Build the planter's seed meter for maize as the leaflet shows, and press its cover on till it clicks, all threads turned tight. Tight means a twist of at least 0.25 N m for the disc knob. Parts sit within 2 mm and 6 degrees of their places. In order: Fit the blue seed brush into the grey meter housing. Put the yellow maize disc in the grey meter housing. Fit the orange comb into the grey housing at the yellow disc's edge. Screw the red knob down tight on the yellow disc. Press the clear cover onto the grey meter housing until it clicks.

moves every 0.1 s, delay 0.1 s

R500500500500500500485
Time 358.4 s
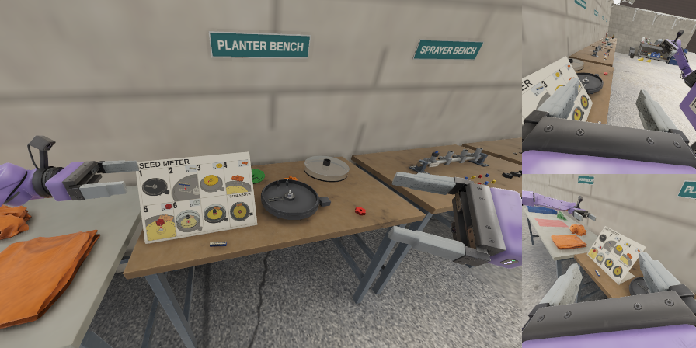C530 R557543307413507548542460582094e630589218 L423552344595507529529501404094e377547244

R498502503
R494505508499499500500
R487512519498497502500
R478519532495494503500
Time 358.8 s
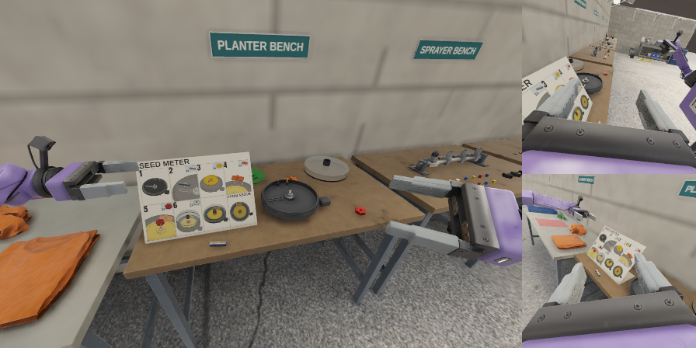C530 R556543307413507548542460582079e631589219 L423552344595507529529501404094e377547244

R471526543493493505500
R466531551492492506500
R463533555491494506500
R462535557491496506500
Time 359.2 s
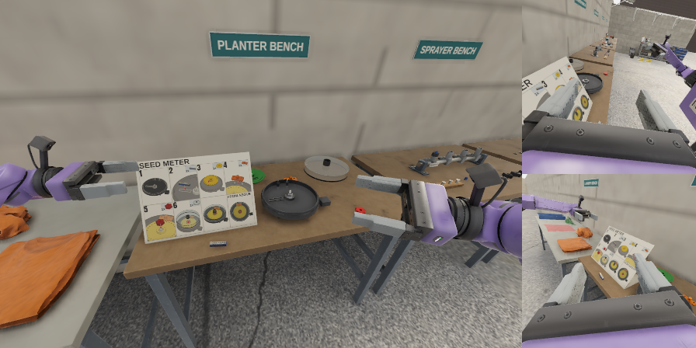C530 R547551321409505540537469588079e634584230 L423552344595507529529501404094e377547244

R462535557491499506500
R462536558491502506500
R462536558491505505500
R460537558490508505500
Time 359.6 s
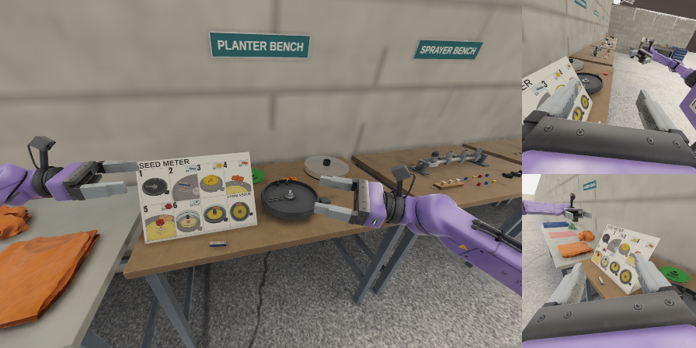C530 R535561339407503538536480591079e635577249 L423552344595507529529501404094e377547244

R458539555490511504500
R455541551490513503500
R451543544490516502500
R448545537489518501500
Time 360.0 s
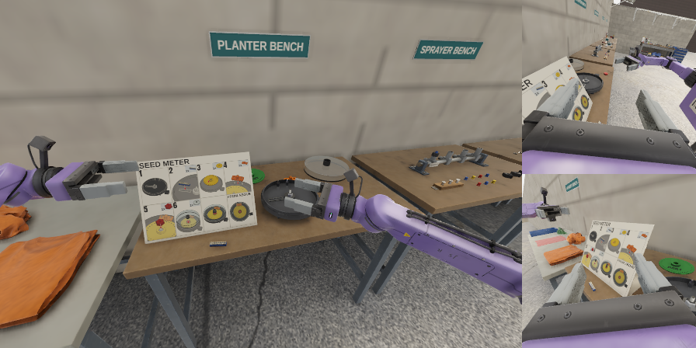C530 R522573356412503547546491588079e630573268 L423552344595507529529501404094e377547244

R444546529489521500500
R443547521488523498500
R441546513487525497500e449490557
R441547505486527495500e437486558
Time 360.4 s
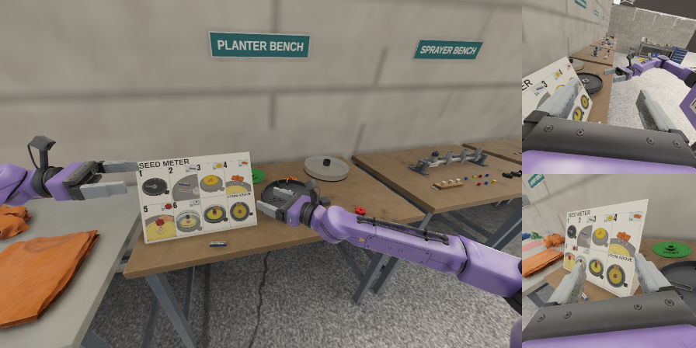C530 R504588365424510564564501577079e620573285 L423552344595507529529501404094e377547244

R442546498485529494500
R443546492484531492500
R444547488482533491500
R445547485480535489500
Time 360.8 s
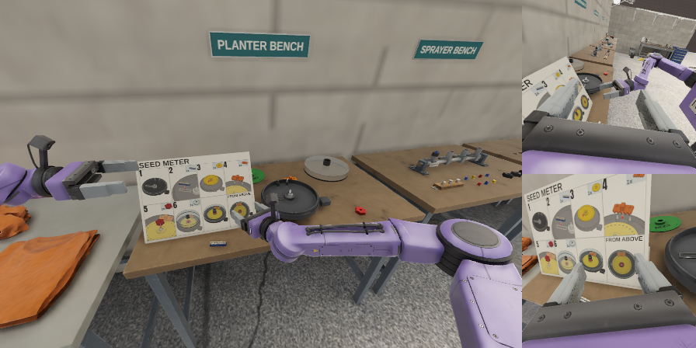C530 R486602366447526581584507553079e599568303 L423552344595507529529501404094e377547244

R447545483480535488500
R451542482480534488500
R459534482483528490500
R468525484488519493500
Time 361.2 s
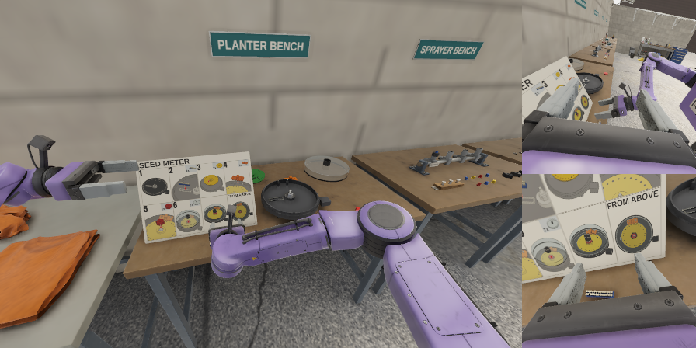C530 R470616362483548586598503518079e564565313 L423552344595507529529501404094e377547244

R479515489493511497500
R489508494496505499500
hold
hold
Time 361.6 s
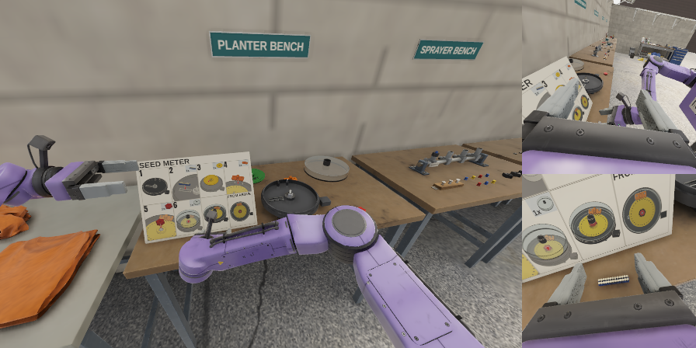C530 R463621359496556583600500504079e546566311 L423552344595507529529501404094e377547244

hold
hold
R500505500
R501510500
R501517501
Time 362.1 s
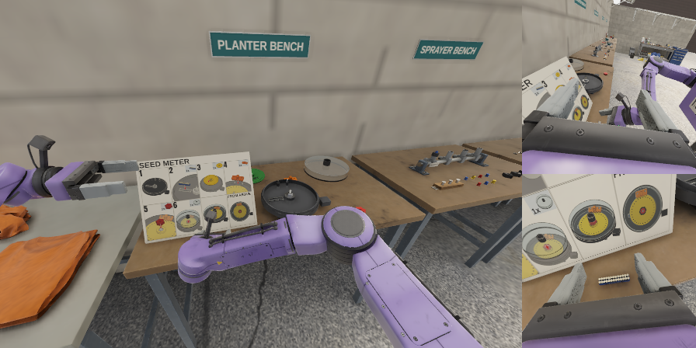C530 R463622359496556583600500504079e545567311 L423552344595507529529501404094e377547244

R501520501
R501520500
R500517500
R500511500
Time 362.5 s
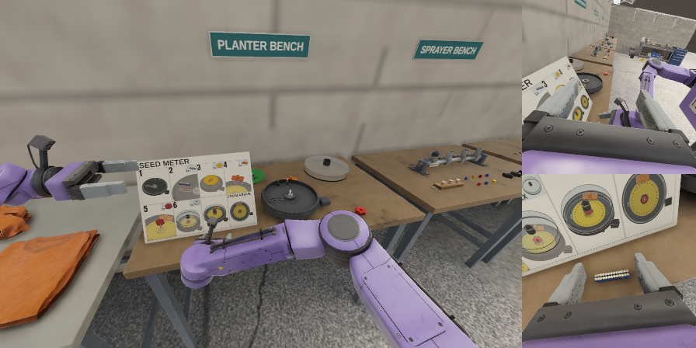C530 R463628359496556583600500504079e545570311 L423552344595507529529501404094e377547244

hold
hold
hold
R501500500500500500466
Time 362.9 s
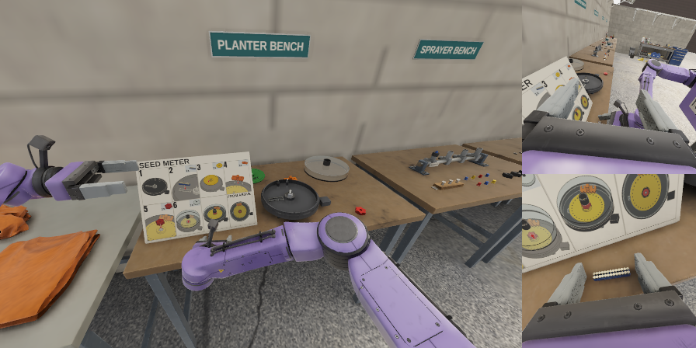C530 R463630359496556583600500504079e544571311 L423552344595507529529501404094e377547244

hold
hold
R500500500
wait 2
R500493499
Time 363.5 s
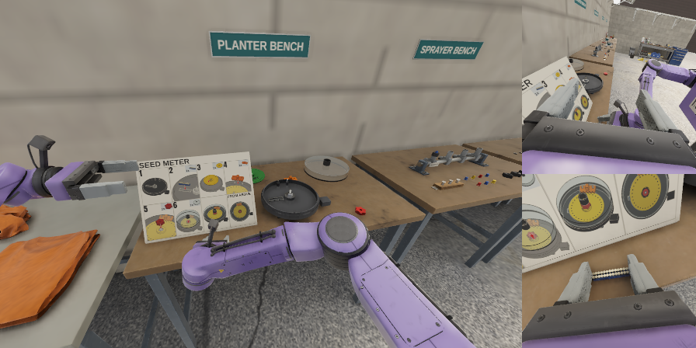C530 R463630359496556583600500504059e544571311 L423552344595507529529501404094e377547244

R501484500
R504467501500499500500
R510452502501498500500
R523444504501497500500
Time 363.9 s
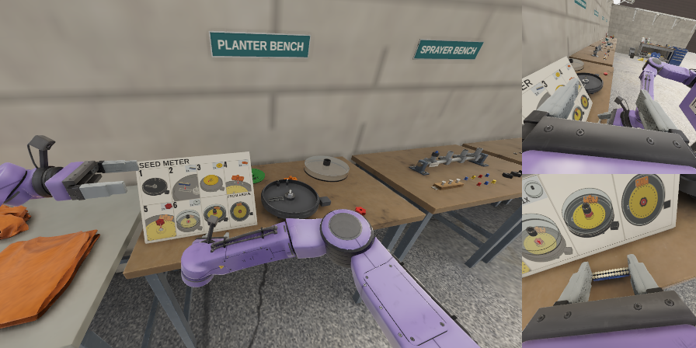C530 R464624359496556583600500505059e545569311 L423552344595507529529501404094e377547244

R537445507500497500500
R552457510500496500500
R563470513500496500500
R570484517500496500500
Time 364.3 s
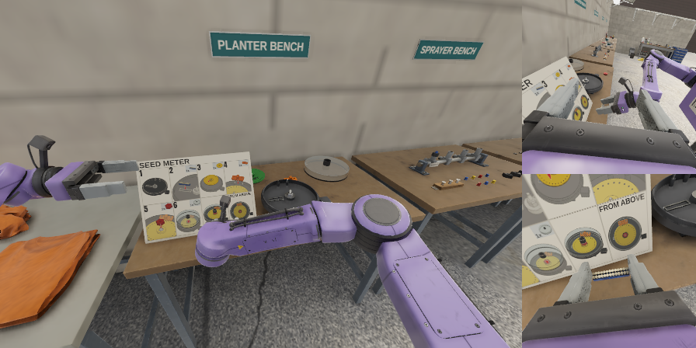C530 R475608361492556583600500509059e558560312 L423552344595507529529501404094e377547244

R572492522500497500500
R569498531500497499500
R563500540500496499500
R554500550500496500500
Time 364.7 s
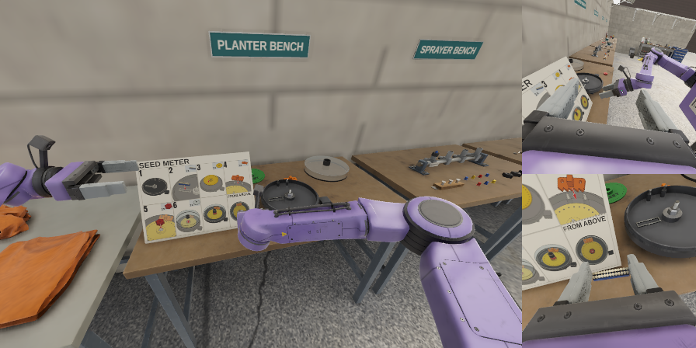C530 R497605369489556582599500513059e581559309 L422552344595507529529501404094e377547244

R546500558500496500500
R536500565500496500500
R529502570500496500500
R524506572500496500500
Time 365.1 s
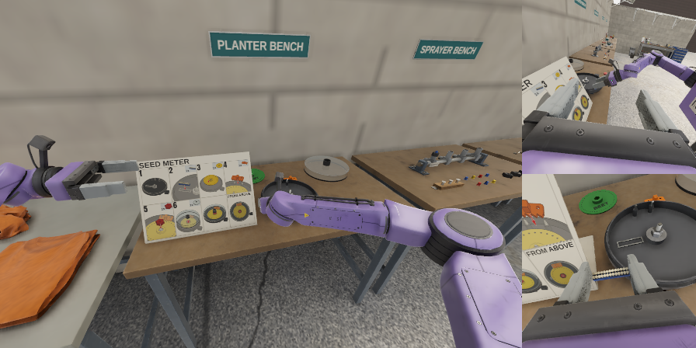C530 R511606387486556581598500517059e593564306 L422552344595507529529501404094e377547244

R521511569501496500500
R516518557
R512524542501498501500
R506525524
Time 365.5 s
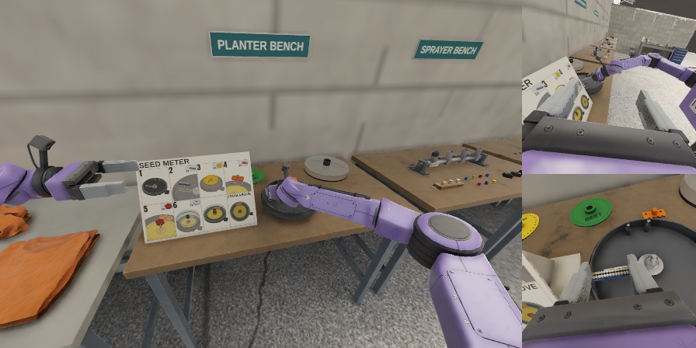C530 R517609407483556581598500521059e590568307 L423552344595507529529501404094e377547244

R503522512
R500515504
R499510501
hold
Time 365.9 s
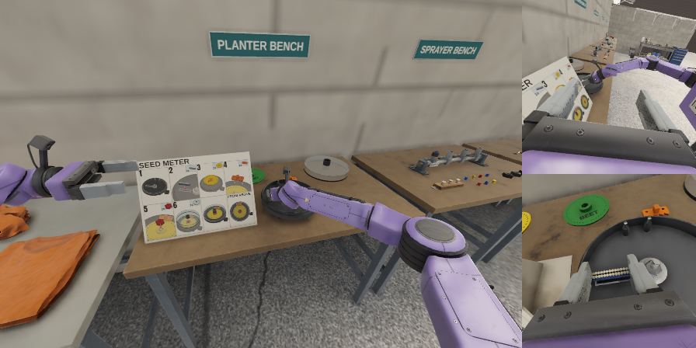C530 R518616412482556581598500522059e587573309 L423552344595507529529501404094e377547244

hold
hold
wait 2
R501502500501499499500
R502503500
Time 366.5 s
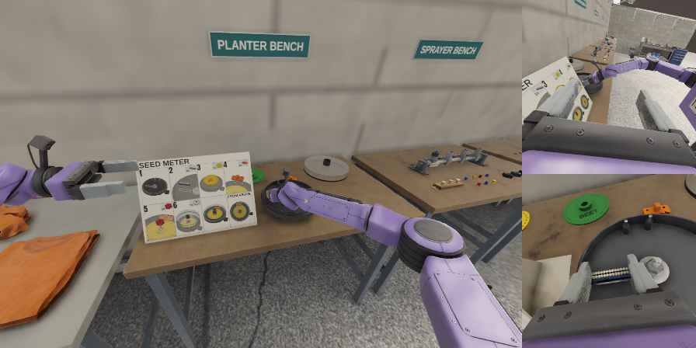C530 R518617412482556581598500522059e587573309 L423552344595507529529501404094e377547244

R503505500
R502505500501500500500
R501504499
R500503499
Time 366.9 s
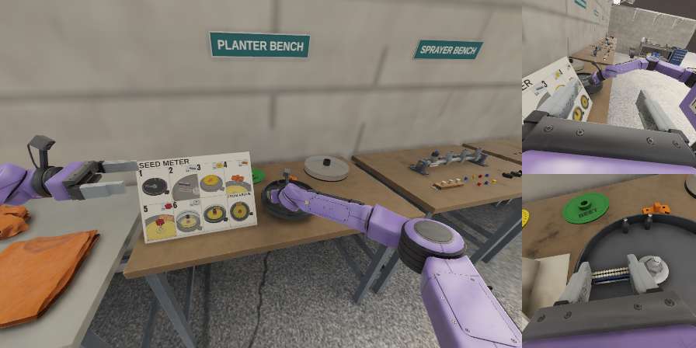C530 R519618412481555581597499523059e588574309 L423552344595507529529501404094e377547244

R500502500
R500502500
R500502500
R500502500
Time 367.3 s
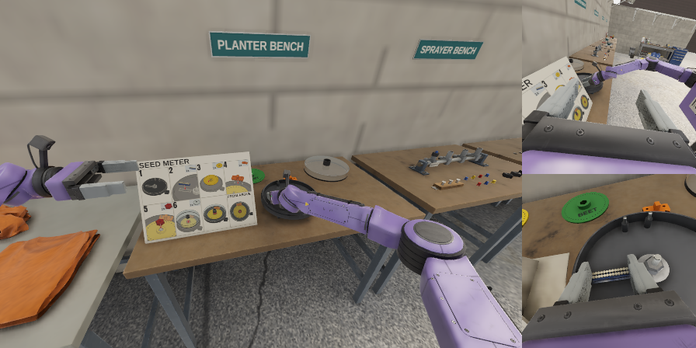C530 R519619412482555582597499522059e588574309 L423552344595507529529501404094e377547244

R500502500
R500502500
R500502500
R500502500
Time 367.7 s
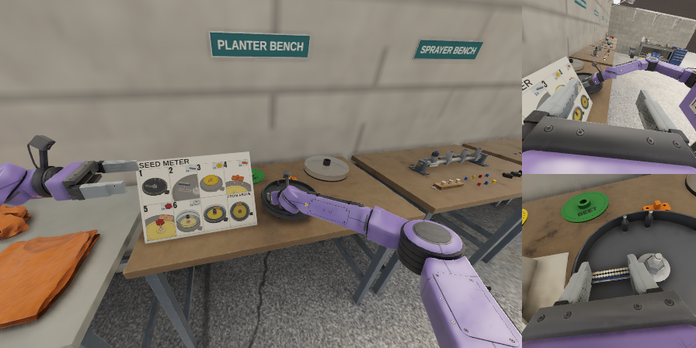C530 R519620412482555582597499522059e588575309 L423552344595507529529501404094e377547244

R500502500
hold
hold
R500502500499500500510
R500502500499500500504
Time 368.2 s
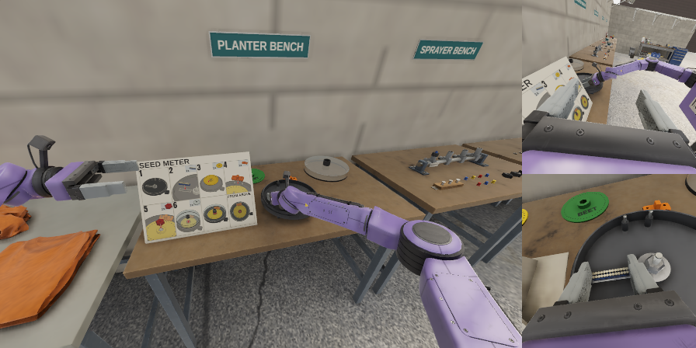C530 R519620412481554582597500522059e588575309 L423552344595507529529501404094e377547244

R501501500
hold
hold
hold
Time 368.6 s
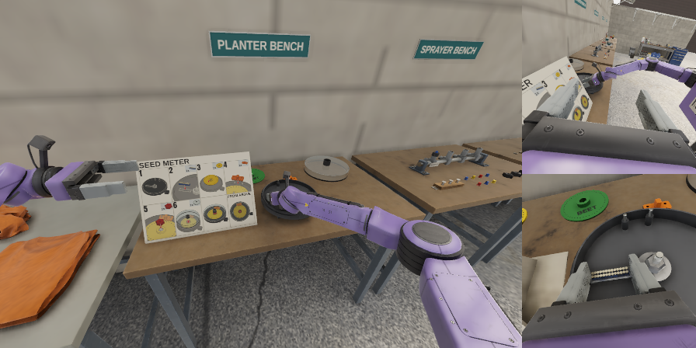C531 R519620412481555581597500522062e587575309 L422552344595507529529501404094e377547244

hold
hold
hold
R500495500 L497497506499498501500
R501489500 L492494512498495502500
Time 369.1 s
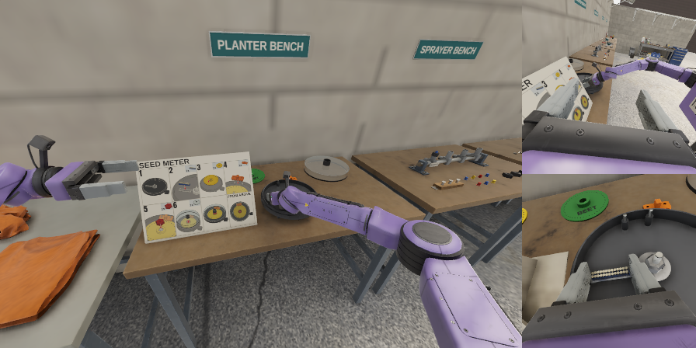C530 R519620412481555581597500522063e588575309 L423552344595507529529501404094e377547244

R504479498e507494497 L485489523494488506500
R509471496500500500531 L480486532491479511500
R521467491 L475483540487472515500
R533468487 L471482543486467517500
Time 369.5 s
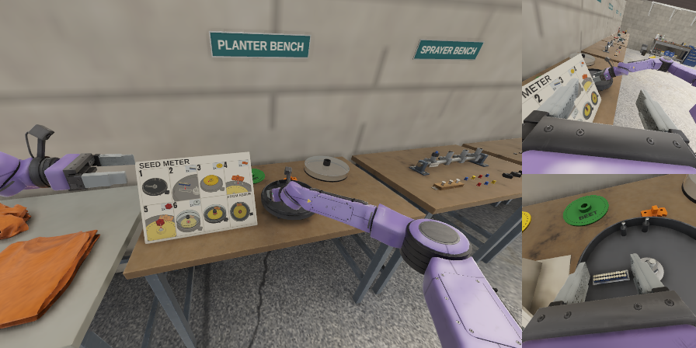C531 R520614411481555581597500522083e589573308 L418549351590516541542498409094e380543245

R544474485 L467481545485465518500
R553476483 L467478543485464519500
R541489483 L470477542485465519500
R527496490 L468480540486467517500
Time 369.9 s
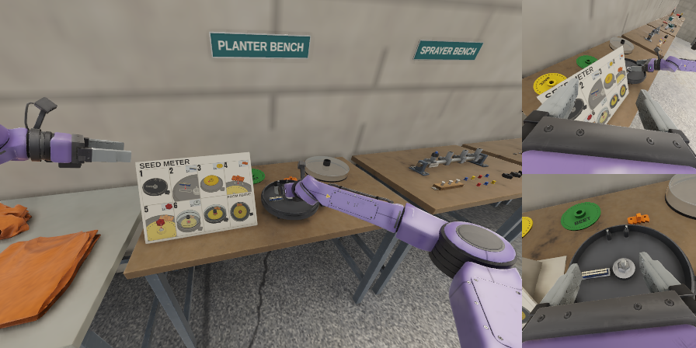C530 R532606407481555581597500523094e599570303 L408544365565540565572495431094e388531247

R513499495 L470484535490474513500
L477487526494482509500
L487490515497490505500
hold
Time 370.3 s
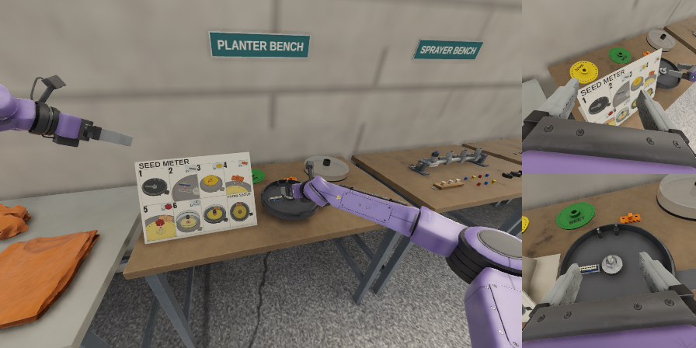C531 R537606404481555581597500523094e605569299 L400539374542554573587499451094e401524254

L498498503
hold
hold
hold
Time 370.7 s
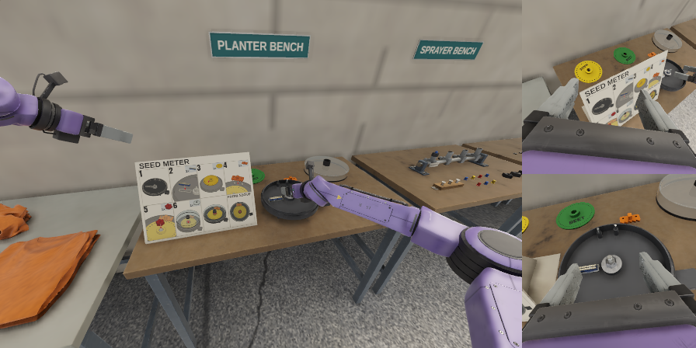C530 R537606404481555581597500522094e605569299 L399538376537556574589500455094e403523257

R500500500
B506500493
B516500482
B528499468
R502504505 L502503507 B539498456
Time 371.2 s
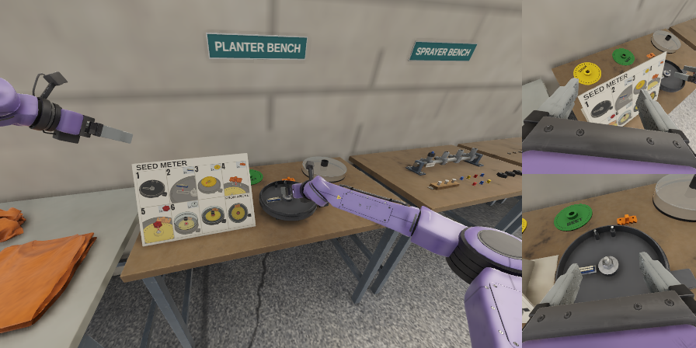C530 R537605405481555582597500522094e606569301 L399537376537555574589500455094e403524259

R503504504 B549498446
L504501504 B556497440
R502501500 L502500502 B562496433
B565496428
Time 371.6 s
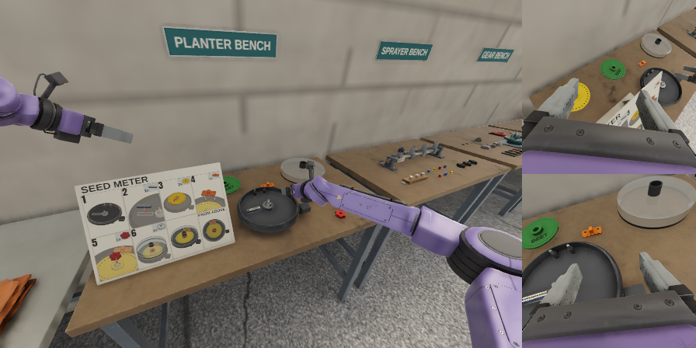C530 R538606405482555581597500522094e607569300 L399538377537556574589500455094e404524263

B567496427
R502501501 B566495427
L502499500 B563496429
B558496437
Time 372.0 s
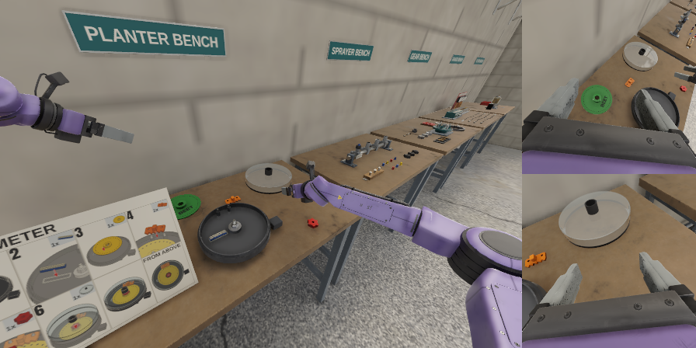C531 R538606404481555581597500522094e608569299 L399538377537556574589500455094e405524264

R500498498 L501497497 B551497446
B542498454
L499498496 B532498466
R498497497 L498498495 B521499477
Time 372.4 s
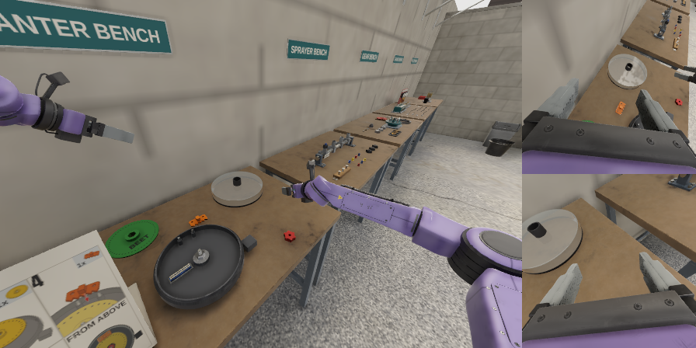C531 R538606404481555581597500523094e606569298 L399538377537556574589500455094e403523257

hold
R497498497 L497498495 B502499503
B500499510
B501499518
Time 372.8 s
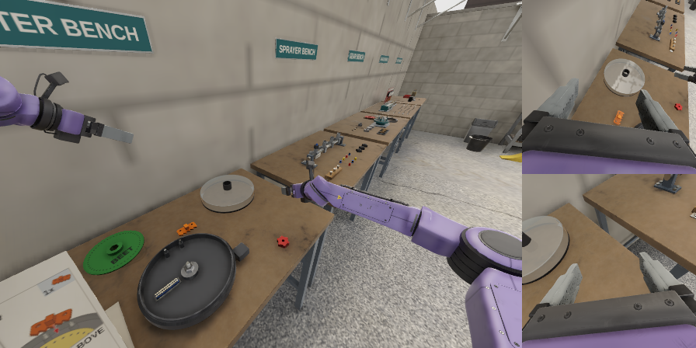C531 R537606404481555581597500523094e605569299 L399538376537556574589500455094e403523257

B501499527
R499501502 L499501501 B501499536
B501499544
B502499551
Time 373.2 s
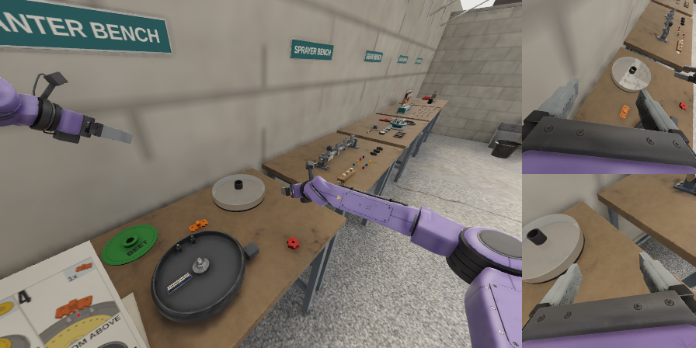C531 R537606404481555581597500522094e604569300 L399538376537556574589500455094e402524255

R498498499 B503499557
L499500500 B503499563
B503499569
L499500499 B503500574
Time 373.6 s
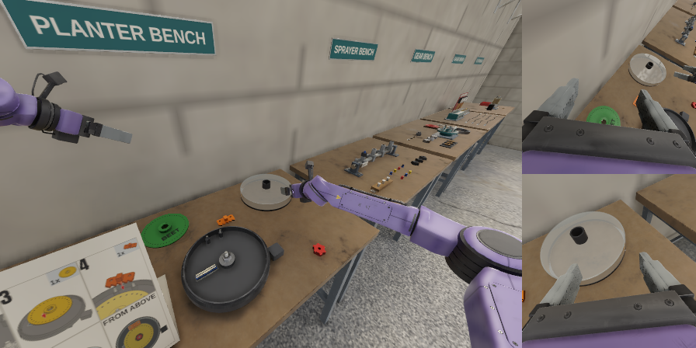C530 R537606405481555581597500523094e605569299 L398538376537556574589500455094e403524257

R499499499 B503500578
B503500581
R499500500 L499500499 B503500584
B504500585
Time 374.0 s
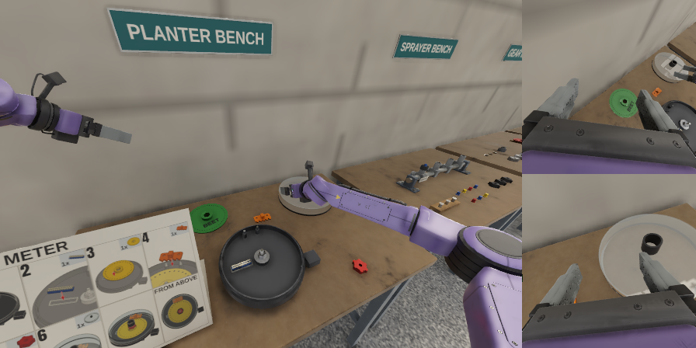C530 R537606405481555581597500522094e605569299 L398538376537556574589500455094e403524257

B504500586
B504500585
B503500585
B503499582
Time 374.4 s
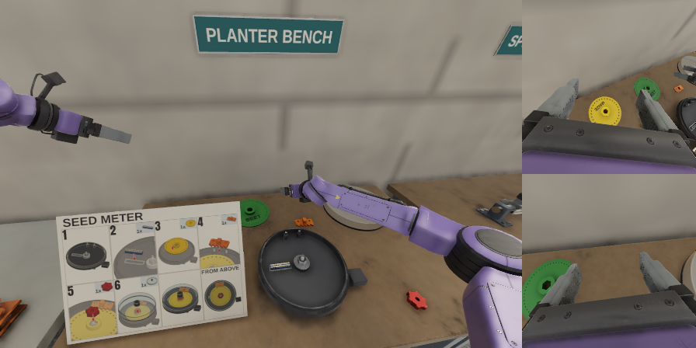C531 R537606405481555581597500522094e605569299 L398538376537556574589500455094e403524257

B503499579
R501499499 B504499575
B504499570
B503499565
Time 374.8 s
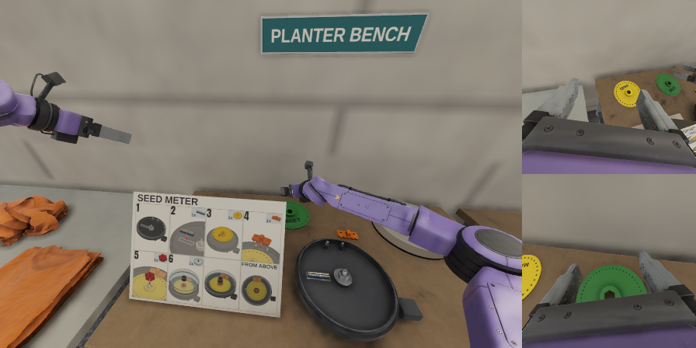C530 R537606405481555581597500522094e605569300 L398538376537556574589500455094e403524257

L501499500 B503499559
R501499499 B503499553
L502499500 B502499545
B502499538
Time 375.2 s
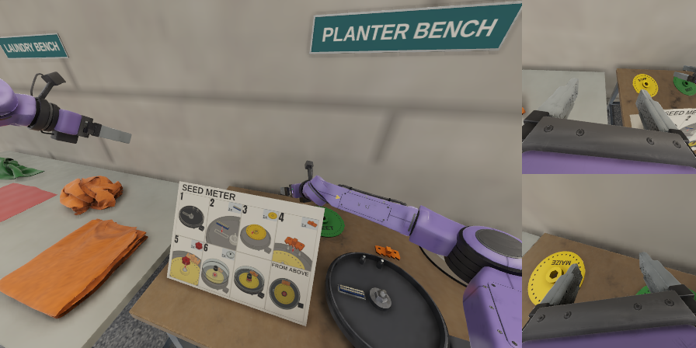C530 R537606405481555581597500522094e605569300 L398538376537556574589500455094e403524257

R502500499 B502499528
L502500501 B501499520
L502500501 B501499512
R502500500
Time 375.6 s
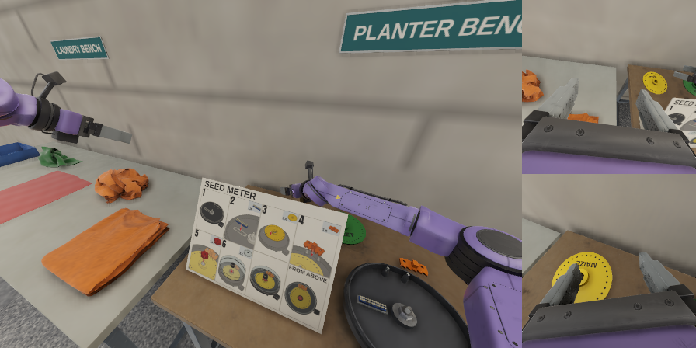C531 R537606404481555581597500522094e605569299 L398538376537556574589500455094e403524257

R502500500 L502499501
L502500501
hold
hold
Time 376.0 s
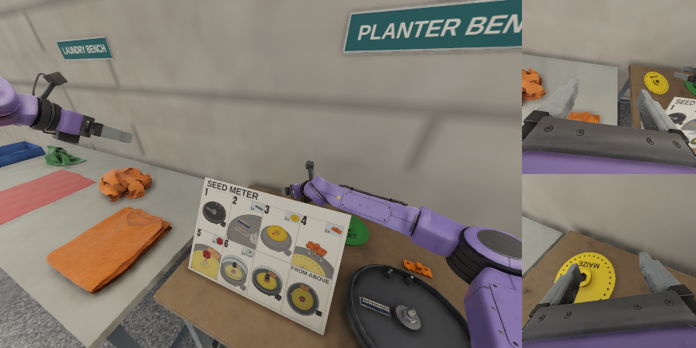C531 R537606405481555581597500522094e605569299 L399538376537556574589500455094e403524257

hold
hold
R496503501500499500480 B500500500
R490507502500498500500
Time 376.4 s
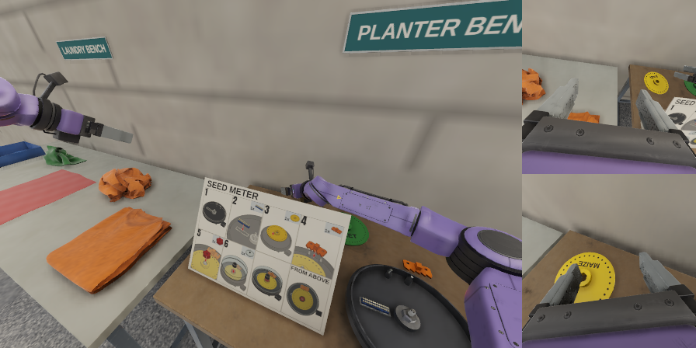C530 R537606405481555581597500522094e605569299 L399538376537556574589500455094e403523257

R480513504499494500500
R471519505498489499500
R462524507497484499500
R458527507497481499500
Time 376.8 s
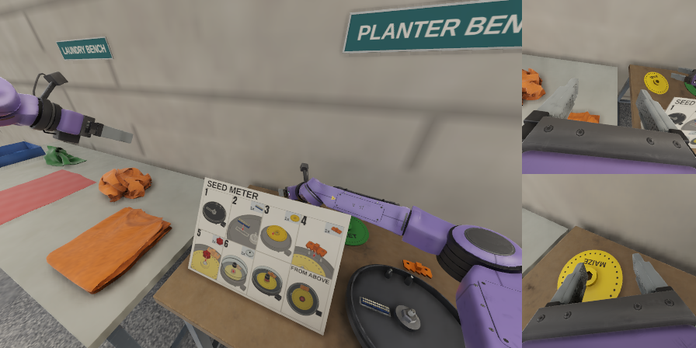C530 R531610406476556579596500529074e602570301 L399538376537556574589500455094e403523257

R457527507497480499500
R460526506497482499500
R468520505498487499500
R476515504499492500500
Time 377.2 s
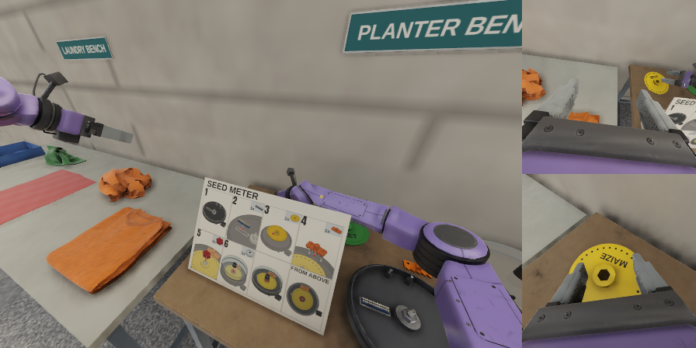C530 R518619408461560570588500548074e595573306 L399538376537556574589500455094e403523257

R486508502
R493504501500498500500
hold
hold
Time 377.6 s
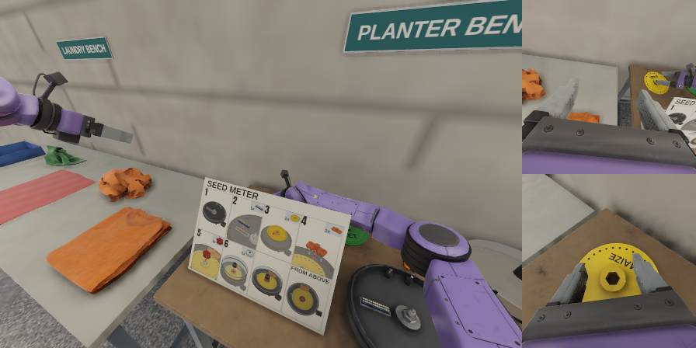C530 R513621409458560568585500553074e590575308 L399538376537556574589500455094e403523257

hold
hold
R501505500
R501511500
R501517500
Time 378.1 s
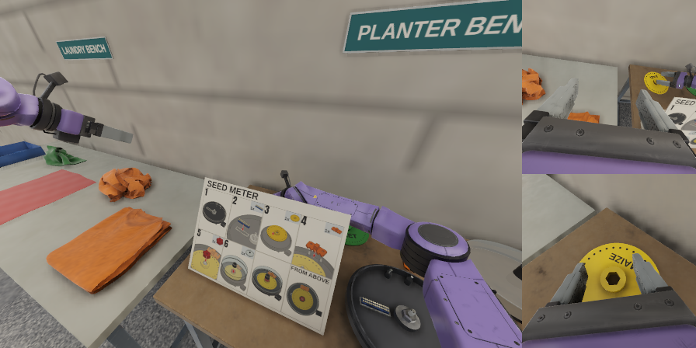C530 R513622409458560568585500553074e590575308 L399538376537556574589500455094e403523257

R501519500
R500519500
R500517500
R500512499
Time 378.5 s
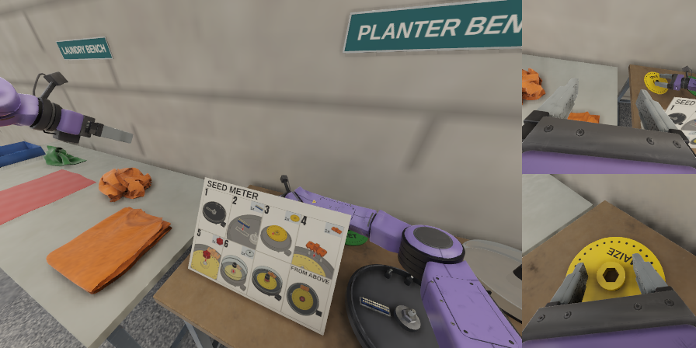C530 R513628409458560568585500553074e589578308 L399538376537556574589500455094e403523257

hold
hold
hold
R500500500
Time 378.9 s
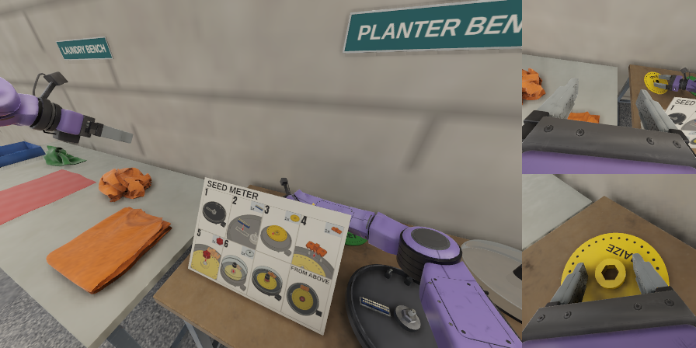C530 R513630409458560568585500553074e589579308 L399538376537556574589500455094e403523257

R500500500500500500460
hold
hold
hold
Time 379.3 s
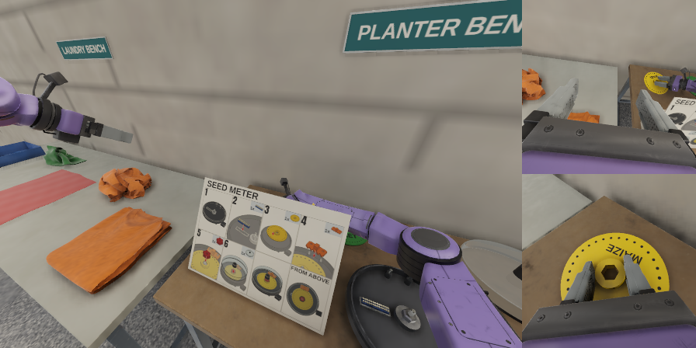C530 R513630409458560568585500553047e589579308 L399538376537556574589500455094e403523257

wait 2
R500495500
R502489499
R507477497
R513467493
R522454488
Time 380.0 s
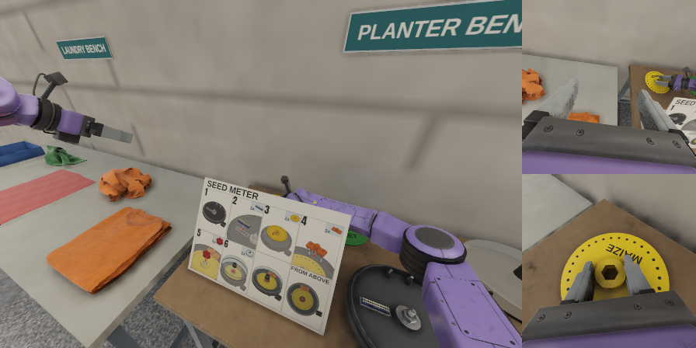C531 R515627408458560568585500553047e590578308 L399538376537556574589500455094e403523257

R528446484
R532443483
R531445483
R525456486
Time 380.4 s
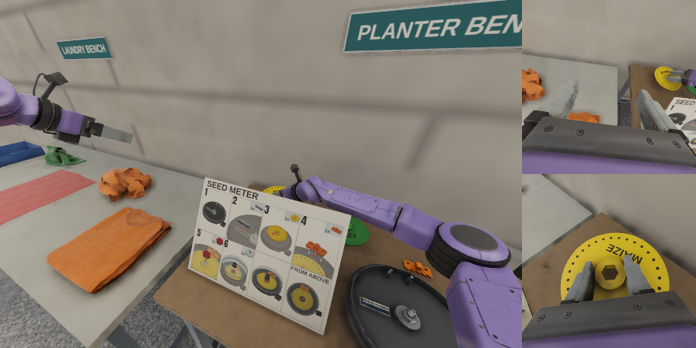C530 R523611404458560568585500553047e599571304 L399538376537556574589500455094e403524257

R518468489
R511481494
hold
R502496499
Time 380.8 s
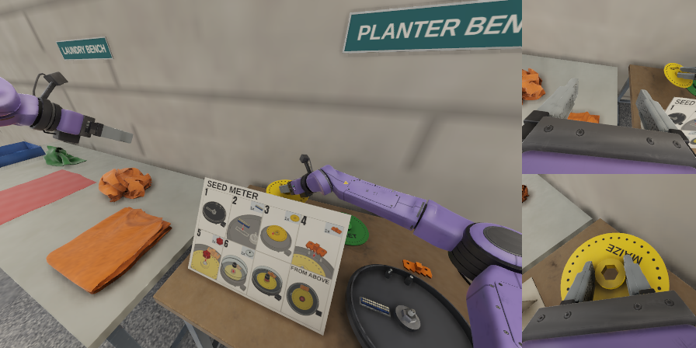C530 R529601401458560568585500553047e605566299 L399538376537556574589500455094e403524257

hold
hold
B499500499
B495500491
B486500475
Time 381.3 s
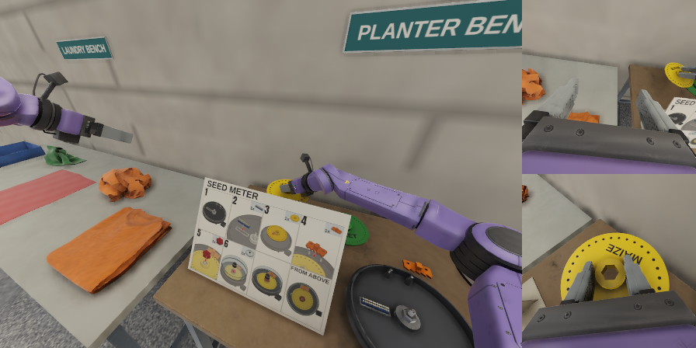C531 R529600401458560568585500553047e605566298 L399538376537556574589500455094e403523257

R502499498 L502499499 B475501457
R504497496 B467502440
R506497496 L506496496 B462503431
R504498498 L504497498 B460503428
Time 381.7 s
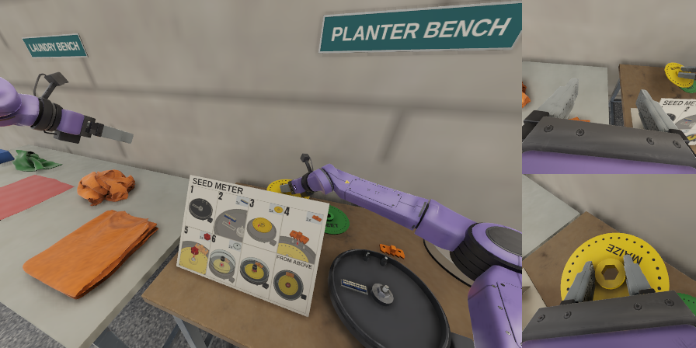C531 R529601400458560568585500553047e606566298 L399539376538556574589500455094e404524257

B460503431
B464503438
B471502449
R498500500 B480501466
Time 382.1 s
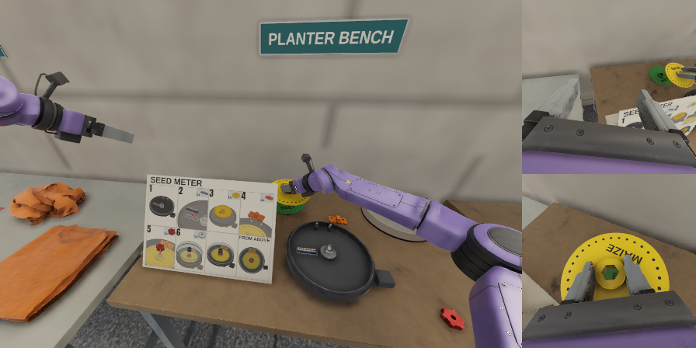C530 R530600401458560568585500553047e606566298 L399538377537556574589500455094e403523257

L497502502 B490501484
R495502503 L495503502
hold
hold
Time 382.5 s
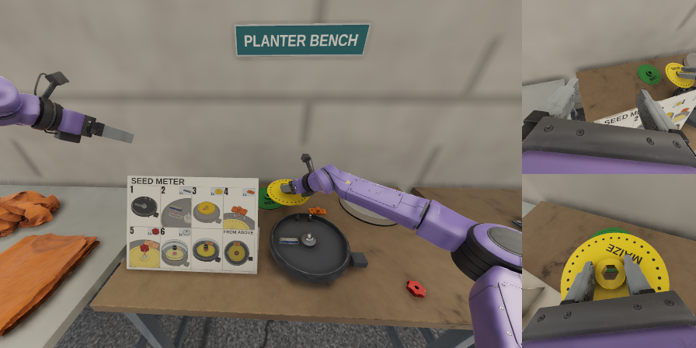C530 R529600401458560568585500553047e605566299 L399538377537556574589500455094e403523258

hold
R502498498
hold
hold
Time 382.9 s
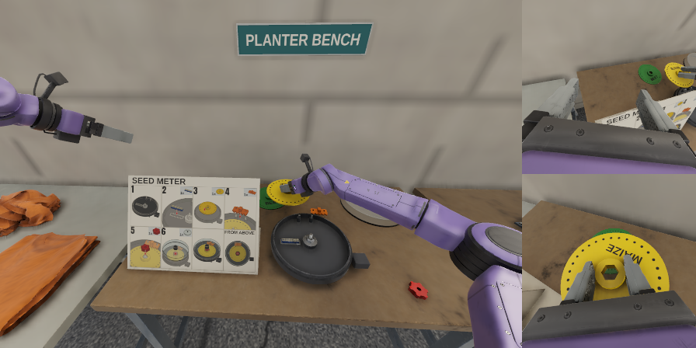C530 R529600401458560568585500553047e605566299 L399538376537556574589500455094e403524257

R501500494500501500500 B500500500
R503500487500503500500
R507501479500509500500
R509501473500514500500
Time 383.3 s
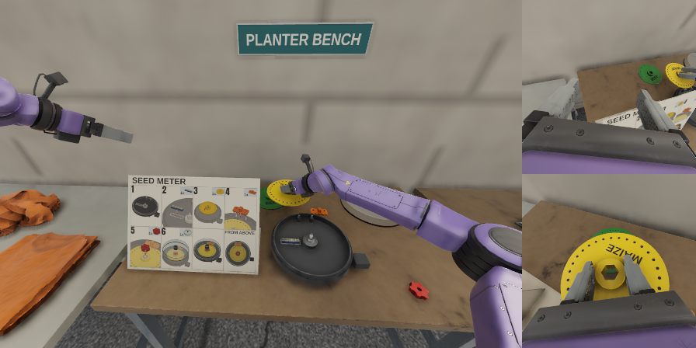C531 R529601399459560568585500552047e607566297 L399538376537556574589500455094e403523257

R510502469500519500500
R511502466500522500500
R512502465500524500500
R513502464500525500500
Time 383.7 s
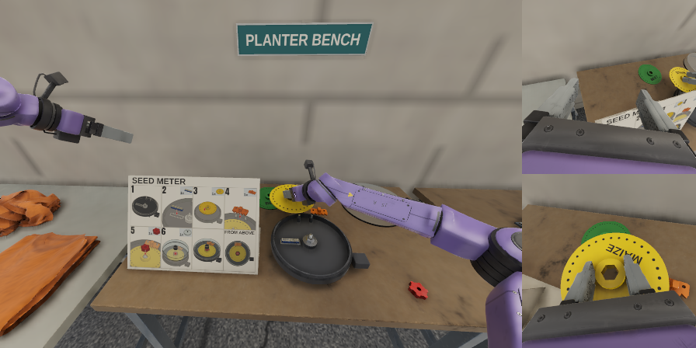C530 R532601390471560574593500536047e611564294 L399538376537556574589500455094e403524257

R513501463500526500500
R513502462500526500500
R513501462501526500500
R513502462501526500500
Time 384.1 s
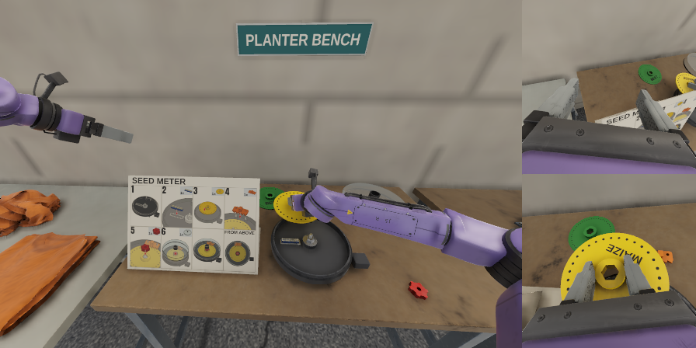C530 R536602379492560579599500510047e612562292 L399538376537556574589500455094e403524257

R514503462500526500500
R514504461500525500500
R514505461500525500500
R512505462500524500500
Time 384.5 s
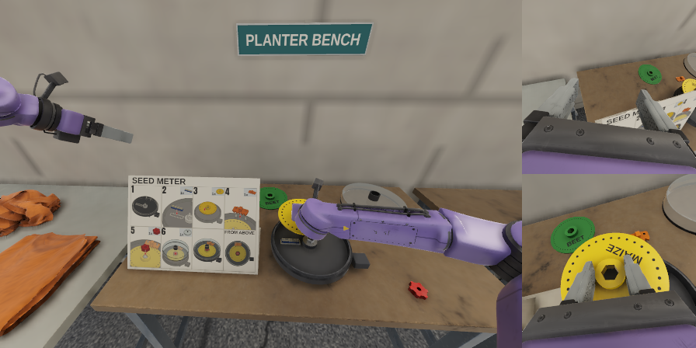C530 R541603367514560579599500483047e610558293 L399538376537556574589500455094e403523257

R511507465499520500500
R509508470499515500500
R506510479499510499500
R504511488
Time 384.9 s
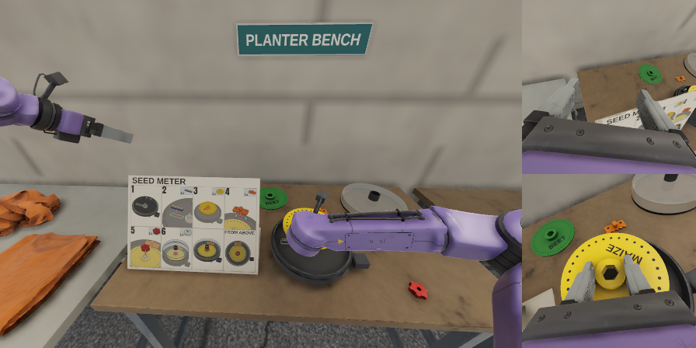C530 R544605356531560574592501461047e606554294 L399538376537556574589500455094e403523257

R502510494
hold
R500502499500500500500
hold
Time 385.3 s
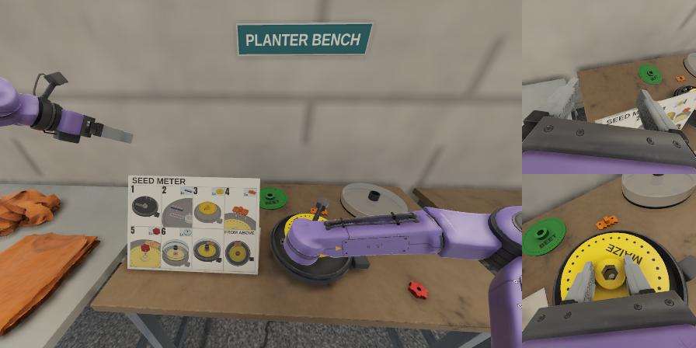C530 R545608353535560572590500457047e605553295 L399538376537556574589500455094e403523257

hold
R500501500
R500503500
R501505500
R500506500
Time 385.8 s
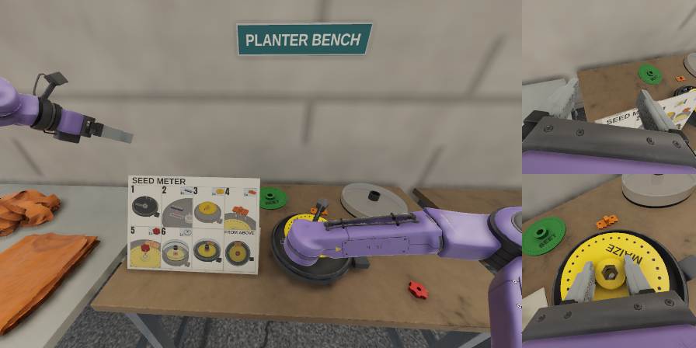C530 R545609353534560572590500457047e605553295 L399538376537556574589500455094e403523257

R500507500
R500507499
R500507499
R500507499
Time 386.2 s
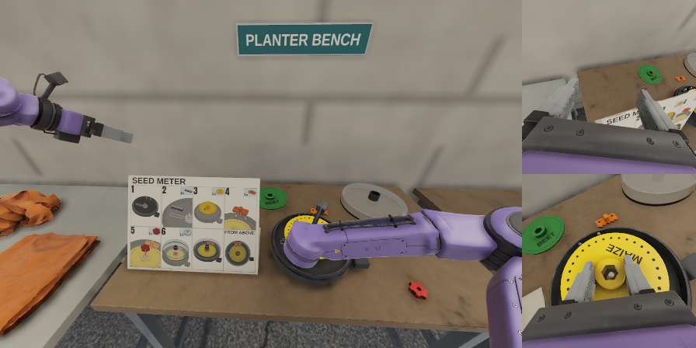C530 R545611353534560572590500457047e605554296 L399538376537556574589500455094e403523257

R500507500
R500506500
R500505500
R500505500
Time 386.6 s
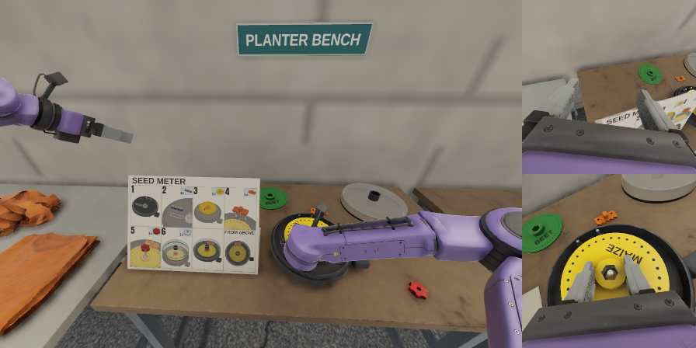C530 R545613353535560572590500457047e604555296 L399538376537556574589500455094e403523257

R500506500
R500507500
R500507499
R500507499
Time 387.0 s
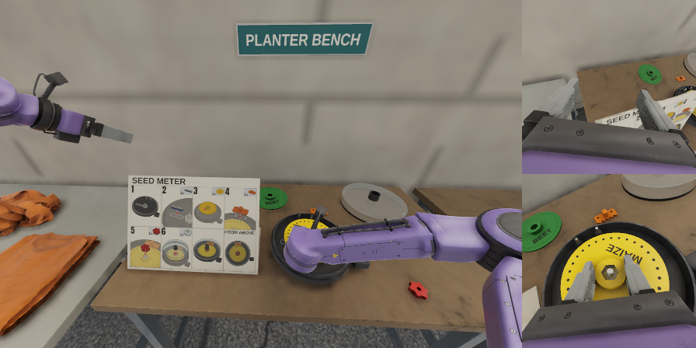C530 R545615353534560572590500457047e604556297 L399538376537556574589500455094e403523257

R500506499
hold
hold
hold
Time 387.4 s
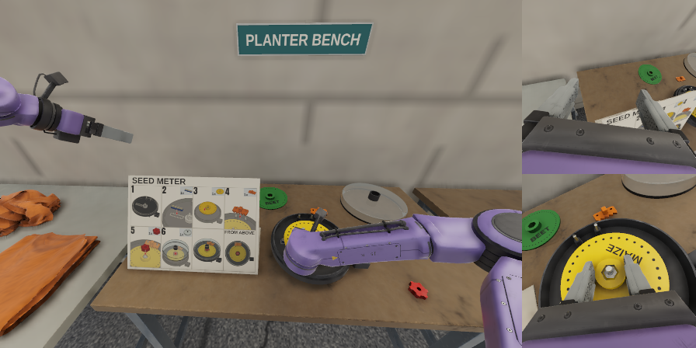C530 R545617353534560572590500457047e604557297 L399538376537556574589500455094e403523257

R500500500
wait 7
R500500500500500500513
hold
hold
hold
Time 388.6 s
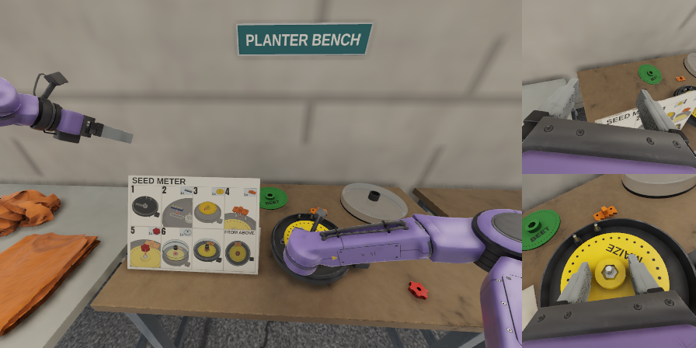C530 R545617353534560572590500457060e604557297 L399538376537556574589500455094e403523257

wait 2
R500494500
R500489500
R501482500
R501479502
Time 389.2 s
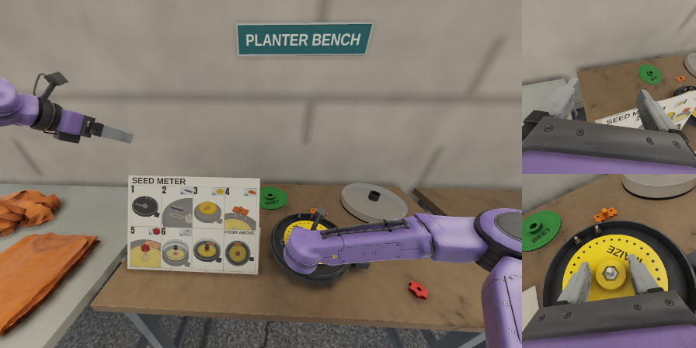C530 R545615353534560572590500457060e604556297 L399538376537556574589500455094e403523257

R505481509499499501500
R509486520497497501500
R516493534492494502500
R521497546488492503500
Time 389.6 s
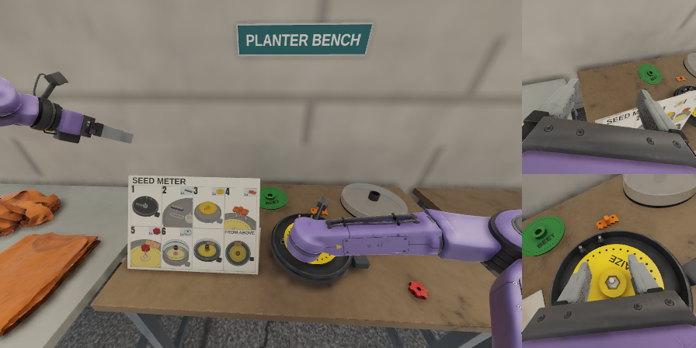C530 R547610357533562571591499459060e606555295 L399538376537556574589500455094e403524257

R525500554486489504500
R527502558484488505500
R528503560484488505500
R528505561484488505500
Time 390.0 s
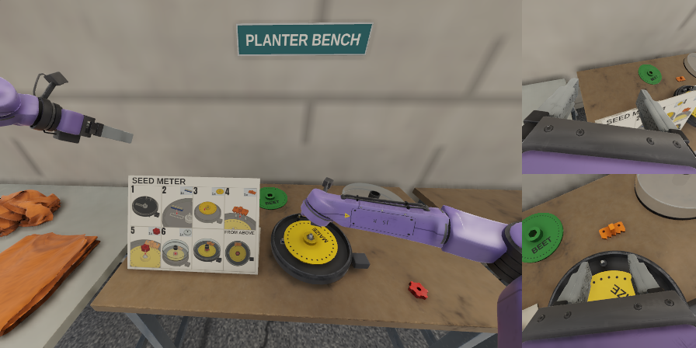C530 R553610371525572565594497467060e611559292 L399538376537556574589500455094e403523257

R528509561484487506500
R527514559484487506500
R524522552485488505500
R520528543487489504500
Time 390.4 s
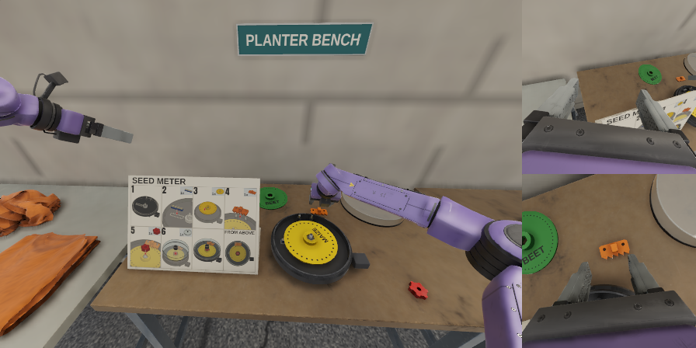C530 R563613392511585551598498482060e608562296 L399538376537556574589500455094e403523257

R513529529491492503500
R507525516494495502500
R503516507
hold
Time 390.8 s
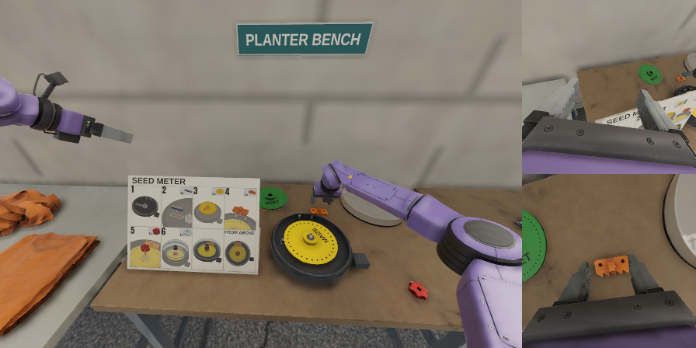C531 R567621401504591542600500490060e601566302 L399538376537556574589500455094e403523257

hold
hold
hold
R500506500
R500511500501501500500
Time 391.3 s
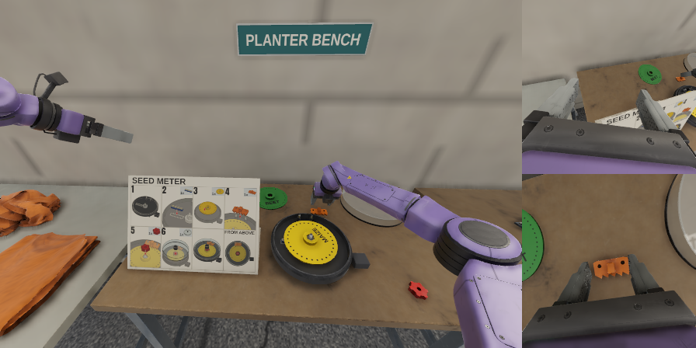C530 R567622402504591542600500491060e600567302 L399538376537556574589500455094e403523257

R500517499
R501520500
R500520500
R500517500
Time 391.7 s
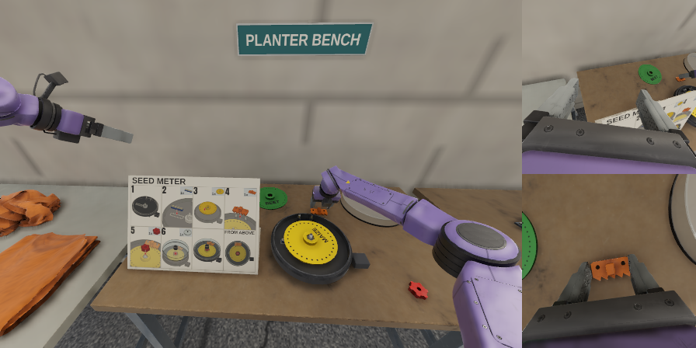C530 R567627402504591542600500490060e600568303 L399538376537556574589500455094e403523257

hold
R500506499
hold
hold
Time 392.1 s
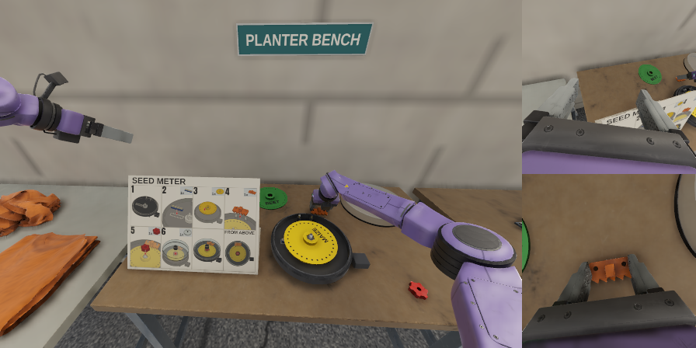C530 R567631402504590542600500490060e600570303 L399538376537556574589500455094e403523257

R500500500
R500500500500500500460
R500500500500500500460
R500500500500500500460
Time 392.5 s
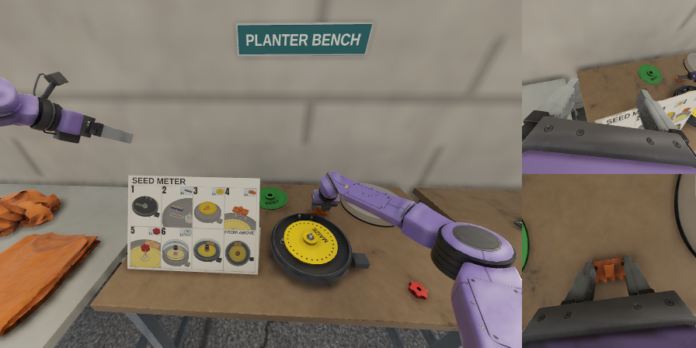C530 R567631401504590542600500490030e600570303 L399538376537556574589500455094e403523257

R500499500500500500480
hold
hold
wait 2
R500494500
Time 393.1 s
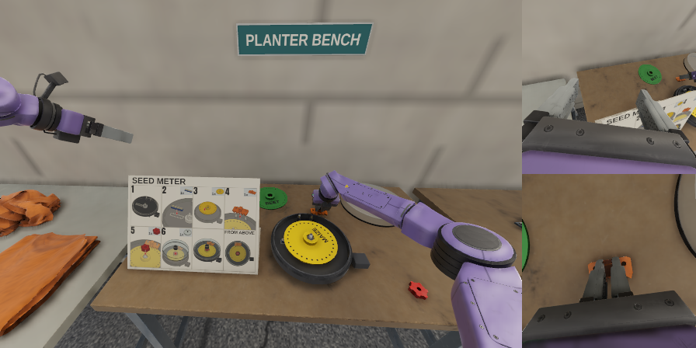C530 R567631402504590542600500490013e600570303 L399538376537556574589500455094e403523257

R499486500
R497471499500499500500
R494459498
R486452496
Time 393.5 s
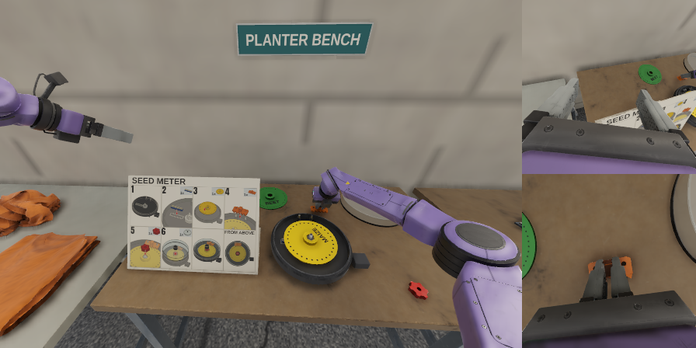C531 R567626401504590542600500490013e600569302 L399538376537556574589500455094e403523257

R476452494500498500500
R463462490
R455473485499498500500
R454483475499498500500e495492501
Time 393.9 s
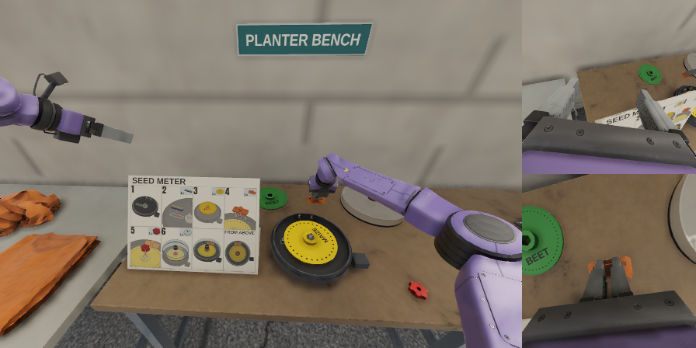C530 R559612399503590543600500492013e598562302 L399538376537556574589500455094e403523257

R459488464e505493495
R470491453500498500500
R482494447500498500500
R491500453
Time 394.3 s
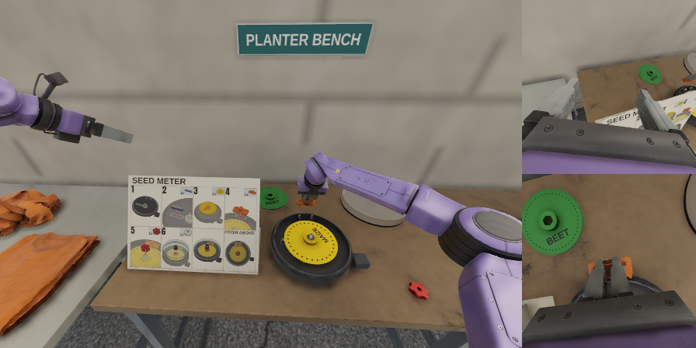C531 R547608388503590543600500494013e599559301 L399538376537556574589500455094e403523257

R496506464
R498511478
R499513490
R500510496
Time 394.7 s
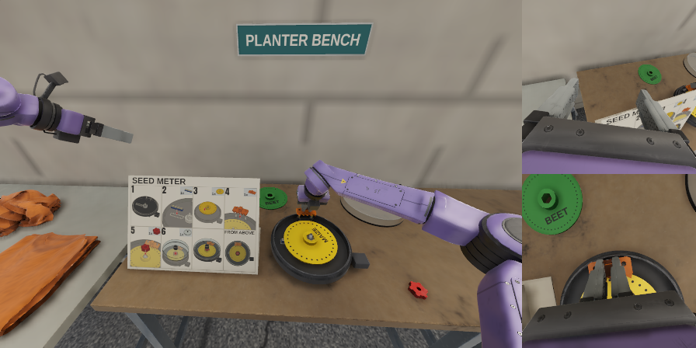C530 R545610377502590543600500495013e605559297 L399538376537556574589500455094e403524257

R500506499
hold
hold
hold
R500501500
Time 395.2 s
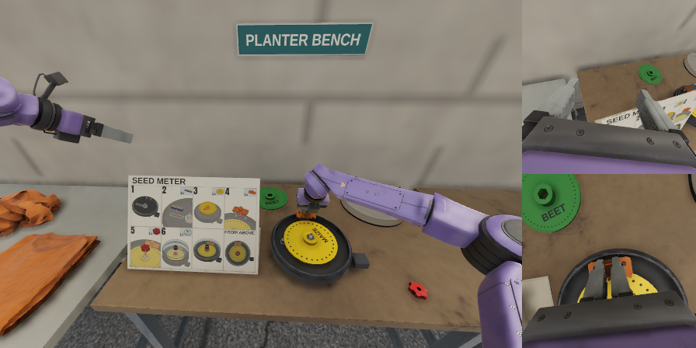C530 R545612377502591542600500495013e606560297 L399538376537556574589500455094e403523257

R500502499501500500500
R501503499502500500500
R501504499
R501504499502500501500
R500504499
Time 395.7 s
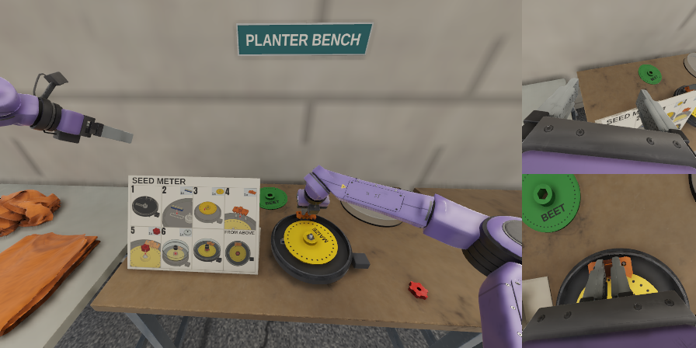C530 R545613377502590543600500495013e606560297 L399538376537556574589500455094e403523257

R500504500
R500505500
R500506500
R500506500
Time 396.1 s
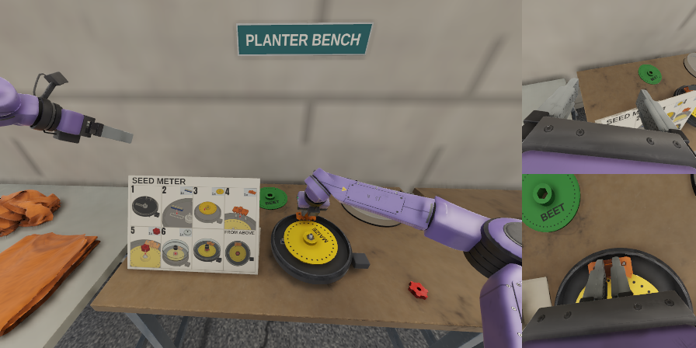C530 R545614377501590544600501495013e607561296 L399538376537556574589500455094e403523257

R500506500
R500506500
R500506500
R500505500
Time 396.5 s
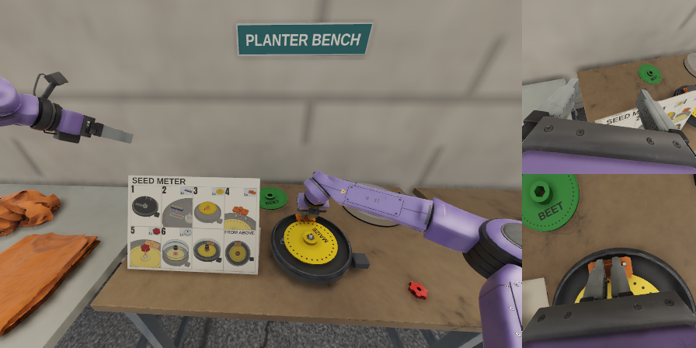C530 R545616377501590544600501495013e607562297 L399538376537556574589500455094e403523257

hold
hold
hold
R500500501500500500500
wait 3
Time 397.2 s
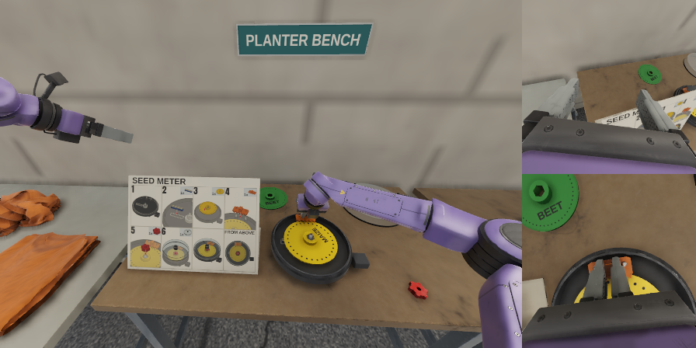C530 R545617377502589545600500495013e607562297 L399538376537556574589500455094e403524257

R500500500
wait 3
R500500500500500500510
R500500500500500500506
hold
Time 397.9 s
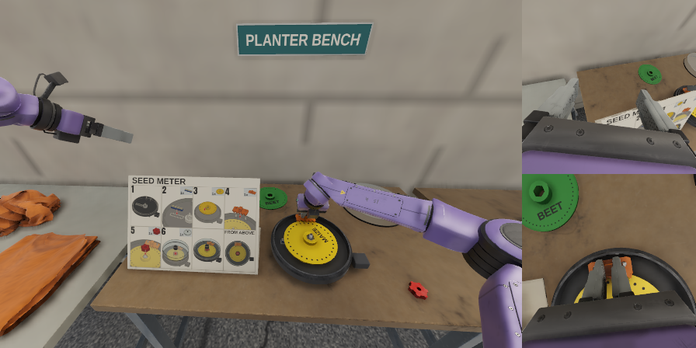C530 R545616377502589545600500495020e607562297 L399538376537556574589500455094e403523257

hold
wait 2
R500496499
R501492499499500500500
R503488497499499500500
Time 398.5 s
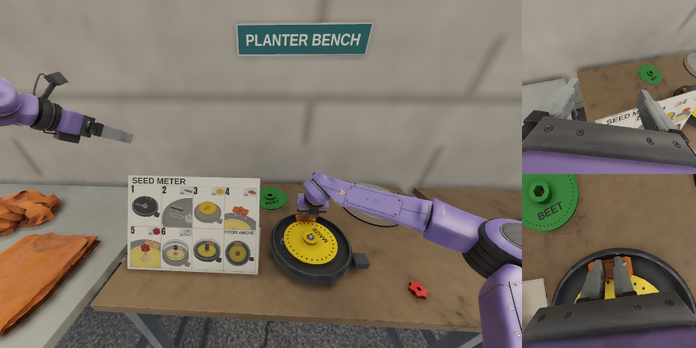C530 R545616377502589545600500495019e607562297 L399538376537556574589500455094e403523257

R508488493499497500500
R518490484497491500500
R530495473495484500540
R544499464492477499540
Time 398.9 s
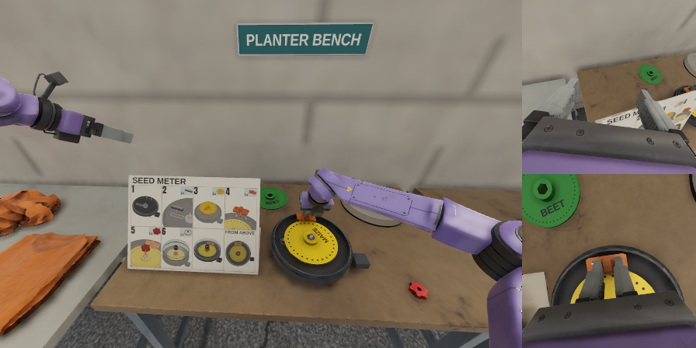C530 R548612374499590543600500501021e610561294 L399538376537556574589500455094e404523257

R552503457490472499539
R555504452489468498500
R554505450489467497500
R554505449490466496500
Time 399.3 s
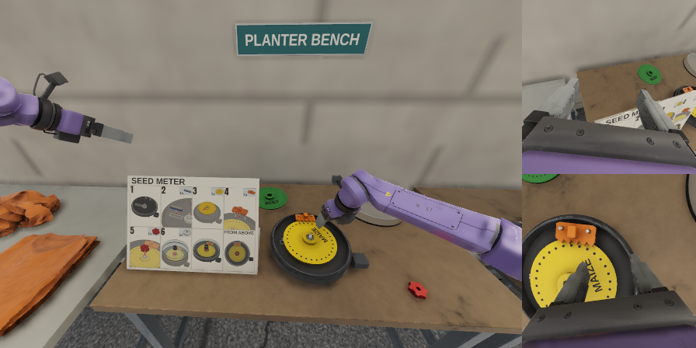C530 R563613361490594533596500530066e621564281 L399538376537556574589500455094e403524257

R555506449490466495500
R557506449490465494500
R558507450490465493500
R558507450491465492500
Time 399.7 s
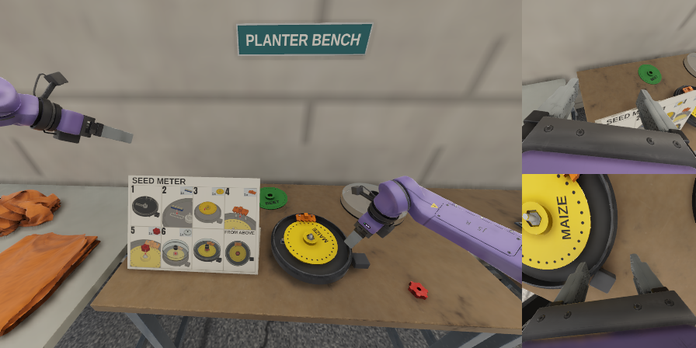C530 R581615345486597518579500562066e631570265 L399538376537556574589500455094e403524257

R558508450491466491500
R558509450492466490500
R558511452493466490500
R555516455494468490500
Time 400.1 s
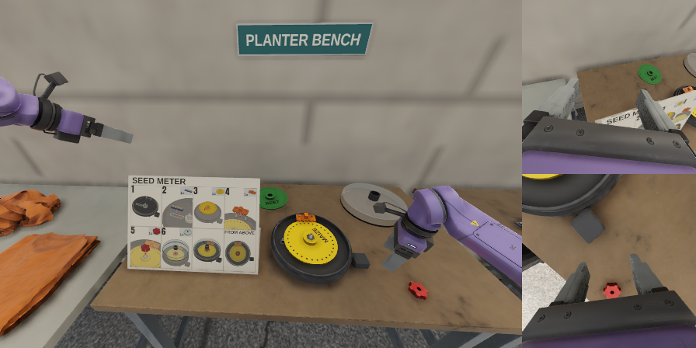C530 R599617330491599506551500586066e634579252 L399538376537556574589500455094e403524257

R550520459495471491500e501511459
R537521470497478493500e499507469
R524519480498486495500
R512513490
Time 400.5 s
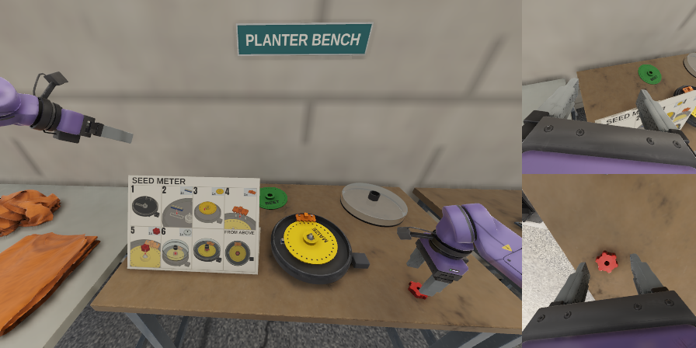C530 R613623319498600500523500597066e635584239 L399538376537556574589500455094e403524257

hold
hold
hold
hold
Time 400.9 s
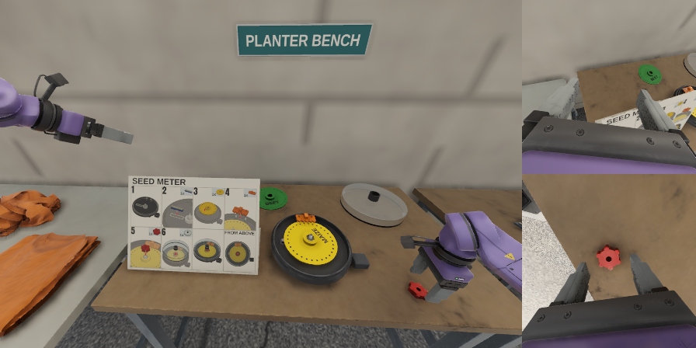C530 R616626317500600500519500598066e635585236 L399538376537556574589500455094e403523257

R500505500
R500510500
R499516500500501500500
R499519500
R499519500
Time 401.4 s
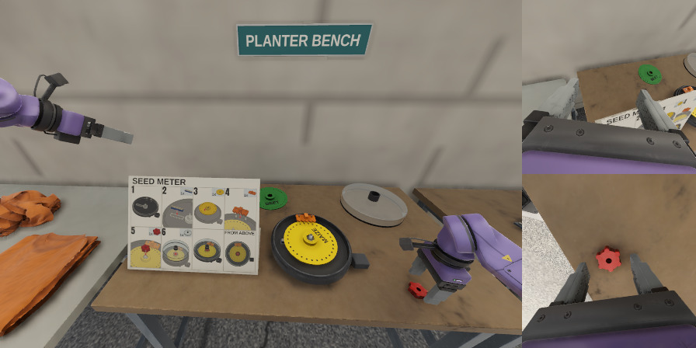C530 R616629317500600500520500598066e634585236 L399538376537556574589500455094e403523257

R500516500
R500510499
hold
R500502500
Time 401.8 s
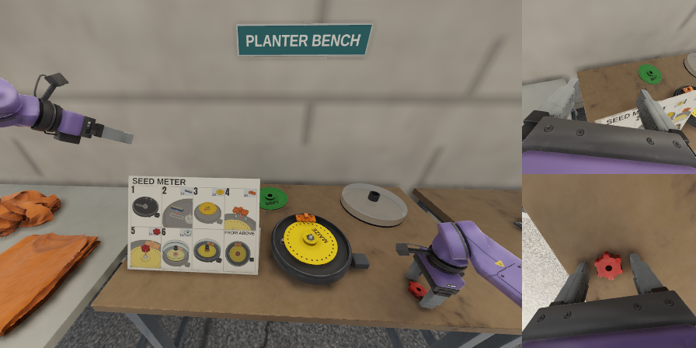C530 R615634317500600500520500598066e634586236 L399538376537556574589500455094e403523257

R500501500
hold
R500500500500500500460
R500500500500500500460
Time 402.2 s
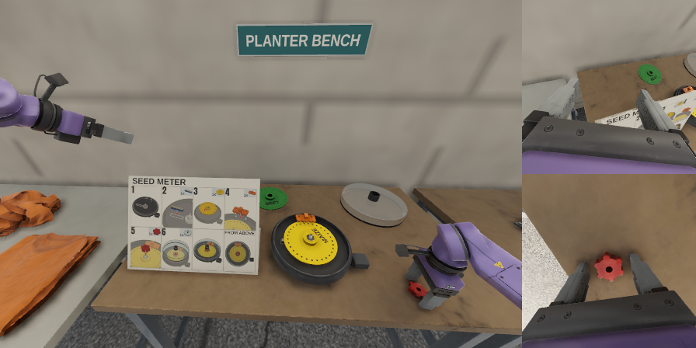C530 R615634317500600500520500598066e634586235 L399538376537556574589500455094e403523257

R500500500500500500479
hold
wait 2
R500492500
R498484502500498500500
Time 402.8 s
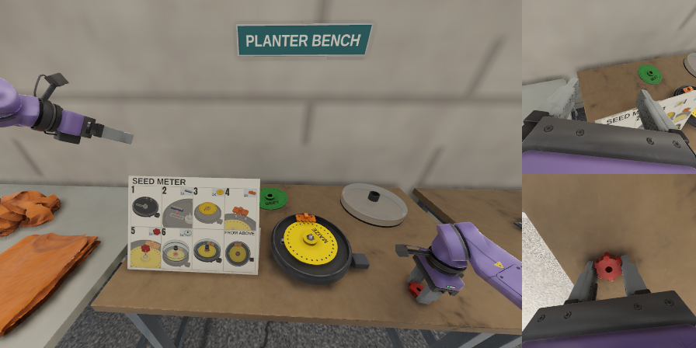C530 R615634317500600500520500598040e634586235 L399538376537556574589500455094e403523257

R491472508500492500500
R481464517500485500500
R468464529500478500500
R457468539500472500500
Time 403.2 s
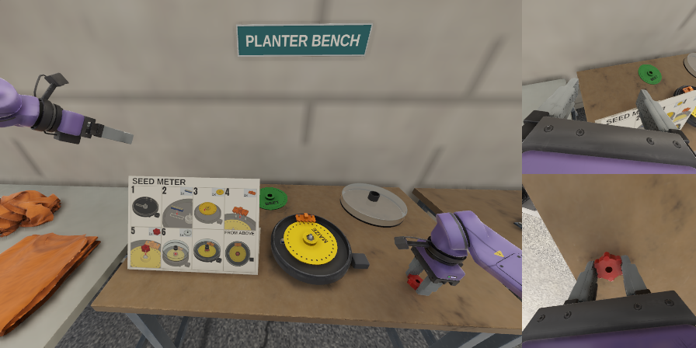C530 R612626320500600500511500599040e635584239 L399538376537556574589500455094e403524257

R448475545500469500500
R444480547500468500500
R440484545500468500500
R436485541500467501500
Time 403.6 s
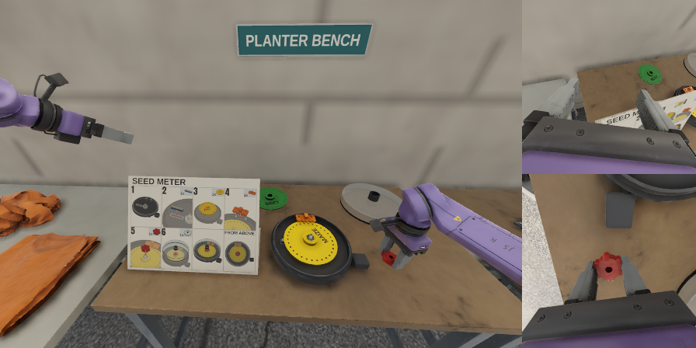C530 R597618333500600499478501598040e633576256 L399538376537556574589500455094e403523257

R432486535501467501500e474476556
R430486530501467501500e470479553
R427486523501467501500e467482550
R426487518500468501500
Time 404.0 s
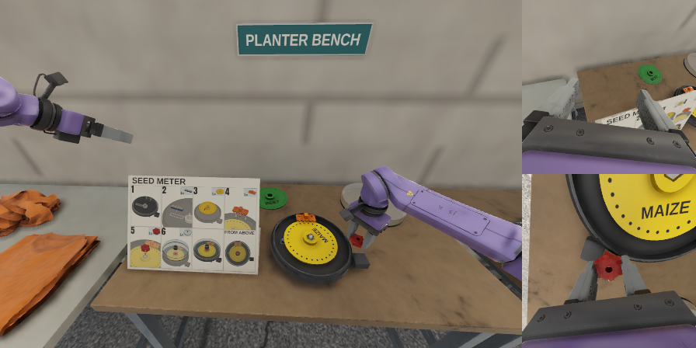C530 R576613345501600499445501584040e626566275 L399538376537556574589500455094e403523257

R426488514500468501500
R429491512500470501500
R441495509500476501500
R455501506500484501500
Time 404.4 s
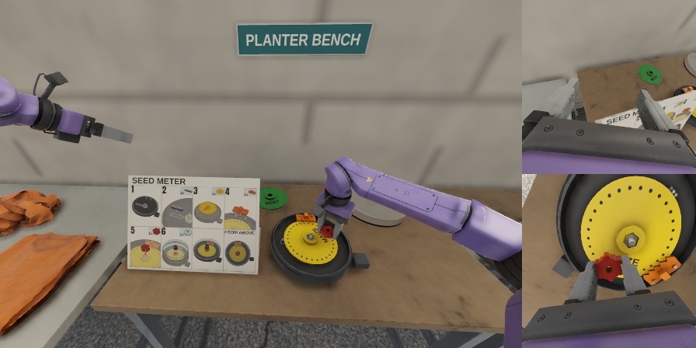C530 R553609349501600499421501561040e614561290 L399538376537556574589500455094e403523257

R473507504501491501500
R486511501
R495509500
hold
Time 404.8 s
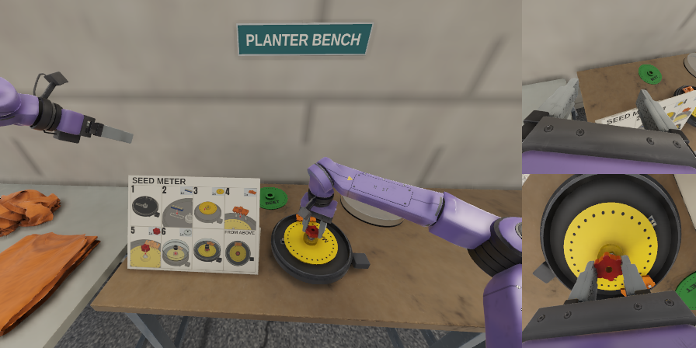C530 R544611351500600499414500552040e607559295 L399538376537556574589500455094e403523257

R500502500
hold
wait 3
R500500501501500499500
R500500502
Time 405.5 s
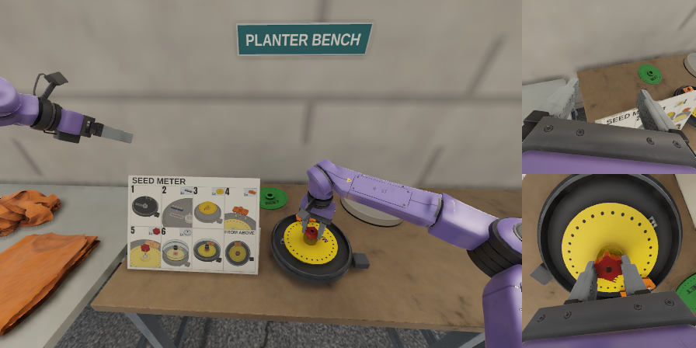C530 R544612351500600500414500552040e607560296 L399538376537556574589500455094e403523257

R500501502502500498500
R500503501501500499500
R500505500
R500506500
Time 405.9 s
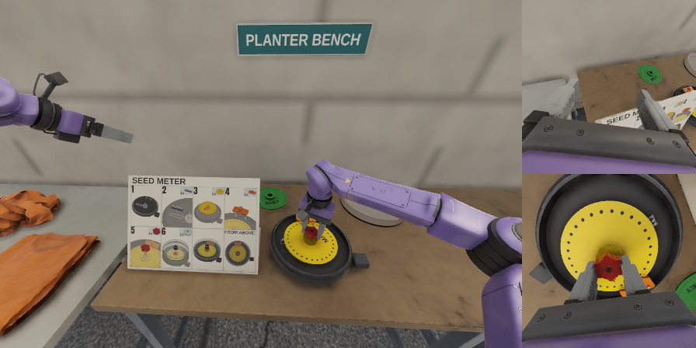C530 R544613351501600501414501552040e607560296 L399538376537556574589500455094e403523257

R501507500
R501506500
R500506500
R500505500
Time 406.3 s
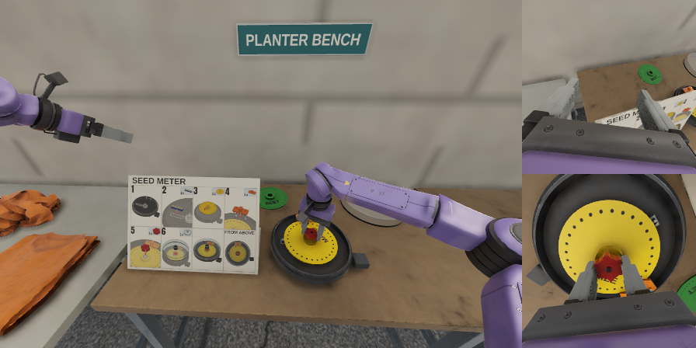C530 R544615351501600501414501552040e607561296 L399538376537556574589500455094e403523257

hold
hold
hold
hold
R500503500500504500500
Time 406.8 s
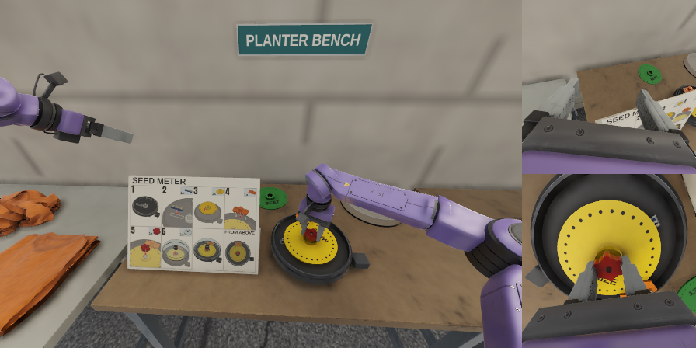C530 R544615351501600501414500552040e607561296 L399538376537556574589500455094e403523257

R500503500501523500500
R500503500501544500500
R500503500501562500500e502511501
R500503500501570501500
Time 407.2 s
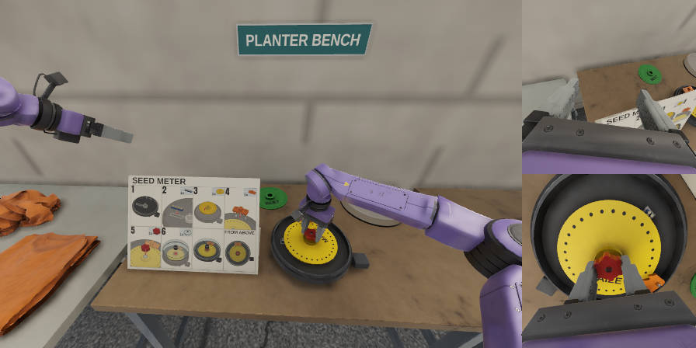C530 R544615351501600501431500572040e607561296 L399538376537556574589500455094e403524257

R500503500502574501500
R500503500502575501500
R500503500502576501500
R500503501503576500500
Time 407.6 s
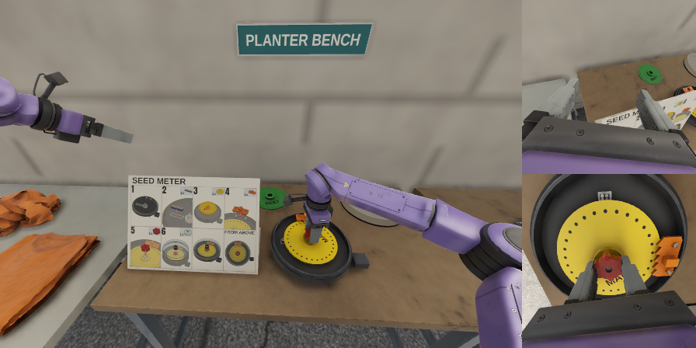C530 R544615351501600500502500600040e607564297 L399538376537556574589500455094e403524257

R500503501503576500500
R500503501503575500500e502511500
R500503501503575500500
R500503501503576500500
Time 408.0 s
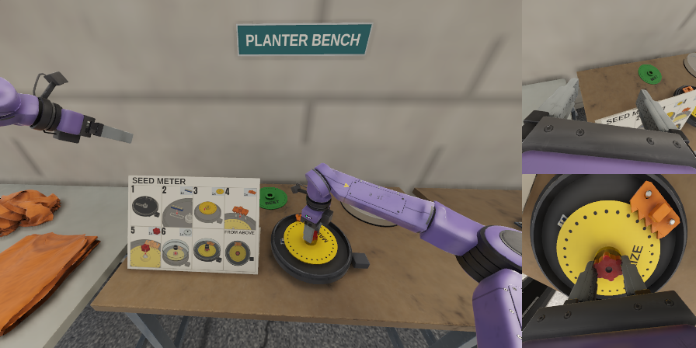C530 R544615351501600499574500567040e607566297 L399538376537556574589500455094e403523257

R500503501503576499500
R500503502503576499500e501514501
R501503502502576499500
R501503502502576499500
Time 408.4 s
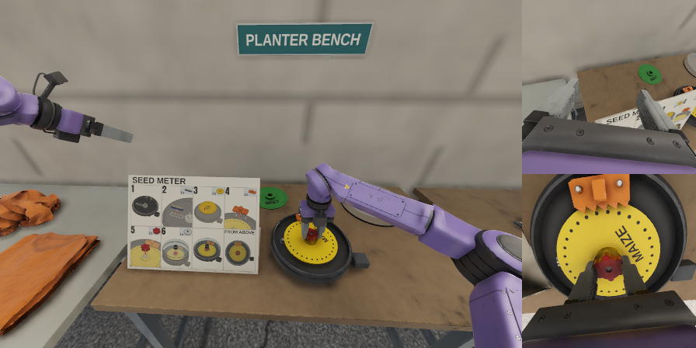C530 R544615351500600500600500492040e608570298 L399538376537556574589500455094e403524258

R501503502502576499500
R501503502502575499500
R501503501502575499500
R501503501502576499500
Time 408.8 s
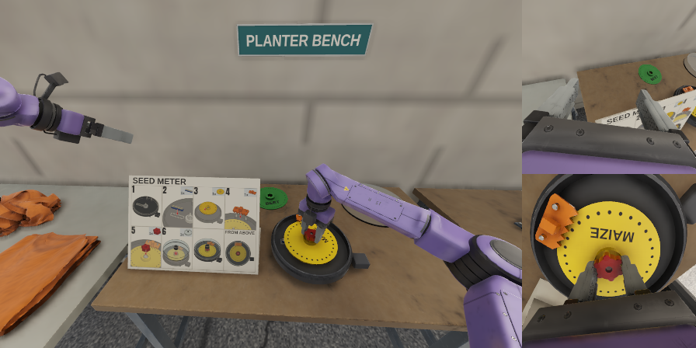C530 R544616351500600500563500422040e608574298 L399538376537556574589500455094e403524257

R502503501502576499500
R502503501502576500500e498516501
R502503501502576500500
R502503501502574500500
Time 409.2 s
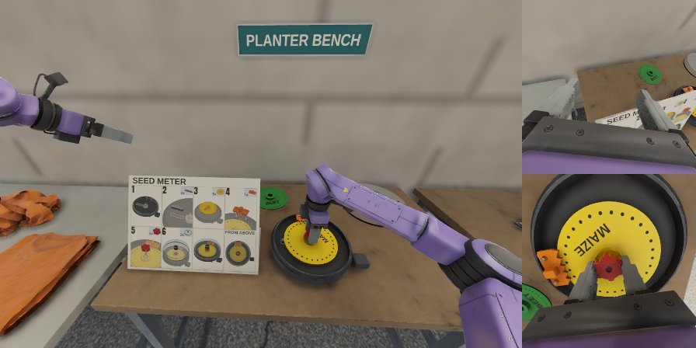C530 R544616351500600500487500401040e607577298 L399538376537556574589500455094e404523257

R502503501502566499500
R502503500502555499500
R501503500502541499500
R501503500502529499515
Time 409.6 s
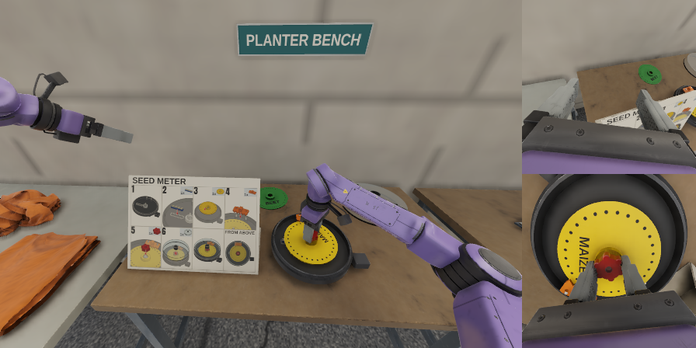C530 R544616351500600500431500427040e606581299 L399538376537556574589500455094e404523257

R501503500502517499500
hold
hold
R500499500501497499500
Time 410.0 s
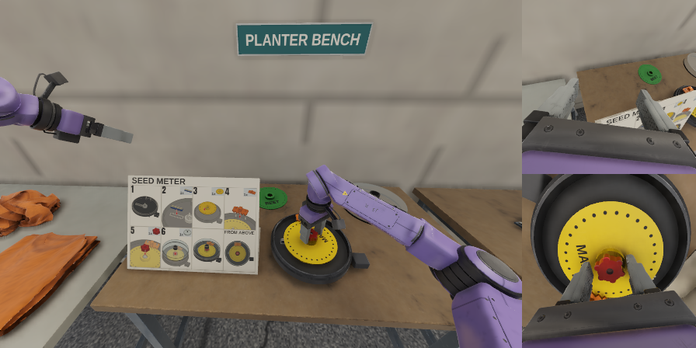C530 R544616351501600501415501447055e606582299 L399538376537556574589500455094e403523257

R500499500500478499500
R500500500500456499500
R500500500499439499500
R500500500499431499500
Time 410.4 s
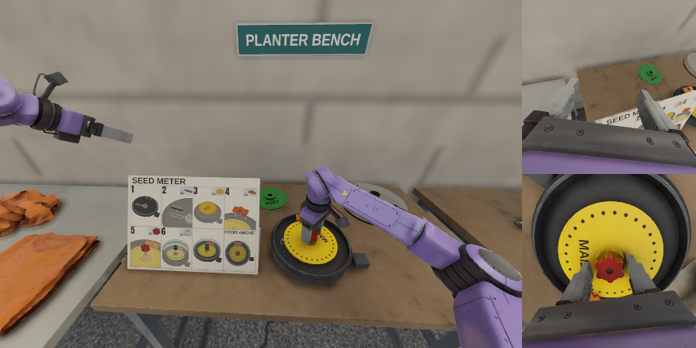C530 R544616351502600501432502427055e606581299 L399538376537556574589500455094e403523257

R500499500499428499500
R500499500499426499500e502489499
R501500500499426499500
R501500500499426499500
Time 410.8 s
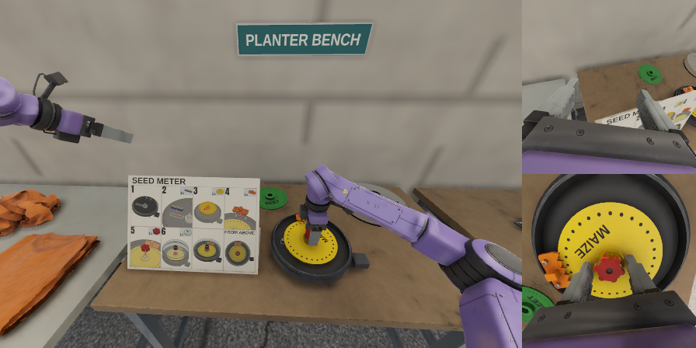C530 R544616351502600501504501400055e607577298 L399538376537556574589500455094e403523257

R500500500499426499500
R500500500499426499500
R500500500499426499500
R500499500499426499500e502491498
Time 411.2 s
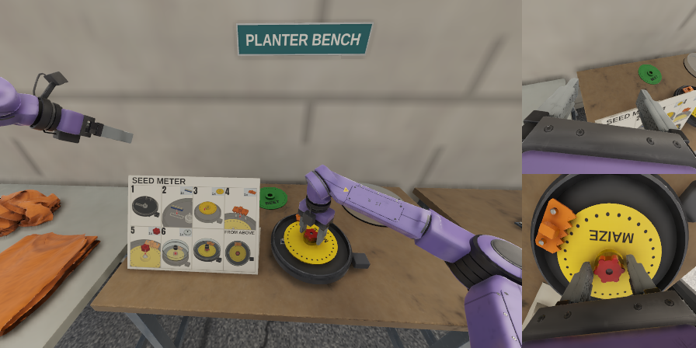C530 R544616351501600501574500433055e608573298 L399538376537556574589500455094e403524257

R500499500499426499500
R500499500499425499500
R500500500499425499500
R500500499499426499500
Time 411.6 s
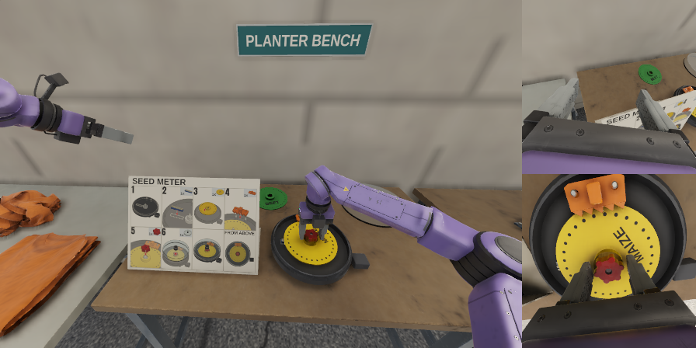C530 R544617351501600501600498508055e608571297 L399538376537556574589500455094e403524257

R500500500499426499500e500493499
R500500500499426499500
R500500500499426499500
R500499500499426499500
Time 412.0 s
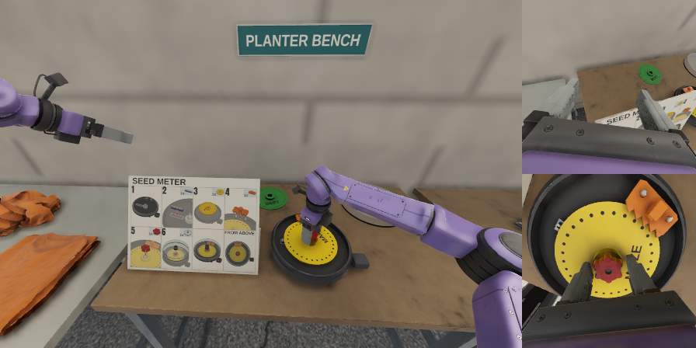C530 R544617351501600501564498577055e608568297 L399538376537556574589500455094e403523257

R500499500499426499500
R500499499499426499500
R500500500499426499500e499493499
R500500500499426499500
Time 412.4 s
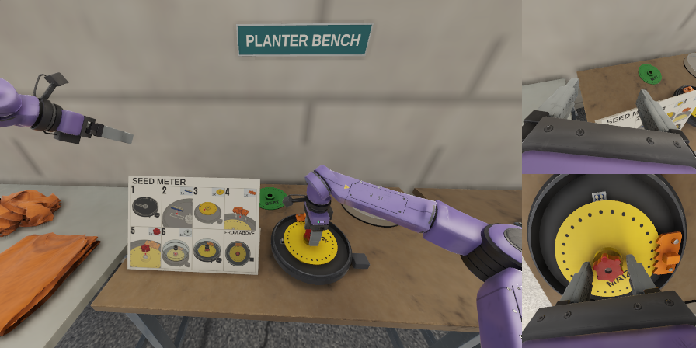C530 R544616351501600502489499599055e608564296 L399538376537556574589500455094e403523257

R500500500499425499500
R500499500499429499500
R500499500499448499500
R500500500499470499500
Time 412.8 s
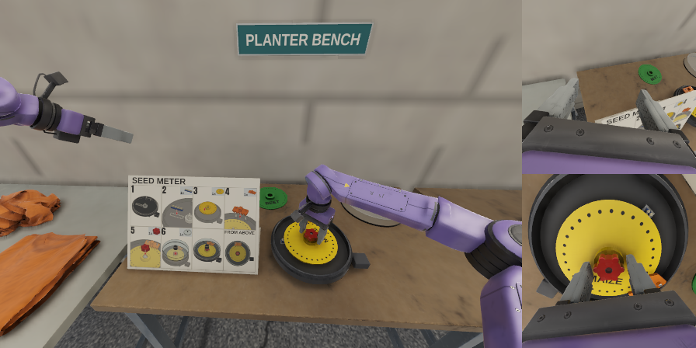C530 R544616351501600501422500562055e608562296 L399538376537556574589500455094e403523257

hold
hold
hold
hold
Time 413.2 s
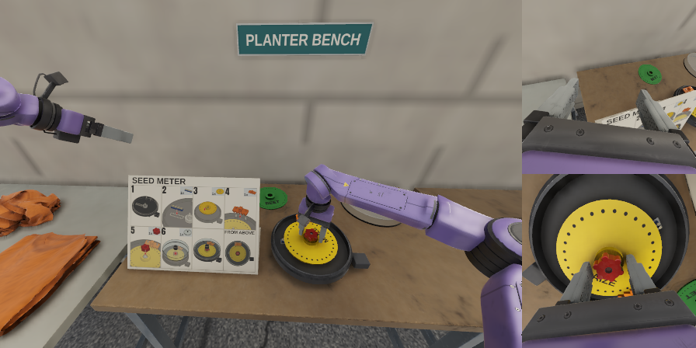C530 R544616351501600501412501547055e607560296 L399538376537556574589500455094e403523257

R500500499500500500470
hold
hold
hold
R500500499500504500500
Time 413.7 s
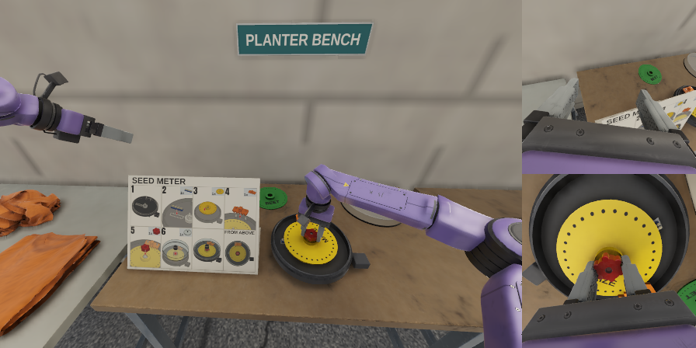C530 R544616351502600501412501547040e607560296 L399538376537556574589500455094e403523257

R500500499500523500500
R500500499501545501500e501507501
R500500500501562501500
R500500500501570501500
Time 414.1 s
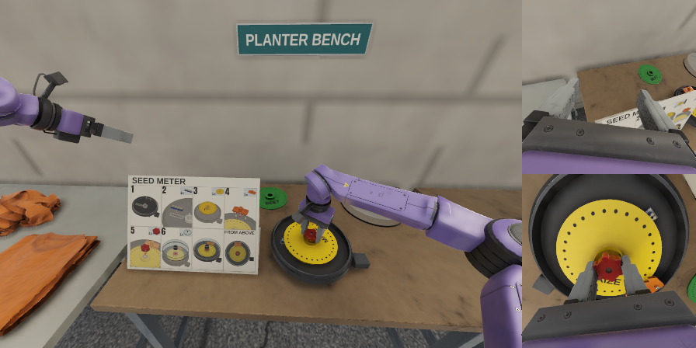C531 R544616351502600501428500569040e607561296 L399538376537556574589500455094e403523257

R500500500501574501500
R500500500502575501500e502511501
R500500500502576501500
R500500500503576501500
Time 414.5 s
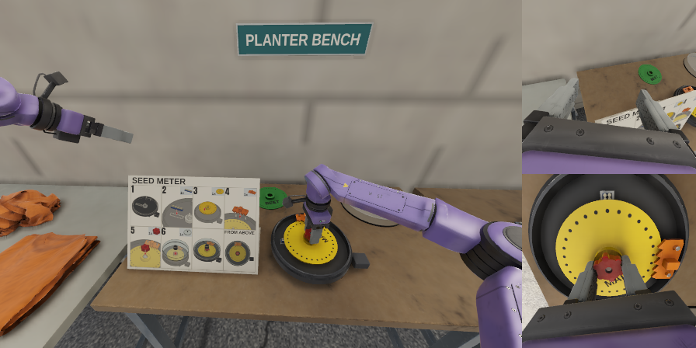C530 R544616351502600500499500600040e607564297 L399538376537556574589500455094e403524257

R500500501503576501500
R500500501503575500500
R500500501502575500500
R500500501502575500500e499510502
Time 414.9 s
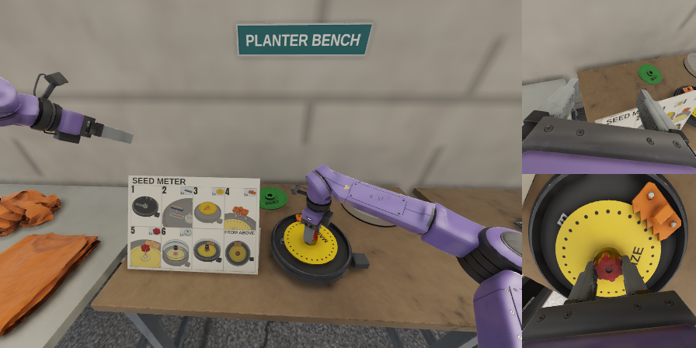C530 R544616351501600500572499569040e608567297 L399538376537556574589500455094e403523257

R500500501502576500500
R500500501502576500500
R501500502501576500500
R501500502501576501500
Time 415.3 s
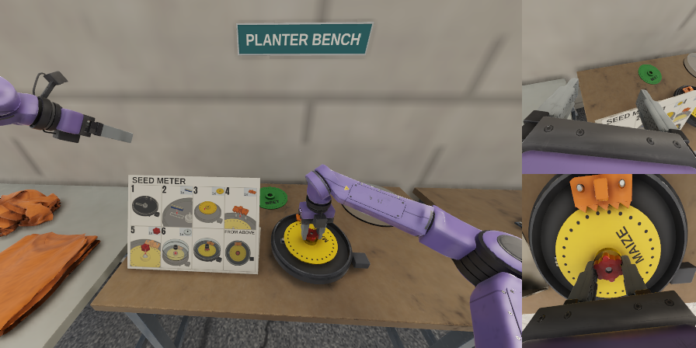C530 R544616351501600501600499495040e608569297 L399538376537556574589500455094e403523257

R501500502501576501500e499513502
R501500502502576501500
R501500502502576501500
R501500501502576501500
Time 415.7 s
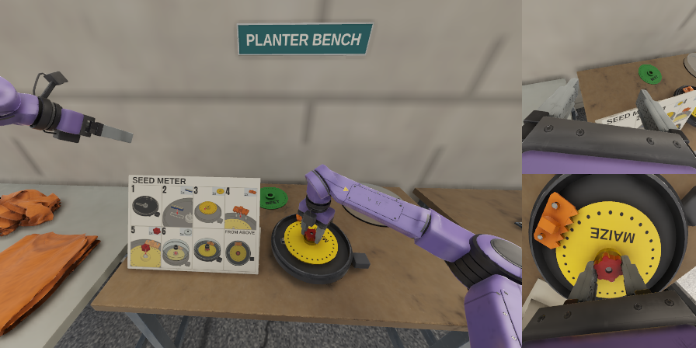C530 R544616351501600500564499423040e608573298 L399538376537556574589500455094e404524257

R501500501502576500500
R501500501502576500500
R501500501502575500500e499515500
R502500501503574500500
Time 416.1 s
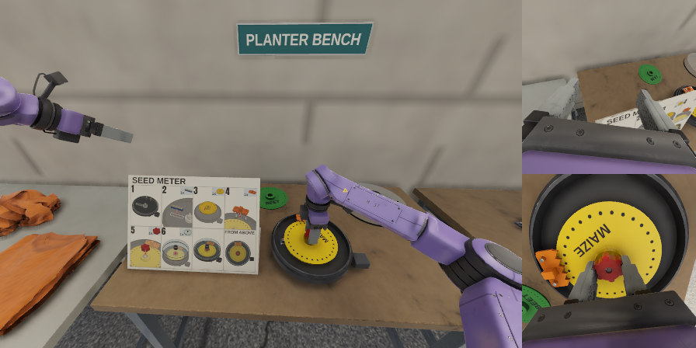C530 R544616351501600500488500401040e607576298 L399538376537556574589500455094e403523257

R502500501502565500500
R502500500502555500500
R501500500501540500500
R501500500501528499515
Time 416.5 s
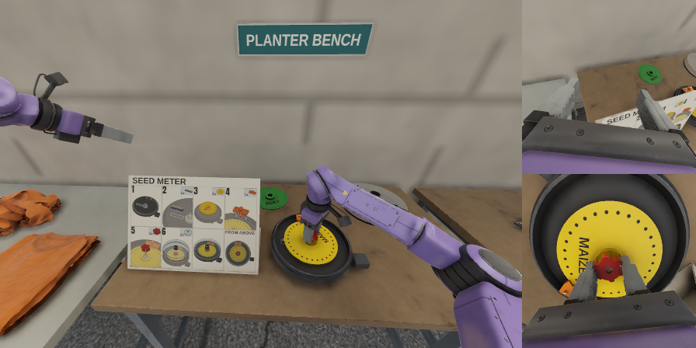C530 R544617351500600500427501431040e607581298 L399538376537556574589500455094e404523257

R501500500501516499500
hold
hold
R500499500500497500500
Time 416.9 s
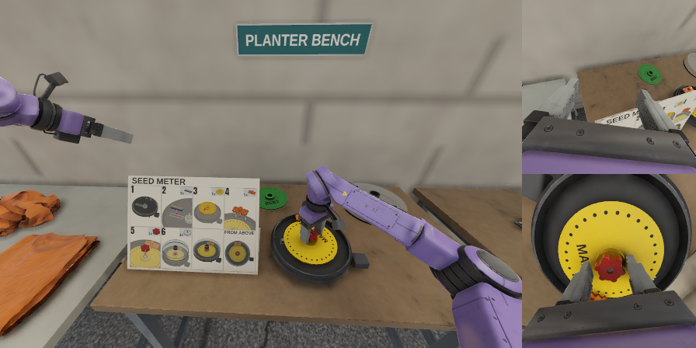C530 R544617351501600501416502446055e606582299 L399538376537556574589500455094e403523257

R500500500500478500500
R500500500499456500500
R500500500499439499500
R500499499499430499500
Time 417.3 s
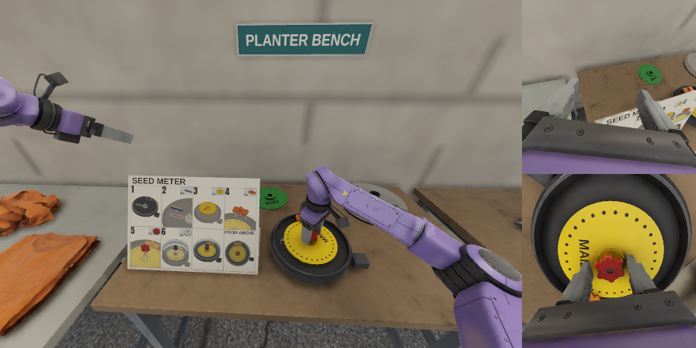C530 R544617351501600501433502426055e606581298 L399538376537556574589500455094e403523257

R500499500499427499500
R500499500499426499500
R501500500499426499500e502491499
R501500500499426499500
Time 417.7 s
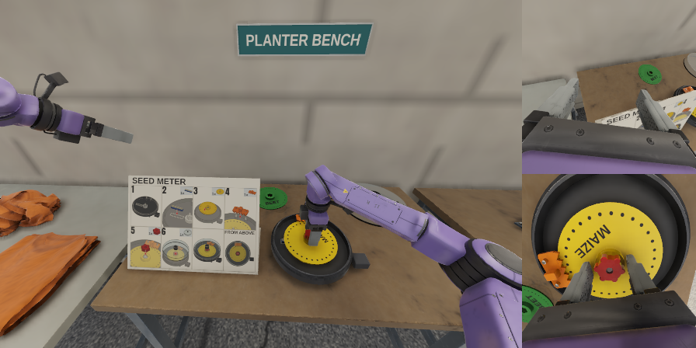C530 R544617351502600501505501400055e607577298 L399538376537556574589500455094e403523257

R500500500499426499500
R500500499499426499500
R500500500499426499500
R500499500499426499500
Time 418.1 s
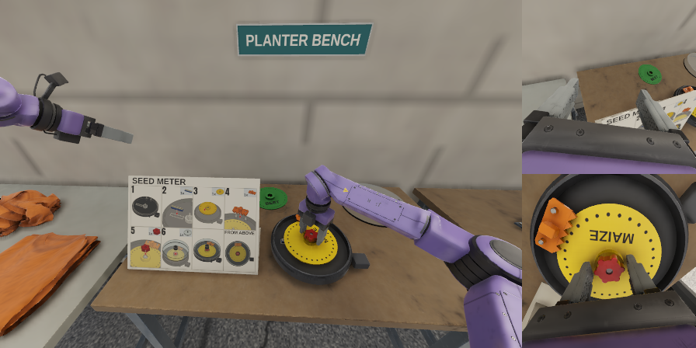C530 R544617351502600501575500434055e607574298 L399538376537556574589500455094e403523257

R500499500499426499500
R500500500499426499500e500491499
R500500500499426499500
R500500500499426500500
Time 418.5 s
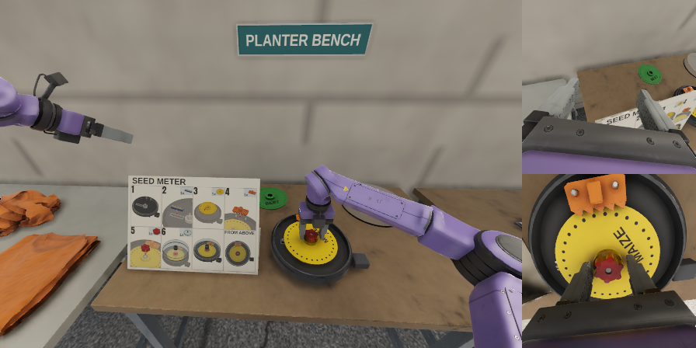C530 R544617351502600501600498498055e608570297 L399538376537556574589500455094e403523257

R500500500499426499500
R500500500499426499500
R500499499499426499500e500493499
R500499500499425499500
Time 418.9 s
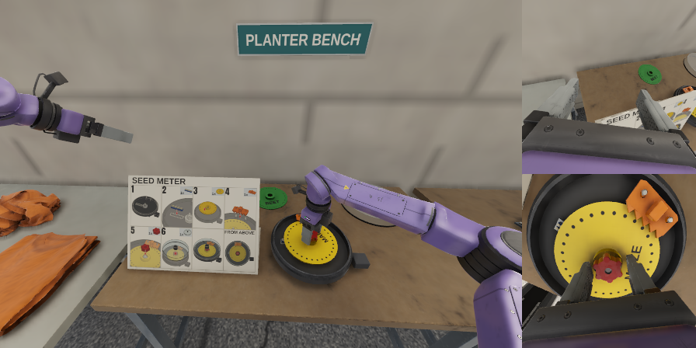C530 R544616351502600502563498578055e608566297 L399538376537556574589500455094e403524257

R500500500498425499500
R500500500499426499500
R500500500499426499500
R500500499499426499500
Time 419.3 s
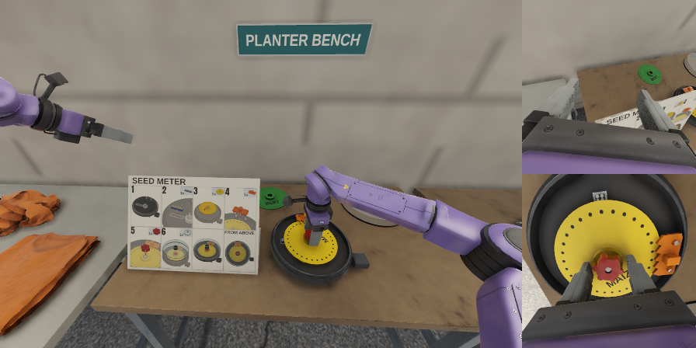C530 R544617351501600501488499599055e608564296 L399538376537556574589500455094e403523257

R500499500499426499500e499494499
R500500500499429499500
R500500500499448499500
R500500500
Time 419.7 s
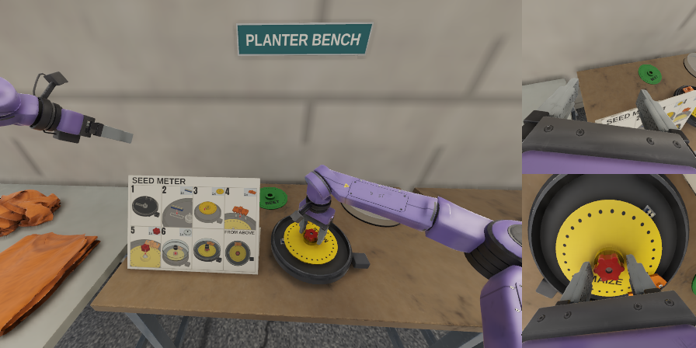C530 R544616351501600501421500561055e608562296 L399538376537556574589500455094e403523257

hold
R500499500500496500500
hold
hold
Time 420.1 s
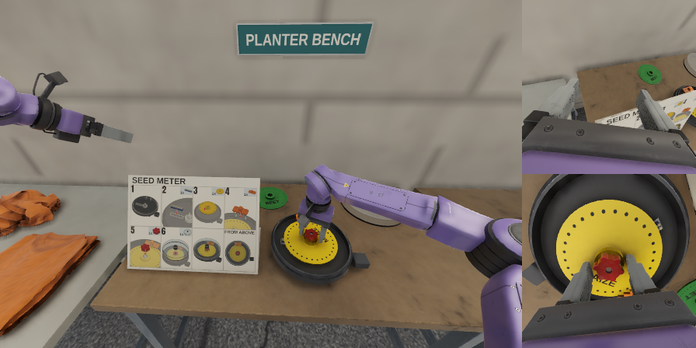C530 R544616351501600501412501547055e607561296 L399538376537556574589500455094e403523257

hold
R500500500500500500470
hold
hold
hold
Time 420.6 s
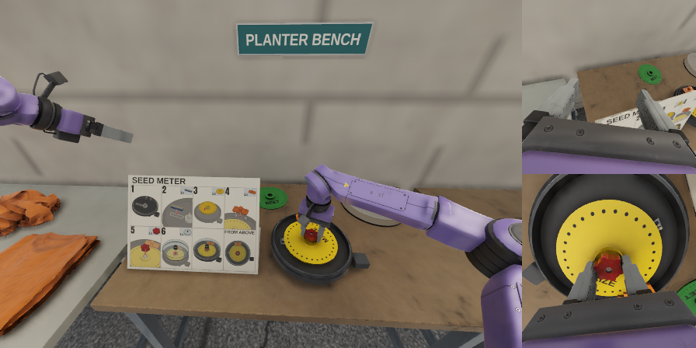C530 R544616351501600501411500547042e607561296 L399538376537556574589500455094e403523257

R500500500500504500500
R500500500500523500500
R500500500500545501500
R500501500501562501500
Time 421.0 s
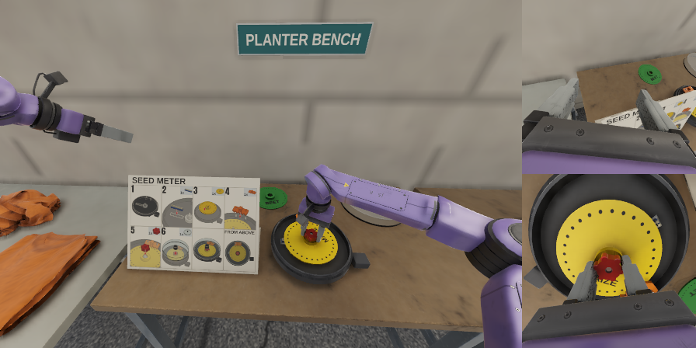C530 R544616351501600501417501556042e607561296 L399538376537556574589500455094e403523257

R500501500501571501500e502510501
R500501500502574501500
R500501500502575501500
R500501500502575501500
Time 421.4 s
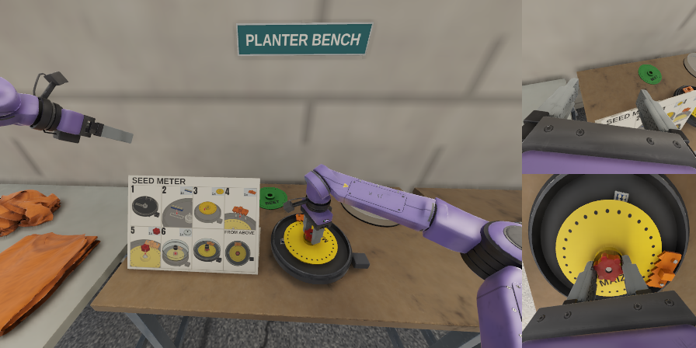C530 R544616351502600500478500598042e607563297 L399538376537556574589500455094e403524257

R500501500502576501500
R500501501502576501500
R500500501502576500500e501511501
R500500501502576500500
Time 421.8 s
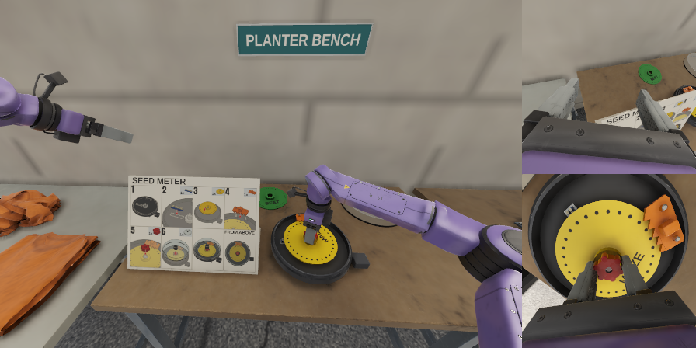C530 R544616351501600500556499583042e608566297 L399538376537556574589500455094e403524257

R500500501502576500500
R500500501502576500500
R500501501502575500500
R501501501501575500500
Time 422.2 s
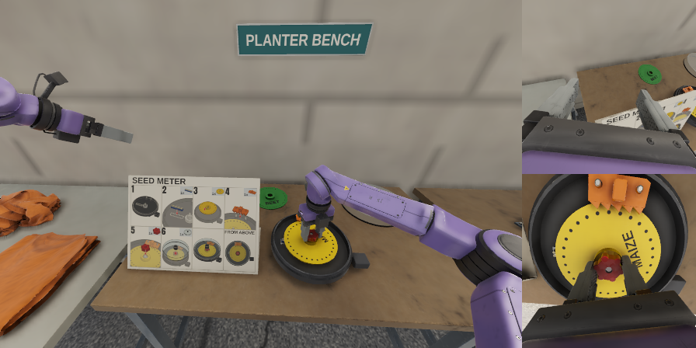C530 R544616351501600501599499515042e608569297 L399538376537556574589500455094e403524257

R501500501501576501500e499512502
R501500501501576501500
R501500501501576501500
R500500500501576501500
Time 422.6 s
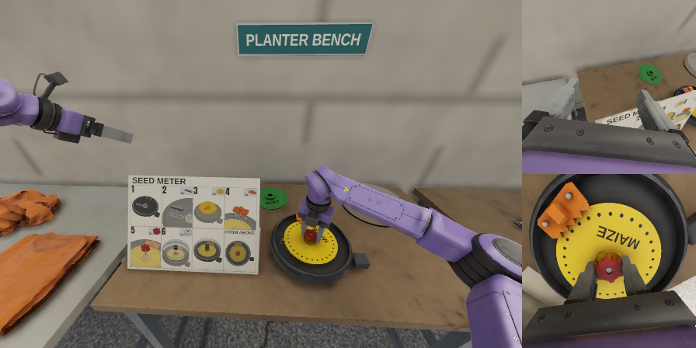C530 R544616351501600501579499438040e608572297 L399538376537556574589500455094e403523257

R500500500502576501500
R500500500502576501500
R500500500502575501500e499516500
R500500501503575501500
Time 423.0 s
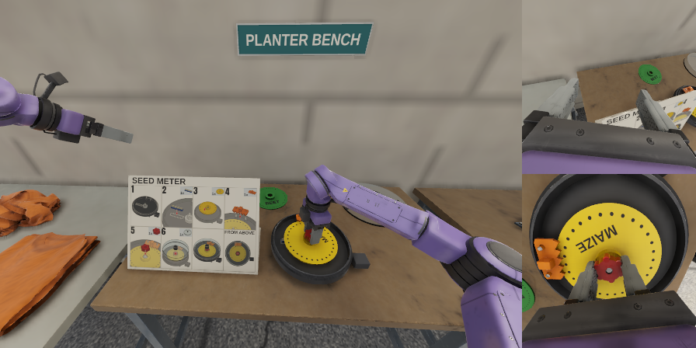C530 R544617351502600500508499400040e607575298 L399538376537556574589500455094e403523257

R500500501503574500500
R500500501503566500500
R500500501503555500500
R500500501503540500500
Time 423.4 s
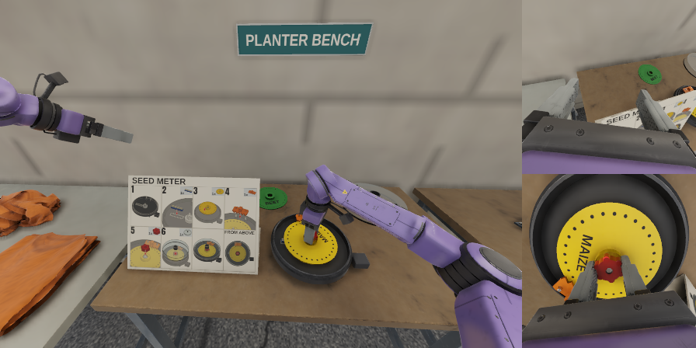C530 R544617351501600499437500423040e606580299 L399538376537556574589500455094e403523257

R501500501502528499515
R501500501502516499500
hold
hold
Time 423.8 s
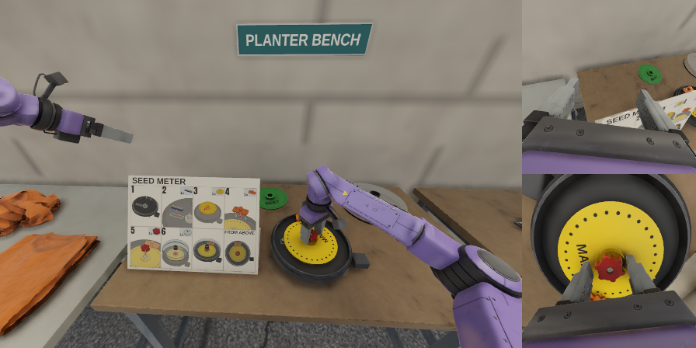C530 R544617351501600501416501446055e606582298 L399538376537556574589500455094e403523257

R500500500500497500500
R500500500500479500500
R500500500499458499500
R500500500499442499500
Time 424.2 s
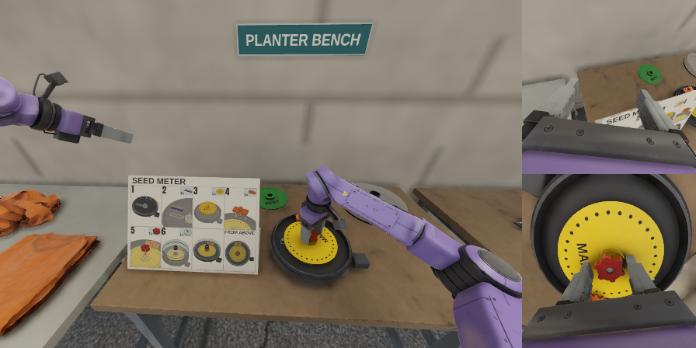C530 R544617351501600501422502438055e606582298 L399538376537556574589500455094e403523257

R500500499499434499500
R500500500499432499500
R500500500499431499500
R500500500499430499500e502491499
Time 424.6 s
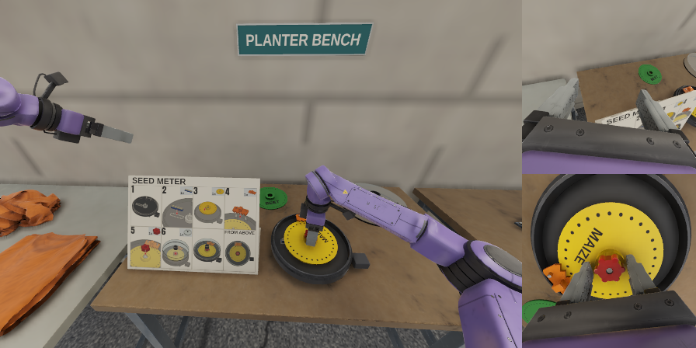C530 R544617351502600501480501402055e607578298 L399538376537556574589500455094e403523257

R500500500499430499500
R500499500499430500500
R500500499499430499500
R500499500499430499500
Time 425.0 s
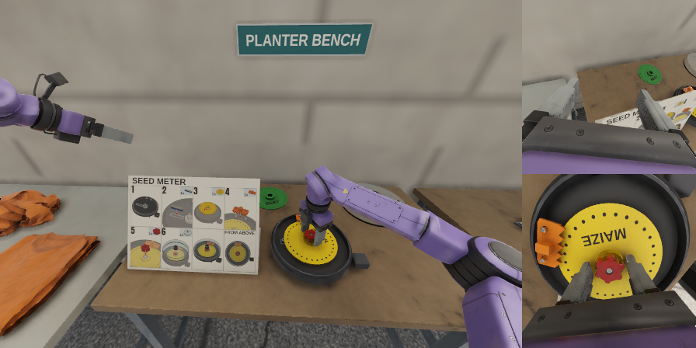C530 R544617351501600501553500415055e607575298 L399538376537556574589500455094e403523257

R500500500499430499500
R500500500499430499500
R500500500499430499500e500492499
R500499500499430499500
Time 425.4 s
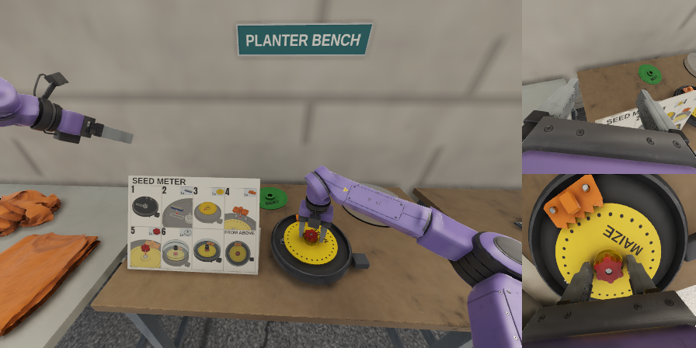C530 R544617351502600501597499475055e608571297 L399538376537556574589500455094e403523257

R500499500499430500500
R500499500499430500500
R500500500499430499500
R500500499499429499500
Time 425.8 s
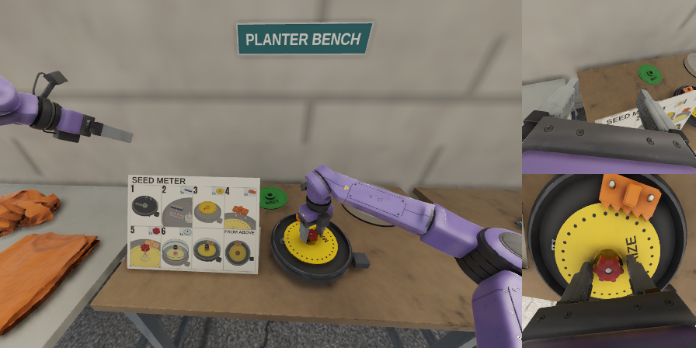C530 R544616351501600501592498540055e608568297 L399538376537556574589500455094e403523257

R500500500499429499500e500493499
R500500500499430499500
R500500500499434499500
R500500500499451499500
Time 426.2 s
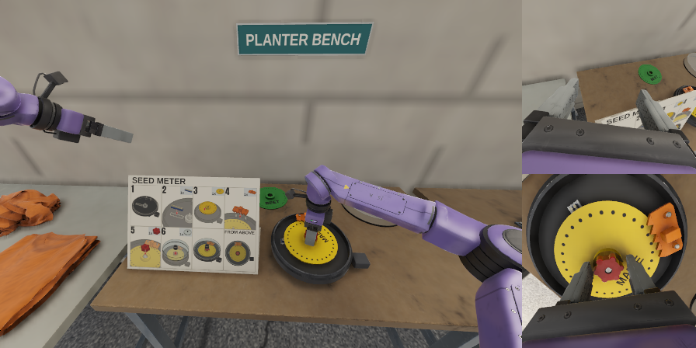C530 R544617351501600501530498596055e608565297 L399538376537556574589500455094e403524257

hold
hold
R500500500500496500500
hold
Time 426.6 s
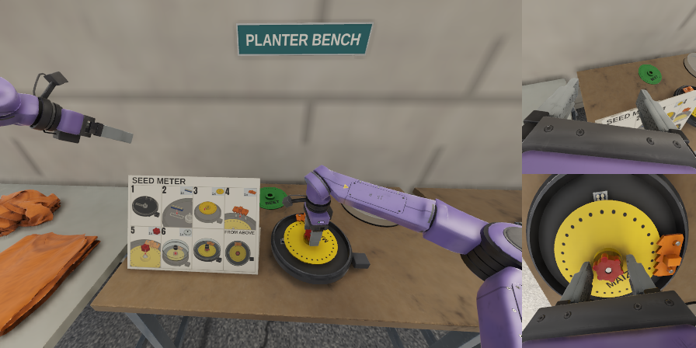C530 R544617351502600501497499600055e607564297 L399538376537556574589500455094e403523257

hold
R500500500500500500470
hold
hold
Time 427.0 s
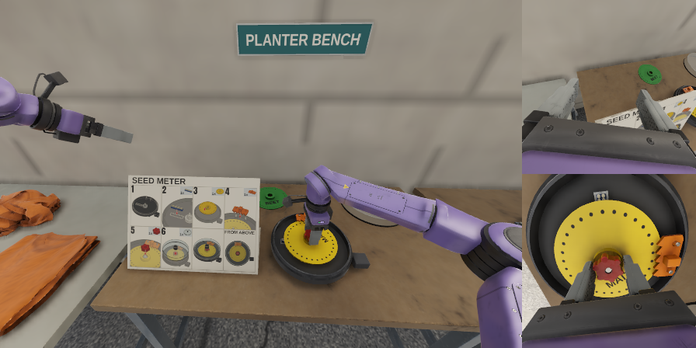C530 R544617351502600501496499600041e607564297 L399538376537556574589500455094e403523257

hold
R500499500500504500500
R500500500501521501500
R500500500501542501500
R500500500501559501500e501509501
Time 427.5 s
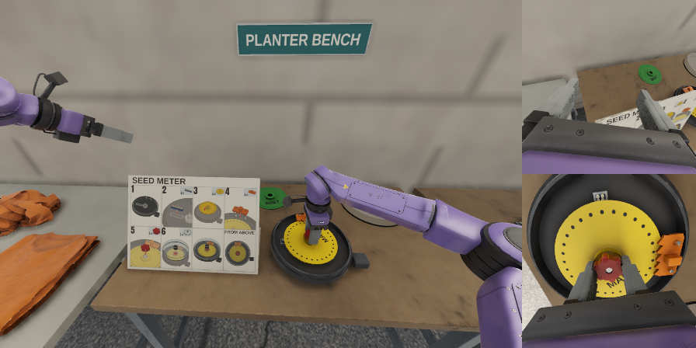C530 R544617351502600501501499600041e607564297 L399538376537556574589500455094e403523257

R500500501501567501500
R500500501501570501500
R500500501502570501500
R500500501502571501500
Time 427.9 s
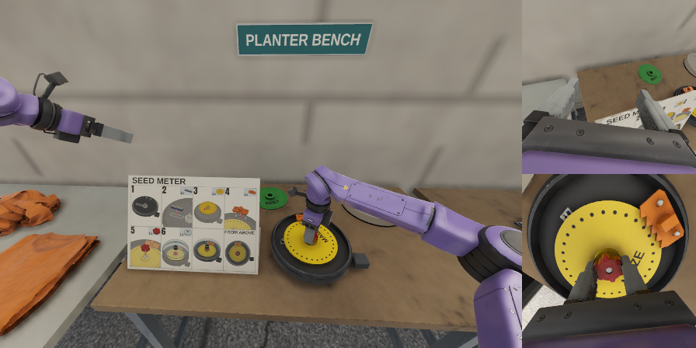C530 R544617351501600500563499578041e608566297 L399538376537556574589500455094e403524257

R501500501502571501500e502511500
R501500501501571501500
R501500501501571501500
R501500501501571501500
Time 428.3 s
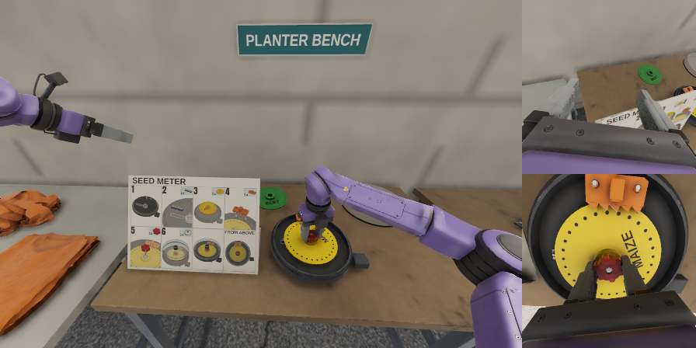C530 R544617351501600501599498513041e608570297 L399538376537556574589500455094e403523257

R501500501502571501500
R501500501502571501500e501512500
R501500501502570501500
R501499501502564501500
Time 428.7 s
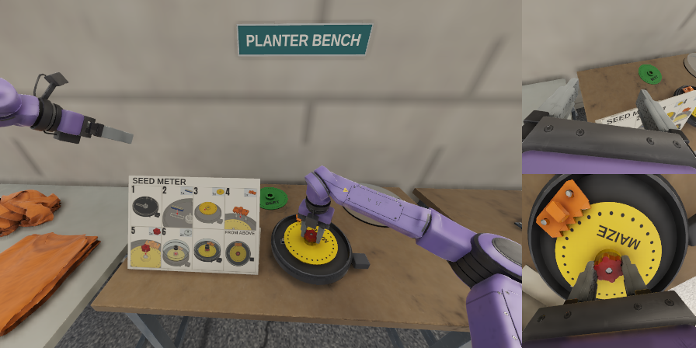C530 R544617351502600500580499440040e608572298 L399538376537556574589500455094e403523257

R501499501502557501500
R501499501502548501500
R501499501502540500500
R501499501502532500500
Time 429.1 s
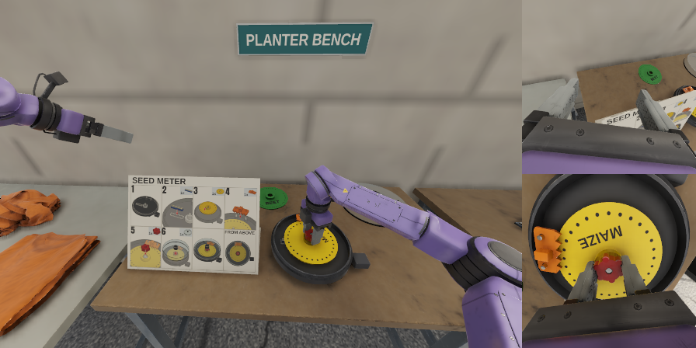C530 R544617351501600500528500404040e607575298 L399538376537556574589500455094e403523257

R501499501502525500500
R501499501502521500500
R501499501502518500500
R501499501502517500500
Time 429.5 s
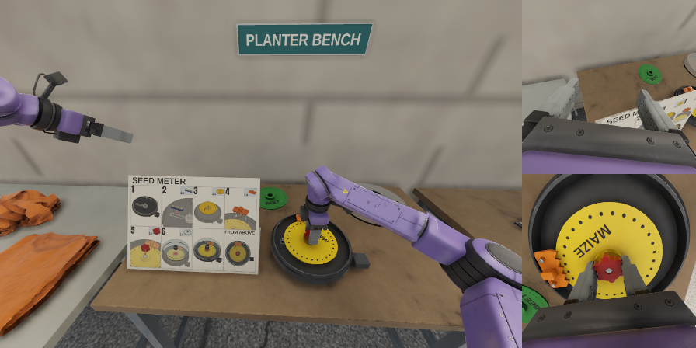C530 R544617351501600500496500400040e607576298 L399538376537556574589500455094e403523257

R501499501502516500500
R501499501501514499500
R500500500500497500500
hold
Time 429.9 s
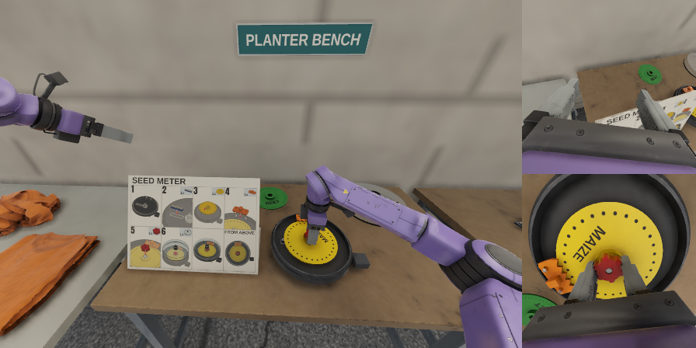C530 R544617351501600500481500402040e607577298 L399538376537556574589500455094e403523257

hold
hold
hold
R500500500500497500516
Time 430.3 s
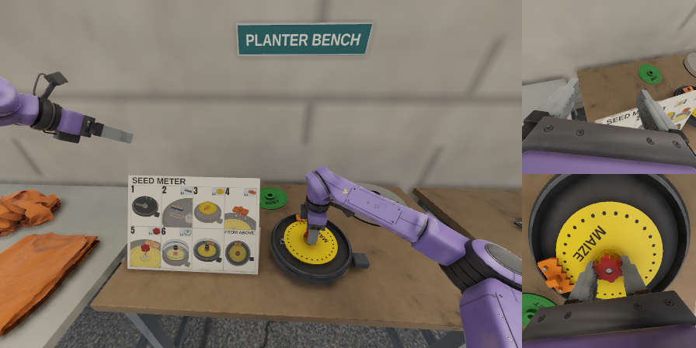C530 R544617351501600500484500401040e607577298 L399538376537556574589500455094e403523257

hold
hold
hold
hold
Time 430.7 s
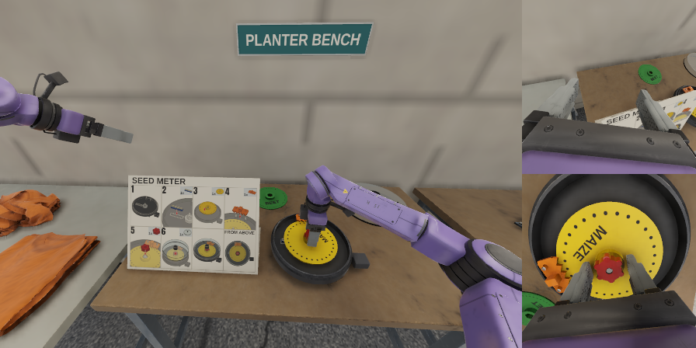C530 R544617351501600500486500401056e607577298 L399538376537556574589500455094e403523257

hold
R500494500
R501488500
R504484502500499500500
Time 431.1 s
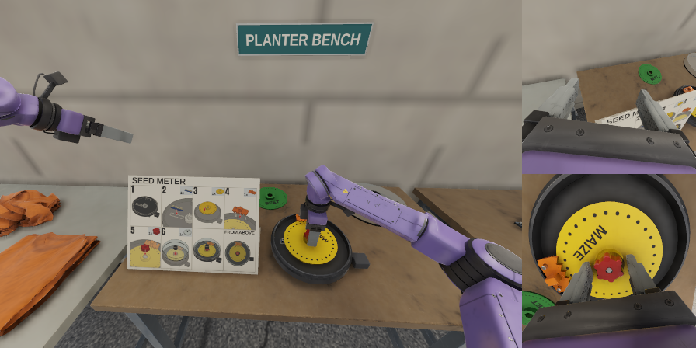C530 R544616351501600500487500401056e607577298 L399538376537556574589500455094e403523257

R510483506501498498514
R523485515503493494500
R537487525506487490500
R550490533508481486500
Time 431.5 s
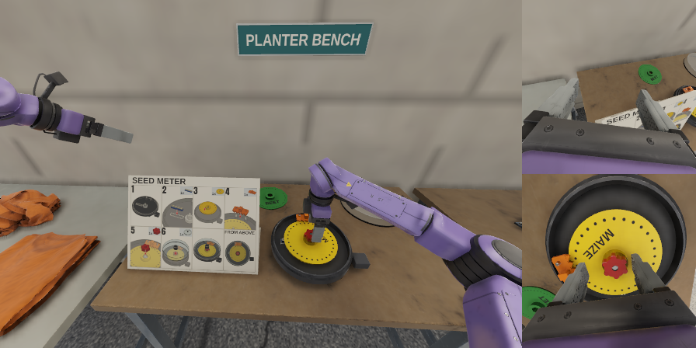C530 R548611354504600502491502400070e607573298 L399538376537556574589500455094e403523257

R558493538509478484500
R562495541510476482500
R564496543511475481500
R564497544511475480500
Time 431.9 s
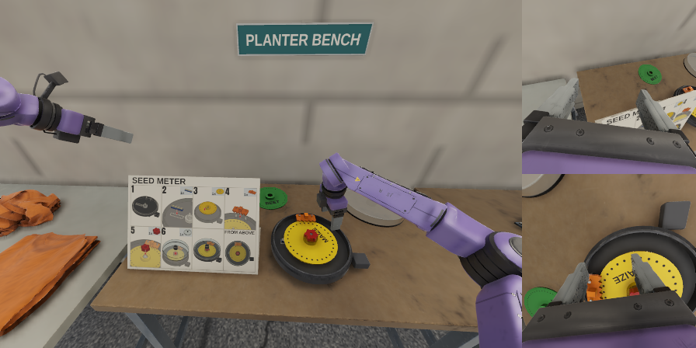C530 R563609364516598512512510401070e610569296 L399538376537556574589500455094e403523257

R564497544511475480500
R564497545512475480500
R563497544512474481500
R563497545512474481500e514511487
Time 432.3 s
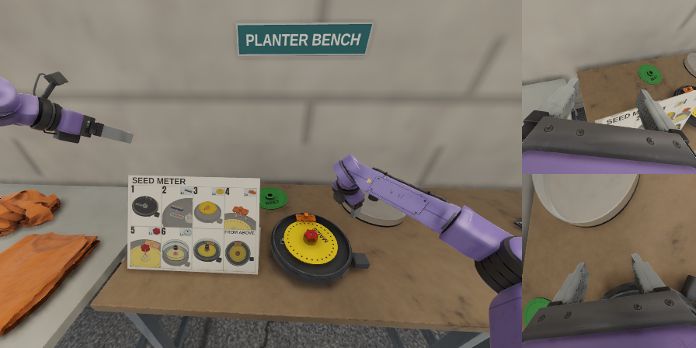C530 R585608379532589532544517412070e613568292 L399538376537556574589500455094e403523257

R562497544511474481500e513514488
R562497545512475480500e512514488
R561497544512475480500
R560498544512474480500
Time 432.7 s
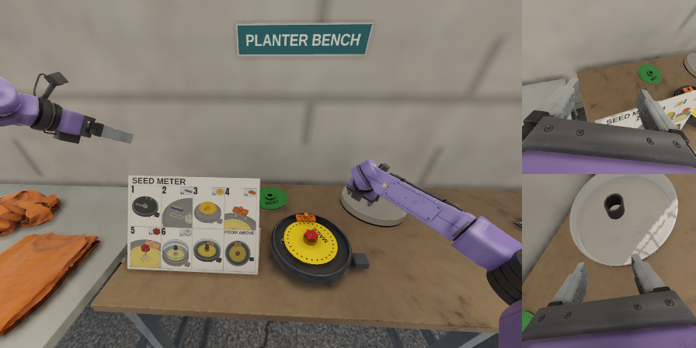C530 R605608393537577552569514429070e617571289 L399538376537556574589500455094e403524257

R559498543512474481500
R556500541511476482500
R551503538510478484500
R539506529508484488500
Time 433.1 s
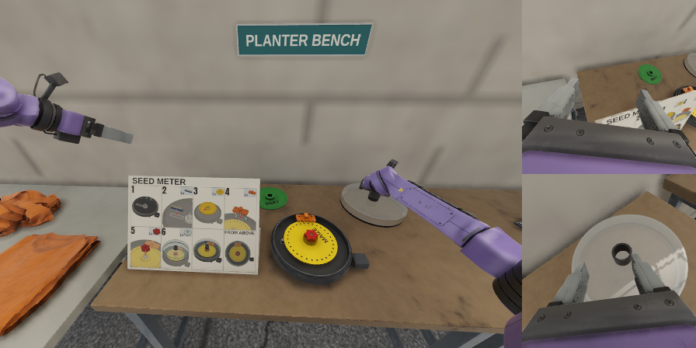C530 R623607407535563569588505452070e619575286 L399538376537556574589500455094e403523257

R527507520506490493500
R514506510
hold
hold
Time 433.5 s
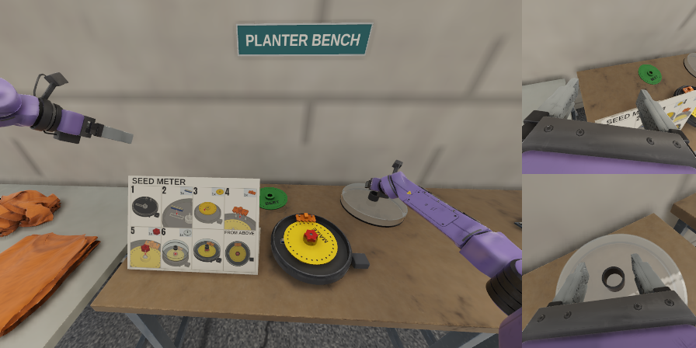C530 R631609413531556577593500462070e618577287 L399538376537556574589500455094e403523257

hold
R500500500500500500500
hold
R500500500
R500501500
R500505500
R500509500
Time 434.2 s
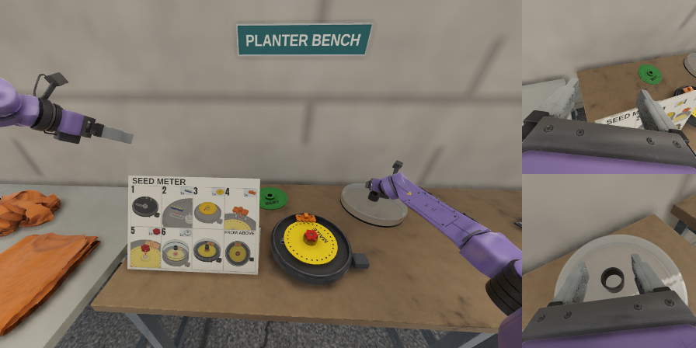C530 R632610413531556577593500463070e618577287 L399538376537556574589500455094e403523257

R500514500
R500517500
R500519500
R500520500
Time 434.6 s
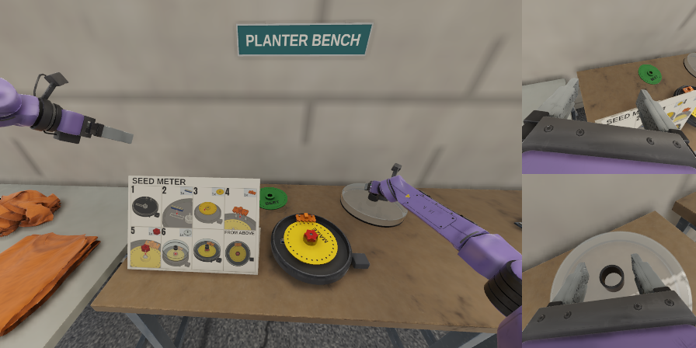C530 R632613413531556577593500463070e618578287 L399538376537556574589500455094e403523257

R500518500
R500515499
R500510499
hold
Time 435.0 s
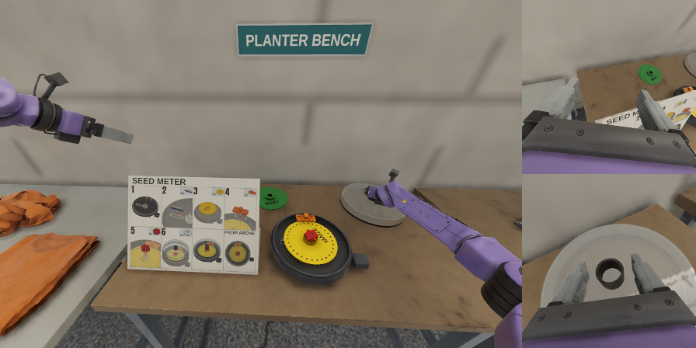C530 R632619413531556577593500463070e618580288 L399538376537556574589500455094e403523257

R500502500
hold
R500500500500500500460
R500500500500500500460
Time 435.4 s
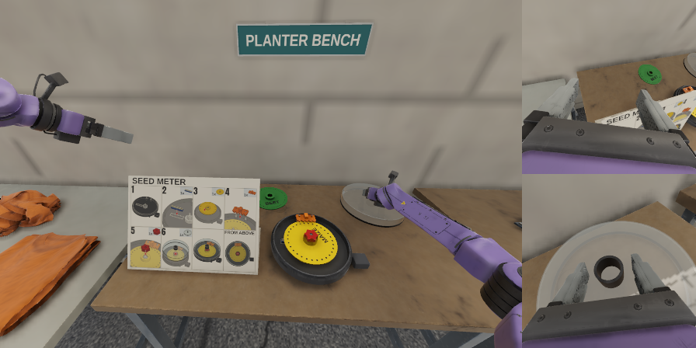C530 R632621413531556577593500463070e618580288 L399538376537556574589500455094e403523257

R500500500500500500472
hold
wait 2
R500493500
R499484499
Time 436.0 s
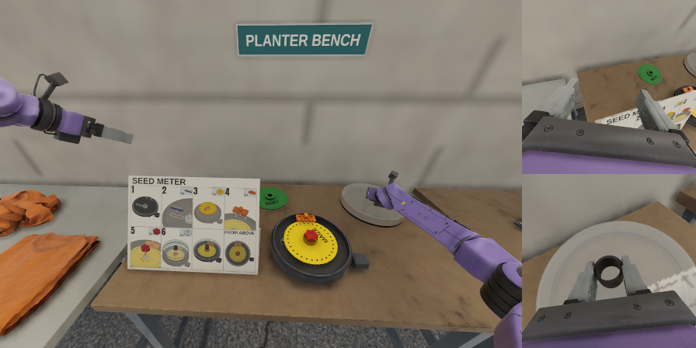C530 R632621413531556577593500463041e618580288 L399538376537556574589500455094e403523257

R497467498
R492452494
R483442488
R473440481
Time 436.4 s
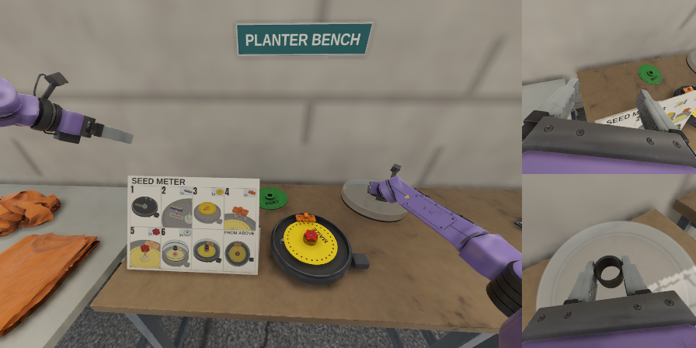C531 R631611412531556577593500462041e618578287 L399538376537556574589500455094e403523257

R462446474
R453456467e513492481
R446468462
R442478459
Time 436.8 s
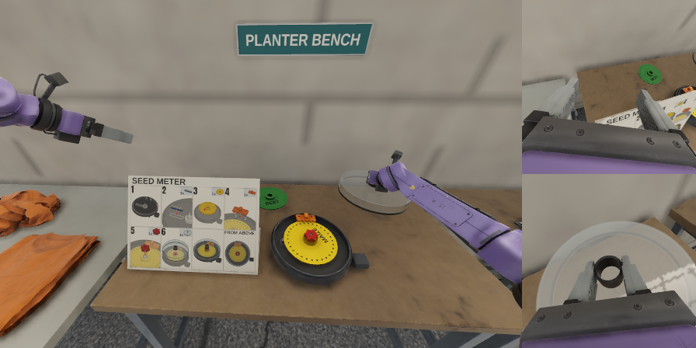C531 R619595404531556577593500462041e622573282 L399538376537556574589500455094e403523257

R439486458
R438493457
R437497457
R438499457
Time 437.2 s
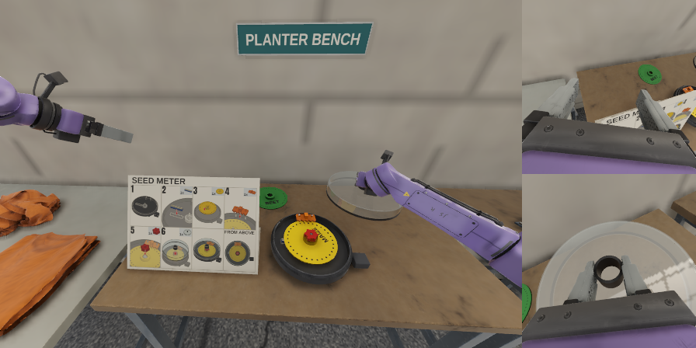C531 R600591391531556577593500462041e625571278 L399538376537556574589500455094e403524257

R438499457
R437500457
R437499457
R437500456e489495517
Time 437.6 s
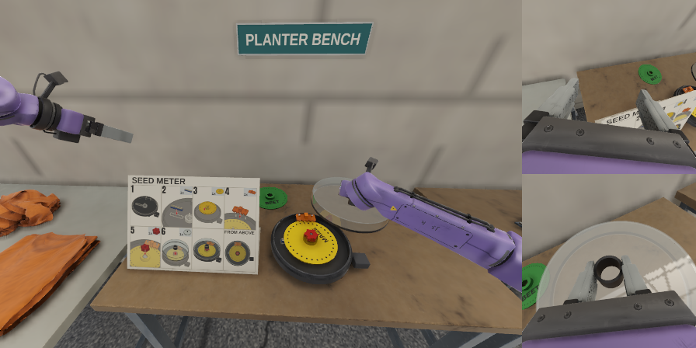C531 R581591378531556577593500462041e624570278 L399538376537556574589500455094e403523257

R437501456e484494522
R437503456e479491526
R438506457
R440508459
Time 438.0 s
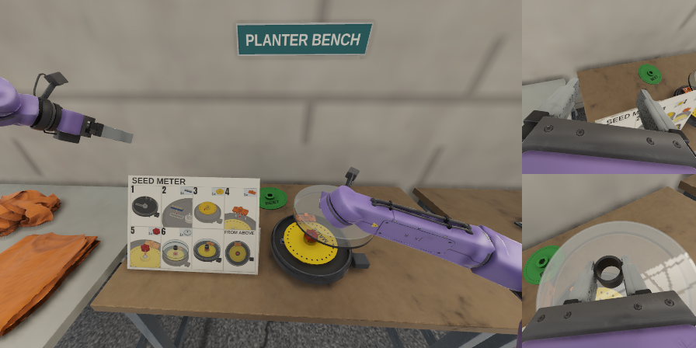C530 R562591365531556577593500462041e620568284 L399538376537556574589500455094e403523257

R450513465
R462517473
R477520483
R488521491
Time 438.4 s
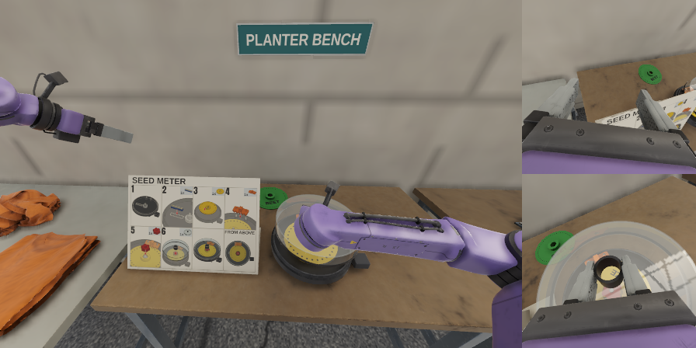C530 R548595355531556577593500462041e612564292 L399538376537556574589500455094e404523257

R495520497
R498517499
R499512499
hold
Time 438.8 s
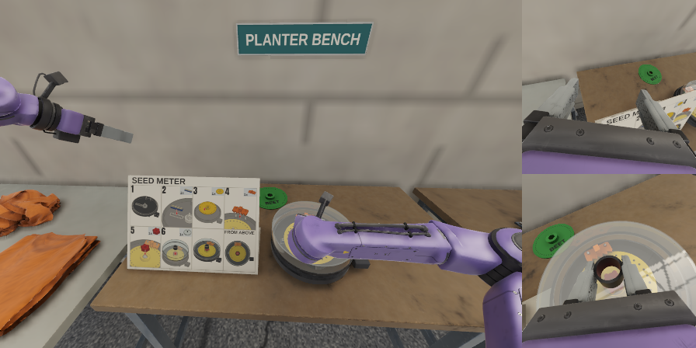C531 R545602353531556577593500462041e610565295 L399538376537556574589500455094e403523257

hold
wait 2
R500500500
R501501500
R501503500
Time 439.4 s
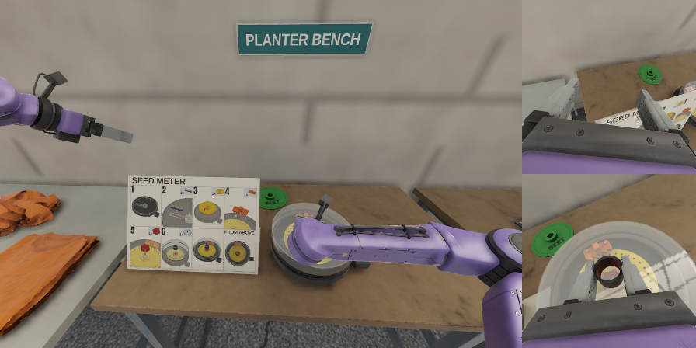C531 R545603353531556577593500463041e610566295 L399538376537556574589500455094e403523257

R501505500
R500505500
R500505500
R500505499
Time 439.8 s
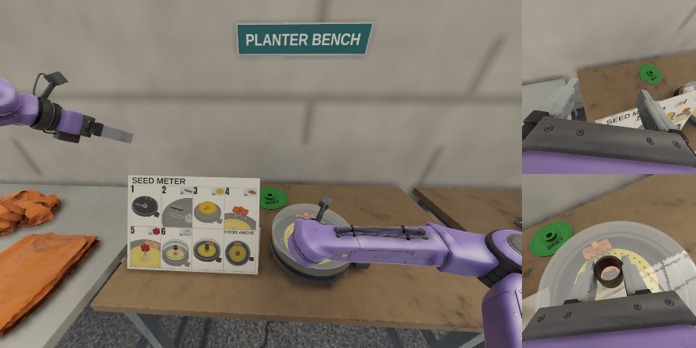C530 R545604353531556577593500463041e610567295 L399538376537556574589500455094e403523257

R500506499
R500506499
R500506499
R500505499
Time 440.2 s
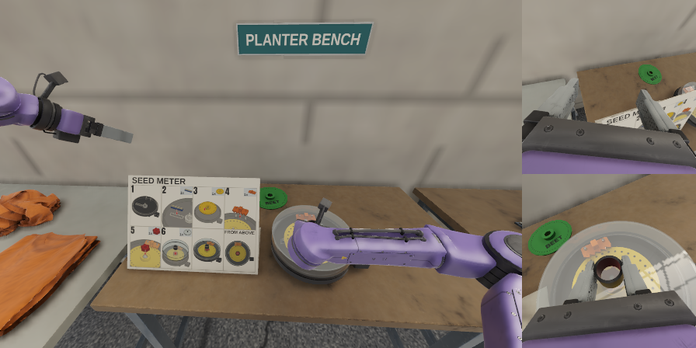C531 R545607353531556577593500463041e610567295 L399538376537556574589500455094e403523257

hold
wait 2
R500505500
R500506500
R500508500
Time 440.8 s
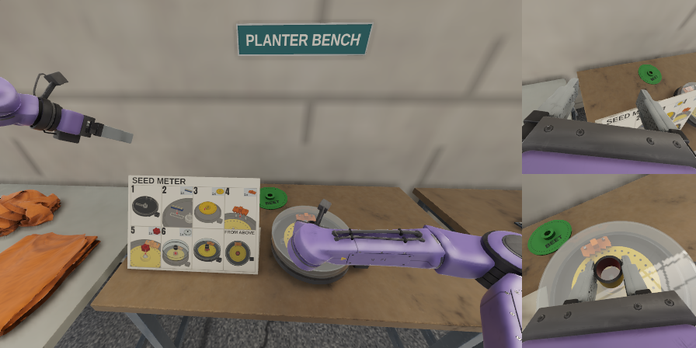C530 R545607354531556577593500463041e610568295 L399538376537556574589500455094e403524257

R500509500
hold
R501510500
hold
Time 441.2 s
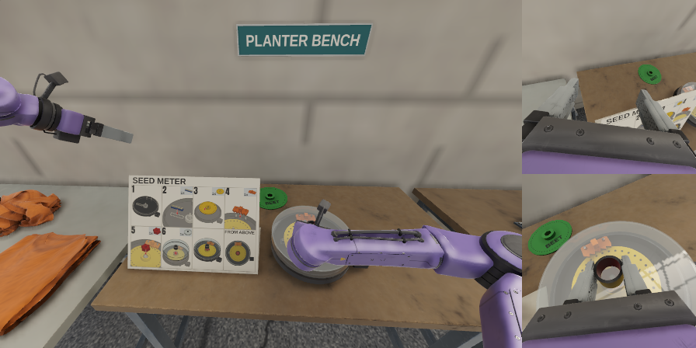C530 R545607354531555577593500463041e610568296 L399538377537556574589500455094e403524258

R501510500
hold
hold
R501512499
R500513499
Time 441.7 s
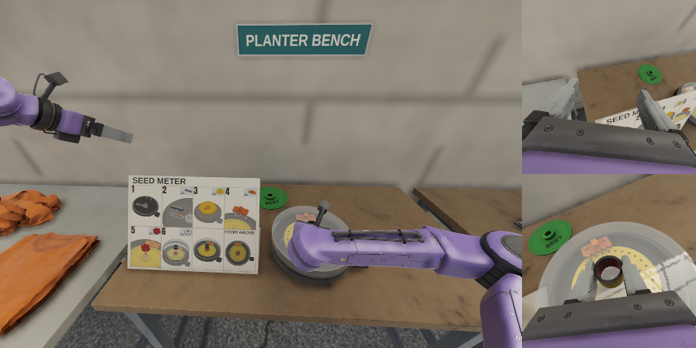C530 R545607354531555578593500463041e610568296 L399538376537556574589500455094e403524258

R500515499
R500516499
hold
hold
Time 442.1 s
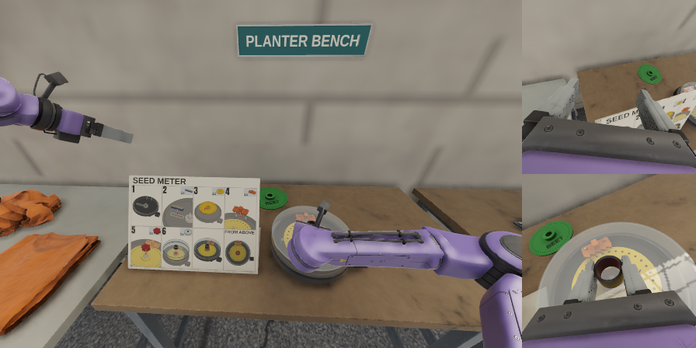C530 R545607355531554578593500463041e610568296 L399538377537556574589500455094e403524258

hold
R500512499
R500508499
R500505499
R500502499
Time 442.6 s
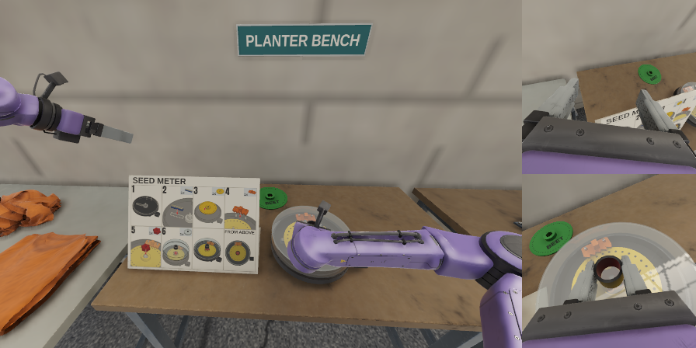C530 R545607354531554579593500463041e610568296 L399538376537556574589500455094e403524258

R500500499
R500499499
hold
hold
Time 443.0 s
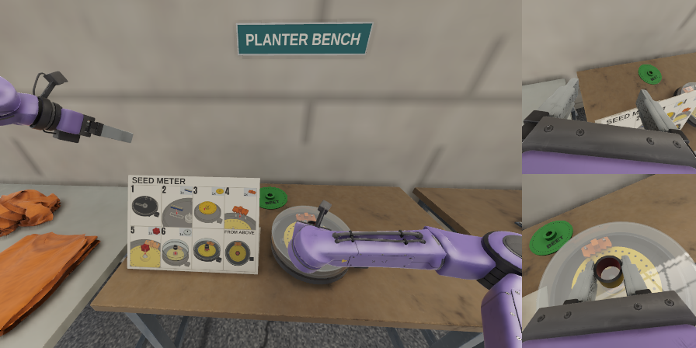C530 R545607353530554578593500464041e610568295 L399538376537556574589500455094e403523257

hold
hold
R500499499498501500519
hold
hold
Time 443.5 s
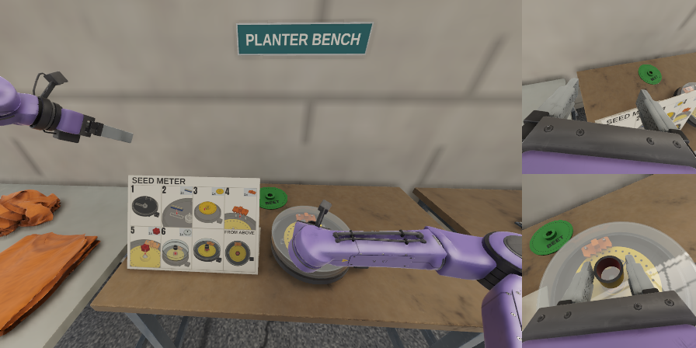C530 R545607353530555578593500463060e610568295 L399538376537556574589500455094e403524257

hold
R501500500
R501495500
R500488500
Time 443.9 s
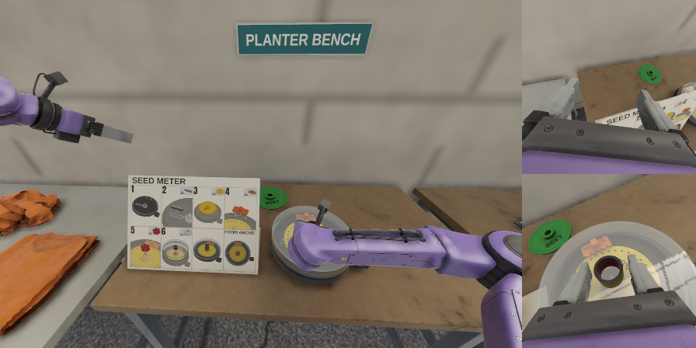C530 R545607353531556577593500463060e610567295 L399538376537556574589500455094e403523257

R500480500
R499476498500500500534
R497473492
R494471483
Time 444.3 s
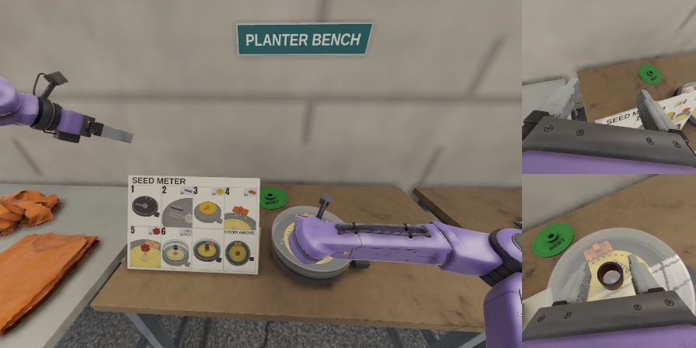C530 R545601353531556577593500463077e610565294 L399538376537556574589500455094e403523257

R489465471
R484461462
R482459457
R483462457
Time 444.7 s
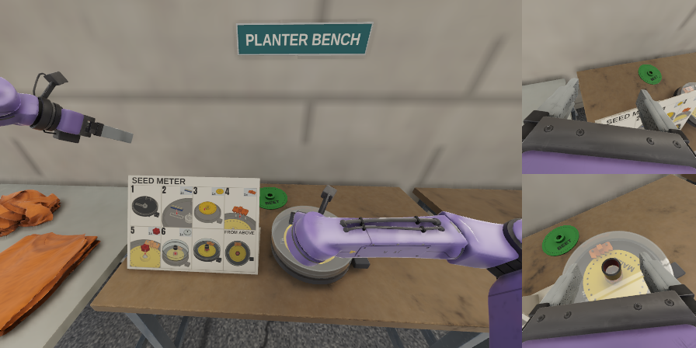C530 R541590344530556577593500463094e609559294 L399538376537556574589500455094e403523257

R486470464
R490479474
R494488485
R497494493
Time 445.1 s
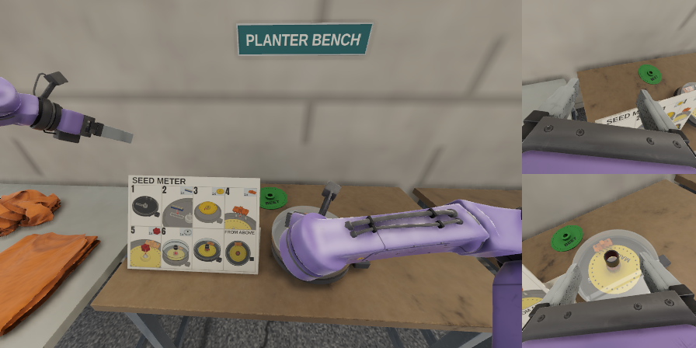C530 R537581334531556577593500463094e605549294 L399538376537556574589500455094e403523257

hold
hold
hold
hold
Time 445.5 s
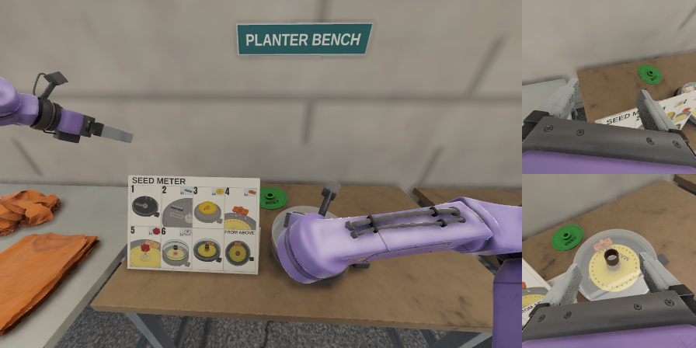C530 R537580332531556577593500463094e604547293 L399538376537556574589500455094e403523257

hold
hold
hold
hold
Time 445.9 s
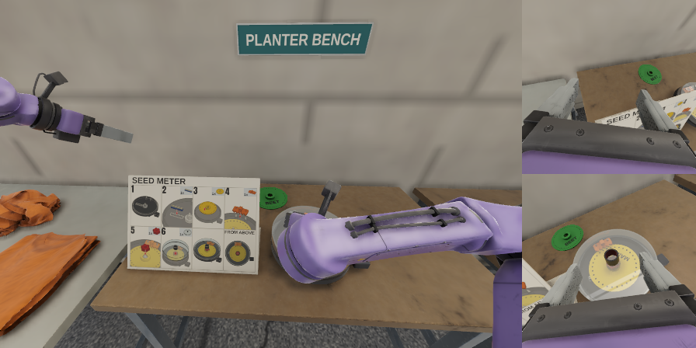C530 R537580333531556577593500463094e604547293 L399538376537556574589500455094e403523257

hold
hold
hold
hold
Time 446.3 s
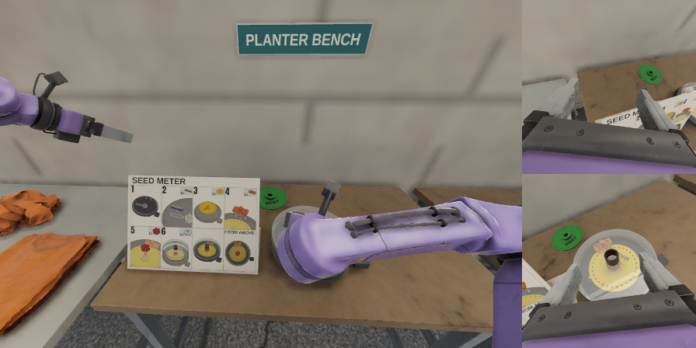C530 R537580333531556577593500463094e604547293 L399538376537556574589500455094e403523257

done
